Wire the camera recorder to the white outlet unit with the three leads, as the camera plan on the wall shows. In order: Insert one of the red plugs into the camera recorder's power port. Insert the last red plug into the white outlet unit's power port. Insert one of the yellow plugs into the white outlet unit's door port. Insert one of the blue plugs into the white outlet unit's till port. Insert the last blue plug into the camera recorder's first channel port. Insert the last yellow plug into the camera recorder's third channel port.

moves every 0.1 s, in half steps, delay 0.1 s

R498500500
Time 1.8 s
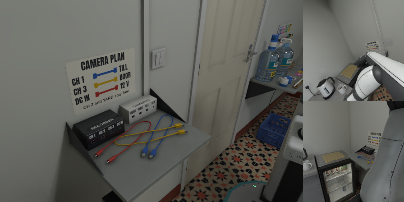C529 R667530341454548425412488546136t521485675i530648677m506649678r482650673l460647646e668517461

B501501498
B505503492
B509506483
R498500498 B514509474
B519511466
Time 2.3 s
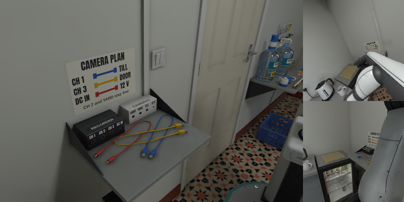C529 R663530339451548427414488549136t521484675i530648677m506649678r482650673l460647646e668517459

B523513458
B527516451
B531518444
B535520438
B537521433
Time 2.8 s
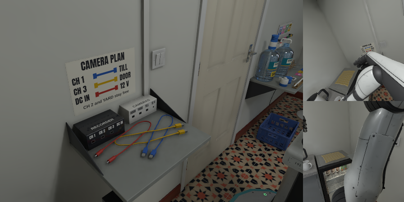C529 R642530330439548437424488564136t521484675i530648677m506649678r482650673l460647646e668517447

B540522428
B542523425
B544524421
B545525419
B545525419
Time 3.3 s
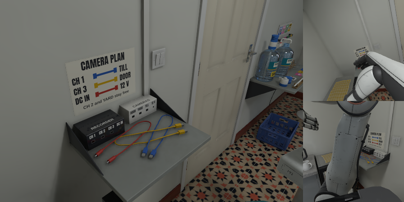C529 R605530323424548457445488583136t521484675i530648677m506649678r482650673l460647646e663517429

B546525418
B545524419
B544523422
B543523423
B540523428
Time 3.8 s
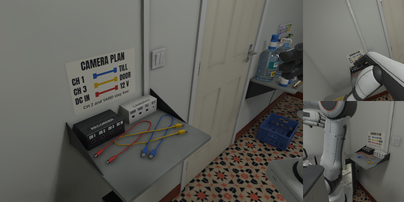C529 R564530329414548482473488596136t521484675i530648677m506649678r482650673l460647646e653517412

B537521432
B535520436
B531518443
B528516449
B524514457
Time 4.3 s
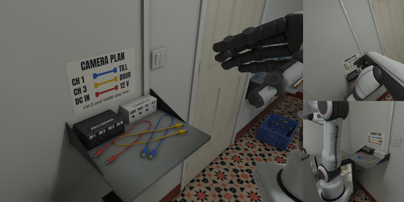C529 R535530341412548503497488599136t521484675i530648677m506649678r482650673l460647646e640517400

B519512465
B515509472
B510506481
B506503490
hold
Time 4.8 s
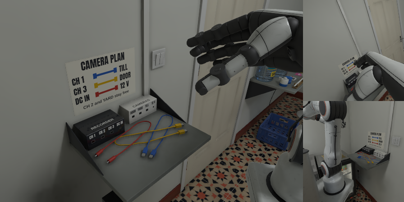C529 R523530349413548512507488599136t521484675i530648677m506649678r482650673l460647646e633517396

hold
hold
hold
hold
E507501
E530505
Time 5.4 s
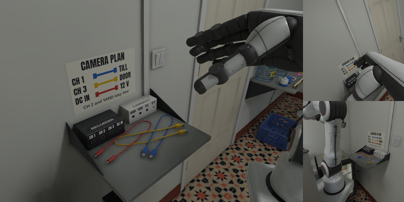C529 R523530349413548513508488599136t521484675i530648677m506649678r482650673l460647646e633517396

E561511
E587516
E594517
E579514
E549509
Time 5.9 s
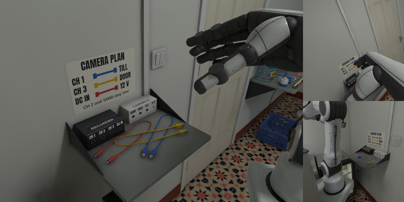C529 R523530349413548513508488599136t521484675i530648677m506649678r482650673l460647646e633517396

hold
hold
hold
hold
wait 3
Ri498500500m500486500r500495501
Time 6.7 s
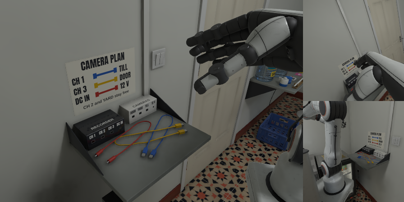C529 R523530349413548513508488599136t521484675i530648677m506649678r482650673l460647646e633517396

Ri495500500m500451489r500467498l502482507
Ri493500499m502423457r502419471l506440504
Ri494500499m503434436r503418436l510413472
Rm504466448r503450428l508433436
Rr501488453
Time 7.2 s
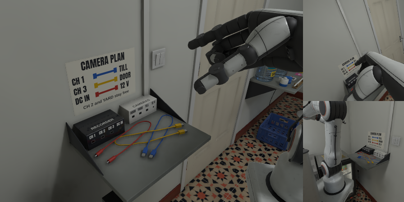C529 R523530349413548513508488599101t521484675i522648676m508566624r484560625l468566635e633517396

Rm500497490r501500483l501498470
Rm500500493r500501496l500502490
Rr500500498
R501504502l500501496
R501518502e500518500
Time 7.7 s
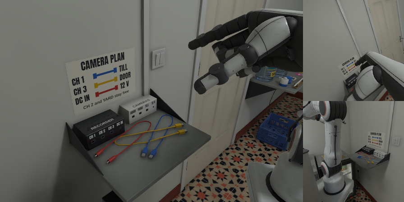C529 R523530349413548513508488599099t521484675i522648676m509562606r486557594l470555586e633517396

R499534503e500536500
R499544503e500544500
R499544503e500542500
R501542502e500542500
R501530502e500538500
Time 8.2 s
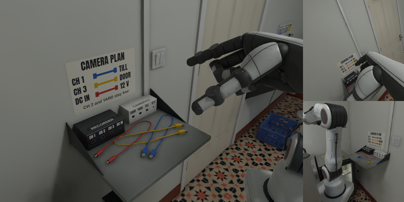C529 R523540349413548513508488599099t521484675i522648676m509562605r486557594l469556585e633525396

hold
hold
hold
hold
hold
hold
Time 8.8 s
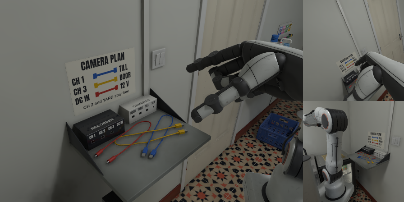C529 R523543349413548513508488599099t521484675i522648676m509562605r486557594l469556585e633530396

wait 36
R498502504i500498501
R494512519498504497500t500506501i500487502
R490524538494508492500t500511501i500481502
R485540556493514486500t500512501
R483554567490518482500t500513500i500489500
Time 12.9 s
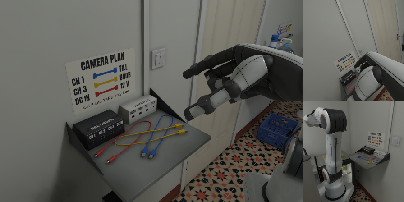C529 R521548355416552515511490599082t522493676i522632678m509562605r486557594l469556585e634530396

R481560571489520481500t500512500i500488500
R480560572489520481500t500512500i500488500
R480562572489520481500t500513500i500488498
R481562571489520481500t500512500i500488489
R481562571488522479500t500510499i501488482
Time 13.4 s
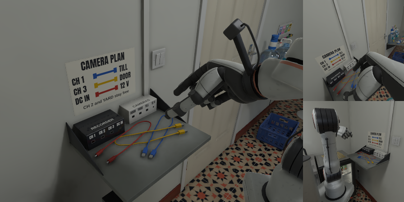C529 R517565374430567522528497596054t522512677i522613677m509562605r486557594l469556585e639530389

R480564572488522479500t500509494i502489482
R480564572489520481500t500510487i502490490
R480564572490520482500t500509484i501490496
R480562572492520481500t500504490
R477564572492518481500t501507490i500494499
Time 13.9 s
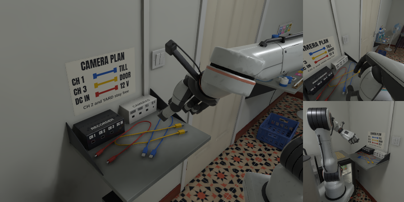C529 R512584394448581526545501589028t522529662i524594657m509562605r486557594l469556585e633527378

R478564571490518482500t502511494i500495500
R480562570491518484500i500497500
R482556561494514487500t501508499i500498500
R484546550496510491500t501503500
R490530531498506494500
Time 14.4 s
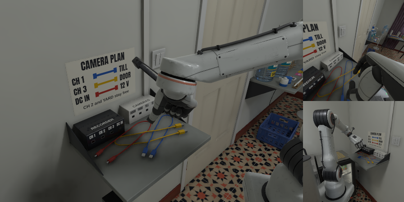C529 R507601412464590525558500582013t524541655i525590657m509562605r486557594l469556585e617526372

R494514516t500502500
R498504508t500500499i500498499
Rt500503498i501495498m500500497r500500497l501500498
Rt500500499i500499500m500500501r501500500l501500500
Rt500503500i500498500m500500499r500500499l501500499
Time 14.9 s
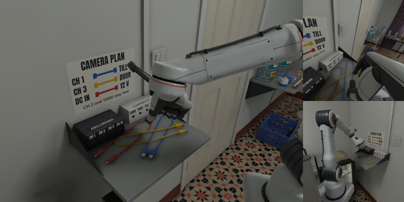C529 R506604415466591525559500581009t524544653i525587655m509562603r486557592l470556584e612526372

Rt500501501i500502501m500500502r500500502l500500501
hold
Rr500500501
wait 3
R503498501
hold
hold
R501500502
R497500499500496500500
R491500494499488498500
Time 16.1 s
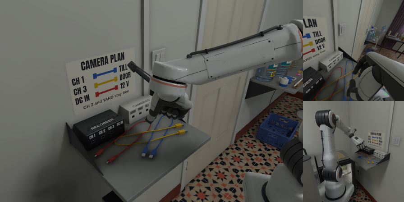C529 R506604415466591525559500581009t524545654i525589656m509562605r486557594l470556585e612526372

R484502487501480497500
R478508486499472496500
R473514485499466496500
R474516487499464496500
R474516487499464496500
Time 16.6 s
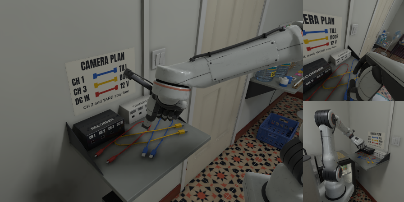C529 R500607411465592517538498593009t524545654i525589656m509562605r486557594l470556585e614526372

R472516488499464496500
R469516487499464496500
R469516487499464496500
R472518488499464496500
R472518488499464496500
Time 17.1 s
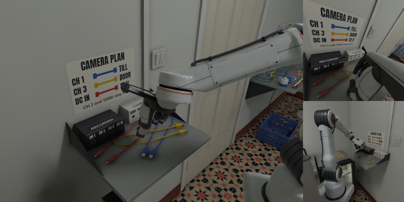C529 R491612407467594505505496600009t524545654i525589656m509562605r486557594l470556585e615526372

R469518487501464497500
R469518487501464497500
R469520487499464496500
R468520488499464496500
R468522488499464496500
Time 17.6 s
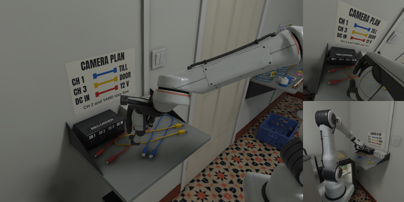C529 R483618402473596495471497596009t524545654i525589656m509562605r486557594l470556585e613526373

R466524487498464497500
R468524488499468498500
R470524492499472498500
R475520493499480498500
R486514497500490500500
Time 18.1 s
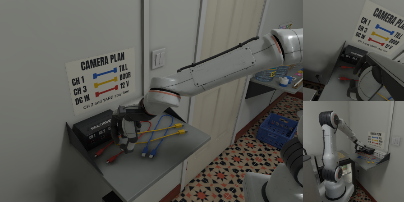C529 R474625399480597487444499583009t524545654i525589656m509562605r486557594l470556585e606526373

R493508500
hold
hold
hold
hold
R489514491
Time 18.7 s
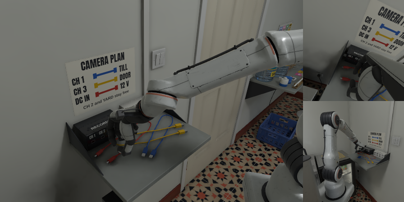C529 R472626398480597487442499581009t524545654i525589656m509562605r486557594l470556585e604527374

R480530482498498501500
R483538485
R493534493
R499526498
R503516501
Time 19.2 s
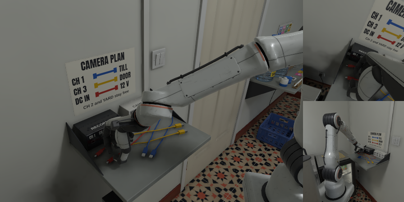C529 R469634395480597486441500581009t524545654i525589656m509562605r486557594l470556585e598528374

R503508501
hold
hold
hold
R503500501t500505500i500495500
R503502501
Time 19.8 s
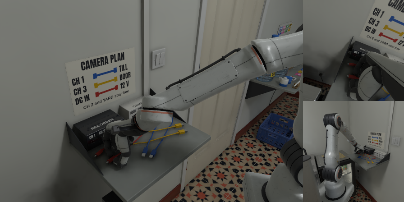C529 R468636395480597486441499581009t524545654i525589657m509562605r486557594l470556585e597528374

R501502502i500495500
Rt500503500i501495500
Ri501495500
Rt500502500i501495500
Rt500501499i500498499
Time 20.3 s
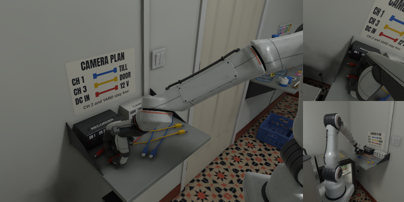C529 R468637395480597486441499581000t525550655i526581657m509562605r486557594l470556585e596528374

Rt501507496i501492495m500500496r500501497l501500497
Rt501514493i502487492m500499495r500500496
Rt502515492i503486491r500500496l501501496
R503492501t502516493i503486493m500500495r500500496l501501496
R503484501m500500495r500500496
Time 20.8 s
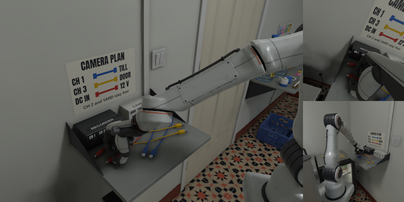C529 R468637395480597486441499581000t525552653i527578655m509561601r486557590l470556581e596528374

R503476501i502486493r500501496l501501497
R502474499m500500496r500501496l500501497
R500476500m500500496r500501496l500501497
R501482502t501516492m500500496r499501496l500501497
R501490502m500501497r499501496l500501497
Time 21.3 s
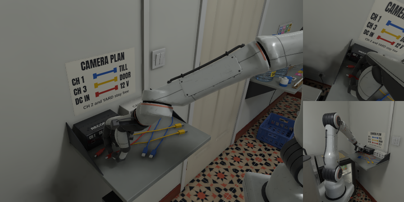C529 R468631395480597486441499581000t525552654i527579656m509561593r486558583l470558576e599528374

hold
R503498501m500502498r500502498l500501498
R503498501
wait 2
R507490503499510498500
R513484505499518498500
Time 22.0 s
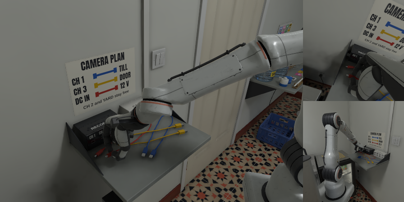C529 R468631395480597486441499581000t525553654i527579656m509563590r486560580l469560572e599528374

R517484507500526500500
R521488510502534499500
R520490511501536497500
R520492511501536497500
R520496511501536497500
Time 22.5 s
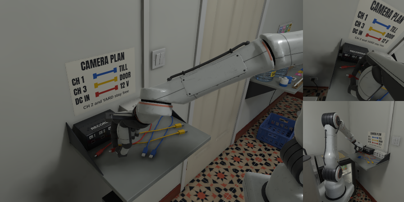C529 R473627397477597491464500593000t525553654i527579656m509563590r486560580l469560572e600528373

R518498509499538496500
R517498510499538496500
R518496512501536497500
R520498511501536497500
R520498511501538497500
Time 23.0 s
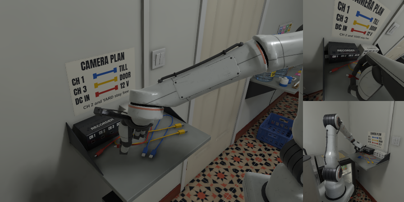C529 R477627401477597498498501600000t525553654i527579656m509563590r486560580l469560572e594529372

R518500512499538496500
R518500512499536496500
R518500512501536497500
R517500510501536497500
R518500512499538496500
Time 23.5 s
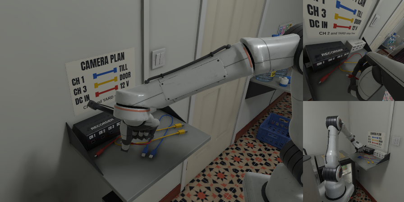C529 R482627404480598506533501595000t525553654i527579656m509563590r486560580l469560572e587531371

R516502513499538496500
R516502513501536497500
R517502515499536498500
R517504515499538498500
R517504515501536497500
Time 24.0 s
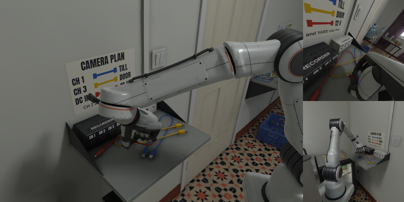C529 R487627407485598511563501577000t525553654i527579656m509563590r486560580l469560572e578535372

R515506514501532497500
R512508514499526498500
R510508510499516498500
R506508508499508498500
R503504505t502516491i502486493m500501499r499501499
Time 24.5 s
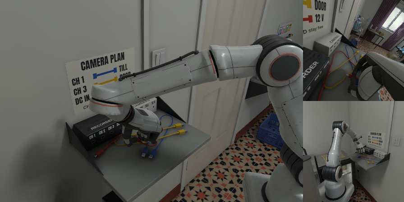C529 R490629411489598514581500558000t525553654i527579656m509563590r486560580l469560572e572539374

hold
hold
hold
hold
R489500515501498502500
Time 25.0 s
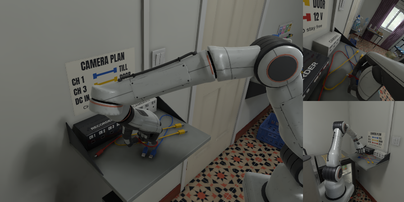C529 R490630412490598514582500557000t525552654i527579656m509564589r485561579l469560572e571539374

R473500531
R466500538503498501500
R462500541504498502500
R463500538502498503500
R466498536502498503500
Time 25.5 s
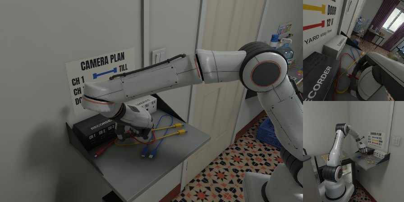C529 R482630420489598516581499558000t525552654i527579656m509564589r485561579l469560572e565543377

R477498526502498503500
R486498515
R495498506
R499498503
R501498502501500502500
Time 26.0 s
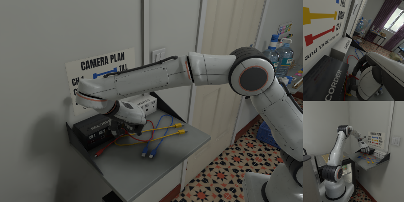C529 R477631425488598517581500559000t525553654i527579656m509564589r485561579l469560572e561547379

R503498501
hold
hold
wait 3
R501498504
R497498507500498500500
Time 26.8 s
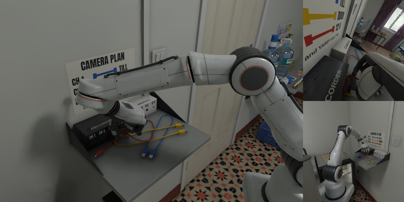C529 R477630425488598517581500559000t525553654i527579656m509564589r485561579l469560572e561547379

R496498508
R496498508
R496498508
R496498508
R496498508
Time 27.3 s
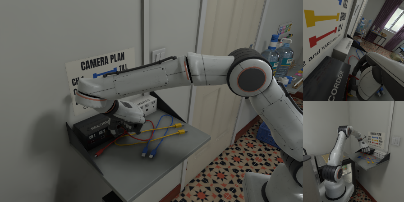C529 R475630427488598517580500560000t525553654i527579656m509564589r485561579l469560572e560548379

hold
hold
hold
hold
R496496508
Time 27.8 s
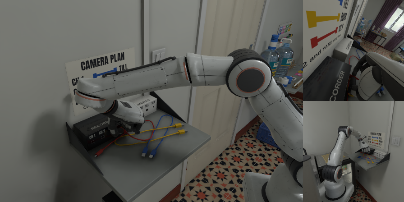C529 R475631427488598517580500560000t525553654i527579656m509564589r485561579l469560572e559548379

R494496512
R492498513
R494498512497500499500
Rt505516491
R496498508
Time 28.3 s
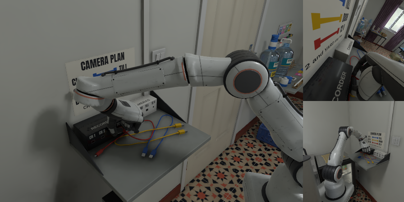C529 R474630428488598516581500559000t523553654i527579656m509564589r485561579l469560572e558549380

hold
hold
R499498506
R501498502
R503498501
R503498501
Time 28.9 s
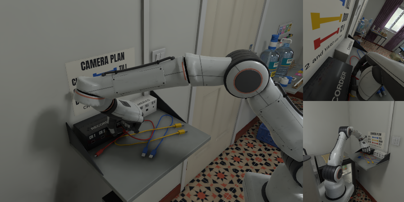C529 R474631428488598516580500559000t524553654i527579656m509564589r485561579l469560572e559549380

R503498501
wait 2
Rt502508496i500493497
Rt499500500i500499500
Rt500499500i500501500
R503498501t500498500i500502500
Ri500502500
Rt500498500i500503500
Rt500494500i499506500m500498506r500498505l501498504
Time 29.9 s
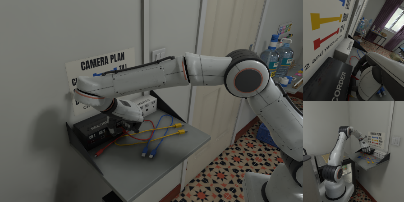C529 R474630428488598516580500560001t524550654i527581657m509564589r485561579l469560572e559549380

Rt501495500m500497510l500498504
Rt501498500m500497511r500498510l501497508
Ri499501500m500500509r500499507l500499505
R501490494501498502500m500501506r500500505l500500504
R498474487502498503500m499501504r500500503l501500502
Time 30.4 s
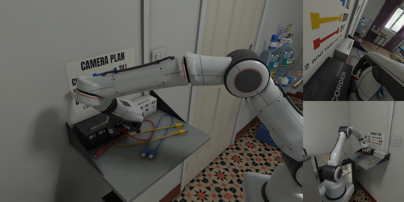C529 R474630428488598516580500560006t525546654i526587657m509561601r486558589l469556580e559549380

R487464470502494510500r500500503l501500502
R468468454503490518500l501500502
R454480444506486523500m500500501r500499502l501500502
R447492442507486524500
R450502449504486524500l501499501
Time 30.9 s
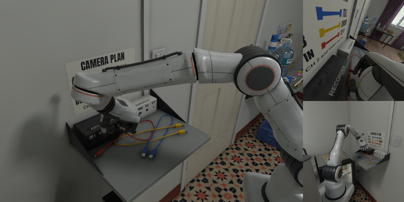C529 R467624419475595518575507565007t525546654i525587657m509562605r486558593l469557583e563545375

R457508459504488519500l500499501
R469508476503492515500
R483508490
R494506499
R500502500
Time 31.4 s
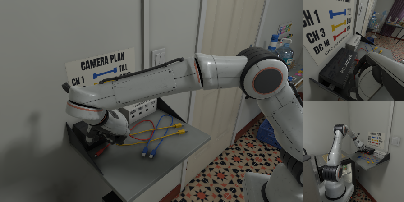C529 R455625409460590519568515572007t525546654i525587657m509562605r486557594l469555584e563545371

hold
hold
hold
R499516506499498503500
R498534508
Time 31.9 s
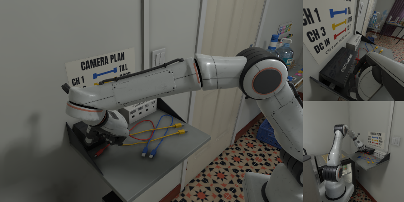C529 R455626409460590518567516572007t525546654i525587657m509562605r486557594l469555584e563545371

R500538507
R501532504
R502522503501500502500
R502514503
R503506501
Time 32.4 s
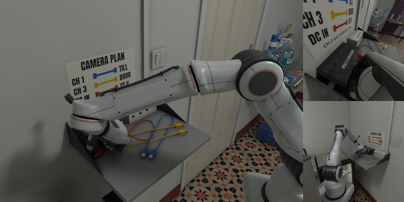C529 R454635410458589519567516573007t525546654i525587657m509562605r486557594l469555584e561547371

R504502499502500499500
R515500494507500493500
R530502487513500486500
R537502484512500489500
R540500484510500493500
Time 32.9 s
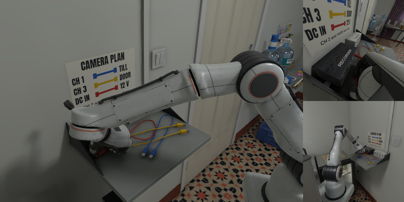C529 R458636409464590524567507574006t525546654i525587657m509562605r486557594l469555584e561547370

R544500486505502494500t499500501
R540502487504502495500
R530502491504500495500t498500501
R523502494
Rt497500501
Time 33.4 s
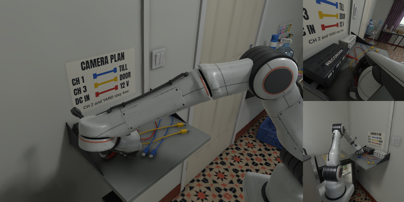C529 R467636405468590528568501574006t526547655i525587657m509562605r486557594l469555584e565543368

R506500498
R506480498502494499500
R509462496502488499500t498499500
R511456495501478497500t500499500
R511464495501468497500t501500499
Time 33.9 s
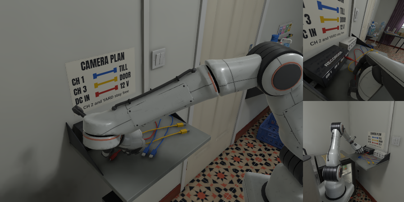C529 R469631404467590527563500578007t523546655i525587657m509562605r486557594l469555584e569541367

R509474496501464497500
R510478498502462496500
R510482498502462496500
R510484498501464497500
R510486498499464496500
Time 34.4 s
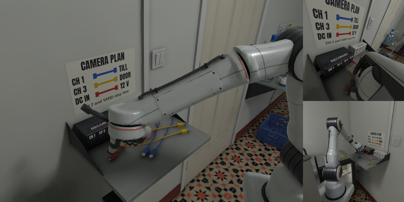C529 R471626402463591517535497594006t524547654i525587657m509562605r486557594l469555584e583533369

R509488496501464494500
R508490497502464496500
R506490498501464497500
R507490500501464497500
R509492499501462497500
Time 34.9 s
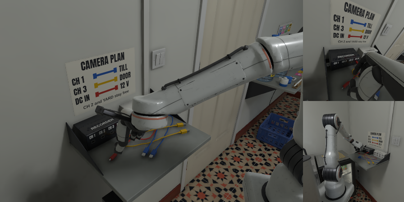C529 R473623401464593504497495600006t524547654i525587657m509562605r486557594l469555584e596528371

R507494500501462497500
R507494500501464497500
R506494498501464497500
R504494499501464497500
R503496501499464496500
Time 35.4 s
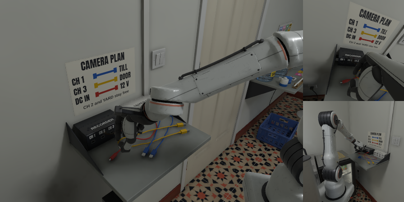C529 R474622399467594494465494594006t524547654i525587657m509562605r486557594l469555584e607526373

R504498502499464496500
R504498502501464497500
R504498499501462497500
R503498501501464497500
R501500502501466497500
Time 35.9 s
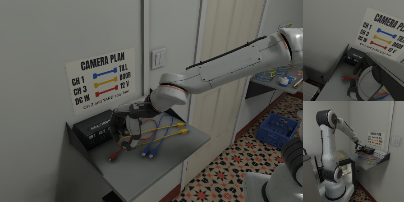C529 R475622399476596484432496573006t524546654i525587657m509562605r486557594l469555584e611526373

R499500503499468496500
R499502503499470496500
R498502504499468498500
R498506504499468498500
R493508507501468497500
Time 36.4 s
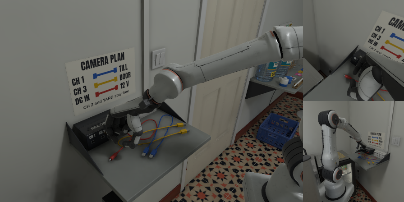C529 R475623399485597480415498552006t524546654i525587657m509562605r486557594l469555584e609526375

R489512512501470497500
R484516516499476498500
R486514515
R491510511
R497504507
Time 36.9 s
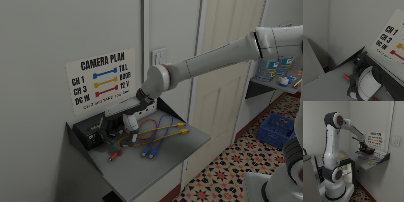C529 R472627403492597477405500531006t524547654i525587657m509562605r486557594l469555584e601528379

R501502502500500500500
hold
hold
Rt501499500i500501500
R501506494500510500500
R496516488501520502500t500499500
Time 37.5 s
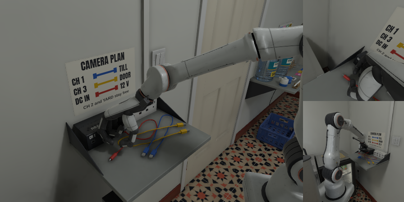C529 R471627403492597477405500531006t524546654i525587657m509562605r486557594l469555584e600528379

R496524483503524501500
R496530483503524501500
R498528490501516502500
R499526496
R501518502
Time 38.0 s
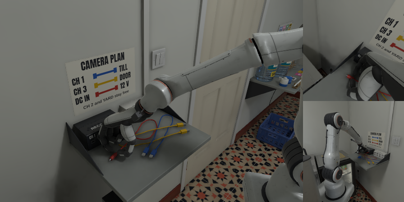C529 R470634400488597480413499548008t524545654i525588657m509562605r486557594l469555584e599528377

R503514501
hold
hold
hold
Rt500503500i500497500
Rt500505500i500495500
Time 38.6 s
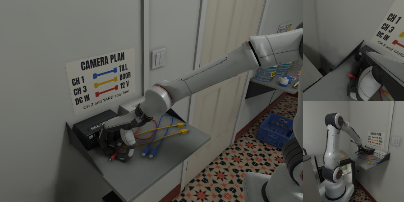C529 R470637400487597480413499549008t524546654i525588657m509562605r486557594l469555584e598528378

Ri500495500
Rt500503500i500495500
Rt500502500i501495500
Rt500502500i501495500
Rt500499500i500499499
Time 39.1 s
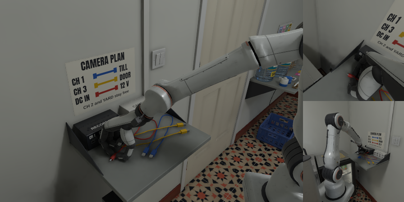C529 R470637400487597480413499549000t524551655i526582657m509562605r486557594l469555584e598528378

Rt501504498i501495497m500500499r500500498l501500499
Rt502511494i502489493m500500496r500500496l501501496
Rt502516492i503485492m500500495r500500496
Rm500500495r500500496l501501496
R503492501t502515493i502486493m500500495r500500496l501501497
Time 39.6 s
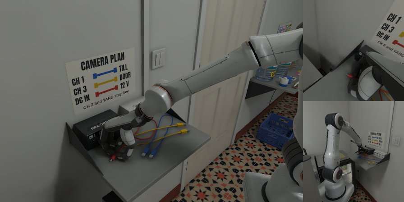C529 R470637400487597480413499549000t525552653i527579655m509562601r486557590l470556581e598528378

R503484501t502515493m500500496r500501496l501501497
R501476502t502516493i502486493m500500496r500501496l500501497
R501474502m500500496r500501496l500501497
R502478499m500500496r500501496l500501497
R502482499i501485492m500500496r500501496l500501497
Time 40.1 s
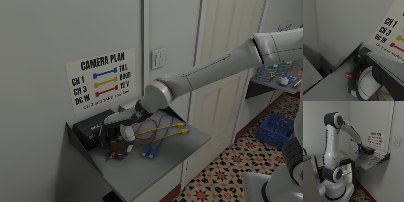C529 R470632400487597480413499549000t524553654i528579656m509562594r486558584l469558576e599528377

hold
R501494502m500501497r499502498l500501498
hold
Rm500502499r499502499
hold
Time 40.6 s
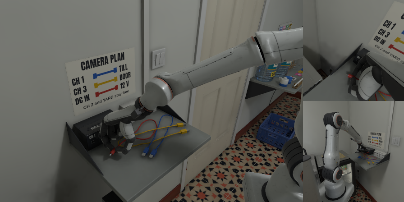C529 R470631400487597480413499549000t524553654i526579656m509564589r485560580l469560572e600528377

hold
R506474501500502500500
R509450506502504499500
R519430516503514501500
R528426527506524501500
R534432532508530502500
R536450534511534502500
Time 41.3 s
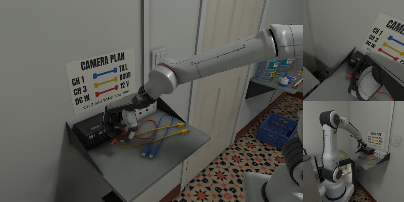C529 R473618403485597483418497557000t524553654i526579656m509564589r485560580l469560572e609526375

R534464535511536502500
R532470536510536500500
R532476536510536500500
R532482536510536500500
R531484534511536502500
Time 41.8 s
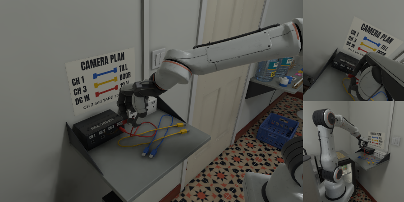C529 R482607413479598497441490580000t524553654i526579656m509564589r485560580l469560572e618526373

R532488536511534502500
R531490534510534500500
R531494534510536500500
R531496534510536500500
R531500534510536500500
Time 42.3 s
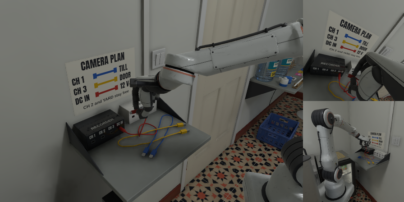C529 R490604423477597512471481594000t524553654i526579656m509564589r485560580l469560572e619526372

R529500536510536500500
R531502537510536500500t504516492r500501499
R531504537510536500500
R529508536510536500500
R529510536510536500500
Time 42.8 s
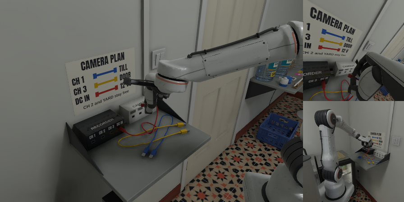C529 R498604434481594527503473596000t525553654i526579656m509564589r486561579l469560572e613526373

R531512537510536500500
R531514537510536500500
R529518538510536500500
R530522540508536502500
R530524540508536502500
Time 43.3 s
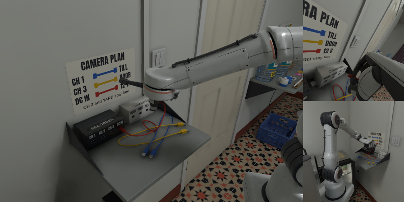C529 R507606444490591540535466587000t525553654i526579656m509564589r486561579l469560572e603527375

R530530540510536500500
R528538541510536500500
R528552544508534502500
R528564544508532502500
R521568534506522501500
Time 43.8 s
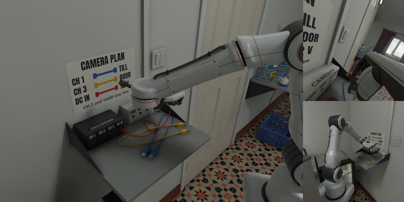C529 R515616456503588548562461568000t525553654i526579656m509564589r486561579l469560572e588531379

R512562524503510501500
R505542511
R502522503
R502508499
hold
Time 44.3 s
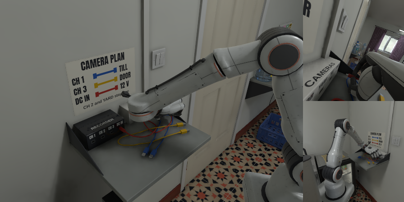C529 R518630462508586550569460560000t525553654i526579656m509564589r486561579l469560572e578536383

hold
hold
hold
R491498511498504497500
R479496522494506495500
R472498527494508495500
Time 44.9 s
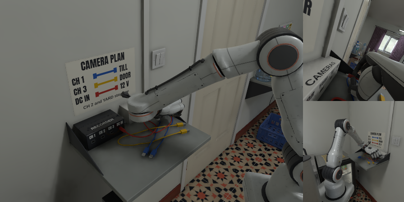C529 R517630462509587549569459559000t525553654i526579656m509564589r486561579l469560572e577537384

R474498525494508495500
R481498518495506496500
R491498511
R498498504
hold
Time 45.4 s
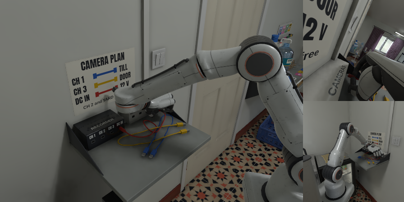C529 R511630468515589543571460557000t525553654i526579656m509564589r486561579l469560572e569542388

hold
hold
hold
R499498503
R498500504497498499500
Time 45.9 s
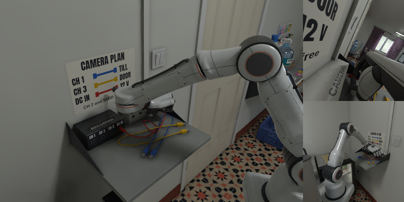C529 R511630468515589544571460558000t525553654i526579656m509564589r486561579l469560572e569542388

R496500505
R497498507500500500500
R496498508
R495500506
hold
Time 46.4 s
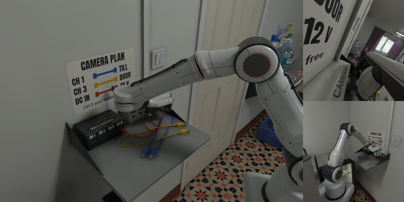C529 R510630469515589543571460558000t525553654i526579656m509564589r486561579l469560572e568543389

hold
R499498503
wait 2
R496498508
R492498510499500498500
R492498510
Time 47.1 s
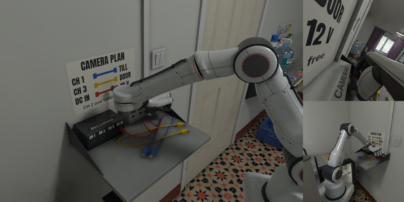C529 R509630470515589543571460558000t524553654i526579656m509564589r486561579l469560572e568543389

R492498510
R492498510
hold
hold
hold
R498498504
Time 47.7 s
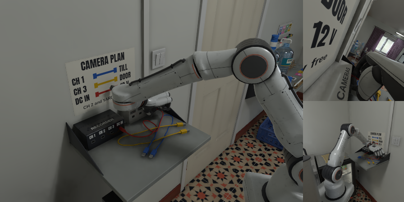C529 R509630471516589543571460558000t524553654i526579656m509564589r486561579l469560572e567544390

R503498501
R504498499
R503498498499500498500
hold
hold
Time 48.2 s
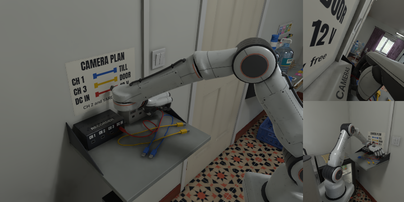C529 R509630471516589543570459559000t525553654i526579656m509564589r486561579l469560572e567544389

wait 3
R503498498
hold
hold
R499498503
R495498506
R493498507
R492498510
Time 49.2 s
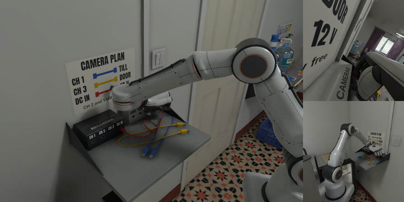C529 R509630471516589542570460558000t524553654i526579656m509564589r486561579l469560572e567544390

hold
hold
hold
Rt502508496i501492496
Rt501500500i500499500
Rt500499500i500501500
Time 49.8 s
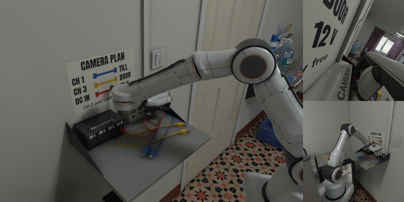C529 R508630471516589543571460558000t523553654i526580657m509564589r486561579l469560572e567544390

Rt501498500i500501500
R501500502t500498500i500502500
Rt500497500i499503500
Rt500495500i499507499m500499506r500498505l501497503
Ri499505500m500499508l500498504
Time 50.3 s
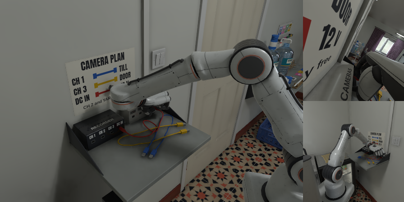C529 R507630472516589542570459558001t523551654i526582657m509564589r486561579l469560572e566545390

Rt501497501m500500508r500496506l501497508
Rm500501506r500499507l501499505
R505490494499504503500m500500503
R513478484502508506500m500500503r500500506l500500502
R517472476502516510500m500500503r500500503l500500502
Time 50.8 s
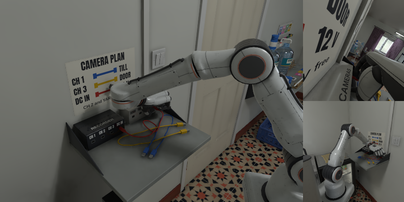C529 R508629471516589542572460557008t524546655i525587657m509563600r486558590l469556580e566545390

R520476469501526516500m500500503r500500503l500500502
R520484469503530518500m500500503r500500502l501500502
R518488470503532518500l501500502
R517492471501534516500m500500502
R515492473503534515500m500499502l501499501
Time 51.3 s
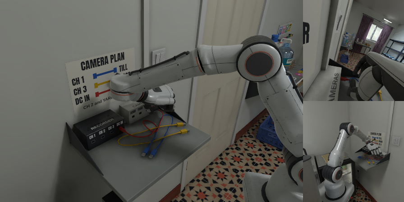C529 R513624463512590541589472536008t524546655i525587657m509563604r486557594l470556583e569542389

R515494473503534515500
R515496473502536513500
R518496473502536513500
R516498474504534512500
R516498474504536512500
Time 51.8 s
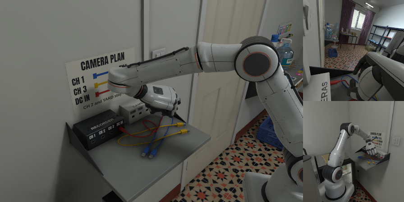C529 R516623455513590541599484504007t524546655i525587657m509562605r486557594l470555584e569543390

R513498474502536510500
R513498474502536510500
R515500473503536508500
R515500475503536508500
R515500475502536506500
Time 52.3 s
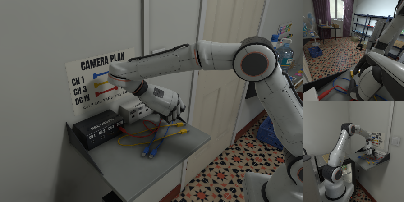C529 R520623448518590539595494470007t524546655i525587657m509562605r486557594l470555584e569543391

R515500475502538506500
R513502474502538506500
R516502474501536504500
R516502474499536503500
R513502474499538503500
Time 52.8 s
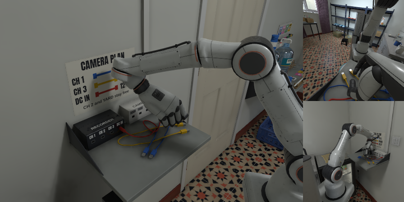C529 R524623441526591533579500439007t524546655i525587657m509562605r486557594l470555584e569544394

R513504474500538500500
R516506474500534500500
R513506476500530500500
R512506482497522499500
R509508489497512499500
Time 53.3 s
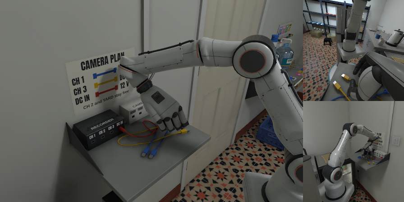C529 R527625434535590525557501418007t524546655i525587657m509562605r486557594l470555584e571543396

R505506494
hold
R502500499
hold
R503498501500502500500
hold
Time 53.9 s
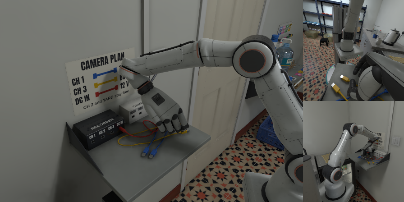C529 R528626432536590522553500415007t524546655i525587657m509562605r486557594l470555584e571543397

hold
R518512509498496504500t500498500i500502500
R533528519497492507500
R530536518497494507500
R516534509498496504500
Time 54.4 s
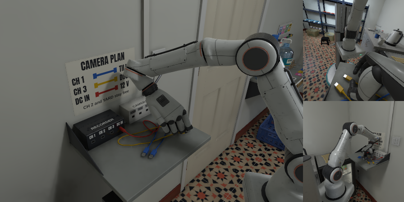C529 R532631435533592522555500416009t524544655i525589657m509562605r486557594l470555584e573542397

R507526503
R504518499
R502508499
hold
hold
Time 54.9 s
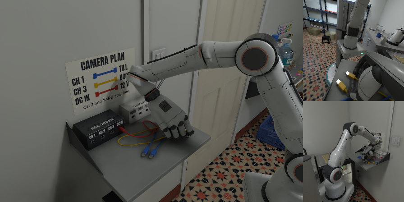C529 R533636436532592522556500417010t524544655i525589657m509562605r486557594l470555584e573542398

hold
Rt500506500i500494500
hold
Ri500494500
Rt500503500i501494500
Rt501500499i501496498
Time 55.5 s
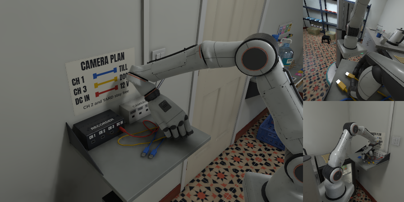C529 R533636435532592522556500417002t524549655i525584657m509562605r486557594l470555584e573542398

Rt501507496i502491495m500500497r500501497l500501498
Rt502513493i503486491m500499495r500500496l501500496
Rt502515492i503485491r500500496l501501496
R503496501t502516493i503484492m500500495r500500496l501501496
R502488499m500500495r500500496l501501496
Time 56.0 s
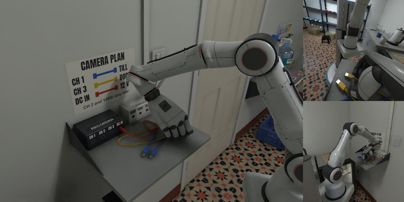C529 R533636435532592522556500417000t524550654i527581656m509561601r486557590l470556581e573542398

R502480499i502484491r500500496l500501497
R502476499t503515493m500500496r500501496l500501497
R503476501m500500496r500501496l500501497
R503480501
R502486499m500501496r499501496l500501497
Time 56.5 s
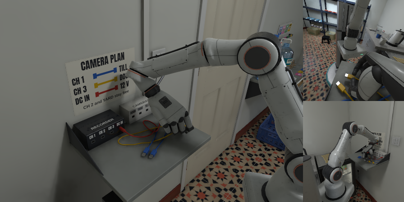C529 R533632435532592522556500417000t523551654i527581657m509561594r486558584l470558575e575541397

R502492499
hold
Rm500502498r500502499l500501499
hold
hold
R517488483500498500500
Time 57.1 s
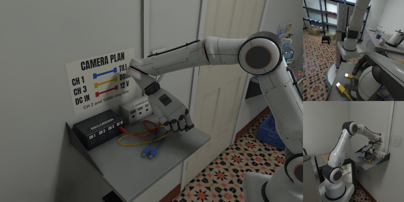C529 R533630435532592522556500417000t523551654i527581657m509564589r486560580l469560572e575541397

R532476466500494500500
R533466453500484500500
R526466450500472500500
R516472460500466500500
R506480469499464498500
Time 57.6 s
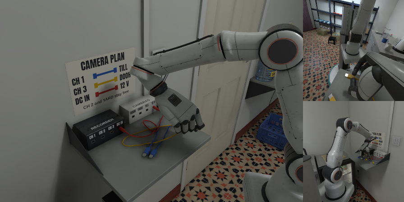C529 R539623426527592527568501427001t523551654i527581657m509564589r486560580l469560572e583535389

R496486481499462498500
R491490487499462498500
R489490491499464498500
R485492493499464498500
R482494495500464500500
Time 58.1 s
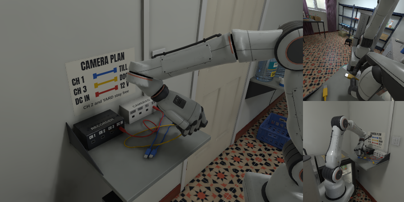C529 R536620422517592534590500456001t523551654i527581657m509564589r486560580l469560572e587532382

R481496496500464500500
R480496499500464500500t504515493i502484490r499501499
R478498503500464500500
R476500504501464502500
R475500505501464502500
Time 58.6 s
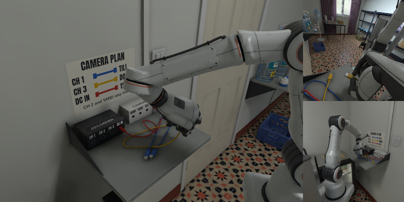C529 R530619422505592538599500489001t525550654i526581657m509564589r485561579l469560572e589531378

R472500509500462500500
R469502512500462500500
R467502513498464501500
R464504515499464503500
R460506520501462502500
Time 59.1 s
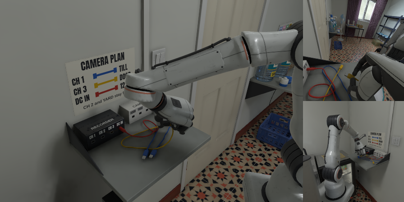C529 R520620425491593537597500524001t525550654i526581657m509564589r485561579l469560572e591530376

R457508522501462502500
R450512530498464501500
R444516539498464501500
R435520550501468502500
R428524554502474503500
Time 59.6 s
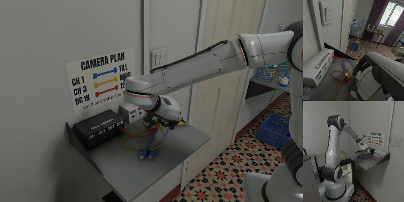C529 R505624433480593531583499556001t525550654i526581657m509564589r485561579l469560572e589531376

R434526553499482503500
R448522548499492503500
R468512534
R484506519
R496502508
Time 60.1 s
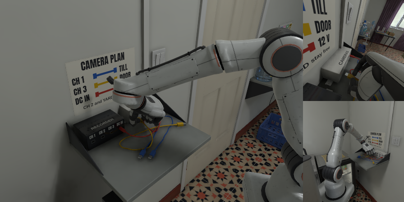C529 R491629444476593529577500564001t525550654i526581657m509564589r485561579l469560572e578536380

hold
R503498501501500502500
hold
hold
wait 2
R502498503500490500500
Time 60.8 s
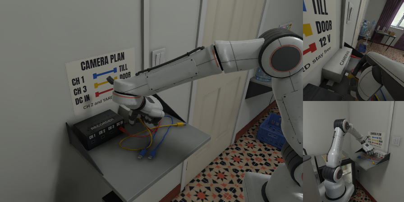C529 R490630445475592529577500564001t525550654i526581657m509564589r485561579l469560572e578536381

R501496504500482500500
R502496506500482500500
R501498504500486500500
hold
hold
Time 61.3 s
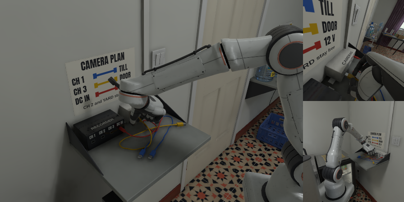C529 R489630446472592526567500574001t525550654i526581657m509564589r485561579l469560572e581534380

hold
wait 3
R499498503498498501500
R497498507
R496498508498498501500
R493498507
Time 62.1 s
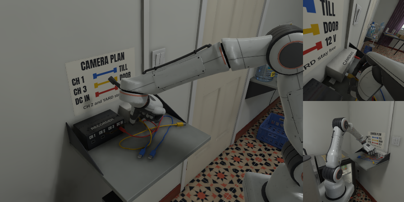C529 R489630447471593525567501574001t525550654i526581657m509564589r485561579l469560572e582534381

R493498507
R496498508501500502500
R497498507
hold
R499498503
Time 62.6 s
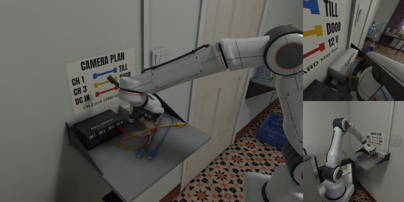C529 R487629448471592525567501575001t525550654i526581657m509564589r485561579l469560572e581535381

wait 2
R495498506t501515493
R491498511
R489498515
R487498514
R490498510
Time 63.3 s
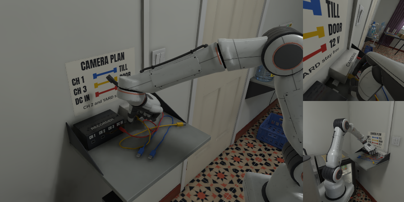C529 R486629449471592525567501574001t523550654i526581657m509564589r485561579l469560572e579535382

hold
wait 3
Rt503508497i502491496
Rt501500500i500499500
Rt500499500i500501500
Rt500498500i500502500
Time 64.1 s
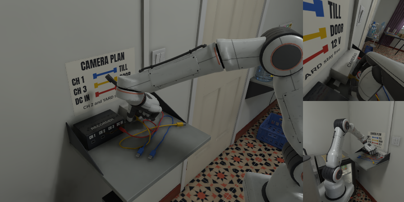C529 R485629450470592525567501574001t522550654i526581657m509564589r485561579l469560572e579536382

R499502503t500497500i500503500
Rt500497500i500503500
Rt500496500i499504500
Rt501498500i499504500m500499505r500499502l500499502
Rt501500500m500499508r500497509l501497507
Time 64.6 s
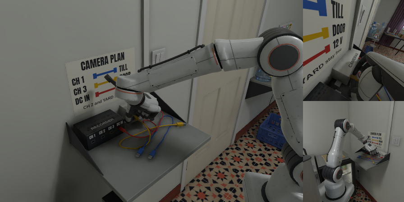C529 R484630451471592525567501575008t522545654i525586657m509564589r485561579l469560572e578536383

Rt502501500i500501500m500499508r501499507l500498505
R507498495500502500500m500500509r501499504l501498507
R514500488503504501500m500500508r500500503l501499506
R519502482504506502500m500500503l501499505
R521504481504508502500m499500503r499500503l501499503
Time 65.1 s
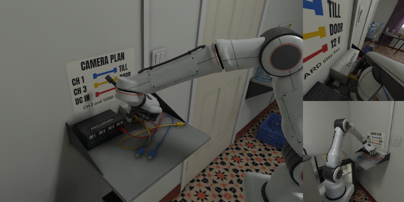C529 R486630449471592527568500573008t524546654i525588657m509562602r486558588l469556582e579536382

R517504483504508502500r500500503
R513502486r500500503l501500502
R507500493m500500502r500500503
R503498498500502500500r500499502
hold
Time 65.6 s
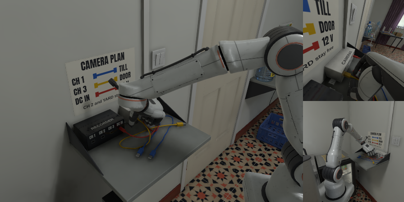C529 R489631446471591530571500570008t524546654i525588657m509562605r486558593l470556585e580535380

hold
R503500501
hold
R503498501
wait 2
R501498502
hold
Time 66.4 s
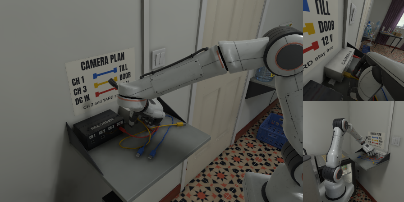C529 R489631446471591530572500570008t524546654i525588657m509562605r486557593l470556585e580535380

hold
hold
R504498499t500505501i500495500
R506498498
Rt500504500i500495500
R502500499t500503500i501494500
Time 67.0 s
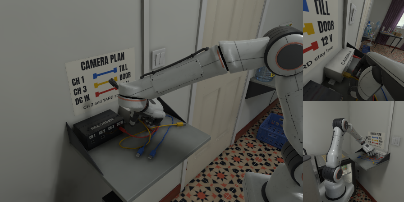C529 R489631446471591530572500570002t524550655i525585657m509562605r486557593l470556585e580535380

R498498504i501494500
R492496510t500503500i501494500
R491496511t500504500i500494500
R492498510t500500499i500498499
R493498507t502506496i502492495m500500498r500500498l500500498
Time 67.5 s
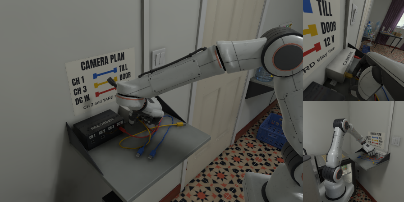C529 R488630447471591530572500570000t523552656i526580659m509562605r486557593l470556585e579535381

Rt503512493i503486491m500499495r500500496l500500496
Rt504517491i504482489r500500496l501500496
Rm500500495r500500496l501501496
Rm500500495r500500496l501501496
Rr500501496
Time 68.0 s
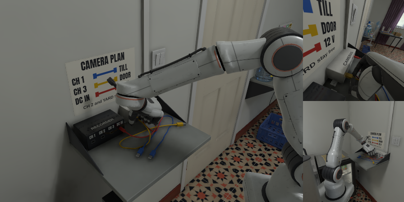C529 R488630448471591530572500569000t523552655i526580657m509562599r486557588l470556580e579536381

Rm500500496r500501496l500501497
R493496507m500500496r500501496l500501497
R491496511
R489496512m500501496r499501497l500501497
hold
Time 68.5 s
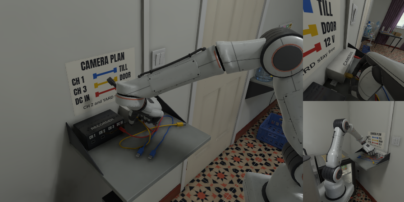C529 R488630448471591530572500569000t523552655i526580657m509562593r486558583l470558575e578536381

Rm500501497r499502498l500501498
hold
hold
R495496506m500501499r500502499l500500499
R498496501
R502496499
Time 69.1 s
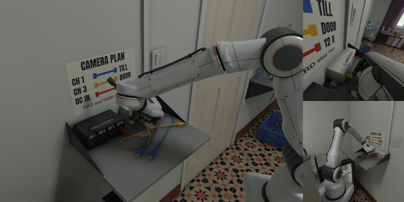C529 R488630448471591531572500569000t523552655i526580657m509563589r486561580l469559573e578536381

R503496498
hold
hold
hold
hold
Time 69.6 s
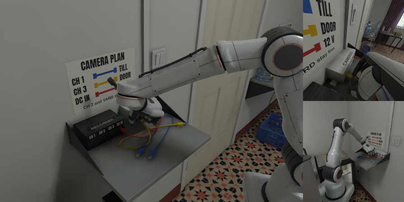C529 R488630447471591530572500570000t524551655i526579657m509564589r486561580l468559572e579535381

hold
hold
hold
hold
hold
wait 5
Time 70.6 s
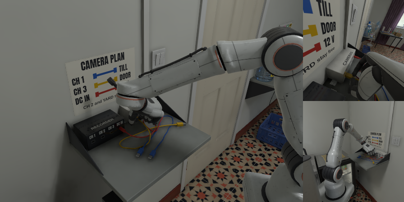C529 R488630447471591530572500570000t524551655i526579657m509564589r486561580l468559572e579535381

Rt502518491
hold
R503498498
Rt501517491i503483490
Rt501513493i503486492r500500499
Rt500511494i502488494
Rt501513493i503487493
Rt501515492i503485491
Rt501516491i503484490
R503498501t502514493i503486492
Rt501509495i502490494m500501499l501501499
Rt501508496i502492495l501501500
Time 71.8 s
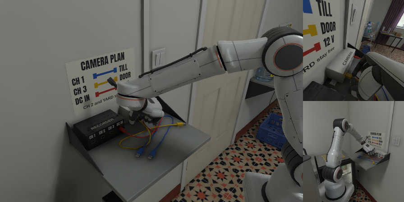C529 R488630447471591530572500570000t523552655i526579657m509564589r486561579l468559572e579535380

R503500501i501491495
Rm500500501
hold
Ri502492496
hold
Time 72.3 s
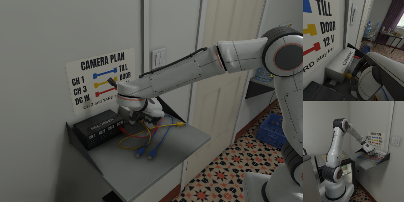C529 R488630447471591530572500570000t523552655i526579657m509565588r486561579l469560572e579535380

Rt501507496
Rt500503498i500496498
Rt499500500i499500500
Rt500499500i500501500
Rt500498500i500502500
Rt500497500i500503500
Rt500496500i499504500
Rt500499500i499504500m500498506r500498505l501498505
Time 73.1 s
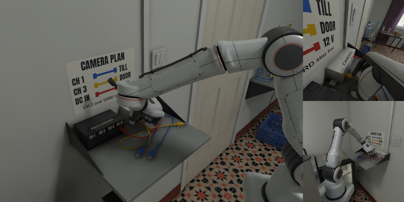C529 R488630447471591530572500570001t523550655i526581657m509565589r486561579l469560572e579535381

Rt501500500m500497510l500498504
Ri500501499m500497511r500497510l501497508
Rm500500508r500499506l500499505
R507488493500496500500m500501506r500500505l500501504
R513476484500488500500m500500503r500500503l500500502
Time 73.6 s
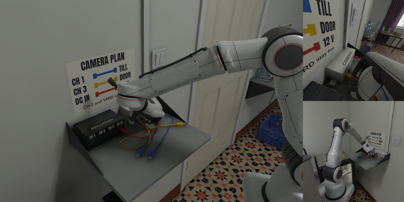C529 R488630447471591530572500570003t524548655i525585657m509561601r486558588l469557580e579535381

R518472477500478500500m499500503r500500503l501500502
R519478475500470500500r500500503
R517484476498466501500r500499502l501499502
R517488476498466501500r500499502
R517490476500466500500
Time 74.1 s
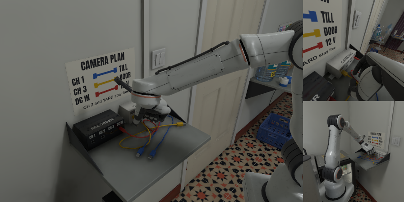C529 R491625441465591523554500584003t524548655i525585657m509561605r486558593l470557583e593529377

R516492477500464500500l500499501
R515492480498464501500
R514494481498464501500
R512494479500464500500
R512496479500464500500
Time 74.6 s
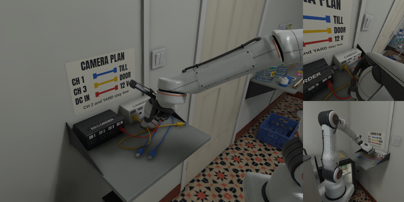C529 R495623434459591510523500597003t524548655i525585657m508561605r486557594l469555584e610526374

R514496481498466501500
R514496481498466501500
R512496482498464501500
R511498480498464501500
R511498480499464498500
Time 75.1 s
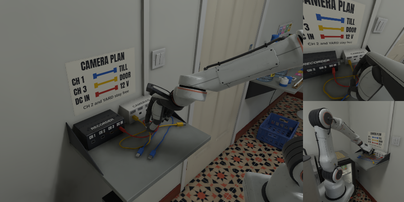C529 R498623427458591496489500599003t524548655i525585657m508561605r486557594l469555584e623526371

R511498480499464498500
R509498482498466501500i501499500
R510500483498468501500
R509500484498470501500
R507500485498472501500
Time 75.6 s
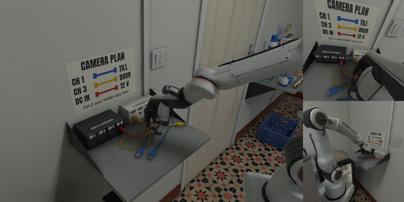C529 R500623422462591483460500592003t524548655i526585657m508562605r486557594l469555584e630527368

R507500485498474501500i499500500
R507502485498476501500
R507502485498474501500
R506500484497474499500
R506500484497472499500
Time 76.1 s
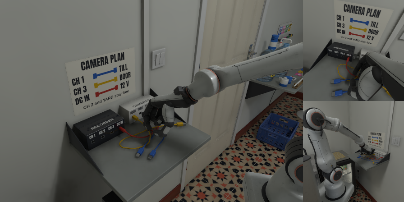C529 R503623417468591474436500577003t524548655i526585657m508562605r486557594l469555584e631527366

R506502481498466501500
R507504478498464501500
R508504477498464501500
R508504480498468501500
R506504481498472501500
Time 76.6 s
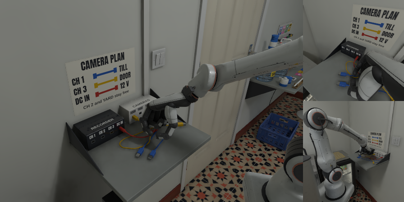C529 R505624411477591465416500555003t524548655i526585657m508562605r486557594l469555584e628526366

R504506485498480501500
R504508492498488501500
R502508496
hold
R502500499
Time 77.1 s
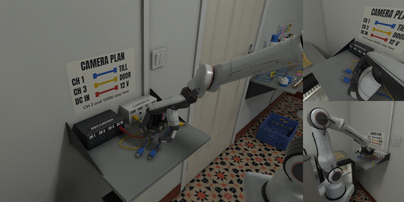C529 R506626408483591462409500540003t524548655i526585657m508562605r486557594l469555584e624526368

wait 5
R500500500
Ri501500500
hold
R500498500
hold
R501502497t501497500i499503500
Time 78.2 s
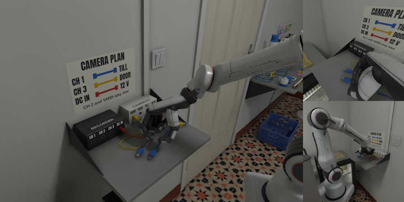C529 R506626408483591461409500540003t524548655i527585657m508562605r486557594l469555584e624526368

R495518486502500503500t501496500i499504500
R494532477505500507500i499504500
R496538481t500498500i499502500
R499534491502500503500
R501526497
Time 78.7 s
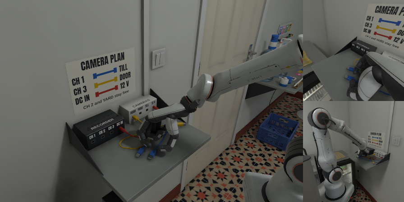C529 R504633404480591463408496540009t525544655i525589657m508562605r486557594l469555584e624526369

R501518502
hold
hold
hold
R502500499
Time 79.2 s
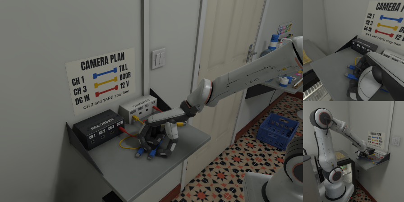C529 R504636404480591464409496540010t524544655i525589657m508562605r486557594l469555584e621526371

hold
hold
Rt500502500i500499500
Rt500506500i500495500
hold
Ri500495500
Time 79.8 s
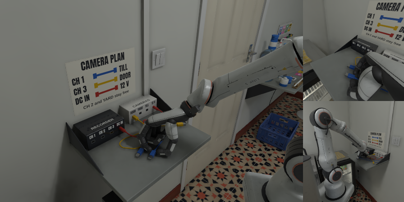C529 R504637404480591464409496540005t525548655i525587657m508562605r486557594l469555584e622526370

Rt500502500i501494500
Rt500502500
Rt500498499i500498499
Rt501505496i501494495m500500498r500500497l501501498
Rt501512493i502488492m501500495r500500496l501501496
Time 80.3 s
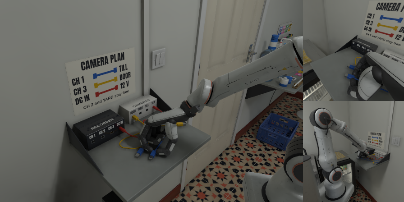C529 R504636404480591464409496540002t524549655i526583657m508562605r486557594l470555584e622526370

Rt502516493i503485492r500500496
Ri503486493m500500495r500500496l501501496
R500494500t502516494i503485493m500500496r500500496l501501497
R500488500t502516493i502485492m500500496r500500496l501501497
R501480502m500500496r500501496l500501497
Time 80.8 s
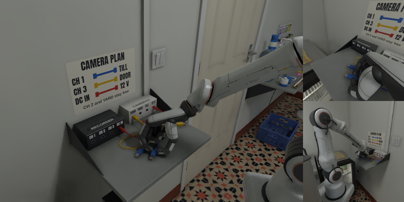C529 R504636404480591464409496540000t525551654i528582657m509562597r486557587l470557578e622526370

R501476502m500500496r500501496l500501497
R500476500m500500496r499501496l500501497
R500482500m500501496r499501496l500501497
R500486500
hold
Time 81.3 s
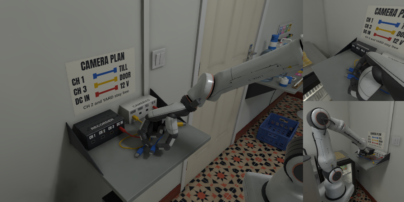C529 R504631404480591464409495540000t524551654i526582657m509562591r486558581l469559573e625526369

Rm500502499r500502499l500501499
hold
hold
R502474503500502500500r499502499
R505448507500508500500
R507434517499520498500
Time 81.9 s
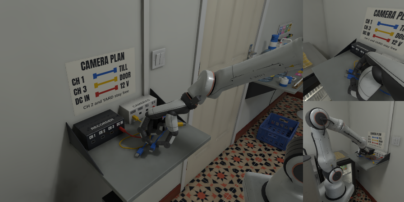C529 R504626404479591464409495542001t524551654i526582657m509564589r486561580l469560572e626526368

R507438524501530497500
R508450529501534497500
R507464527501536497500
R505474528501538497500
R505478528501536497500
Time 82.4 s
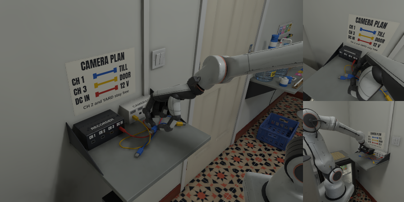C529 R506613411470591471426497567001t524551654i526582657m509564589r485561579l469560572e637528361

R505482528501534497500
R505486528502536496500
R502490528502536496500
R502490528503536498500
R503492529502538496500
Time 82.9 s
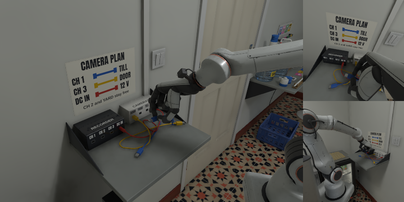C529 R507608419463591481452498588001t524551654i526582657m509564589r485561579l469560572e641529362

R503494529501538497500
R502496530501538497500
R503498529502538496500
R503500529502538496500t504515493
R502502530501538497500
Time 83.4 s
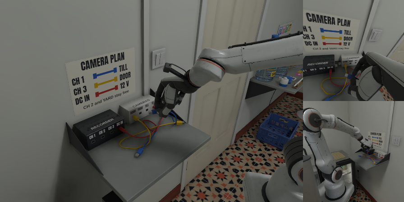C529 R508607428460592495486499599001t524551654i526582657m509564589r485561579l469560572e638528366

R502504530501538497500
R500506529501538497500
R500508529501538497500
R500510529499536496500
R502510530499536496500
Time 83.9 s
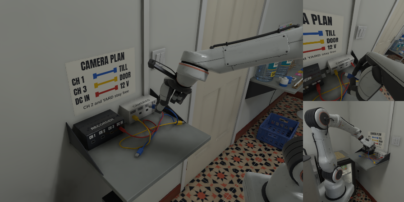C529 R508608437462592509522500598001t526551654i526581656m509564589r485561579l469560572e627526370

R500512532501538497500
R498516533501538497500
R498518533501538497500
R499522534501538497500
R498526536501538497500
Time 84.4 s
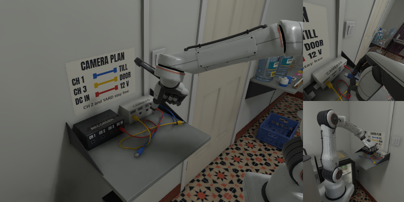C529 R508611447469593521554499584001t526551654i526581656m509564589r485561579l469560572e611526375

R496536539501536497500
R494546543501536497500
R491554540501528497500
R489558534502516499500
R493546522
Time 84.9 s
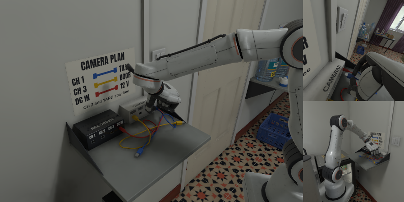C529 R507624458479594529577498563001t526551654i526581656m509564589r485561579l469560572e590531382

R498528511500502500500
R501510502
hold
hold
hold
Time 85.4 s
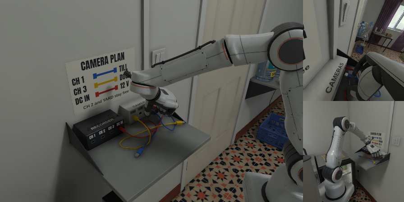C529 R506629460480594529579498562001t526551654i526581656m509564589r485561579l469560572e585533384

hold
R497498499498492501500
R494498499497484499500
R496498498497484499500
R497498499498490501500
R500496500500494500500
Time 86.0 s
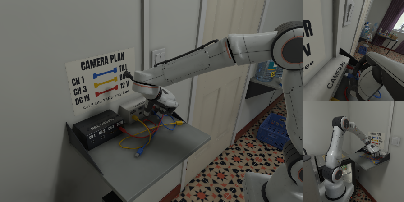C529 R504630460478594526573498568001t526551654i526581656m509564589r485561579l469560572e587532384

R502498499
hold
hold
hold
R499498503
R496498505498500501500
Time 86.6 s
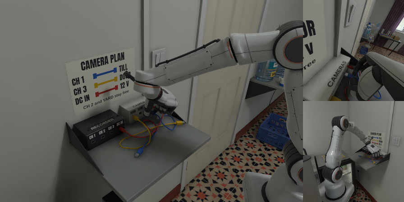C529 R504629460477594525571498570001t526551654i526581656m509564589r485561579l469560572e588532384

R496498508
R494498509
R493498507
R495498506
hold
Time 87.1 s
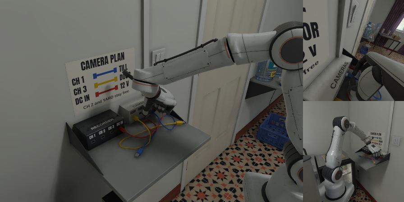C529 R502629461477594525571499570001t526551654i526581656m509564589r485561579l469560572e586533385

hold
R499500503500500500500
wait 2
Rt502512494i502489494
Rt500504498i500496498
Rt500499500i500501500
R499498503t500498500
Ri500502500
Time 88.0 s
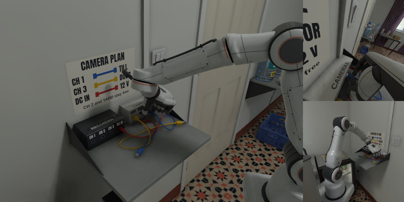C529 R502629462477594525571499570002t525550654i526583656m509564589r485561579l469560572e586533385

Rt501498500i500502500
Rt501496500i500504500
Ri500504500
Rt500498500i500504500
Rr501500500l499500500
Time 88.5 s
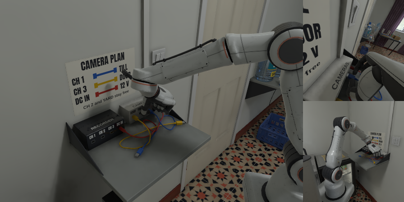C529 R502629462477594525571499570009t526545654i526587656m509564589r485561579l469560572e585533385

R503500498502500499500i499500500
R510502490515500494500t500501500i500499500
R516504484528500491500i500499500
R514504481528498491500t499500500m500498506r499497504l502498504
R510502486522500492500m500499508r500495506l502496507
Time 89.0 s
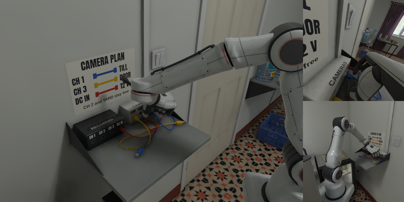C529 R504630460482591536571487569008t526546654i526587656m509564589r486561579l468560572e585533383

R508502494511500495500i499500500m500500508r500498509l501498505
R504500499503500498500t499500500m500500508r500499505l501498506
R503498501m500499507r500500503l501499506
Rm500500503r500500503
Rm500500503r500500503
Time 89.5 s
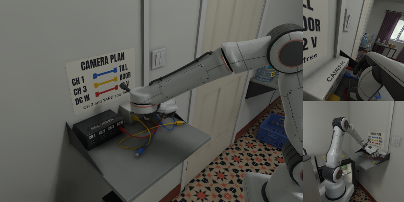C529 R505630460484589543570479568008t525546654i525588656m509562603r486557589l470555582e583534382

Rr500500503l500500501
Rt500502500i500498500m500499503r500500503l500500501
R505500497t500505500i501495500
R505500494
Ri501495500
Rt500502500i500495500
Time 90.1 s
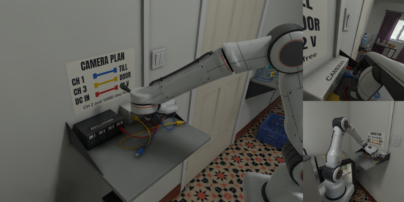C529 R505630459484589543570479568001t525550654i526584656m509561605r486557593l469555585e583533382

R498500504t500502500i500495500
R494500509t500503500i500495500
R491498511t500503500i501495500
R491498511t500499500i501495500
R489498512t502505498i501494497m499500498r500500499l501500499
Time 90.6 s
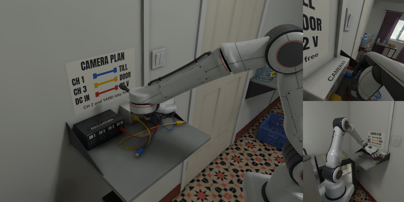C529 R504631460484589543570479568000t523552654i526578657m509561605r486557593l469555585e582534382

R489498515t503513494i502488492m500500495r500500496l501501496
R489498512t504519492i503483489
Rm500500495r500500496l501501496
Rm500500495r500500496l501501497
Ri501482489r499500496l501501497
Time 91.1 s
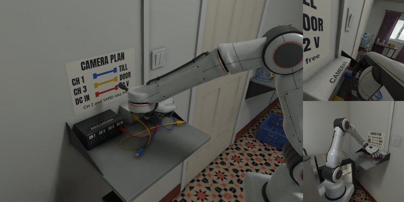C529 R504631462485589543571479567000t523555654i529578658m509562600r486557589l470557581e581535383

Rm500500496r499501496l500501497
Rm500500496r500501496l500500497
Rm500500496r500501496l500501497
R494496502m500500496r500501496l500501497
R499496498
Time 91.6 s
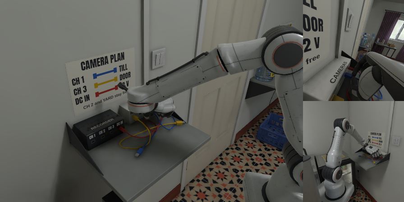C529 R503631462485589543571479567000t522555654i527578658m509562593r486558583l470558575e580535383

R501496497500498500500m500502498r499502498l500501498
R501496497
R501496497
Rt504516492i503481488m500501499r500502499
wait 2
Rt504514493i503483489m500499501r500500501l501499501
Rt502506497i501492494m500498507r500497504l500500503
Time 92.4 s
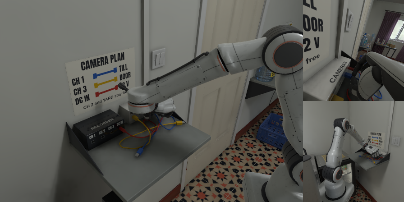C529 R503631461485589544571479567000t523555654i527578658m509564589r486561579l469560572e581535383

Rt502497500i500503498m500499507r500495508l502496507
Rt501494501i499507499m500499509r500497512l501498506
Rt501493501i499507499l500499504
Rt501494501r500501505l500499502
Rt501498500i500501500m500500503r500500502l500500502
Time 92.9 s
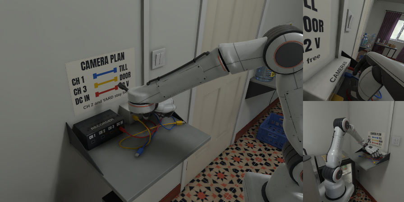C529 R503630461484589543570479568003t524549655i525585657m509562600r486557592l469557580e581534383

Rm499500503l500500502
R505492494500496500500t500501500i500499500m499500503r500500501l500500503
R507480483500490500500m500500503
R506474474497482499500m500500503
R503476469494472499500l501499501
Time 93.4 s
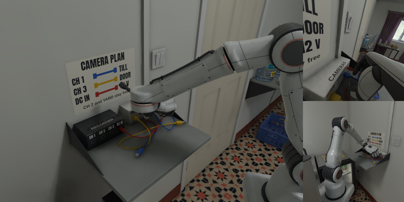C529 R504628459482589542567479572003t525549655i525585657m509561604r486557594l469556584e584533381

R503482469494466499500
R503486469496464501500l501500501
R501490470496464501500
R498492470494464499500
R497492471494464499500
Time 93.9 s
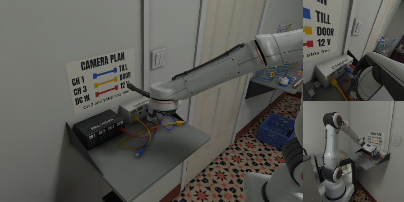C529 R503624449471591531540482590003t525549655i525585657m509561605r486557594l470556585e600528377

R498492472496464501500
R499494474496464501500
R499496474494464499500
R496496473494464499500
R496496473493464500500
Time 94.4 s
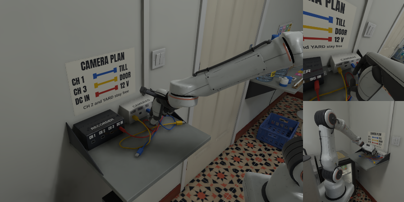C529 R501623441464592516507486599003t525549655i525585657m509561605r486557594l470556585e615526373

R496498473493464500500
R496498473493464500500
R495498475496464501500
R495498475496464501500
R495500475494466499500
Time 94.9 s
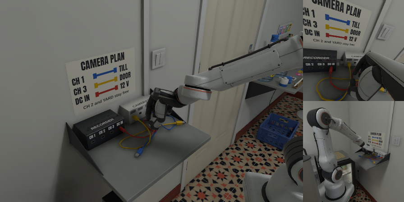C529 R500623432463593499473490596003t525549655i525585657m509561605r486557594l470556585e624526370

R496500476493468500500
R495500479493470500500
R495500482496474501500
R496500483496476501500
R496500483496476501500
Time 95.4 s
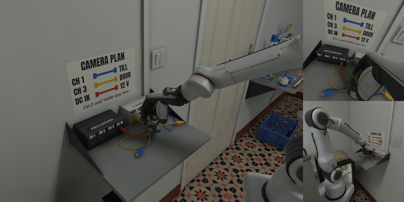C529 R498623426466593485447494585003t525549655i525585657m509561605r486557594l470556585e627526369

R496500483496478501500
R495502482496478501500
R494502480496476501500
R492500478494472499500
R493500476494468499500
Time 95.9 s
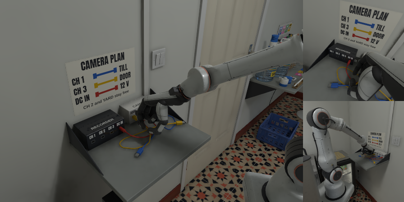C529 R497624420471592475430496571003t525549655i525585657m509561605r486557594l470556585e625526369

R492502474496466501500
R490504471494464502500
R490504471493468500500
R490506475493472500500
R492506478496480501500
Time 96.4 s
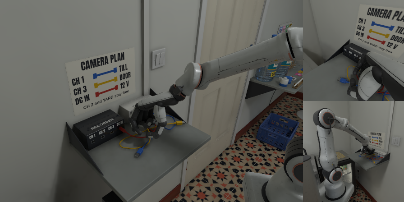C529 R495625413481592465411499546003t525549655i525585657m509561605r486557594l470556585e618526373

R495506486496488501500
R499506491
hold
R502500499500500500500
hold
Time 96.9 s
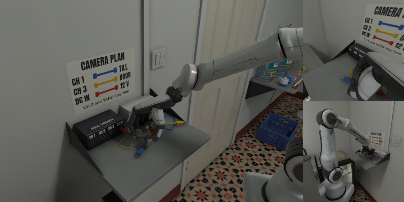C529 R494627410484591461408500539003t525549655i525585657m509561605r486557594l470556585e614526375

hold
R501502497t500499500i500501500
R499516488503504498500t500496500i500504500
R500530478506508498500
R498534480506508498500t500497500
R500532490
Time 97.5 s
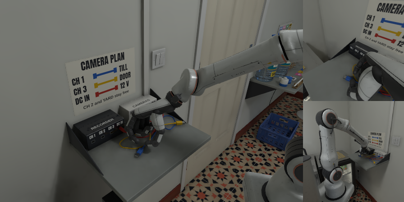C529 R493631407483592464409500542008t525545655i525589657m509562605r486557594l470556585e615526375

R501524497
R502516499
R503508501
hold
hold
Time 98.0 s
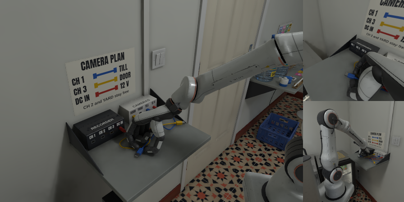C529 R493636407483592465410500543009t525545655i525589657m509562605r486557594l470556585e613526376

R500498500i499500500
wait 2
Rt500504500i500497500
Rt500505500i501495500
Ri501495500
Rt500503500i501494500
Rt500502500i500495500
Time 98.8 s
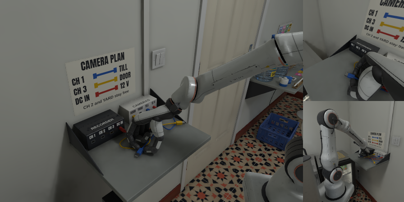C529 R493636407483592466410500543003t525549655i526585657m509561605r486557594l470556585e613526376

Rt500503500i500498500
Rt501505497i501493496m500500498r500500498l500500498
Rt501511494i502487493m500500496r500500496l500500496
Rt502516491i503482490m500500495r500500496l501500496
R502492499m500500495r500500496l501501496
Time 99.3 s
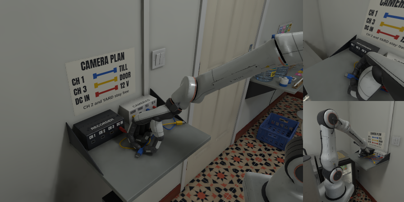C529 R493636407483592466410500543000t525551654i526582657m509561603r486557592l470556583e613526376

R503486501m500500495r500500496l501501496
R501478502m500500496r500500496
R501474502m500500496r500501496l500501497
R502476499m500500496r500501496l500501497
R502484499m500500496r499501496l500501497
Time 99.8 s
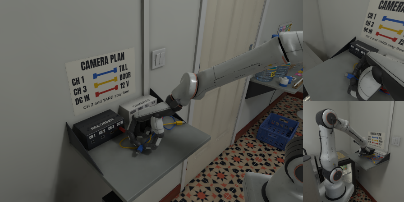C529 R493632407483592466410500544000t525551654i526581657m509562596r486557586l470557577e615526374

R500490500m500501496r499501496l500501497
hold
Rm500502498r500502498l500501498
hold
hold
R513480486m500500499r499502499
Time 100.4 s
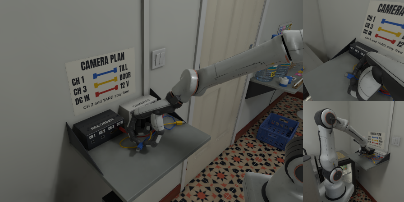C529 R493630407483592465410500543000t525551654i526581657m509564590r486559580l469559572e616526374

R522460475500504500500
R525450466502512499500
R522452465502520499500
R516456467502522499500
R509466474501524497500
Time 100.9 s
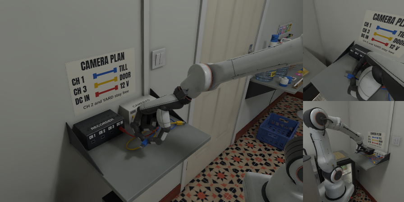C529 R498619399479592468415499553000t525551654i526581657m509564589r485561579l469559572e629526368

R502472479499526498500
R500478483501526497500
R499482484501526497500
R497484485502526499500
R493484486502530499500
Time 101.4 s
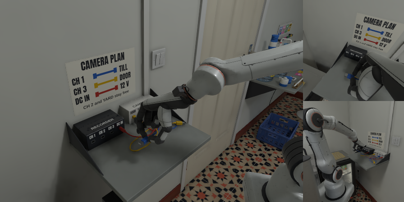C529 R498613394473593474431500572000t525551654i526581657m509564589r485561579l469559572e638528368

R490484485501534497500
R488486486501536497500
R486490487502538499500
R485492489502538499500
R485494489502536499500
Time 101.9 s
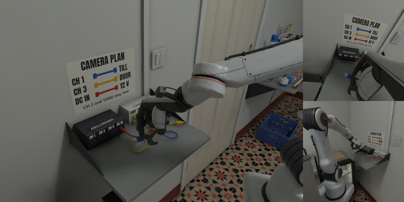C529 R495609391467593483455500589000t525551654i526581657m509564589r485561579l469559572e636527372

R483496490501536497500
R482498491501538497500
R480500492499538498500
R479504495499536498500
R478504496501536497500
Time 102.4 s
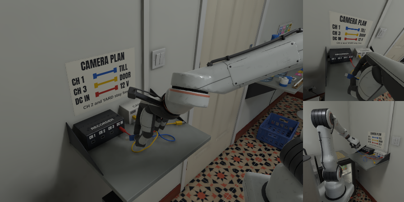C529 R489608389463593497493500600000t525551654i526581657m509564589r485561579l469559572e621526373

R478504496501536497500
R476506497501536497500
R474508498501536497500
R471512500499538498500
R471512503500538500500
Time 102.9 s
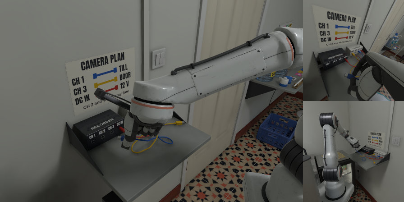C529 R483609389466594510527500596000t525551654i526582657m509564589r485561579l469559572e601527369

R469514507502536499500
R465518509502536499500
R460522513500536500500
R455528516500536500500
R448538526500534500500
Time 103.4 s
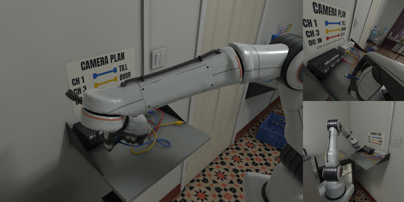C529 R473614392472594522560499580000t525551654i526582657m509564589r485561579l469559572e577536365

R440550537500530500500
R442552540500520500500
R454548539500510500500
R470532530499502503500
R482518520
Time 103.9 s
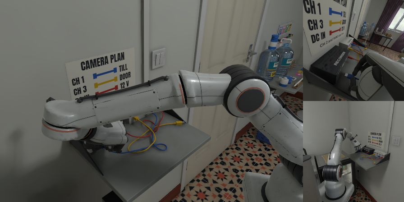C529 R459628401479594527575497566000t525551654i526581657m509564589r485561579l469559572e553554366

R494504509
hold
hold
hold
hold
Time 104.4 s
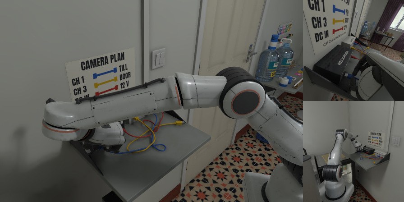C529 R457629403478594527575499567000t525551654i526581657m509564589r485561579l469559572e552556367

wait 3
R504498502
hold
hold
R498498501499502498500
R493498500499504498500
R494500502499504498500
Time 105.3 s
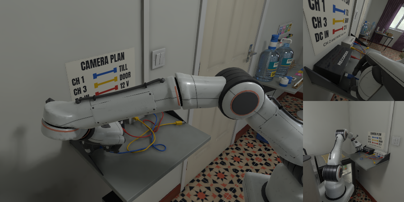C529 R457629403479594526575498566000t525551654i526582657m509564589r485561579l469559572e551556367

hold
hold
hold
hold
R499498503
R496498505
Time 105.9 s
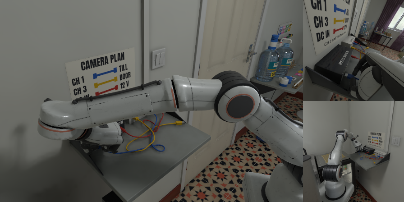C529 R456629403480594526576498565000t525551654i526582657m509564589r485561579l469559572e549559367

R494498509
R494498509
R494498509
R495500511
hold
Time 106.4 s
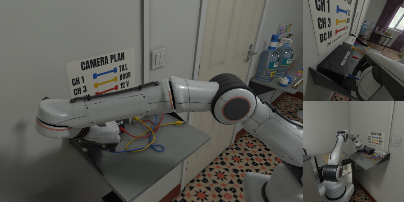C529 R454629405480594526576498565000t524551654i526582657m509564589r485561579l469559572e548561368

R497500507
hold
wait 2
R501500504500502500500
Rt503511496i503488494
R501500504500500500500t501503499i501496499
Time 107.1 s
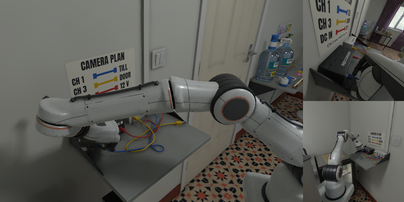C529 R454629405479594526576499565000t523551654i526582657m509564589r485561579l469559572e548561368

Rt500499500i500501500
R499500506t500498500
Rt500498500i499502500
Rt501497500i500502499
Rt501495500i499504499
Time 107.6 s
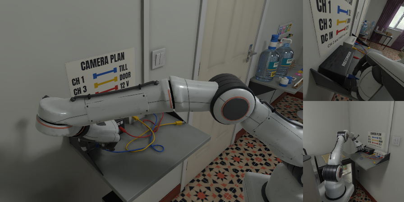C529 R453629405479594526576499565003t522550653i525584657m509564589r485561579l469559572e548561368

hold
Rt502495501i500501500
Rr501500500l499500500
R504502499501500502500t501496501
R513504491503496508500t501496501
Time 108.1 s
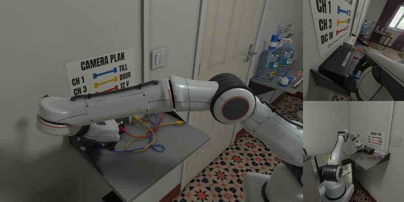C529 R453629406478594526576500565007t523546653i525587657m509564589r486561579l468559572e548561368

R521506485505492514500
R523506484505492514500t500497501r499500500l501500500
R516502491502496510500t500501501i500501500m500499503r499499502l501500502
R509500496t500503501m500499508r499499505l502497507
Rm500499508r500498505l501498505
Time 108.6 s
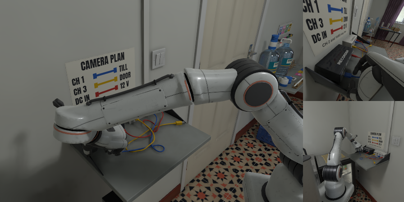C529 R456630403468591527572505569011t524543654i525587657m509563590r486560580l468559572e557551367

Rm500500509r500498509l501498507
Rm500500508l501499506
Rm500500507r500499507l501499506
Rm500500503r500500503l501500503
Rt500503500i500497500m500500502r500499503l501500502
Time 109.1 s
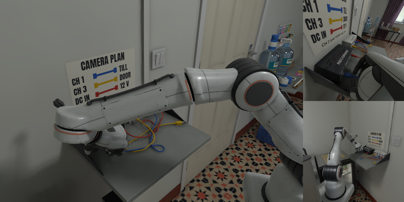C529 R457630402468591527572505569008t524546655i525588657m509562604r486557592l469556584e557550367

R504496499t500505500i500495500
R506494498i500495500r500500501
Rt500503500i501495500
R501498502t500503500i501495500
R496500505i501495500
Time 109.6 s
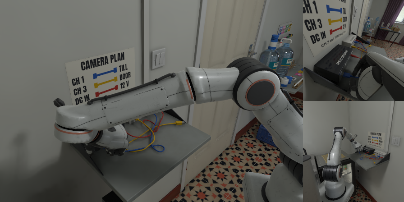C529 R457630402468591527572505569000t524551655i526582657m509562605r486557594l470556585e558550367

R491500508t500503500i500495500
R491500511t500504500i500499500
R489498512t500504500
R486498515t500500499i500497498
R485498517501498502500t501505496i502489495m500500497r500500497l500500498
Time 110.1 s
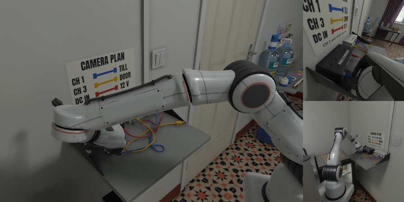C529 R455630403468591527573505568000t524555655i525582658m509562605r486557594l470556585e556552367

R485496517t502511493i504483491m500499495r500500496l501500496
Rt502515492i504479489r500500496
Rm500500495r500500496l501501496
Ri502484491m500500495r500500496l501501496
Rr500501496
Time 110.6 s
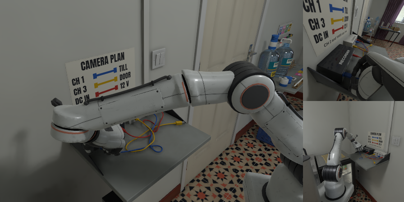C529 R455630403468591527573506568000t524556654i527577656m509562599r486557589l470556580e555552367

Rm500500496r500501496l500501497
R492498513m500500496r500501496l500501497
R497498509
R501498504m500501496r500501496l500501497
R504498502
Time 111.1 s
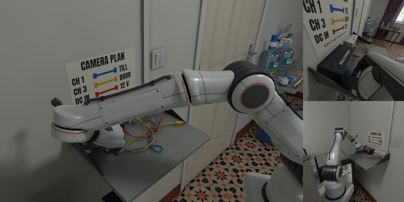C529 R455630404467590527572505569000t523556654i526577656m509562593r486558583l470558575e555552367

R506498501
Rt503515492i503484491m500501498r499502499l500501499
hold
Rt502511495i502488494m500501499r499502499l500501499
Rt501513493i500486492r500502499
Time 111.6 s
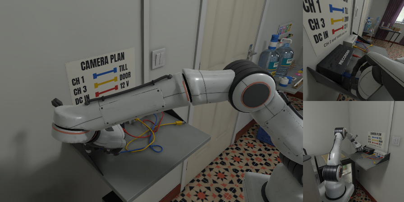C529 R455630403468591527572505569000t525556654i529577657m509564589r486560580l469559573e556552367

Rt502515492i501485491
Rt503514493i503486492
Rt502511495i502488494
Rt501507496i501494496m500500503r499499502l501499502
Rt501499499i500503499m499498510r500498505l501497507
Rt500494500i499508500m500496511r500496512l502495509
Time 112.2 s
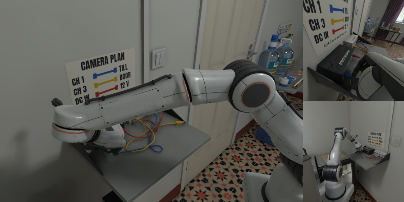C529 R455630404467591527572505569000t524555655i526576657m510564589r486561580l469560573e556551367

Rt501493500i499509500m499499512r500498507l501497509
Rt500494501
Rt500498500m500502505r500500503
Rm500501502l500500502
R506494501500502500500i500499500m500500501r500500503
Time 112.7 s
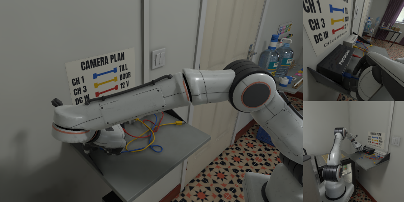C529 R455630403467591527572505569004t524548655i525586656m509562604r486558590l470555583e556551367

R518482505500508500500r500500502
R533472509500514500500
R547472519500524500500
R554480526500534500500
R555488530500538500500
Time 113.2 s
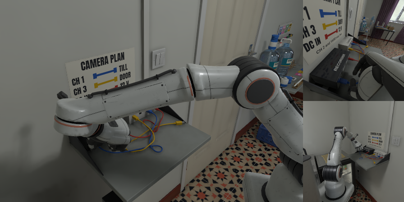C529 R461626405470590531579505561003t524549654i525585656m509562605r486557593l469555585e558549368

R553490531500538500500
R552490532500538500500
R552492532502540499500
R550496531502540499500
R549498532499538498500
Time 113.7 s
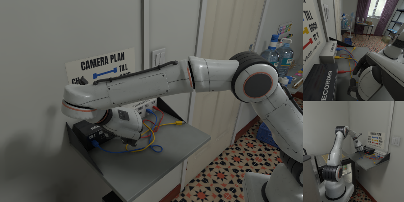C529 R476623414482590539595506530003t524549654i525585656m509562605r486557593l469555585e559548373

R550496534499538498500
R550496534500538500500
R548498535500538500500
R548500535500538500500
R548500535501538497500
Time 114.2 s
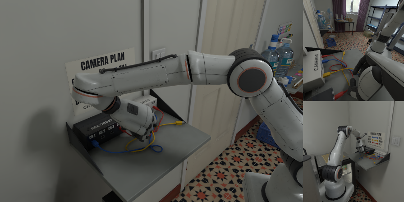C529 R488623422494590543600507498003t524549654i525585656m509562605r486557593l469555585e560548379

R550500534501538497500
R548500535500538500500
R548500535500538500500
R550502534500538500500
R549502536500536500500
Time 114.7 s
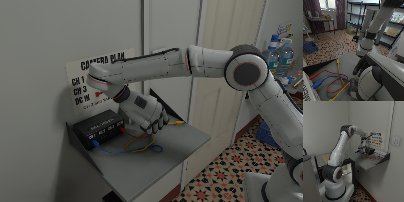C529 R503623432511590542591507460003t524549654i525585656m509562605r486557593l469555585e562548387

R551502538500536500500
R551502538500538500500
R552504537500538500500
R551504538500536500500
R547506536500530500500
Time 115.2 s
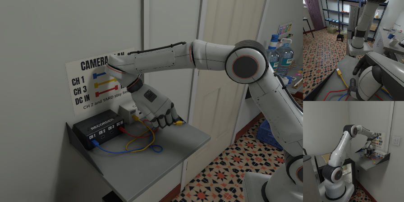C529 R518624441525590535572507431003t524549654i525585656m509562605r486557593l469555585e566546396

R540508530500524500500
R528508519500514500500
R516506513500506500500
hold
R503500501
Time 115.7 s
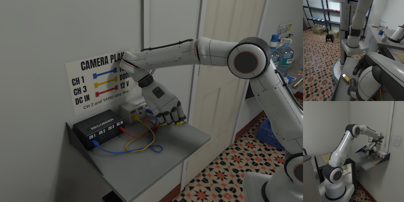C529 R527626448531590530557507418003t524549654i525585656m509562605r486557593l469555585e570546401

hold
hold
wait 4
R501500497
hold
hold
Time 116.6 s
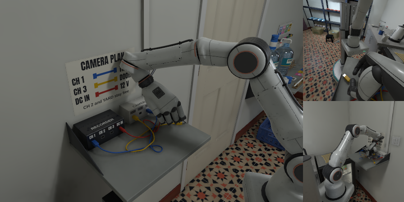C529 R527627448531590530557507418003t524549654i525585656m509562605r486557593l469555585e570546401

R506500501t500499500i500501500
R516512509497500502500t500494500i499505500
R524526517496500505500i499505500
R521534517
R513532508
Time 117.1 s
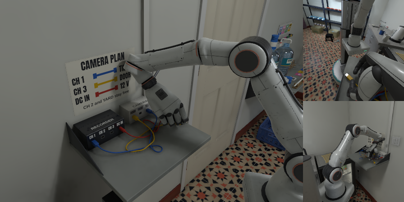C529 R530631451529591529557507418011t524543654i525590657m509562605r486557593l469555585e571545402

R506524501498500501500
R503516501
R503508501
hold
hold
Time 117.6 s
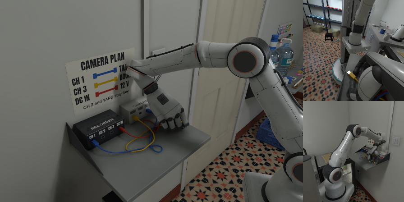C529 R531636451529592528557507418012t524543654i525590657m509562605r486557593l469555585e571546404

hold
hold
Rt500507500i500495500
hold
Ri501495500
Ri501495500
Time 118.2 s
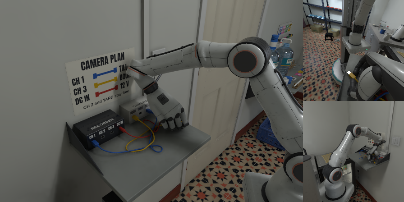C529 R531636451529592528557507418004t524549654i525587657m509562605r486557593l469555585e571546403

Rt500497500i500499499
Rt501503498i501494497m500500498r500500498l501501498
Rt502510495i502489494m500500495r500500496l501501496
Rt502516493i503484492r500500496
R502494499m500500495r500500496l501501496
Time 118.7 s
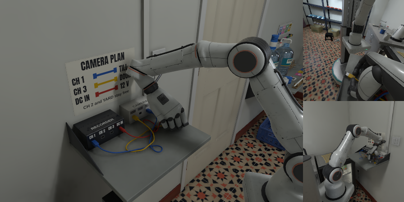C529 R531636451529592528557507418000t525550653i526582655m509562601r486558590l470556582e571546403

R502488499t501515493i502486493m500500496r500500496l501501496
R502482499t501516493m500500496r500501496
R502476499i503485493m500500496r500501496l500501497
R502474499i503485492m500500496r500501496l500501497
R503480501m500500496r499501496l500501497
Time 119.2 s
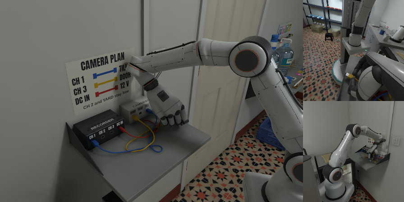C529 R531632451529592528557507418000t524551654i526581656m509562595r486558584l470558577e572545403

R503486501m500501496r499501496l500501497
hold
R502496499m500502498r500502498l500501498
hold
hold
R496480491500494500500
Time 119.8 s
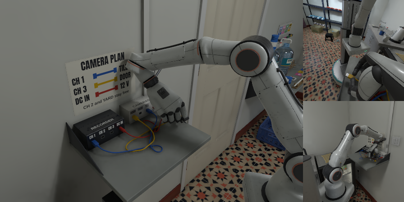C529 R531630451529592528557507418001t524551654i526581656m509564590r486560580l469560572e572545403

R489462484500488500500
R480458475501478502500
R472468471500468500500
R467476469500464500500
R467482470498464501500
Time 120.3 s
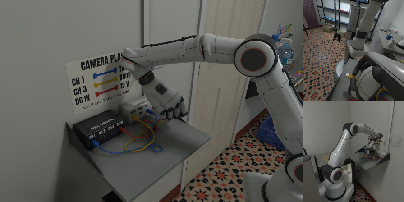C529 R525621446522592533572507431001t524551654i526581656m509564589r486561579l469560572e572543398

R468486471498462501500
R469488473498464501500
R469490473498464501500
R469492473498464501500
R469492473500464500500
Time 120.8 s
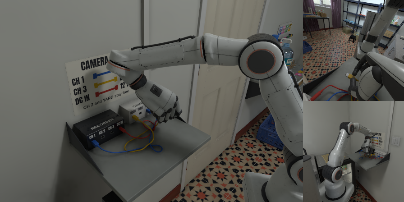C529 R514618439509593536591507460001t524551654i526581656m509564589r486561579l469560572e571541390

R469494473498464501500
R467496474498464501500
R469496476499462503500
R467496474499462503500
R467498474497464502500
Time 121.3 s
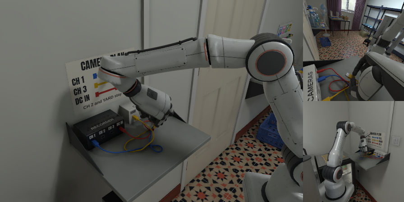C529 R504617432496593537600507494001t524551654i526581656m509564589r486561579l469560572e572539383

R466500475497464502500
R467500477498464501500
R467500477498464501500
R465502478499464503500
R465504478498464504500
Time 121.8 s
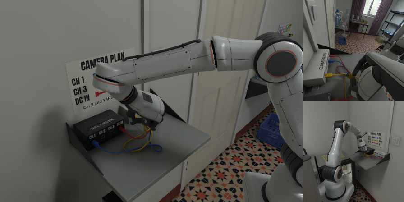C529 R493618425484594531596507528001t524551654i526581656m509564589r486561579l469560572e574538378

R465504478497464502500
R464506479497462502500
R459508480498462504500t503517492i503485493m500500499
R458514481498464504500t503516492i502487494
R454518483499464503500t504518491i503486493
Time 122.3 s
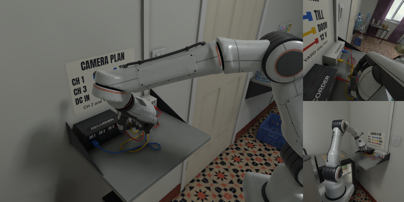C529 R483620419474594523582509556000t524551655i526579655m509564589r486561579l469560572e575537375

R456526489498470501500t504518490
R457532494497478502500t504519489i502487494
R471526500499488503500t504521487i500491498
R486516505t503520488i500494503
R497506502
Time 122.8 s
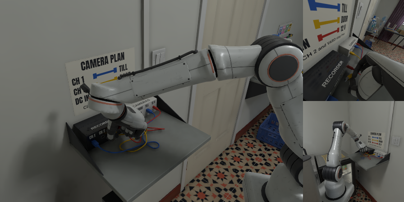C529 R471628417469594516567509574000t524552657i529568646m509564588r486561579l469560572e572539374

hold
Rt502522487i500494502
R501498502
hold
Rt504523486i501494501
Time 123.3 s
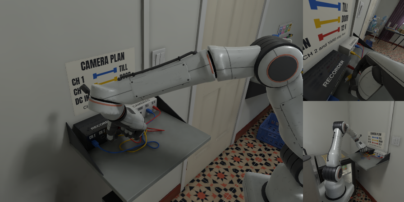C529 R470628417469594516566510574000t524551659i529567648m509564588r486561579l469560572e571539374

hold
hold
Rt503523486
hold
Rt503522488m500500501
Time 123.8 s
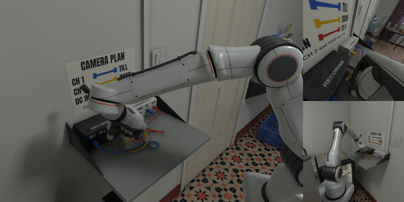C529 R470629417469594516567510574000t524551659i529567648m509564588r486561579l469560572e571539374

Rt502515491i499501504m500500503r500499502l501499502
Rt501503494i497513507m500498510r500498508l501497508
Rt500493497i497517505m500496512r500495509l501498508
Rt500489501i497515504m500499512r500498510l500498505
Rt500492501i499509502l500500502
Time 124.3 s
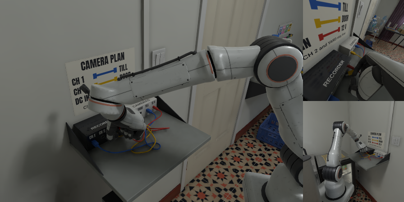C529 R470629417469594516566510574000t524550655i526582655m509560600r486557588l469557580e571539374

Ri499506501m500501503r500501505l500500502
Rm499501502l501500502
Ri499504501l501500502
R503500501498500501500m500500501l501500502
R506498498l500499502
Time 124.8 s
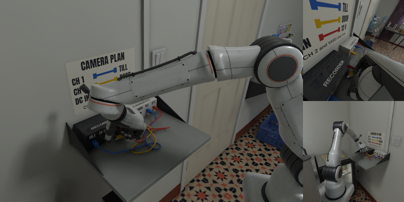C529 R470628417469594516566510574008t524545655i525588656m509562605r486557594l470556583e571539374

R516492491
R520486484
R519486485
R513490491i500498500
Rl501500500
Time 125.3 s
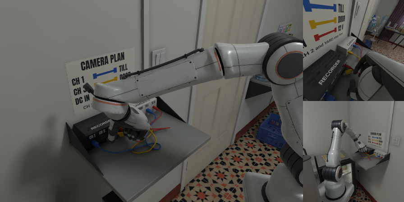C529 R474626414468594515566511574009t524545655i524591657m509562605r486557594l469555584e575537373

hold
R503498501
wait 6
R502498503
hold
hold
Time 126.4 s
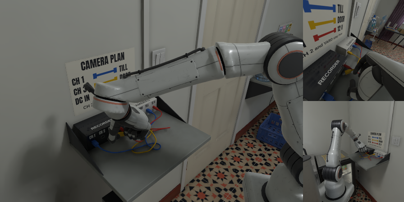C529 R474626414468594515566511574008t524545655i525589657m509561605r486557594l470556584e575537373

R504496499500498500500i500499500
R508484502502492499500t500501499i500498499r500500499
R513472505502486499500t501504498i501495498m500500498r500500498l500500499
R516470509501476497500t500500499i500498499m499500500r500500499l500500501
R518476512502468496500t500503499i500496499m500500498r500500498l500500499
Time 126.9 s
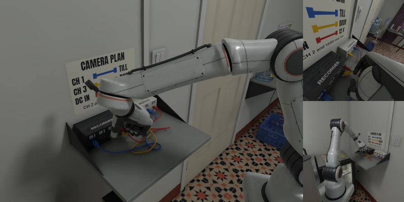C529 R475622414468594513560509579005t525548654i525586656m509561604r486557593l470556584e579535373

R519482514504464495500t500500501i500500501m500501502r500500501l500500501
R518484512504464495500t500501500i500499500m500501501r499500500l500500499
R516488513504464495500t500499501i500501501r500500501l500500501
R517490515502464496500
R517492515502464496500
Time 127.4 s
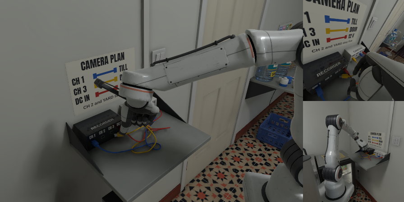C529 R480619417470595505530504595004t525548654i525586657m509562605r486557593l469556584e592530374

R517490515504466495500
R516492513504466495500
R516492513502464496500
R517494515502464496500
R516496516504464495500
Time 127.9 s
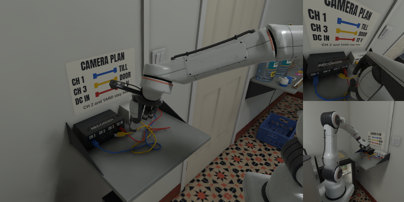C529 R484617420474597498496501600005t524548655i525586657m509562605r486557594l469556585e604527374

R516496516504464495500
R515496514502464496500
R515498514502464496500
R516500516502466496500
R513498515503470498500
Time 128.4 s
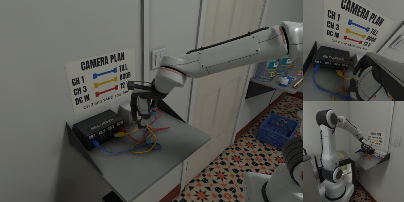C529 R488617424481598493462500593005t524548655i525586657m509562605r486557594l469556585e612526374

R512500514502476499500
R508502509502484499500
R505504507502492499500
hold
hold
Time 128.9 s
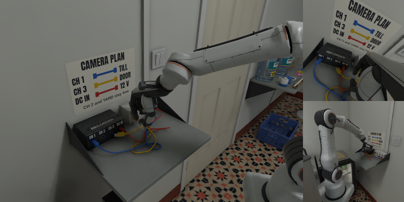C529 R490618427485598492447499585005t524548655i525586657m509562605r486557594l469556585e615526374

hold
R494514502493496505500t500498500i500501500
R486530500488494508500
R484540501490494510500
R486542500491494508500
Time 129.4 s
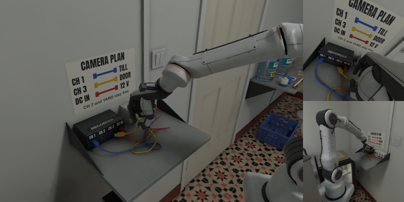C529 R488622427482597486444501583007t524546654i525587657m509562605r486557594l469556585e613526374

R491536501495496506500
R498526501
R502518499
R500510500
R500504500
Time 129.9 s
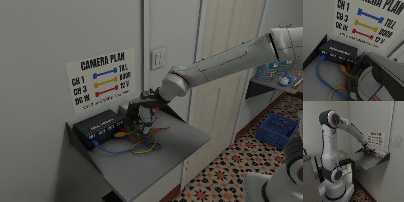C529 R486630426479596483442502582007t524546655i525587657m509562605r486557594l469556585e609526376

hold
R503500501
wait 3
Rt500506500i500495500
hold
Ri500494500
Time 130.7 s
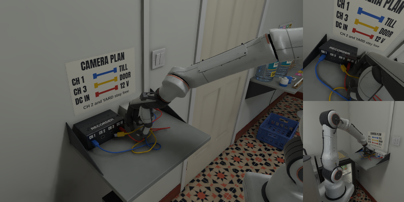C529 R486631427479596483442502582006t524547655i525586657m509562605r486557594l469556585e609526377

Rt500503500i501494499
Rt500502500i501494499
Rt500503500i501494500
Rt500503500i500495500
Rt500504500i500495500
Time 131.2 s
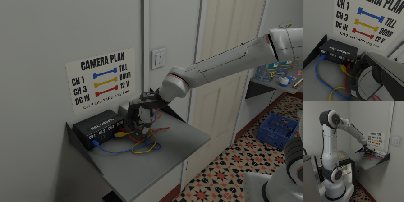C529 R486631427479596483442502582000t524553655i526577657m509562605r486557594l469556585e609526377

Rt500505500i501494499
Rt500506499
Rt500504498i501496498l501500499
Rt500507496i501493496m500500497r500501497l501500497
Rt500510494i501490494m500500495r500500496l501501496
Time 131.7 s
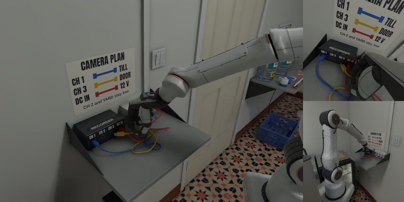C529 R486631427479596483442502582000t525555656i527575658m509562605r486557594l469556585e609526377

Rr500500496
Rm500500495r499500496l501501496
Rm500500496r499500496
Rt500509496m500500496r500501496l501501497
Rm500500496r500501496l500501497
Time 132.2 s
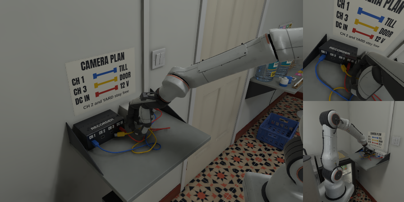C529 R486631427479596483442502582000t525556655i527573657m509562598r486557587l470557579e609526377

R504494492500496500500m500500496r500501496l500501497
R510488479500488500500m500500496r500501496l500501497
R512486468499480503500m500500496r500501497l500501497
R510490462499476503500m500501497r499501497
R507494461498474501500m500501497r499502498l500501498
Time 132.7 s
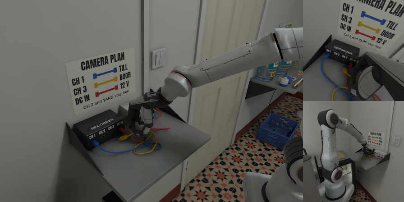C529 R487629422480596481436501577000t525556655i527573657m509562592r486558582l469559574e612526375

R505496458498472501500
R504498456498472501500m500501499r500502499
R505498458499474503500
R503498466499478503500
R503500476498484501500
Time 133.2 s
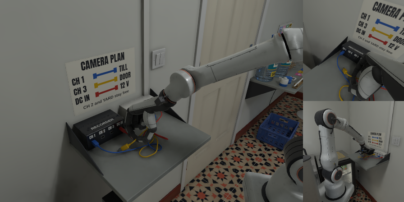C529 R489628411484596478419500558000t525556655i527573657m509564589r486561579l469560572e616526374

R503500486497492499500
R501500494
hold
hold
hold
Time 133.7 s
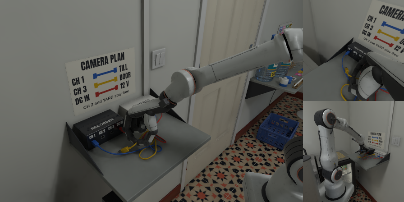C529 R489628407485596476415500552000t525556655i527573657m509564589r486561579l469560572e616526374

hold
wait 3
R505490482502496499500
R509480464502492499500
R513486452503490501500
R514500447503492498500
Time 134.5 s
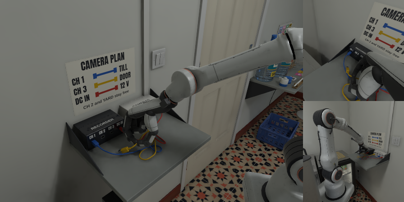C529 R489627405486596476414500550000t525556655i527573657m509564589r486561579l469560572e618526373

R511518453503492498500
R509530464503494498500
R505532482
R502528496
R502520503
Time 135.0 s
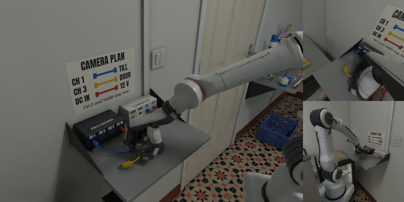C529 R492632393489597479411500545000t525556655i527573657m509564589r486561579l469560572e620526372

R501514502
R501508502
hold
hold
hold
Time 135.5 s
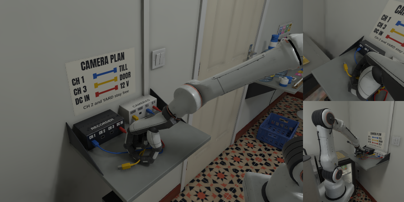C529 R492635394489597478411500545000t525556655i527573657m509564589r486561579l469560572e618526373

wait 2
Rt500504497i501497497m500500503r500499502l501499502
Rt499496499i499507499m500497506r500499505l501498503
Rt499490500i498514500m500499510r500497512l501497510
Rt499489500i498514500m500499507l501498506
Rt500492500r500500506l500499504
Rm499500503r500500503l500499504
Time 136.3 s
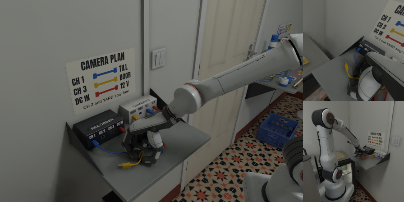C529 R492635394489597478411500545005t524547655i525586657m509562598r486557590l470556580e619526372

Rt500499500m499500503r500500503
Ri500499500m500500503l501500505
Ri500499500m500500503l501500504
R502498499m500500503
R502482499498504501500m500500503
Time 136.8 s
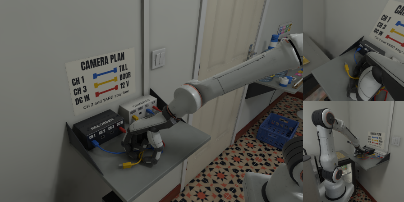C529 R492635394489597478411500545010t524544655i525590657m509562602r486558594l470556587e619526372

R502466499497512502500m500500503
R501464497498520504500m500500502l500500499
R501474494498526504500l500500498
R500482493498530504500l500500498
R498484494496530505500
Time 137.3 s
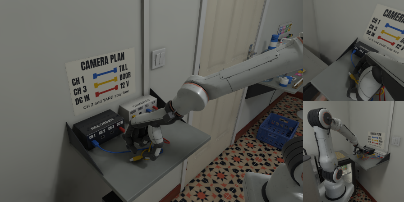C529 R492628393483596478419499559010t524544655i525590657m509561605r486558594l470555586e624526371

R497488492496530505500
R497490492496534505500
R497492492496536505500
R497494492496536505500
R496494491496536505500
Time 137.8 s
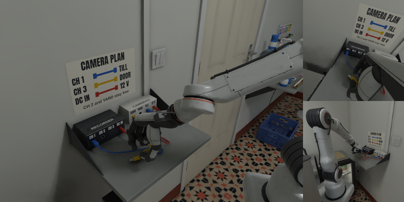C529 R491625391471594482442498581010t524544655i525590657m509561605r486558594l470555585e627526372

R496496491495536506500
R494498492495536506500
R495502493496532505500
R495506493497524502500
R496506498498514501500
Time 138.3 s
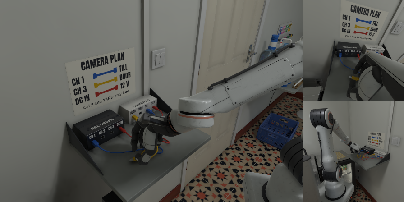C529 R489625388461591489470499596010t524544655i525590657m509561605r486558594l470555585e622526373

R497506499498508501500
hold
R501500502
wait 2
R502500503499498498500
R505504518496488498500
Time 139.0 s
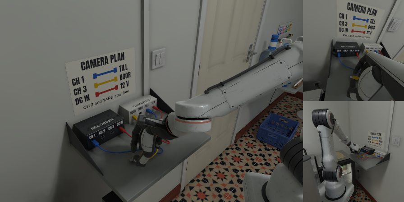C529 R488626388460591490475500597010t524544655i525590657m509561605r486558594l470555585e619526373

R508508533492478498500t501504498i501495498m500500499r500500498l500500498
R513514540490476500500t500502500i500498500m500501500r500499500l500500499
R512516538491480501500t500503499i500497499r500499500
R508516526496490501500t501508497i501493497m500500497r500500497l501501498
R503510515t500499500i500500501m500500501r500501500l501500501
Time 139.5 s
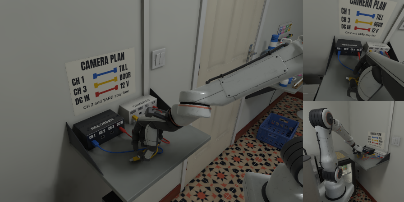C529 R490629395464590477460507591007t524546654i525587656m509562605r486557594l469555584e623526372

R502506506t501503499i501496499m500500499r500501499l501500499
R502502503t499497502i499502502m500500502r500500502l500499502
Rt500501500i500497499m499500500r499500500l500500499
Rt499499502i499502501m500500502r500500501l500500501
Rt500499501r500500501
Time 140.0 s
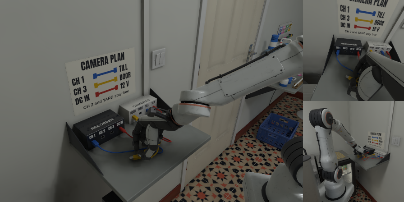C529 R490631397464590477459507591002t525549653i525584656m509562604r486557593l470555584e622526372

hold
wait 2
R503500505496508501500
R506500508492516498500
R503502508491512497500
R501504504493504497500
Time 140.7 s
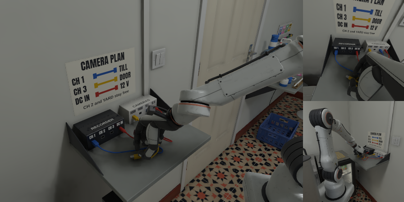C529 R491631398463590476465510593004t524548654i525586656m509562606r486557594l470555585e622526372

R499504503
R502504499
R502506499
R502506499
R502504499
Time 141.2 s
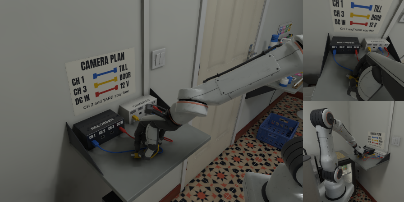C529 R491633398463589474466513593004t524548654i525586656m509562606r486557594l470555585e621526372

hold
R503504501
R501506502
R499508503
R499508503r499500500
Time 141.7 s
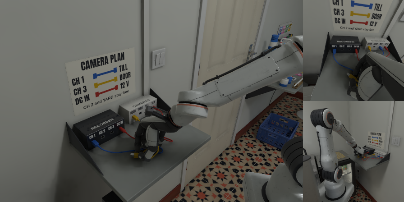C529 R491634398463589474466513593004t524548654i525586656m509562606r486557594l470555585e620526372

R501508502
R501506502
R501504502
hold
R502502499
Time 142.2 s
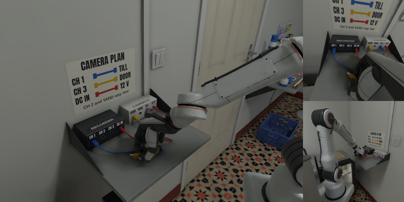C529 R491636398463590475466513593004t524548654i525586656m509562606r485557594l470555585e619526372

R502502496
Rr501500500
hold
hold
hold
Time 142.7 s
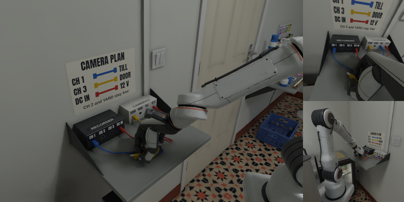C529 R491636398464590475466513593004t524548654i525586656m509562606r486557594l470555585e619526372

R502494499497506499500
R503488498496512501500
R504486502497518499500
R501484509500520500500
R501488512500522500500
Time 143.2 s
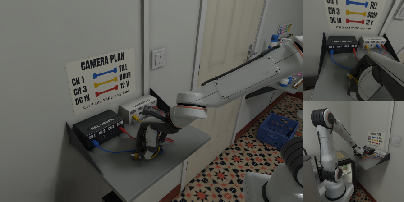C529 R491633398461589477476514596004t524548654i525586656m509562606r486557594l470555585e619526372

R501494512498522501500
R500498510500516500500
R500500507
R502500503500502500500
hold
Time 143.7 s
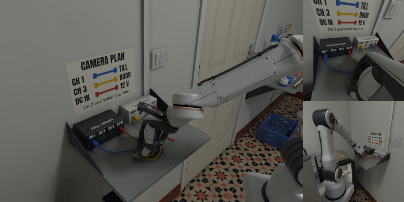C529 R491632401459589482489514598004t524548654i525586656m509562606r486557594l470555585e617526373

hold
R500500500r499500500
hold
hold
hold
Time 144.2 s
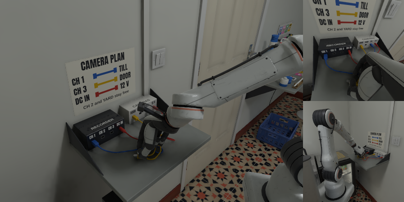C529 R491632401458589482489514598004t524548654i525586656m509562606r485557594l470555585e617526373

R505496497503492501500t500501500i500499500
R510492493504486499500t500503499i500497499m500500498r500500498l500500498
R515492490504490499500t500501500i500499500m499500500r501500500l501500500
R515496490504498502500t500503499i500497499m500500498r500501498l501500498
R513500491504500502500t500499500i500499500m500500501r500500501l501500501
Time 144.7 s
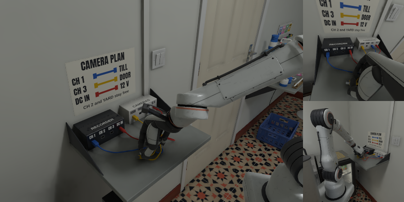C529 R493631400460590482483512598002t525550654i525584656m509562605r486557593l470556584e620526372

R510502493t500500501i500500501l500500501
R505506497t500499501i500501501
R501508502
R499510506504500499500
R500510507508500502500
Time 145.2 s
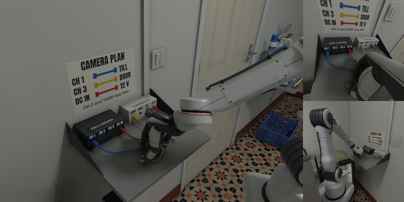C529 R494633398459590484483510598002t524550655i526584657m509561605r486557594l470555585e622526372

R502512506509500503500
R502512506511500502500
R500512507511500502500
R499512506511500502500
R502512499t498499501
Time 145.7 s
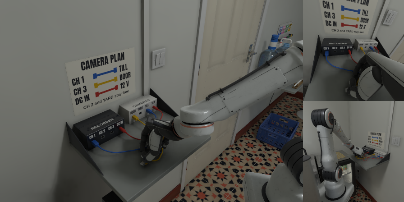C529 R494635400457590493483500598001t526550654i526584657m509561605r486557594l470555585e620526373

R504512495r500501500
R503510493t497497502
R503510493t496495503
Rt496494504
Rt496493504
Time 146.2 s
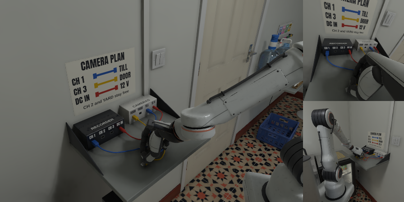C529 R494635399457590494483499598000t526553652i526584657m509561605r486558594l470556585e619526373

Rt495492505
Rt495491505
R503506498t495488505i500502500r500500501
R503488498t495484505i499505500
R505470497503498501500t495484504
R508466494501484502500t498492501
R515476494500472500500t503503498r500500499
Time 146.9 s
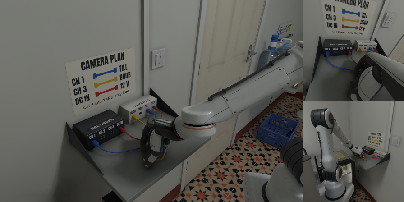C529 R495632399458590494482498598015t521539657i525588657m509562605r486557594l470555585e622526373

R521488495497464499500t504507497
R523496491497462499500t503507498
R522498490497464499500
R519496492497466499500
R514496495498474501500
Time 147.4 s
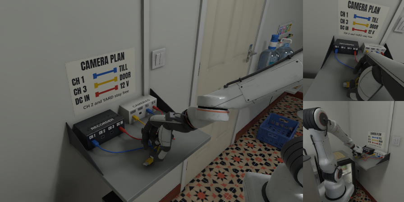C529 R500629395462591481453499588010t524544655i525589657m509562605r486557594l470555585e635527371

R508496497498486501500
R504500499498494501500
R501498502500498500500
hold
hold
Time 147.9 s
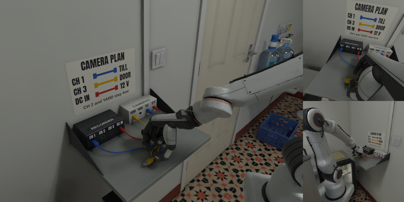C529 R502629395465590475441500581009t524544655i525589657m509562605r486557594l470555585e639528369

hold
R501504497497492499500
R499508496496482498500
R497510495498480497500
R497512495498480497500
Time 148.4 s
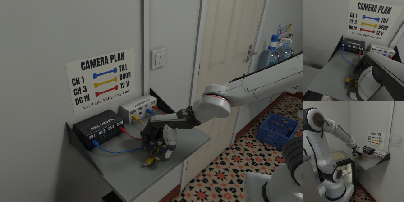C529 R502629394467590473438501578009t524544655i525589657m509562605r486557594l470555585e638528368

R498518497496484498500
R499522498497492499500
R502524499
R503518501
R503512501
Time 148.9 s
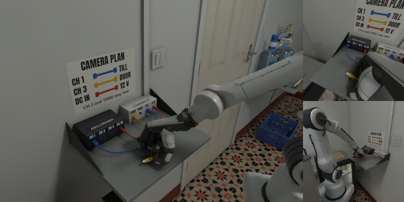C529 R501634393473590467428504569009t524544655i525589657m509562605r486557594l470555585e632527369

R500506500
hold
R500500500500498500500
hold
Rr500499500
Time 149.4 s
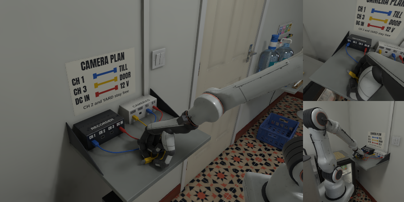C529 R502636393473590467428504569009t524544655i525589657m509562605r486557594l470555585e631527369

hold
Rt500501500i501495500
Rt500504500i501494500
Rr500501500
Rt500504500i500494500
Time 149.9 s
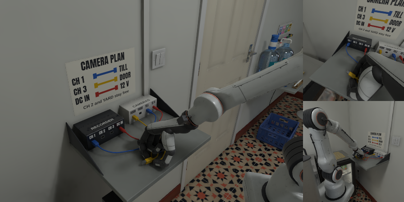C529 R502636393473590467428504569006t524546655i525586657m509562605r486557594l470555585e631527369

Rt500503500i500494500
Rt500503499i500499499
Rt500505497i501494496m500500499r500500499l500500499
Rt501511495i502487493m500500496r500500496l501500496
Rt502516492i504481490m500499495
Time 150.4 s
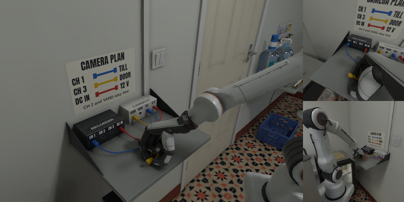C529 R502636393473590467428504569000t524550654i526582657m509561605r486557594l470556585e631527369

Rm500500495r500500496l501501496
Rm500500495r500500496l501501496
Rm500500495r500500496
Rt502515494m500500496r500501496l500501497
Rm500500496r500501496l500501497
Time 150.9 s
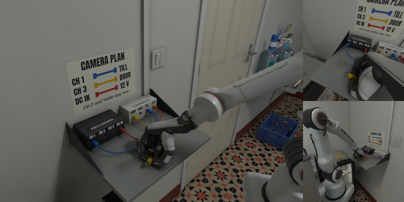C529 R502636393473590467428504569000t524552653i531579657m509561597r486557587l470557578e631527369

R501496502m500500496r499501496l500501497
R501490502
R500482500m500501497r499501497l500501497
R500476500
R503476501
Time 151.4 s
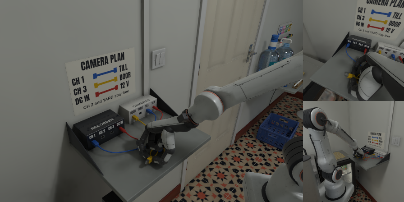C529 R502634393473590467428503569000t524552653i531579657m509562591r486558582l469558574e632527368

R501480502i498483490m500502498r500502498l500501499
R500486500
R500492500
R500496500
hold
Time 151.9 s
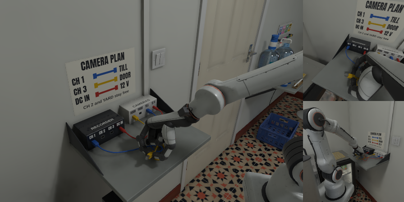C529 R502630393473590467428503569000t524552653i531579657m509564589r486560580l469560572e635527368

hold
R493500507500510500500
R486498515501520502500
R481496518501524502500
R481496518501524502500
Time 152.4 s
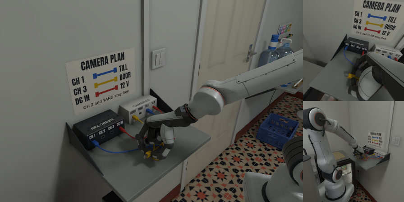C529 R500630394470590469433503574000t524552653i531579657m509564589r486560579l469560572e634527368

R479496519501526502500
R476494521503530501500
R473494524504532502500
R471494525502534503500
R471494525502536503500
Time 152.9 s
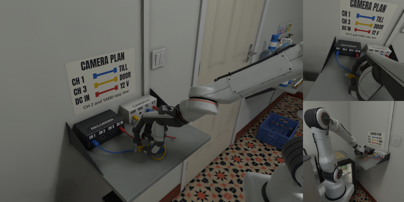C529 R493629400462590479454502589000t524552653i531579657m509564589r486560579l469560572e627526371

R470496523502536503500
R470500523501534502500
R471504525501534502500
R470506523501534502500
R472510522501534502500
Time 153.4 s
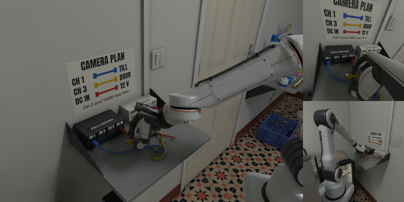C529 R484628407456589493485501599000t524552653i531579657m509564589r486560579l469560572e614526373

R473514521501532502500
R484522516501522502500
R495528511500510500500
R502522506
R502518503
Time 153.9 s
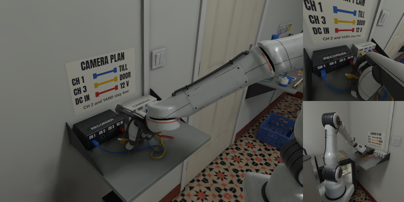C529 R479633413454589504508500600000t523552653i531579657m509564589r486560579l469560572e599528373

R502516503500500500500
hold
hold
hold
R504502499496506498500
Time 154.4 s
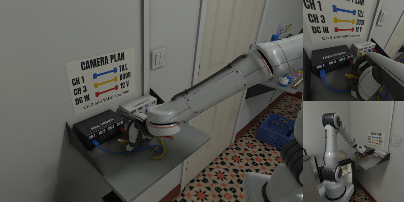C529 R479634413454588506509498600000t523552653i532579657m509564589r486560579l469560572e598528373

R508494497497512499500
R511498495497518499500
R514504495497520499500
R510508498497520499500
R506512501497516499500
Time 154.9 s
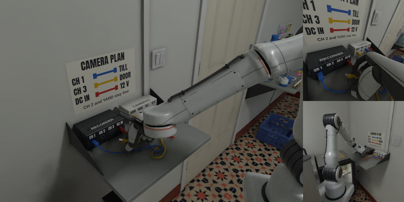C529 R480633412454588510519499598000t523552653i532579657m509564589r486560579l469560572e596528372

R504514502
R504512502
R504510502
hold
hold
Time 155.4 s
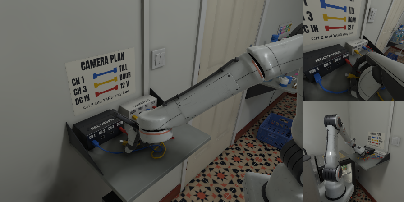C529 R480636413455588514528499596000t523552653i532579657m509564589r486560579l469560572e593529372

hold
Rt503514494i498485491m500499502r500500501l501499501
Rt502506497i497492494m500498507r500500504l502497504
Rt501496500i494505498m500499508r500497512l501498507
Rt501493501i494509499m500498512r500499508l501498507
Rt501493502i496510500m500499510r500499504l500499504
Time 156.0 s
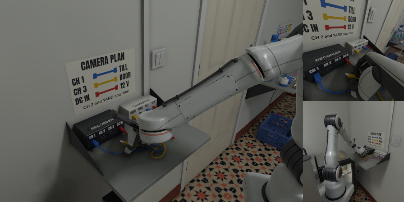C529 R480636413456589513528499596001t524550653i527582656m509562596r486558587l469557578e593529372

Ri497508501m499500507r500500503l500500502
Rt500499501i498506501l500500502
Rm500501501r500500503l501500502
Rt500501500m500500501r500499502l501500502
R502500503i499501501r500499502l501500502
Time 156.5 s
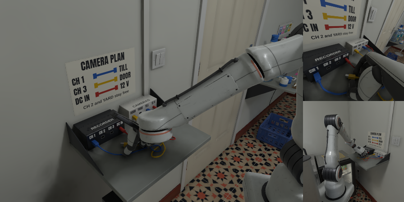C529 R480637413456589513528500596010t524545655i525591656m509562605r486558592l469556582e593529372

hold
R504500502i499500501l500499502
R504500502
Ri499499500
hold
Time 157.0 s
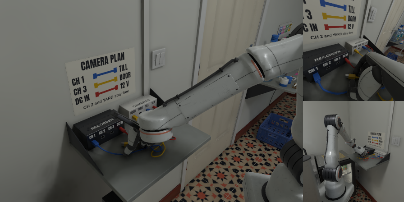C529 R481637413456589513527500596010t524545655i524590657m509562605r486557594l469555585e593529372

Ri499499500
hold
Ri499499500
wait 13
R501492502
R501482502
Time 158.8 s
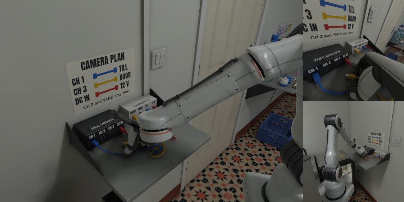C529 R481637413456589513528500596008t524545655i525589657m509562605r486557594l469555585e593529372

R501478502500500500500
R502480499502498499500i500499499
R502484496508490494500
R503488493515478490500
R502496492519474492500
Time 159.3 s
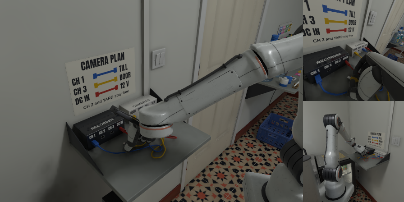C529 R481633413456589513526498596008t524545655i525589657m509562605r486557594l469555585e595529372

R500500490518474497500
R502502492512482499500
R502500496507492500500
hold
hold
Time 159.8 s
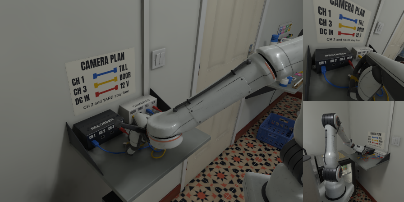C529 R481632411458589518506483598008t524545655i525588656m509562605r486557594l469555585e598528371

hold
R504498499500504500500
R508498497503512501500t500504498i500497499m500500499r500500499l501500499
R508500494503518501500t500502500i500498501m500501500r499500500l501500500
R508502494502520499500t500502499i500498499r500500499
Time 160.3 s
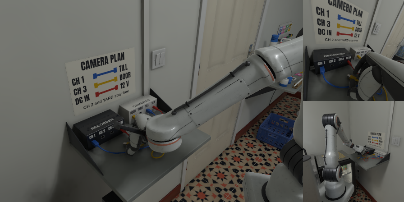C529 R482632410459589522512481598006t524547654i525587656m509561605r486557594l470555584e597528371

R508506497500516500500t501506498i501493497m500500497r500501497l500501497
R504510499500512500500t500499500i500498500m500500501r500501500l501500500
R502512503t500503499i500496499m500500498r500500498l500500499
R501510504t499497502i499502502m500500502r500500502l500499502
R503508508496500501500t500499501l500500501
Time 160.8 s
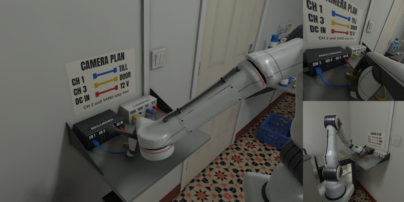C529 R483634410462589527523481596001t525550653i526583655m509562603r486557592l470556583e591530369

R504508512494500502500t500498501
R505510518491500501500i499503503
R505512518491500501500i499505504
R506512515493500500500
R505512514493500500500i498508506
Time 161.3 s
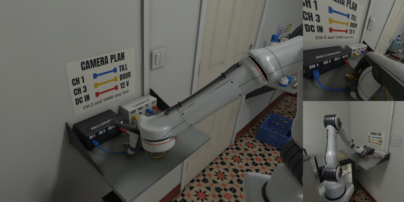C529 R483635413460589521523487596002t524548654i526581653m509561605r486557594l470556585e592529371

Ri498509506
R503514505i498506505
R502502503498500501500i499502501
Ri499500500
Ri500499500
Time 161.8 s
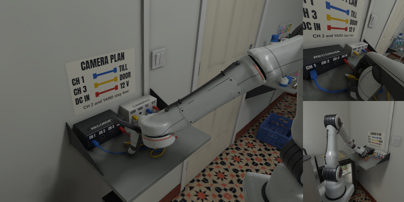C529 R483636414460590519523490597006t525548654i524589659m509562605r486557594l470556585e593529372

hold
R503496501i500498499
R502484496500498500500
R503468493i500498499
R504454492500496500500i500498499
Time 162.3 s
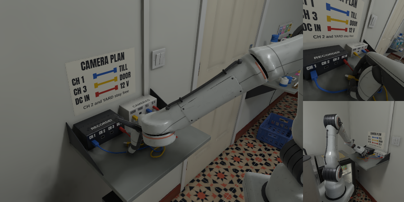C529 R484634414460590518522490597005t525548654i525587658m509561605r486557594l470556585e594529372

R505448494498494501500
R507450495
R505458497500496500500
R502472496
R502486499
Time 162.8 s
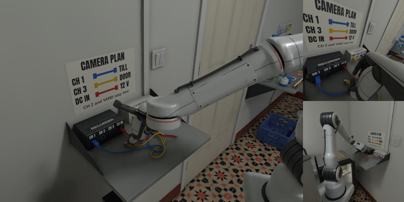C529 R485622412459590516518490598004t525548654i525586657m509561605r486557594l470556585e603527372

R503494501
R503496501
hold
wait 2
Rt500496506i499506507
Rt499480518i496525519
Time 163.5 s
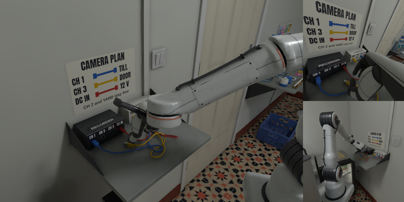C529 R485621412459590516518490598005t525548655i525586658m509561605r486557594l470556585e604527372

Rt500461522i495548519
Rt499448514i497548510
Rt500462504i501529501
Rt498478498i502513498
Rt497490498i501507499
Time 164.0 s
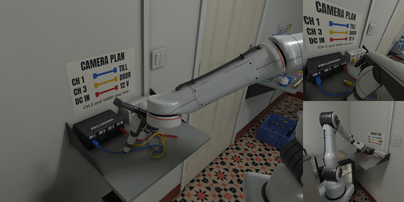C529 R485621412459590516518490598089t524492677i521642678m509562605r486557594l470556585e604527372

hold
Rt499498499
Rt500509502i500498501
Rt500514502i500495501
R501500502501500502500t500514501i500490500
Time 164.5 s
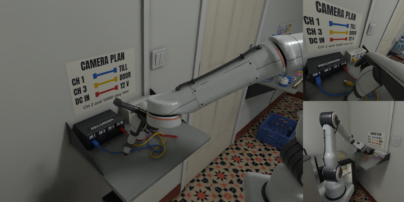C529 R485621412459590516518490598092t521489676i521643678m509562605r486557594l470556585e604527372

Ri500488500
R502500499i500491499
R502500499502500499500i500490500
Rt500486498i500488500
Ri500488500
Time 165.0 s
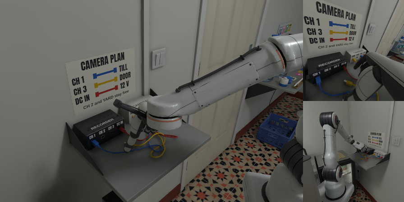C529 R485621412459590518518489598072t521500677i522625678m509562605r486557594l470556585e603527372

R502502499503500501500i500489500
Ri499488500
Ri500488500
R501500502502500499500i500488500
Ri500487500
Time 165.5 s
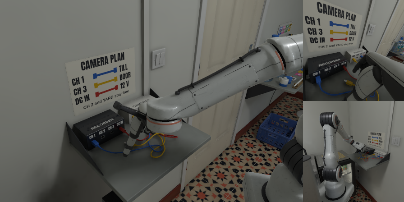C529 R485622412459589519518488598074t521488676i521606678m509562605r486557594l470556585e603527371

R502502499503500501500i500488500
Ri500487500
R502502499503500501500t500501500i501490500
Rt500510502i501494498m500500499r500500499l500500499
R501502502502500499500t500502500i500497499m500500501r500499500l501500500
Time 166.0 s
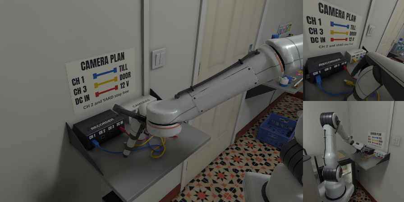C529 R484622411459589521518485597065t521489676i522589679m509561605r486557594l470556585e602527371

R501502502502500499500t500505499i500497500
R503502501503500501500t500507499i500499501r500500501l500500501
R503500501503500501500t500511500i500498501
R502500499t500512500i500499500
R502500499502500499500t500512500
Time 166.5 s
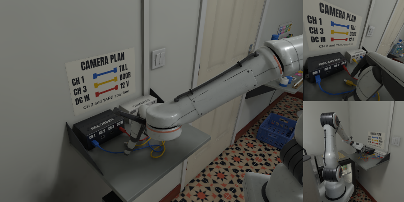C529 R485623411460589523518483597049t521503677i522585678m509561606r486557594l469555585e601527371

R502502499503500501500t500513500
R500502500503500501500t500514500
R500502500503500501500t500515500
R503500501502500499500t500515500
R503502501502500499500t500515500
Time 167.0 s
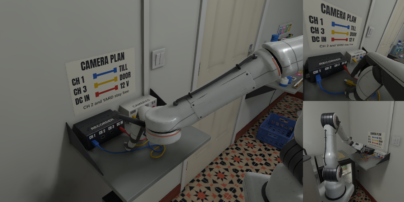C529 R484624411460588525518481596027t521524677i523584678m509562606r486557594l469556585e600528371

R502502499503500501500t500514500
R502502499504500499500t500513500
Rt500513500
R501502502503500501500t500506498i501494498m500500499r500500499l501500499
R501502502t501514495i502484495m500500496r500500496l501501496
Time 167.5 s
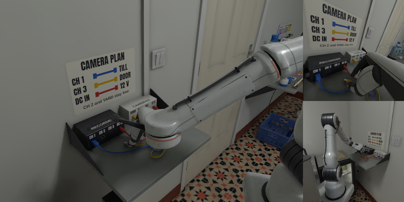C529 R484624411461588527518478596006t522545677i523583678m509562606r486557594l469556585e599528370

R502502499503500501500t500503500i500501501m499500500r500500499l501500500
R502500499t500504500i500501500m500500499r500500499l501500500
R502502499502500499500t501510497i501494497m500500497r500501497l500500498
R500502500503500498500t500498501i499505501m500500501r500500501l500500501
Rt499495502
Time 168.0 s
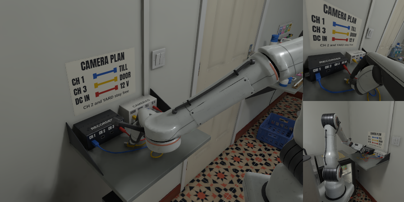C529 R484625411461587529518476595000t522556674i524574675m509562602r486557590l470556582e597528370

R502502499503500501500
R503502501503500501500
R503502501503500501500
R503502501503500501500
R502502499503500501500
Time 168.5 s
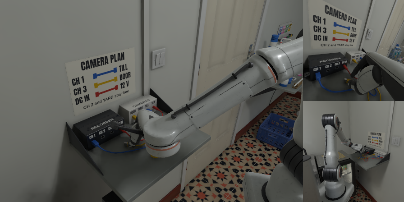C529 R484626411461587532518473595001t521549676i523583678m509562606r486557593l470556585e596529370

R500502500504500499500
R500502500
R502502499503500501500
hold
hold
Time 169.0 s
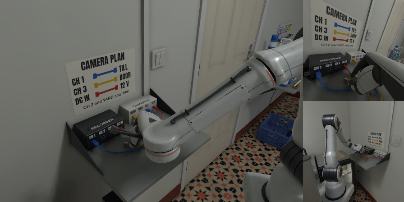C529 R484627410461586534518470594001t521549676i523583678m509562606r486557593l470556585e594529369

hold
R503502501496500498500
R504506499493500497500
R504510499493502500500
R503510501496500501500
R503510501496500501500
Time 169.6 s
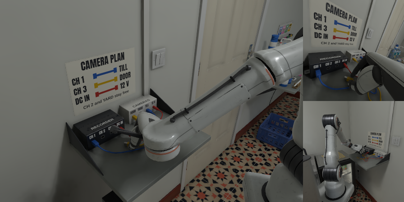C529 R485628410462587532518473595001t521549676i523583678m509562606r486557593l470556585e594529369

R504508502496500501500
R502504503496500501500
R503504505491500501500
R503504508488500501500i499502501
R504506509486500500500
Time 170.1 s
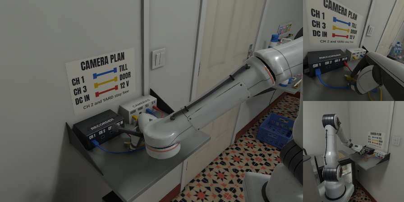C529 R485630410461588527518478596001t521549676i523582678m509562606r486557593l470556585e595529370

R505508511482500503500i499503501
R505510511482500503500i499504501
R504512512482500503500
R502512510484500501500i499505501
R504514509488500501500i499506502
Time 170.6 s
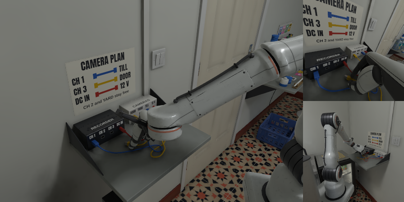C529 R485629412458590515518492598001t521549676i523581677m509562606r486557593l470556585e600527372

R503512508494500499500
R503512505i499502501
R502504506497500499500
Ri500499500
R503502505497500499500
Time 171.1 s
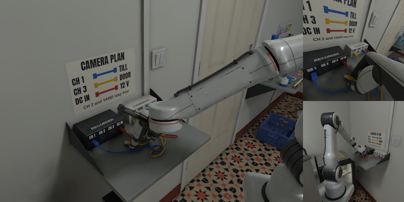C529 R485631414458590510518498598004t522549676i522587679m509562606r486557593l470556585e601527373

R502502503i500499499
Ri500499499
Ri500499499
Ri500499499
Rt499502500
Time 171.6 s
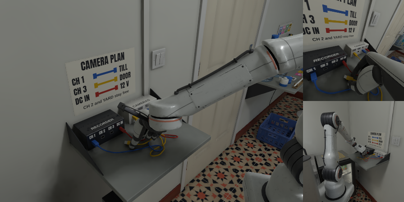C529 R485631414458591509518499598004t522548677i522585678m509562606r486557593l470556585e602527373

Rt500503499i500496499m500500499
Rt500505499i501495499m500500498r500500499l500500499
R503502501500498500500t500502499i500497499m500500499
Rt500499500i500502500r499500500
R502502499501500502500t499496500i499504500m500500501r500500501l500500501
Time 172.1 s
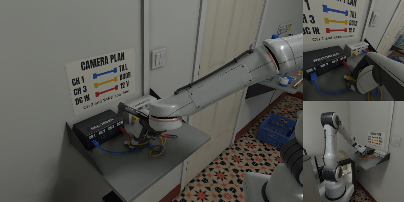C529 R485631414458591508518499598003t522549677i522584678m509562604r486557593l470556584e602527373

R501500497t499496500r500500501
R501498497503500501500t499496500i499504500
R501496497504500499500t499496501
R501488494515500497500
R500482490524500496500t500499500i500502501
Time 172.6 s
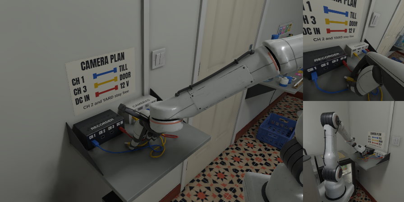C529 R485631413458590510518497598009t521545676i522588678m509562606r486557594l469556585e602527373

R499482484527500496500t500501500
R497486482525500497500i500500501
R497492485518500497500t500501500i500499500
R498496490509500499500
hold
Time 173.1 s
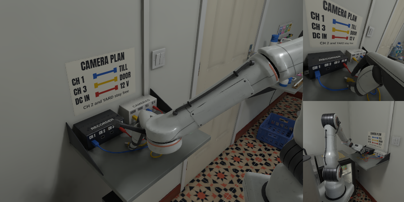C529 R485627410461588529517476596010t521544677i522589679m509562605r486557594l469556585e597528370

hold
Rt500501500i500498500
R503498498502500499500
R504498495t501508498i501492498m500500499r500500499l501500499
R504500495t500503500i500497500m500499500r499500500l501500500
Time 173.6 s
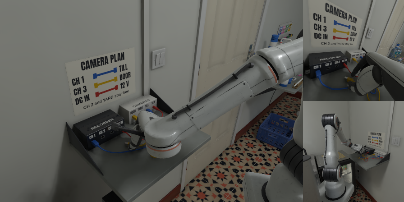C529 R485627409462587530517474595008t521545677i522587678m509562605r486557594l469556585e596528369

R502500496t500504499i500496499r499500500
R501502497t500510497i501490497m500500496r500501497l500500497
R500504500t500501500i500499500m500501500r501500500l501500500
R501506502t501504499i501496499m500500498r500500498l500500498
R503506501t500494502i499507502m500500503r500500502l500500502
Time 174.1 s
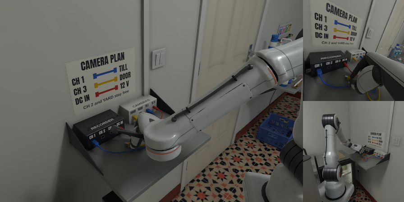C529 R485628409462587530517474595000t522554675i523578677m509562604r486557592l470556583e595529369

R503506501
R502504503
R503502505
R503502508
R502502510
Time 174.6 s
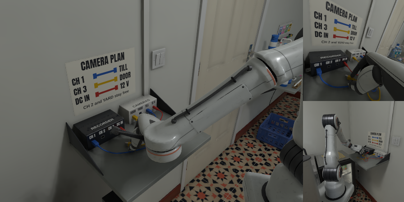C529 R485629409462587531517474595001t522549676i523582678m509562606r486557594l469556585e595529369

R504504512
R505502511i499501500
R504500509
hold
hold
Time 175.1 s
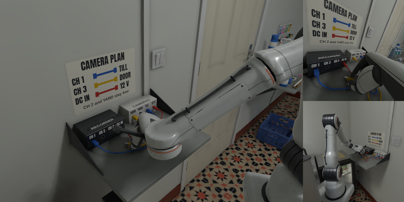C529 R485630411462587530517474595002t522549676i522584678m509562606r486557594l469556585e595529370

hold
R506496508487500502500
R509494513472498505500
R509492516465498505500
R506494515463500506500
R503494515463500506500
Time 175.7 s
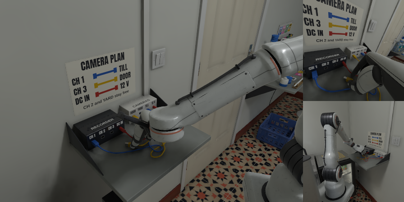C529 R486629413460590515517491598002t522549676i522584678m509562606r486557594l469556585e602527372

R505492514467500506500
R504494512476500504500
R502496510485500503500
R503498508
hold
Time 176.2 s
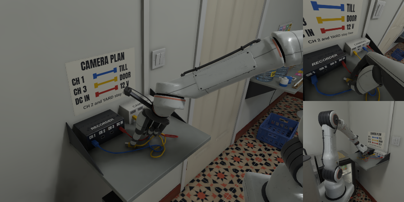C529 R486628415455589492517517597002t522549676i522584678m509562606r486557594l469556585e608526374

R502500503500500500500
hold
hold
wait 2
R502504499502500499500
R502508499504500499500
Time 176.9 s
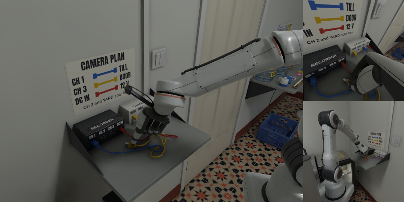C529 R487628416455589491517518597002t522549676i522584678m509562606r486557594l469556585e608526374

R502508499504500499500
R501508497504500499500
R501508497506500498500t499500500
R502508496509500499500
R502510496510500498500i500500501
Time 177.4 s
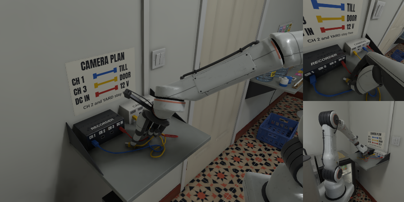C529 R487630415456589495516514598002t523550676i522584678m509562606r486557594l469556585e607526374

R501510494510500498500t498499501
R498510494510500498500t497499501
R499510496508502497500t496498501
R500510493506502498500t495497501i500500499
R499512491506500498500t495495501
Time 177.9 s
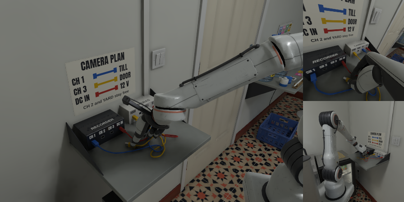C529 R487630414457590503517505598000t524552676i522584679m509562606r486557594l469556585e605527373

R498512490
R499510491503500498500t495498500
R500502493
hold
Rt499499500
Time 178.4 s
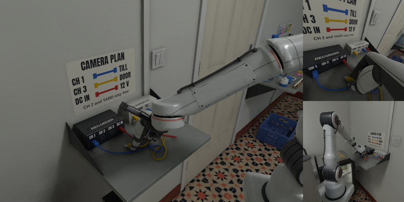C529 R486631412458590506517501599003t519548677i522584678m509562606r486557594l469556585e604527373

R502502499
Rt500500501
hold
Rt501500500
R500502500
Rt501507498i500496499
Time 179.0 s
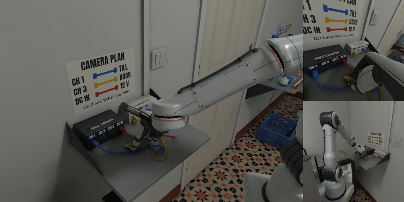C529 R486631411458590506517502599002t520549677i522584678m509562606r486557594l469556585e604527373

Rt502518495i502486496m500500496r500500497l501500497
Rt504528491i504477491m500499495r500500496l501501496
Rt504530489i505473489r500500496
Rm500500495r500500496l501501496
Rm500500495r500500496
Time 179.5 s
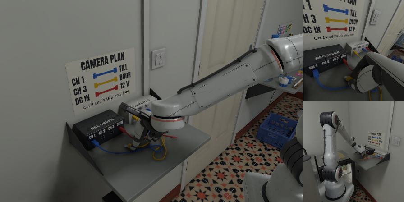C529 R486631411458590506517502599000t521552676i522583678m509562602r486557590l470556582e604527373

Rr500501496l501501497
Rm500500496r500501496l500501497
Rm500500496r500501496l500501497
R501496502
R501492502m500500496r499501496l500501497
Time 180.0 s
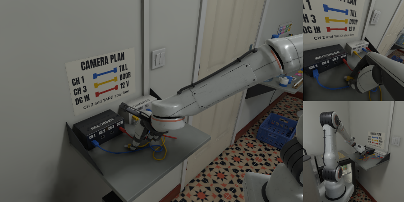C529 R486631411458590506517501599000t521552676i523583678m509562595r486558585l470558576e604527373

R500486500t503526491i503476491m500501496l500501497
R500482500t503519494i502483494r499501497
R498480501t502513496i501489496m500501497r500502498l500501498
R498480501i502488496m500502498
R498484501m500501499r500502499
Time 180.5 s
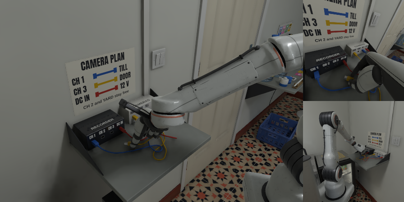C529 R486628411458590506517501599000t520553677i522583678m509563589r486559579l469560572e605527373

R500488500
R500492500
hold
hold
R503498501
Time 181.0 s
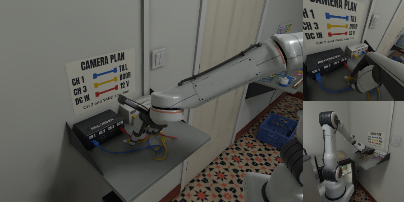C529 R485625411458590506517501599000t520553677i522584678m509564588r486561579l469560571e606527373

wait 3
R493498500505512497500
R484498501511522495500
R477500502512528492500t502515495i502486495r499501500l500499501
R475498503513530491500t503517494i503483494
R474498501514532493500t503520493i503480493
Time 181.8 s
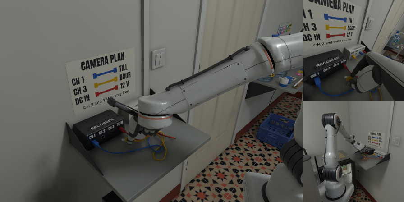C529 R483625412462591516530495595000t520553676i522584678m509564588r486561579l468560571e596529372

R474500501514532493500t504523492i504478492l501500500
R473500504514532493500t504526491i504475491
R473500504516532491500t505528489i505473489
R473500504515534490500t504528489
R473502504513532491500
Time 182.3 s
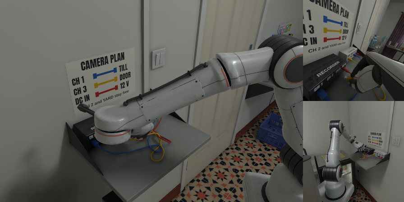C529 R477624413476590535554482582000t520554676i523583678m509564588r485561579l468559572e572539368

R473502504514530493500
R478500503513528494500
R485502503509520496500
R492502503506510498500
R498500504503504501500t506526490
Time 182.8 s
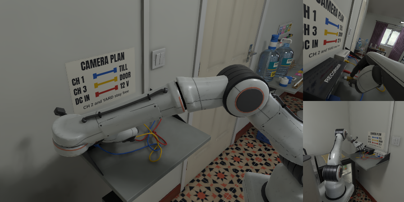C529 R471624415496586550573468560000t519554676i525583678m509564588r485561579l468559572e552555367

Rt503518493i503476490
hold
hold
hold
hold
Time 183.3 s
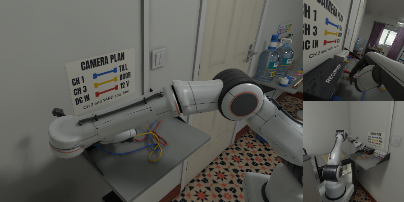C529 R470625415497586551574467559000t522563674i529579678m509564588r485561579l468559572e551557367

hold
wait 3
R504498502500498500500t501509497i498487495
R504498502500496500500t501500500i500499500l500500501
R507498503498490501500t500499500i501501500l500500501
R507500503498486504500t500499500i501501500l501500500
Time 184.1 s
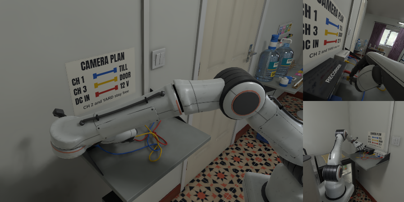C529 R470625415496586551573467560000t523561674i529580678m509564588r485561579l468559572e552556367

R508500502498482504500t500493501i499505500m500499503r500499502l501499502
R508500502498480504500t499487501i496508500m500498509r501497505l501498504
R508500502498482504500t499487502i495507500m500497511r501497509l501497508
R506500501498488501500t499490501i495504500m499499510r500498505l501499505
Rt500495501m499500508r500499503l501500502
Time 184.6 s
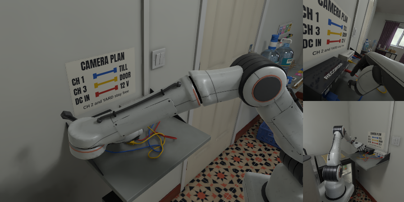C529 R471625415485586548563470572004t521549676i525588678m509561598r486558586l469556578e560548367

R503498501500498500500t500497501m500500503r500500503l501500502
Ri499500500m500501503
Rr500500503l500500502
Ri499500500r500500503l500500502
Rm500500501r500500503l500500502
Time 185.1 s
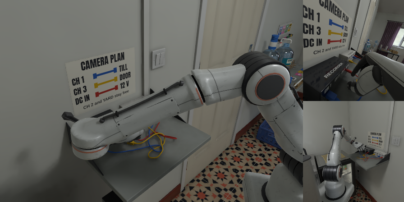C529 R471625415484586548561470573009t521544677i522589678m509562605r486558590l469557581e562546366

R504498499498500501500r500500503
R514488495497496502500r500499502l501499501
R522478492495492503500l501499501
R528482498489486505500l501499501
R528494505483478507500
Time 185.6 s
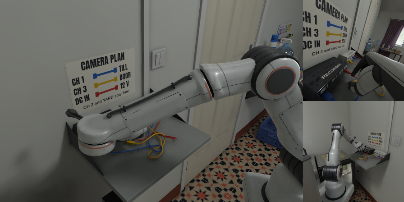C529 R474623414481587545558474577009t521544677i522589678m509562605r486557594l470556584e566543367

R527500511478476508500
R526500509478476510500
R525498507480474509500
R526498509480474509500
R526498509480476509500
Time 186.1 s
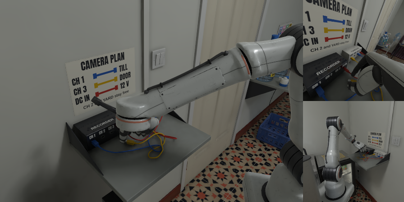C529 R479624414465591522539493592009t521544677i522589678m509562605r486557594l470555584e586532371

R526500509480476509500
R523500508481476508500
R520500508483480507500
R515498507487486506500
R509498503492492503500
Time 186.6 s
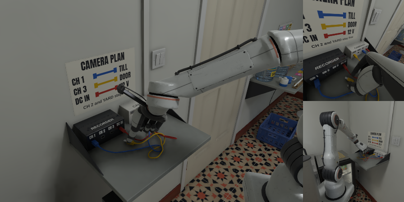C529 R484624415456590498519512597009t521544677i522589678m509562605r486557594l470555584e605527374

hold
hold
hold
hold
hold
R498500497500508500500t500504500i500496500
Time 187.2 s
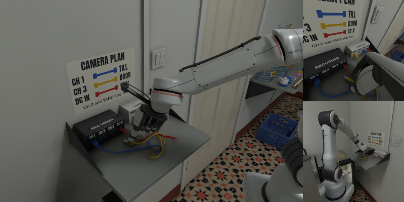C529 R485624415455589495517514598009t521544677i522589678m509562605r486557594l470555584e608526374

R493502493498516501500t500505499i500497499m500500499r500500499
R489504491498520501500t500502500i500499500m500500501r499500500
R492504491497518499500t500502500i500499500m499500500
R494506495499510498500t501507498i501494499m500500497r500501497l500501498
R498510501500504500500t500501500i500501500m500501500r501500500l500500501
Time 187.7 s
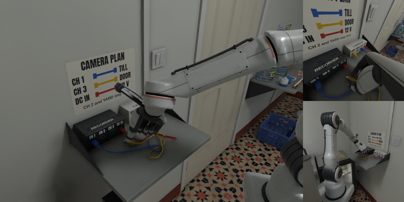C529 R483625414455589500530515594004t521548677i522586678m509562606r486557594l470555584e602527374

R504510509498500501500t500504499i500497499m500500499r500500499l500500499
R509508516494500502500t499496501i499502501m500500502r500500502l500500501
R513504518492500503500
R514504517492500503500r500500501
R514506513494500502500i499503501
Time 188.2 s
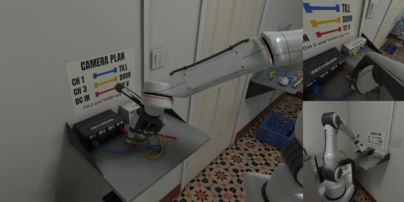C529 R483627416454589497531519593001t521550676i523582677m509562605r486557594l469556584e602527374

R510504510496500501500
R507500507497500502500
R505500504i499503501
hold
hold
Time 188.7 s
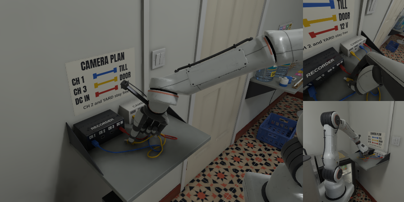C529 R485628418452588494530523592003t521548676i522584678m509562605r486557594l469556584e604527375

hold
R503500505497500499500i500502500
R504502509496500498500
R505504507501500497500
R503506501508500497500
R501506497512500496500
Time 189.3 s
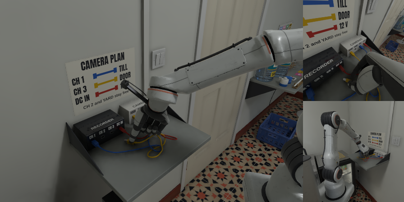C529 R486629419453588493531524592003t521548676i523584678m509562606r486557594l469556584e604527375

R501506497510500498500i499504501
R501504497508500497500
R499506496508500497500
R499506496i499504501
R501508494503502498500
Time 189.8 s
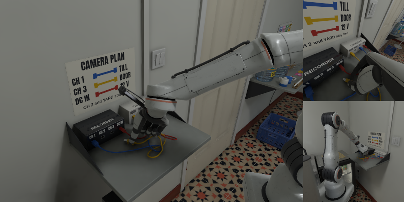C529 R486630418455590500531515594004t521548677i522584678m509562606r486557594l469556584e601527374

R499510491506502498500t500501500
R496510488508500497500
R496510488508500497500t499502500
R496510488508500497500t499502500i499501500
R499510491508500497500
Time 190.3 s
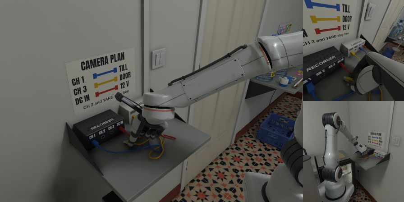C529 R485631416457590506532509595005t522548677i522587679m509562606r486557594l469556584e599528373

R498512494505500497500i499499500
hold
Ri500498500
Rt500499500i500497499
hold
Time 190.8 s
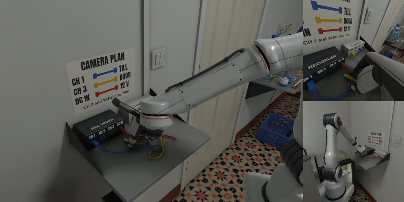C529 R485631415459590511532503595004t521549677i522587679m509562606r486557594l469556584e597528373

Ri500497499
Ri500497500
hold
R500506500494504502500t500502499i500498499
R501500504485512506500t500502500i500498500
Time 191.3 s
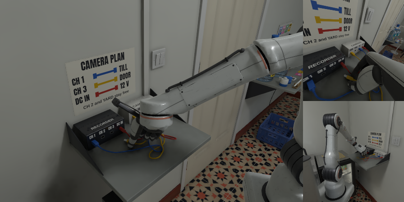C529 R485631415459591511532503595004t521548677i522585679m509562605r486557594l469556584e597528373

R503496508477516509500i500498500
R505492514472510509500t500502500i500498500l501500500
R507492517474502511500t501507498i501493498m500500497r500500497l501500498
R507490514478500510500m500499495r500500496l501501496
R508490512486500507500t501505499i501496499r500500496
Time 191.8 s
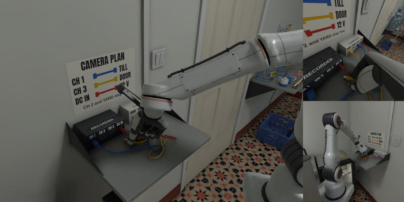C529 R485630417453588497539523589001t521550677i522582678m509562605r486557593l470556584e601528375

R504494509492500503500t500503499i500497499m500500495r500500496l500500496
R502496506496500501500i500498499r500501497l500500498
Rt500502500m500500498
Ri500499500m500500501r500501501l501500501
Rt500501500m500500502l501500502
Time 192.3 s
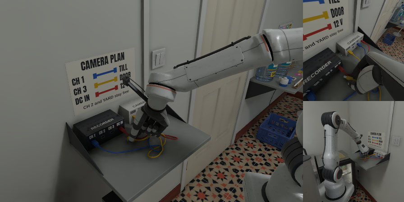C529 R485629418450586491538532587001t521550676i522582678m509562598r486558588l470557579e603527375

Rm500500503r500500502
Rt500502499r499500502l500499502
Rm500500502
Rr500500502l500500502
Rm500500502
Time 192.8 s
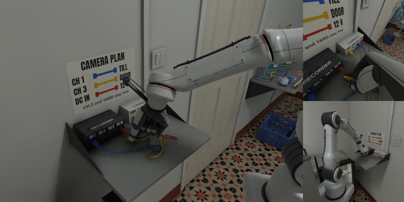C529 R485629418450586491538532587001t521550677i522583679m509562602r486558590l470556582e603527375

R502502499504500499500
R499506491512500496500
R498508487518500495500
R498508487520500494500
R499508491515500494500
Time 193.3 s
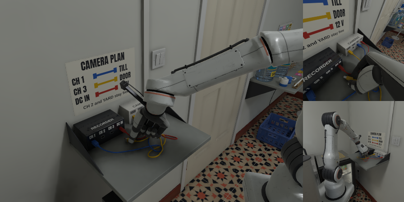C529 R485630417452588497539524589001t521550676i522583678m509562604r486558592l470556583e601527375

Rr500499501
hold
hold
Rt500501500l500499501
Rt500499500i500501500m500500501
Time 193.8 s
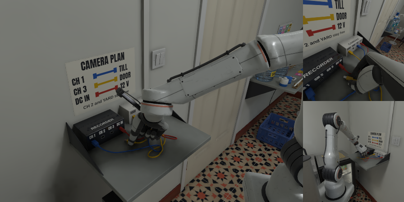C529 R485631416454589504539516591001t521550676i522582678m509562604r486557593l470556583e599528374

Rt500498500i500503500m500500502r500500501
Rt500497500l501500501
R500500500i499504500
Ri499504500
R500500500500498500500i499504500
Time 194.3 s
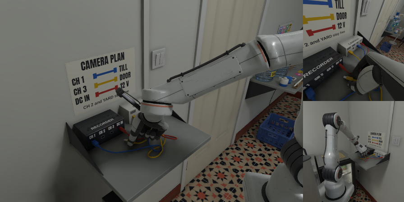C529 R485631416454589504539517591005t521547677i522584678m509562606r486557594l470555584e599528374

R500496500497494499500i499504501
R498494501494494502500
R501492504490496502500
R504492509486498505500
R505492511487500506500
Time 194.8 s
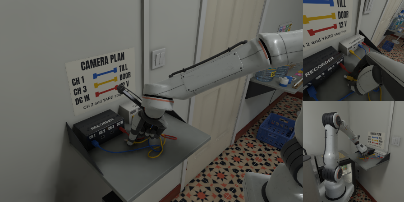C529 R484630416454589497536522591006t521547677i522588679m509562606r486557594l470555585e600527374

R505492511491500504500
R504494509
R503496505498500501500i500500499
hold
R501498502i500499500
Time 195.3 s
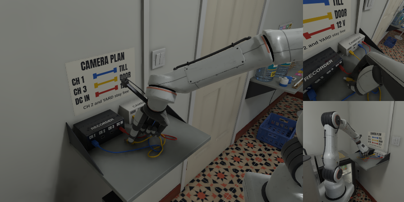C529 R485629418451587492535528589006t521547677i522587678m509562606r486557594l470555585e603527375

hold
hold
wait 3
R500498500
hold
hold
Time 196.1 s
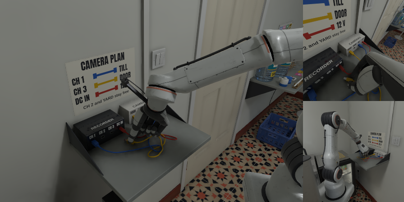C529 R485628418451587492535528589006t521547677i522586678m509562606r486557594l470555585e603527375

R502498499
hold
Ri500499500
R501498502500496500500t500501500i500498500
R502496506502492499500t501507498i501493498m500500498r500500498l500500499
R503498508504490499500t500501500i500498500m499500500r499500500l500500501
R502502506509494499500t501506498i501493498m500500498r500500498l500500499
R501506502512498496500t501510497i502490497m500500495r500500496l501500496
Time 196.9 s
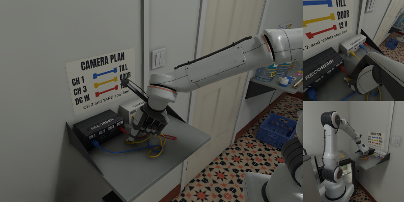C529 R485628419452587491531527591000t522551676i523582677m509562604r486557593l470555584e604527375

R499508496512500496500t500498500i500501500m500500501r500500501l501500500
R499506491512500496500t500499500i500500501m500500501r500500501l500500501
R496504488514500495500t500503499i500497499m500500497r500501497l500501498
R497504485514500495500t500507499i501493498m500500495r500500496l501501496
R495506486514500495500t499495503i499506502m500500503r500500502l500500502
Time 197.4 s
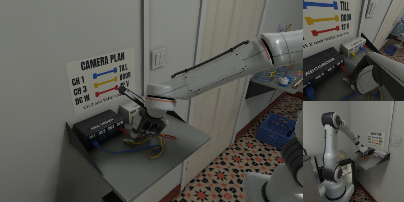C529 R485630418455590500531515594000t523555674i523577677m509562603r486557592l470556583e601527374

R496506488515502494500t498491504i499509503m500499505r500500503l500500503
R496510488515502494500t497490503i498510502m500500503r500500503l500500503
R498512490514500495500t498493502i499506501m500500501r500500502l500500501
R499510491509500499500
R500508493504500499500t500501499
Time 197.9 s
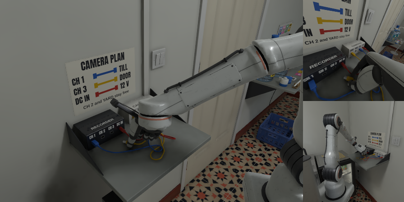C529 R484631415460591513531500595005t521547678i522585679m509562604r486557593l470556584e596529373

R501508497
Ri500500499
Ri500499499
Ri500498499
Rt500501500i500496499
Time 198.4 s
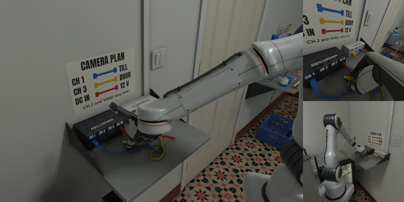C529 R483631414460590515531498595003t521550676i522587678m509562605r486557594l469556584e595529372

Rt500505499i501492498m500500497r500501497l501500498
R502504503499496498500t500504499i501493499r500500497
R505500507497490499500t500501499i500497499m500500499r500500499l501500499
R505496511491488501500t500497500i500502500m500500502r500500502l500500501
R505494511482492505500t499496500i499504500l500500502
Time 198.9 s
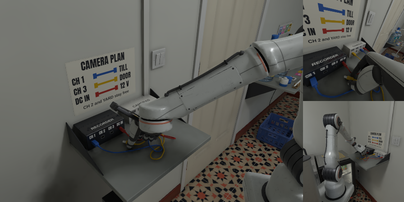C529 R484631414459591512528499596002t522550676i522584678m509562603r486557592l470556583e597528372

R505492511476498507500t499496501
R505490514477500506500i500504500
R506488515479500505500t500499500
R506490515483500504500
R504492512490500502500i499502501
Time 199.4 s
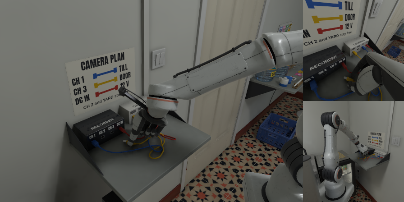C529 R484629417455589494524519595008t521545677i522587677m509562605r486557594l470556585e603527374

R503494508i499502501
hold
Rm499500501
hold
Ri499500500
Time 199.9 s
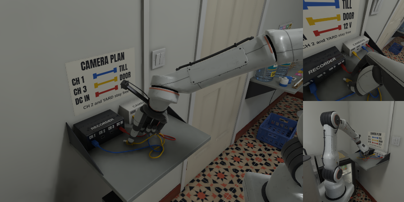C529 R485628418454588490524523594008t521545676i522589678m509562605r486557594l470556585e605527375

Ri500499500
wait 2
R501498502499504503500t500504500i500496500
R503496501499510503500
R504496502t500501500i500498500
R502500503t500505499i501494498m500500498r500500499l500500499
R501504504t500501500i500499500m501500500r499500500l500499500
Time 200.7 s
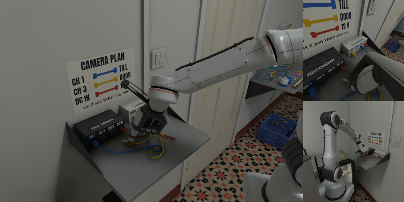C529 R485628418452588492528524593003t521549676i522584678m508562606r486557594l470556585e605527375

R501506502t500502499i500497499m500500499l501500500
R501504497t501504499i501494499m500500497r500500497l501500498
R501502494t500499501i500502501m500500501r500500501l501500500
R499502496i499505501r500500501l500500501
R498502494i499507501m500500502
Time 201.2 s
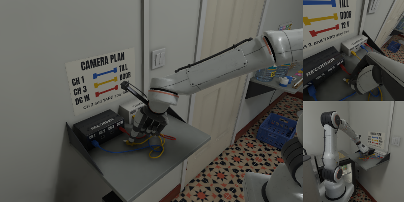C529 R485629418453588492528524593000t522552676i523578677m509562603r486557592l470555583e604527375

R500502493i499505501
R501504494
R501504497
Rt499500500
hold
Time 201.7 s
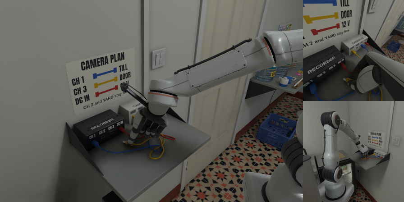C529 R484630417452588492528524593003t522549677i522585679m509562606r486557594l470555585e603527375

hold
R502502499503500498500i500500499
R501502497509500496500
R501504497514500495500
R499504496515502497500t498500499i500500501
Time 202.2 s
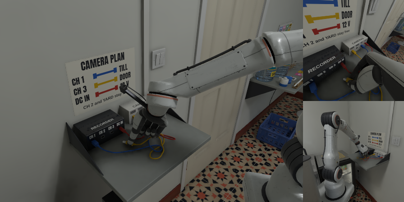C529 R484630416454588494528521594002t522549677i522584678m509562606r486557594l470555585e603527374

R499506496515502497500
R498506494515500494500t498501499
R500506493515500494500i500499500
R498506494514500495500t498502500
R501506497511500498500t498503500i500499500
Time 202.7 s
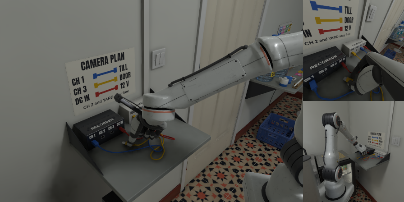C529 R484630415457590506529508595004t522548676i522584679m509562605r486557594l470555585e599528373

hold
R501500502500500500500i500499499
hold
hold
Ri500499500
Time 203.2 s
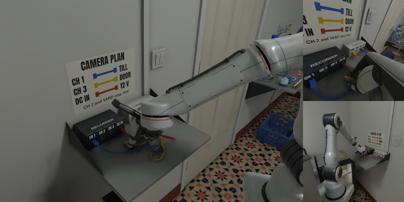C529 R484631415458590511529502596002t520549677i522584678m509562606r486557594l470555585e597528373

Rt500502500i500498500
R501500502502500499500t501502500
R502502499506500498500
R499502496510500498500
R498504494510500498500t501502499i500498499
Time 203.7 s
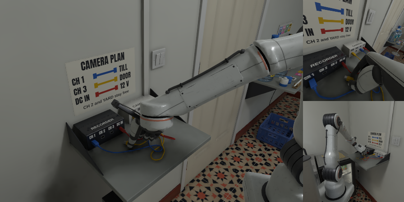C529 R484631415459590512529500596002t521549677i522584679m509562605r486557594l470555585e597528373

R498506494506500498500
R498510497504500499500
R499510498
R500510500i500496499
Rt500499501
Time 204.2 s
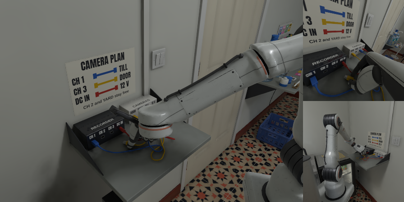C529 R484631414460590517529495595001t522552676i522585679m509562606r486557594l470556585e595529372

Rt500498501i501495499
hold
Ri501494498
Rt499497501
Rt499500500
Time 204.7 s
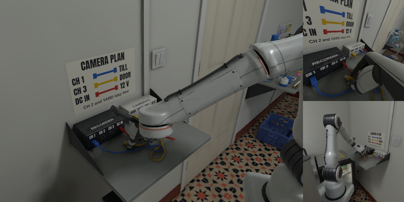C529 R484631414460590517529495595000t522552676i522585679m509562606r486557594l470556585e595529372

R500506500t500504499i501492498m500500497r500500497l500500498
R503504501500500500500t500508498i501489497m500499495r500500496l501500496
R503500501r500500496l501501496
R501498502498500501500i502489497m500500495r500500496l501501496
R501494502492500503500m500500495r500500496l501501496
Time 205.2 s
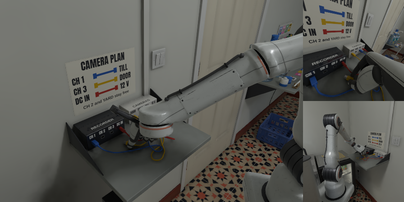C529 R484631414460590517529495595000t522551676i522583678m509562601r486557590l470556581e595529372

R503488501490500502500t500506498i501492498r500501496
R504484495494500502500t501504499i501495499m500500496r500501496l500501497
R504484485m500500496l500501497
R505488475m500501497r499502498l500501498
R507492471m500501499
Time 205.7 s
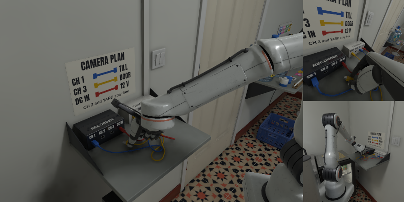C529 R484629413458590512530501596001t521550677i523582678m509562596r486558585l470557576e598528372

R507498468
R506504474m500500501r500500501l501499501
R503508483
R503510493
R503510498
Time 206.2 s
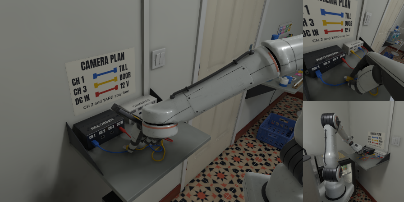C529 R485628405458590513530500595001t521550677i523582679m509563594r486559584l469558576e599528371

R503510501
R503510501
R503510501
R501510502t500506498i500494498
R501510502t500507498i500493498m500500499r500501499l500501499
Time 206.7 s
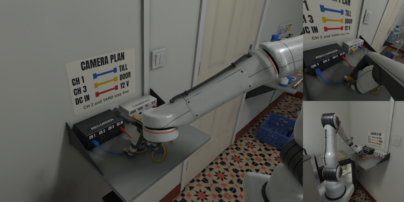C529 R485631404458590512530501596001t521550677i523582679m509563594r486559584l470557576e598528371

Rt501508498i501492498m500500498r500501497l500501498
R501510502t500509498i501492497m500501497
Rt500510498i501490497m500501497r500501497l500501498
Rt500511497m500501497l500501498
Rr499502498
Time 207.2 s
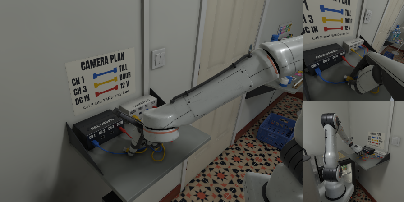C529 R485631404458590512529501596001t521550677i523582678m509564592r486560582l469559574e598528371

hold
Rt501514496i503486495
R501506502t501520494i503481493
R501504502t501520493
Ri503481493
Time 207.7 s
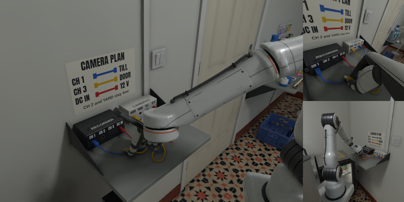C529 R486631404458590512529501596001t522550677i523581678m509564590r485561580l469559572e598528371

Rm500500499
hold
hold
hold
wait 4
R501498502
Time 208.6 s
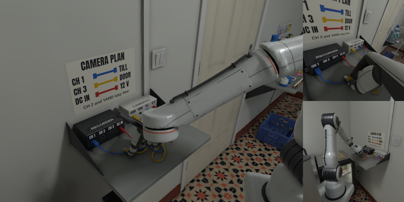C529 R485631404458590512530501596001t521551676i523581678m509564589r485561580l469559572e598528371

R503494501
R501488502t502519494i502482493r500500499
R501484502500504500500
R498482501502508499500t503513496i502488496
R494482502503510498500t502508498i501493498
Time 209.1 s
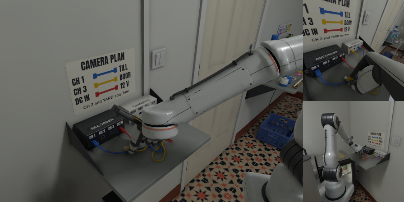C529 R486628404459590513532501595001t520551676i523581678m509564589r485561580l469559572e599528371

R489484505504512495500t502509498i501492498
R487488509505516494500t502508498i501492498
R482492513507520493500t502510497i501490497
R479492512507522493500t503512497i502488496
R477494513509522492500t503514496i502487495
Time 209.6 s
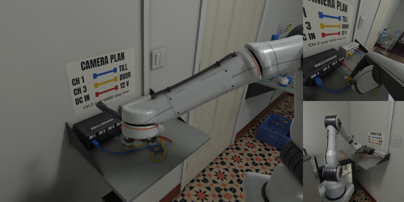C529 R482625407466591523545494589001t520550676i522582678m509564589r485561579l469559572e589531369

R477496516510524493500t503515495i503485494
R477500516508524494500t503517494i503484494
R477500516507522493500t503518494i503483494
R477500516507520493500
R479500515508520494500
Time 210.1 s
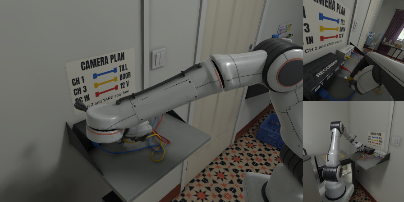C529 R476625411480591535562484577001t520551676i523581678m509564589r485561579l469559572e571539368

R482498513508518494500
R484500511507516495500
R486500512505514497500
R490500510503510498500
R493498507503506498500t503515495i501486495
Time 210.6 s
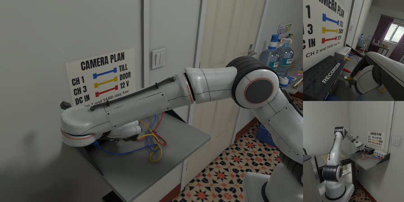C529 R472625415491590543573477565001t520551676i523581678m509564589r485561579l469559572e558550368

R495498506502504499500t503510497i501491497
Rt503508498i501493498
hold
R503498501501500502500
hold
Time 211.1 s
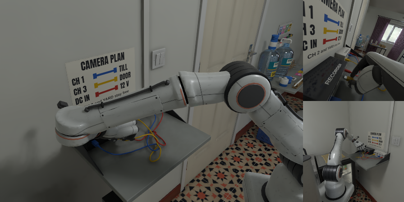C529 R471625416493590544574476563001t521550676i523582678m509564589r485561579l469559572e555553368

hold
R501498504499500503500
R497498507499502506500
R497498507
R497498507
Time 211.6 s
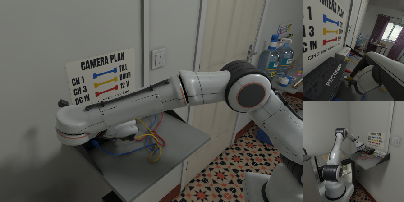C529 R470625416491589544575477562001t521550676i523582678m509564589r485561579l469559572e555553369

R497498507
R499498506
R499498506
R499498506
R499498506t503509498i501491498
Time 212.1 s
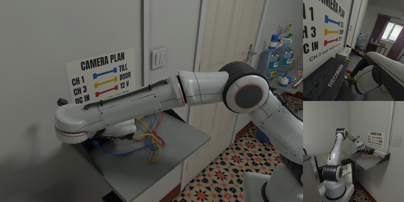C529 R469625417491589544575478562001t520551676i523583678m509564589r485561579l469559572e554553369

R497498507t503511497i501489496
Rt504512497i502486496
Rt505512496i503484494
Rt505514496i503483494
Rt506515495i503481493
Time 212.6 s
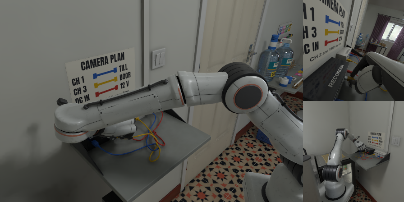C529 R469625418491590544575477562000t519552676i523583678m509564589r485561579l469559572e554554369

Rt506516495
hold
hold
R499498503t506519494i503478492
R502500503t507520493i504477491
R504500502501502502500t507521493
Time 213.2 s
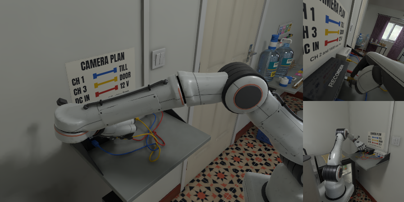C529 R469625418491589544575477562000t519552676i522582678m509564589r485561579l469559572e554554369

R504498502500504500500
R502498503
R502500506500502500500
R502500506501502502500
R499500506
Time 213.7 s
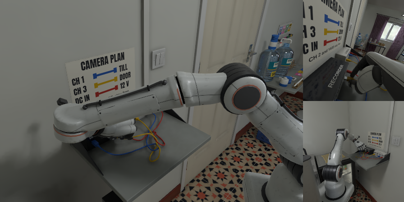C529 R469625418492589544577477560000t519552676i524582678m509564589r485561579l469559572e553554369

R499498506500502500500
R497498507
R496498508
hold
hold
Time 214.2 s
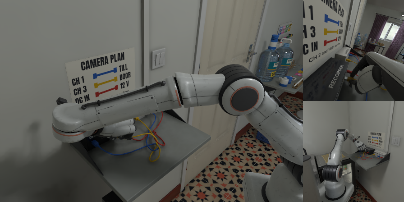C529 R469625418493590544577477559000t518553676i524582678m509564589r485561579l469559572e552555370

Rt509520493
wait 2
R499500503i502479492
R502500499t510519494i502480493
R505498497
R508496497t508518494i503481493
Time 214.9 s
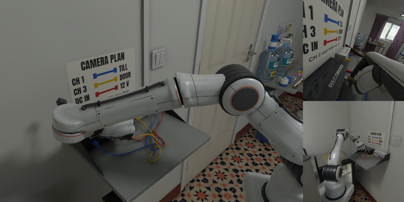C529 R469625418492589544577477559000t520552676i522582678m509564589r485561579l469559572e552555369

R509496496
R508498494t504515495i503484494
Rt502509497i502490497
Rt501508498i501492498
hold
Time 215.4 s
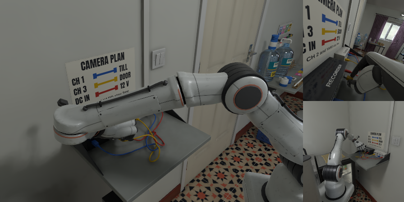C529 R470625416492589544577477559001t524551676i523582678m509564589r485561579l469559572e553554369

hold
Rt500508498
hold
hold
R501498502501496494500
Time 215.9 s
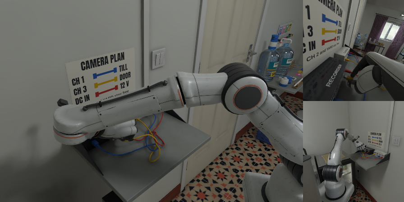C529 R470625416492589544577477559001t523551677i522583679m509564589r485561579l469559572e553554369

R501498502500494490500
R498498501501492487500i502489497
R498498501501492487500t501507498i502490497
R501500502501492487500t501508497i502489496
R501500502499492488500t501508498i501491497
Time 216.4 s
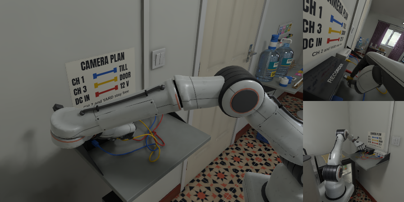C529 R470625416499590544571469564001t523551677i523583679m509564589r485561579l469559572e552556368

R500498500499492488500t501509497i501491497
R500498500502494492500i501492498
R501498502t501510497i501491497
Rt500508498i501491497
R502498503500500500500
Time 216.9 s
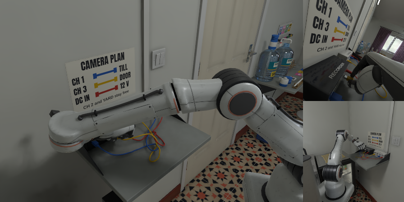C529 R470625416503589545565464567001t522551676i522583678m509564589r485561579l469559572e551557368

hold
hold
hold
hold
R501496502499500503500
R501496504
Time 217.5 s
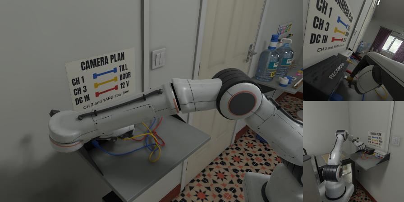C529 R470625417503589545565464567001t521550677i522582678m509564589r485561579l469559572e551557368

R501496504499500503500
R498498504
R498498504
R499500506
R501500504499500503500
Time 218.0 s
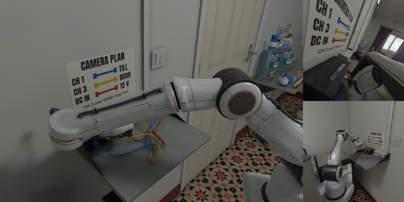C529 R469625417502590544565465567001t521550677i522582678m509564589r485561579l469559572e551557368

Rt502510497i502490497
Rt502511497i502488496
R499498503t502513496i502486495
Rt503515496i503484495
Rt504516495i503483494
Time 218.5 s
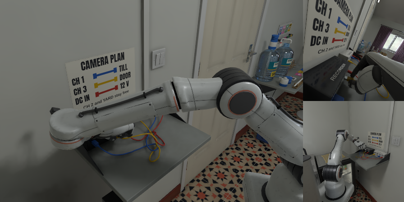C529 R468625418501590544566466568001t519551676i522582678m509564589r485561579l469559572e551557368

Rt504518494i503481493
hold
R501498502500502500500
R503498501503506501500
R503498501504510502500
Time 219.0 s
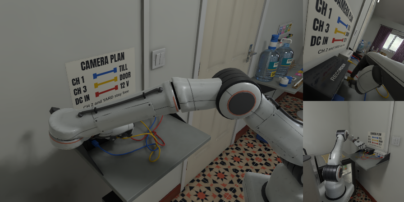C529 R468625418501590544566466567000t520552676i522582678m509564589r485561579l469559572e550557368

R503498501503512505500
R504498502503514505500t504516495i503483494
R504498502504514502500t503511497i502488496
R503500501503510501500t503512497i502487496
R503500501501506502500t503511497i502488496
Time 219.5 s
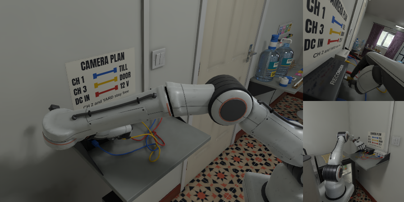C529 R469624418504588547575466557001t520551676i523582678m509564589r485561579l469559572e547562369

Rt502508498i501492498
R503500501500500500500
hold
Ri501491497
hold
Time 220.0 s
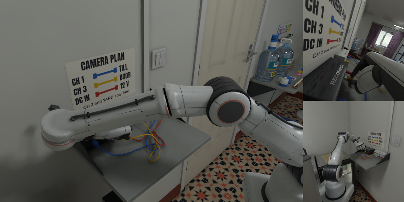C529 R469625417504588547576466556001t520551677i523583679m509564589r485561579l469559572e546563369

hold
hold
R504496502
hold
R504498502
hold
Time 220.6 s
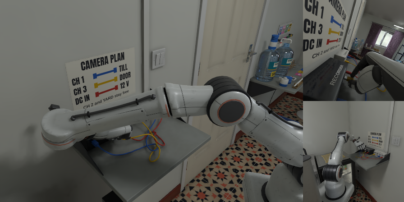C529 R469624418504588547575466556001t520551677i522582678m509564589r485561579l469559572e546563369

hold
R504498499
R506498498498500501500
R503498498498500504500
R502498499496500505500
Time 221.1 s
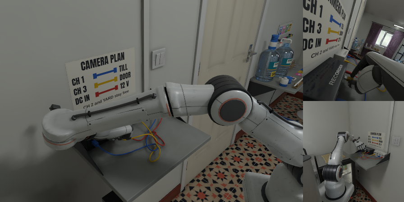C529 R470625417504588547576467556001t520551677i522582678m509564589r485561579l469559572e547562369

hold
R501498502
hold
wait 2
R501498502
R500498500
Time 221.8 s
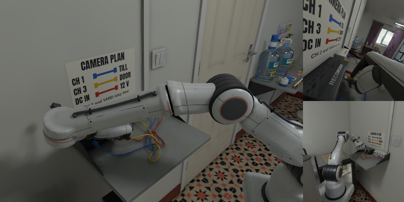C529 R469625417502589546576469557001t520551677i522582678m509564589r485561579l469559572e547561369

R498500501
R498498504
R499498506
R499498506
R499500506t503510497i502489496
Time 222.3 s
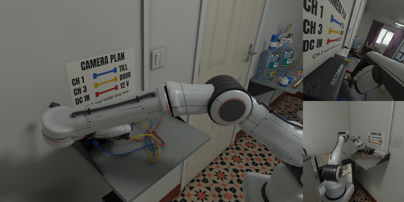C529 R468625417502589545576469557001t520551676i522583678m509564589r485561579l469559572e547562369

R497500507t504512497i502487496
Rt504513496i502485495
R499498506t505514495i503483494
Rt505515495i503480493
Rt505515495i503479493
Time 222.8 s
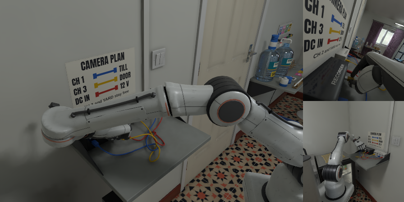C529 R468625418503589545576469557000t519553676i522583678m509564589r485561579l469559572e546563369

Rt506516495
hold
R502498503
hold
R502496503500504500500
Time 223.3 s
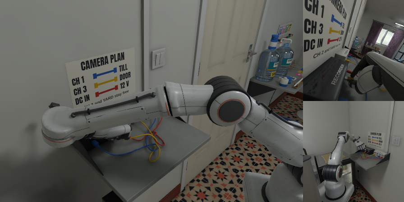C529 R468625418503589545576469557000t519553676i522583679m509564589r485561579l469559572e546563369

R502496503500506500500
R503498505500506500500
R503498505501506502500
R503498505501506502500
R502500503t501510497i502491497
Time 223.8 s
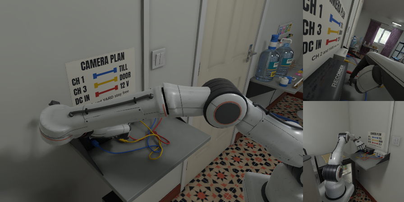C529 R468625418504589545579469553000t522558674i524574676m509564589r485561579l469559572e545565370

Rt501512496i502489496
R501498502t499498502i499502502m499498517r500496514l501496512
Rt499499502i499501502
Ri500499501l501498510
Rt500502500
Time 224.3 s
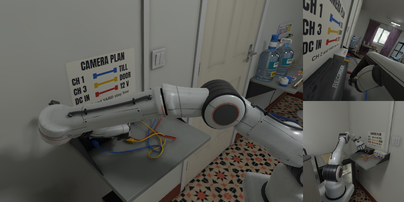C529 R468625418505589545580469552000t521556676i523576678m509562604r486557592l469555583e544566370

Rt501508497i501492497m500500499r500500499l501500499
Rt502515495i503485495m500499495r500500496l501501496
Rt502514495
R504494499t501509497i501491497r500500497
R514480493t501502498i500498498m501500500r501500500l501500500
R524468488498498501500t500492500i498509500m500501503r500500503l500500502
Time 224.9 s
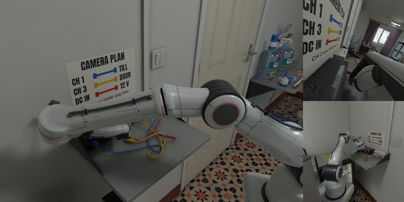C529 R468624418505589546580469552000t521558676i524574678m509561601r486557589l470556581e544565370

R532468490496488505500t500486500i498516501m500500503l500499503
R535476495492478510500i498514501m500500503r500500503
R537484497489472512500m500500502r500500502l500499502
R535488498489470512500
R533492499490472514500t500500501
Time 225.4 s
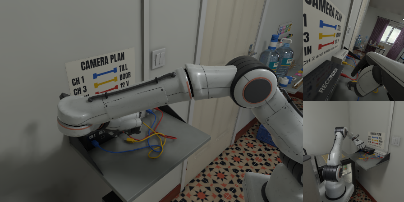C529 R475618416493591541573477565009t521544676i522588678m509562605r486557593l470555584e560548369

R533492499489472515500
R534490501487470514500
R533488502489470512500t500501500
R530490501489472512500
R527492501491474511500
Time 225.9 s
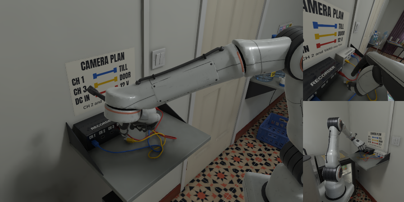C529 R482617414471592527553492584010t521544677i522589678m509562605r486557594l469555584e586532371

R520494501493482507500
R513496501496490505500
hold
R503498501
hold
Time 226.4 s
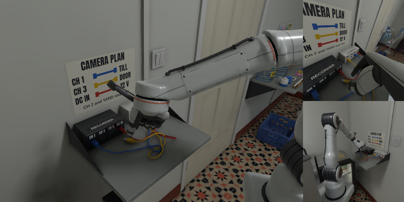C529 R486616414461590517540500592010t521544677i522589678m509562605r486557594l469555584e600528372

hold
hold
R492508503492498503500t500504500i500497500
R483518504485496506500t500503499i500498499
R485520506483494507500t501509498i501492498m500500497r500501498l501501498
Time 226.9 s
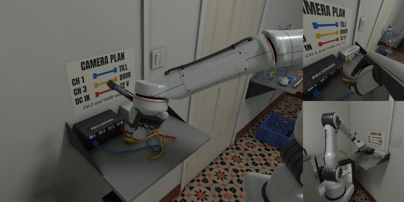C529 R484617414460591513540504592007t521546677i522588678m509562605r486557594l469555584e599528372

R486518505485494506500t500501500i500499500m500500501r500501500l501500500
R489518505485496506500t501505499i501495499m500500499r500500499l501500499
R486518505483496507500t501510497i502491497m500500496r500500496l500501497
R491518508484498509500t500499500i500502500m500500501r500500501l500500501
R497518509483500507500t500502500i500499500m499500500r499500500l500500501
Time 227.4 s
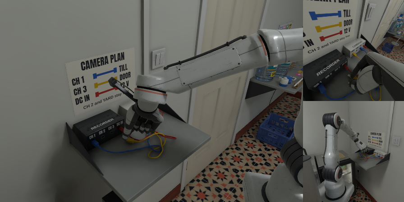C529 R480623414454589498535520591000t522556674i524578675m509562602r486557591l470556582e599528374

R506514515481500508500t500506498i500495498m500500497r500501497l500500498
R512506524483500507500t501513496i502487496r500500496l501501496
R515504526483500507500t499495502i498508502m500500503r500500503l500500502
R516508523483500507500t499494502i498508503m500500503r500500503l500500502
R518512519485500506500t499492503i498508503m500500505r500500504l500499504
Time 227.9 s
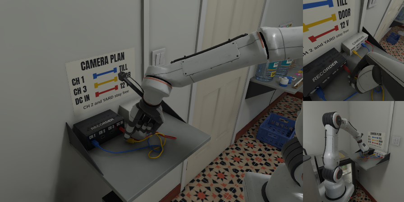C529 R481626418448584484533537587000t522556675i523578676m509561603r486557592l470556583e601527376

R520516515486500505500
R521512512t500497501i499507503
R518508509497500499500i498510503
R512506506
Ri498510503
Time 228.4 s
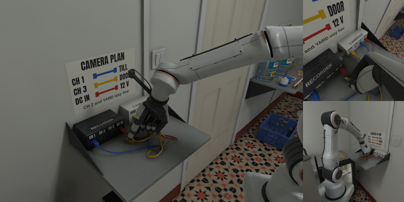C529 R485628421446581477531545583000t521550677i523581678m509562606r486557594l470555585e605527377

Ri499507502
R503500501i499506501
hold
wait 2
R503500501506502498500i499504501
R504500502512502496500
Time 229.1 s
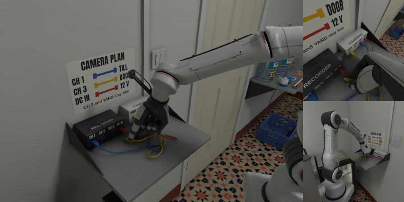C529 R485629422446581477531545584002t521550677i522585679m509562606r486557594l470555585e605527377

R504500502515502494500
R503500501515502494500i499503500
R500500500515500494500
R500502500514500495500i500502500
R499502498510500498500
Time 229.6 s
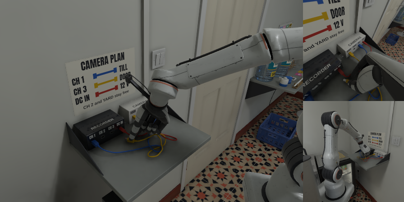C529 R486629422449585487534534588002t521550677i522585678m509562606r486557594l470555585e604527376

R499502496506500498500
R498500494503500498500i499502501
R497500492503500498500
R499502491504500499500
R500504493504500499500
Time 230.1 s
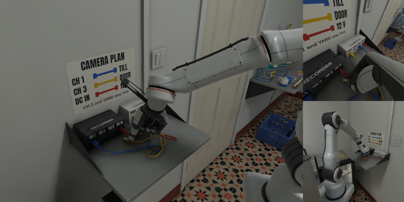C529 R485629421452587494535526590002t521550677i522585679m509562606r486557594l470555585e602527375

Ri500499500
R500502500
Rt499501499i500499499
Ri500499499
Ri500499499
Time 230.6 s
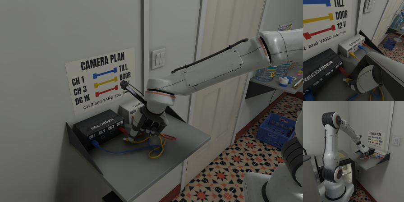C529 R485630420452588495535524590002t522549677i522585679m509562606r486557594l470555585e602527375

hold
hold
R502502499508500497500
R501504497513500494500t498500500
R498504494513500494500
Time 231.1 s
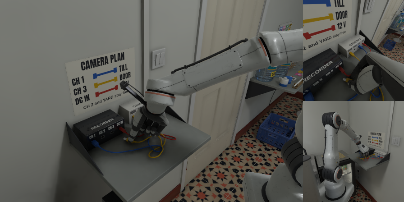C529 R485630420453588497535522591001t522550676i522583678m509562606r486557594l470555585e601527375

R497506495512500496500
R498510494514500495500t498500501i500500501
R499512496519500492500
R498514494525500490500t498502500
R497510492529500490500
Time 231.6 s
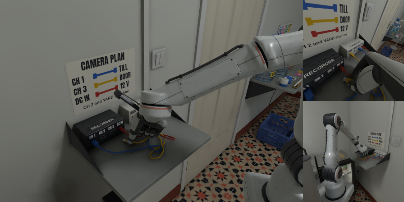C529 R484631419458590509536508593003t521548677i522583679m509562606r486557594l470555585e597528374

R498508490525500490500
R496508491519500492500t499503499
hold
Rt498501500i500498499
Ri500497498
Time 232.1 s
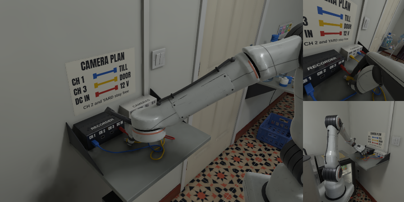C529 R484631417464590526536488593001t522551676i522585679m509562606r486557594l470555585e590530371

Rt498499500
Rt498499500i500496498
Ri500496499
R501510504497500499500i500498499
R503510508488500504500t500503499i501496499m500500498r500500499l500500499
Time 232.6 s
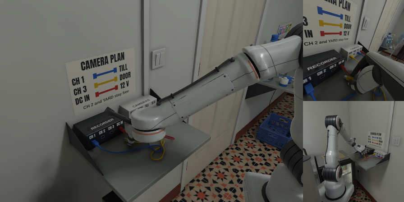C529 R484631417464590526536488593001t522551676i522585678m509562606r486557594l470555585e590530371

R504510512480500506500t500506498i501492498m500499495r500500496l501500496
R506512515480500506500t501509497i502489497l501501496
R506510515481500508500t501510497m500500495r500500496l502501496
R507508514478502508500m500500495r500500496l501501496
R507506514476500507500r500500496
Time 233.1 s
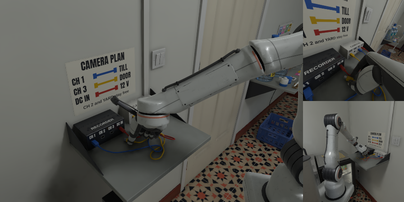C529 R484631419459590513536503593000t522550676i523582677m509561601r486557590l470556581e596529374

R506506513477500509500m500500496r500501496l500500497
R505504511481500508500t501512497m500500496r500501496l500501497
hold
Ri500496499m500500496r499501496l500501497
hold
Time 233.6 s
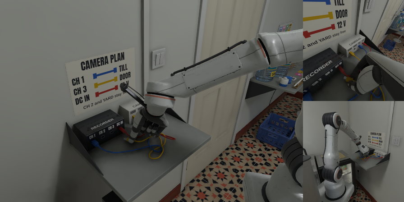C529 R485631421452588497535523591001t520547677i524579676m509562594r486558584l470557576e601527375

Rt502511497i500497499m500501496r499501497l500501498
Rr500502498l500501498
Ri500498499m500502498l500501499
Rt502516496i501493498m500501500r500502500
Rt502519495i501490497
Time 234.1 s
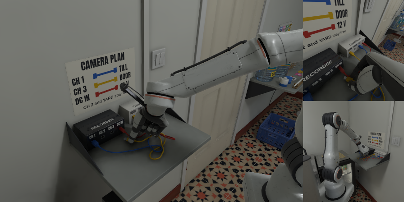C529 R485631421452588497535522591002t520548677i523579676m509563590r486560580l469559573e601527375

Rr499501500
Rm500500499
R498496494501504497500t503519494i502489496r500501499
R493486486507506495500
R485480479513510494500
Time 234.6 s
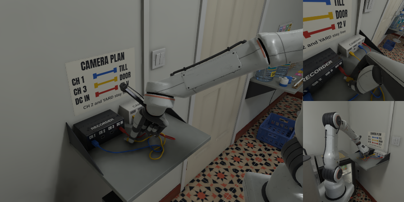C529 R485631420453588498536522590001t520549677i523580677m510564589r485561580l469559572e600528375

R481480472516514491500
R477484470518518490500
R476486475518518490500
R474488487516518491500
R473492497516518491500
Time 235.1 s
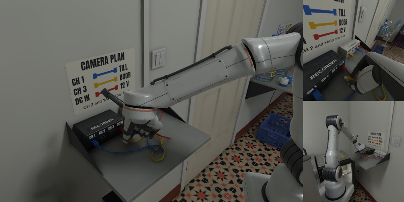C529 R480627415461591516550506587001t520551676i523582677m510564589r486561580l469559572e588531372

R473494504515520490500
R473494504515520490500
R478496503514516493500
R485498503509512496500
R492498503506506498500
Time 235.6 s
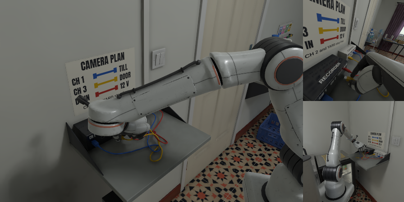C529 R474625415474590535564489576001t520551676i523582677m510564589r486561580l469559572e571540370

hold
R501498502
hold
hold
R498498501503502498500
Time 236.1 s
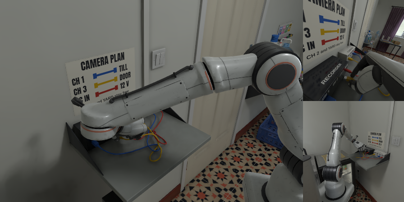C529 R472625416476590538566486574001t520551676i523582677m510564589r486561580l469559572e568542369

R495498503507502495500
R492500506509502496500
R495500506509500496500
R498500504507500495500
R499498503
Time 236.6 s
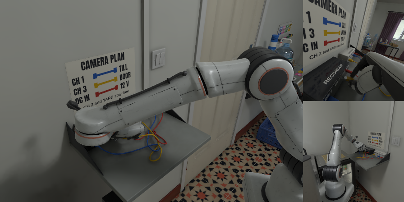C529 R471625417480588543566480572001t520551676i523582677m510564589r486561580l469559572e564545368

R499498503t503512497i501491497
Rt502508498i500495499
hold
hold
Rt502507499i501492498
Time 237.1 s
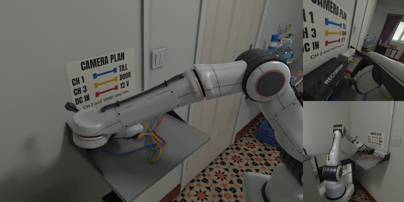C529 R471625417481588544566478572001t520551676i522583678m510564589r486561580l469559572e563545368

hold
hold
R501500502
R499500503
hold
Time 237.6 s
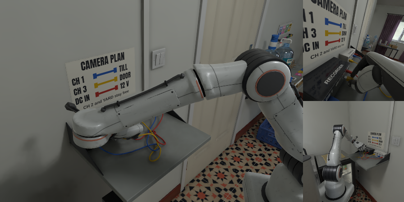C529 R471625417481588544566478572001t520551677i522583678m510564589r486561580l469559572e563545368

R501498504
R501500504502500499500
hold
hold
R502498503500502500500
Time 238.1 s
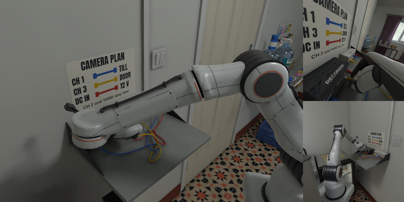C529 R470625418481587545566477572001t520551677i522583678m510564589r486561580l469559572e562546368

R501498502502504499500
R498498501502504499500
hold
Rt501508497i501492497
Rt502509497i502490497
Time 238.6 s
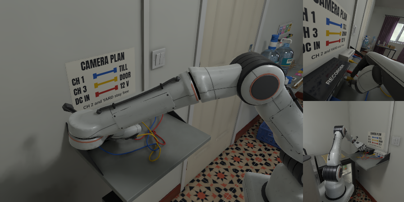C529 R470625418483587546567476570001t520551677i522583678m510564589r486561580l469559572e560547368

Rt502507497i502492497
R501498502500502500500t502506498i501493498
R500498500502504499500t502508498i501491497
R497500499502508499500t502510498i501490497
R496500498502510499500t502512497i502488496
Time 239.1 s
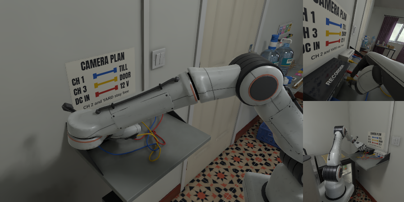C529 R470625418484587547568476569001t519551676i523583678m510564589r486561580l469559572e559548368

R494498499502512499500t502513496i502486495
R494498502502512496500t503515496i503485495
R494500502501510497500t503515495i503484494
R494500502502506499500
R495498503503504501500
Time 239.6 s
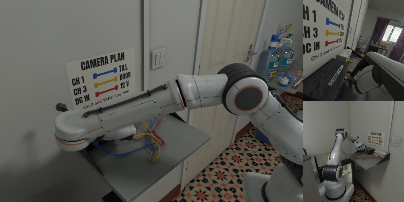C529 R469625418491587549574473561000t519552676i523583678m510564589r486561580l469559572e553555368

hold
R498500504500500500500
hold
R501498502
Rt503516495i502481493
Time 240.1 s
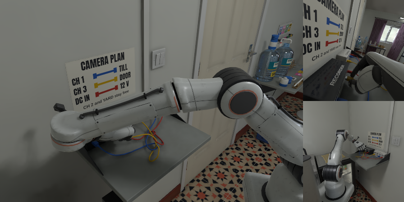C529 R468625418493586550576472559000t519552676i523583678m510564589r486561580l469559572e551557368

R498498501502500499500t504519494i503478492
R498498501503500498500t504520493
R499498503501500502500i504478492
R499498506497502507500
R497498507498502504500
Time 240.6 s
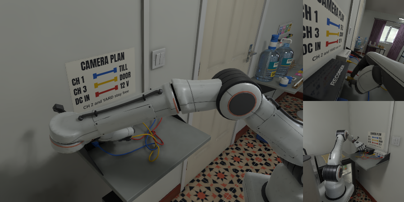C529 R468625418493586551576472559000t519553676i523583678m510564589r486561580l469559572e550557368

R496498505502500499500
hold
hold
hold
R496500505t506524491i505473489
Rt506525491i505472488
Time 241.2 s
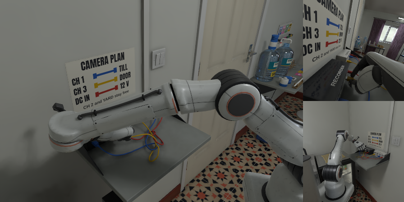C529 R467625418493586551577472558000t519553676i523583678m510564589r486561580l469559572e550558368

R494498509i504471488
R491498511
R489500512
R489500512
R489500512t509522492
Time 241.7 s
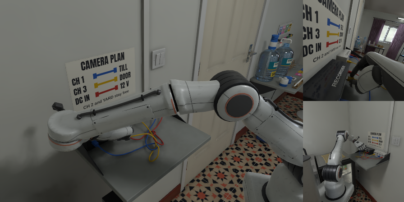C529 R467625419494586551577472557000t517555675i525582678m510564589r486561580l469559572e549559369

R492502513t508523491i502479491
hold
hold
hold
hold
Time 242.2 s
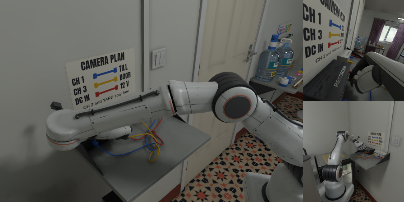C529 R466624419494586551577472558000t515558674i527577676m510564589r486561580l469559572e548560369

R499502506t507517494i500483493
R502500503t503506498i500494498
Rt500499500i500501500
R504500502t501499500i501502500
R507500500496498505500t501499500i501503500
R514500495493498507500t501498500i500503500
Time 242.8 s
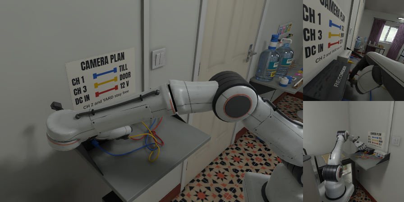C529 R466624420493586551576472558000t514556674i527577676m510564589r486561580l469559572e549559369

R520498494490498510500t502493500i499507501m500499503r500499502l500499502
R520500491490496510500t504491501i497510502m500499508r500500505
R520502491488496511500t505492502i497511502m500497510r500497508l501498507
R517502493486496512500i497509502m499499510r500499504l501499504
R517502496486498512500i497504501m499500508r500496506l502497505
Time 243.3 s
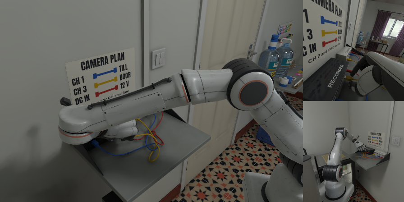C529 R469625417484588544577483562007t519547675i525588678m510562596r486560585l469558576e557550369

R513502498490498510500t501500500i498498500m500500503r500497505l501498504
R509500499493498505500t501500500i499495499m500500503l501498504
Rm500501502r500500503
Rr500501502l500500502
Rr500501502l500501502
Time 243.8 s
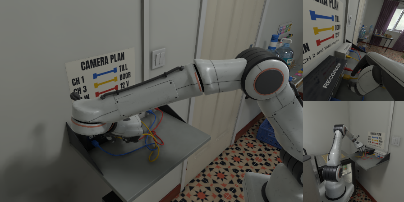C529 R471626416477590537576493564008t521545676i522589678m509561604r486556592l470554582e563545370

Rm500500501
hold
Rt500502500i500498500
Rt500504500i500495500
R503500501t500504500
Rt500504500i500495500
Rt500504500i500495500
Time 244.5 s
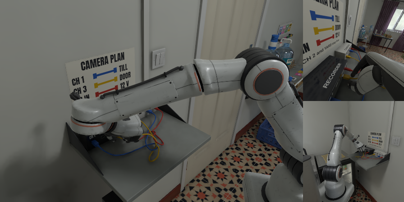C529 R471626416477590537576493564003t521548676i522584678m509562606r486557594l470555584e563545370

R499498503t500504500i500499500
R496498505t500504500
R493498507t500504500
R493498507t500504500
R492498510t500504500
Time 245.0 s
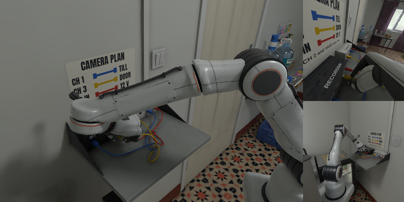C529 R470626416478590537576493564000t521554676i522584679m509562606r486557594l470555584e562546370

R491498511t501500500i500496499
R487498514t501509497i502486496m500500497r500500498l501501498
R489498512t503520492i504474491m500499495r500500496l501501496
Rt505529488i506468487r500500496
Rm500500495r500500496l501501496
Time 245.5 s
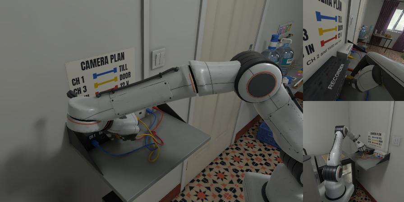C529 R468626418478590537576493564000t519555677i522585679m509562603r486557592l470556582e560548371

R499498503m500500495r500500496l501501497
Rm500500496r500500496l501501497
Rm500500496r500501496l500501497
Rm500500496r499501496l500500497
R498498504501500502500t506526489m500500496r499501496l500501497
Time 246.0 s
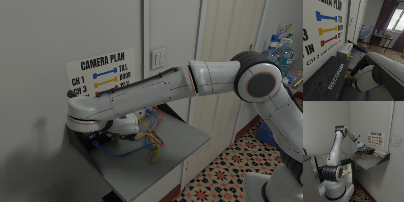C529 R468626418478590537577493564000t520556676i525585679m509562596r486557586l470557577e560548371

R495496503501506502500m500500496r499501496l500501497
R493496500500512500500
R491498501500516500500m500501497r500502498l500501498
R491498501501514502500
R491498504501508502500t507526490m500502498r500502499
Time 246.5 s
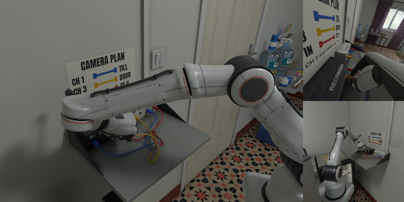C529 R468626418481591538582493557000t520557676i525586679m509562590r486559581l469559573e556551371

R491498508501504502500
R491498511
R487498514
R487498514
R491498511
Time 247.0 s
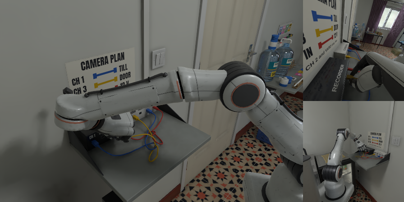C529 R467626418483590539585493552000t520557676i525586679m509564588r486560580l469559572e553554372

Rt509524491i503467487
Rt505524490
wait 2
R497498507501494502500
R502498503501492502500
R506498501500490500500
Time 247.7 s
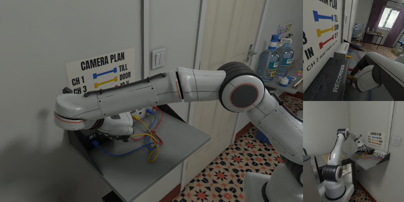C529 R466626419483590539585493553000t518558675i525587680m509564588r486560580l469559572e553554372

R509498499500490500500
R509498499
hold
hold
hold
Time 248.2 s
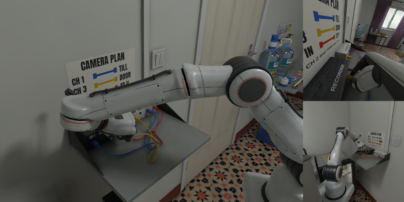C529 R467626418480590538582494557000t520556676i526585679m509564588r486560580l469559572e556551371

R504498499
Rt504527489
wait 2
Rt501514496i500484495
Rt500499500i500499500
Ri500501500
Rt501499500i501501500
Rt500499499i500502499
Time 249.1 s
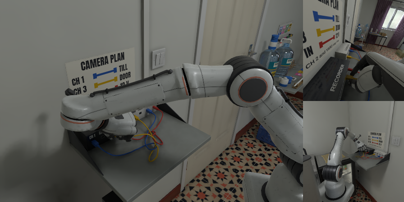C529 R467626418480590538582494558001t520554676i525587680m509564588r486560580l469559572e557551371

Rt500498499i500502499
Rt500492500i498504499m500498506r500500504l501498504
Ri497502500m500497510r500498505l500498504
Ri497499500m500497511r500496506l501497508
Rt501498501m500500504r500498508l500499505
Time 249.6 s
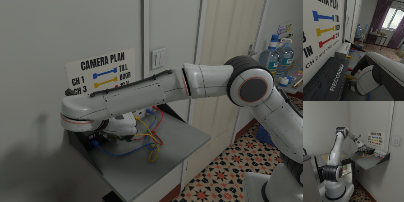C529 R467626418480590538582493558008t520546676i523591679m509561596r486559584l469557576e557551371

R506488498i499497499m500500503
R513468494m500500503r500501505l500500502
R523454487499496503500m500500503r500500503l501500502
R535452483498488504500m500500503r500500503l501500502
R544454482496482505500m499501503l501500502
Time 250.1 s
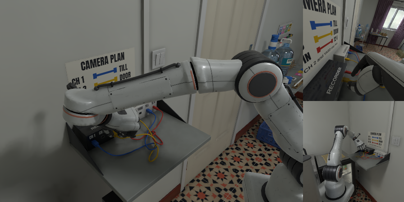C529 R470619416478590537580495560008t521545677i522588678m509561602r486557593l469556582e561547371

R547460484495478506500r500500501l500500502
R540472487496480505500m500501502l500499502
R526482492498488504500
R514492495
R507496500
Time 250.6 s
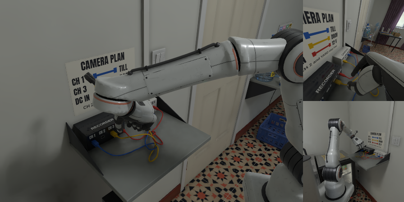C529 R479611412468590531569500572008t521545677i522588678m509562605r486557594l469555585e580534370

hold
R501498502500500500500
hold
hold
R520490498500498500500t500497500i500502500
R541480496500496500500t500492500i499508500
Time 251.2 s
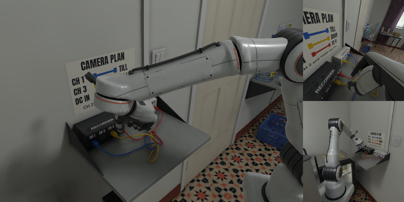C529 R479611412468590531570500572008t521545677i522588678m509562605r486557594l469555585e581534370

R559470493501494502500t500487500i499513500
R568468492501492502500t500484500i499517500
R573466493500492500500i500512500
R570466493500494500500
R561470494500494500500
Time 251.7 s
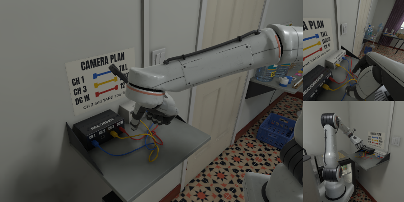C529 R496603409465589529564501577035t521527677i521606678m509562605r486557594l469555585e599528371

R550478495502496499500
R532486497502498499500
R519492499
R508496502499500498500
R503498501
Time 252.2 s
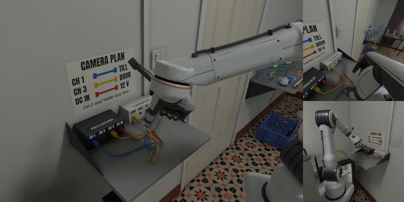C529 R506599408463589528561500579037t521526677i521607678m509562605r486557594l469555585e613526372

hold
hold
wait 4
R500500500
hold
hold
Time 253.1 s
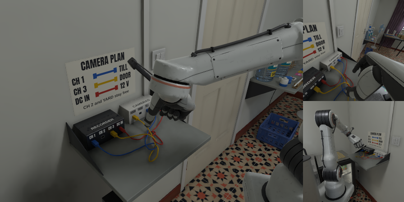C529 R506599408464589528561500579037t521526677i521607678m509562605r486557594l469555585e613526372

R501498502
hold
hold
hold
hold
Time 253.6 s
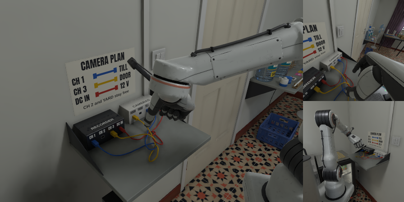C529 R506599408464589528561500579037t521526677i521607678m509562605r486557594l469555585e613526372

hold
hold
hold
hold
hold
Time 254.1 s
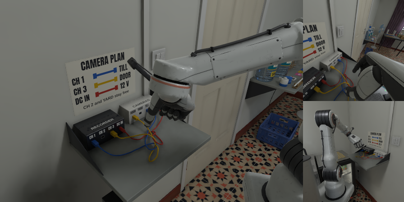C529 R506599408464589528561500579037t521526677i521607678m509562605r486557594l469555585e613526372

done
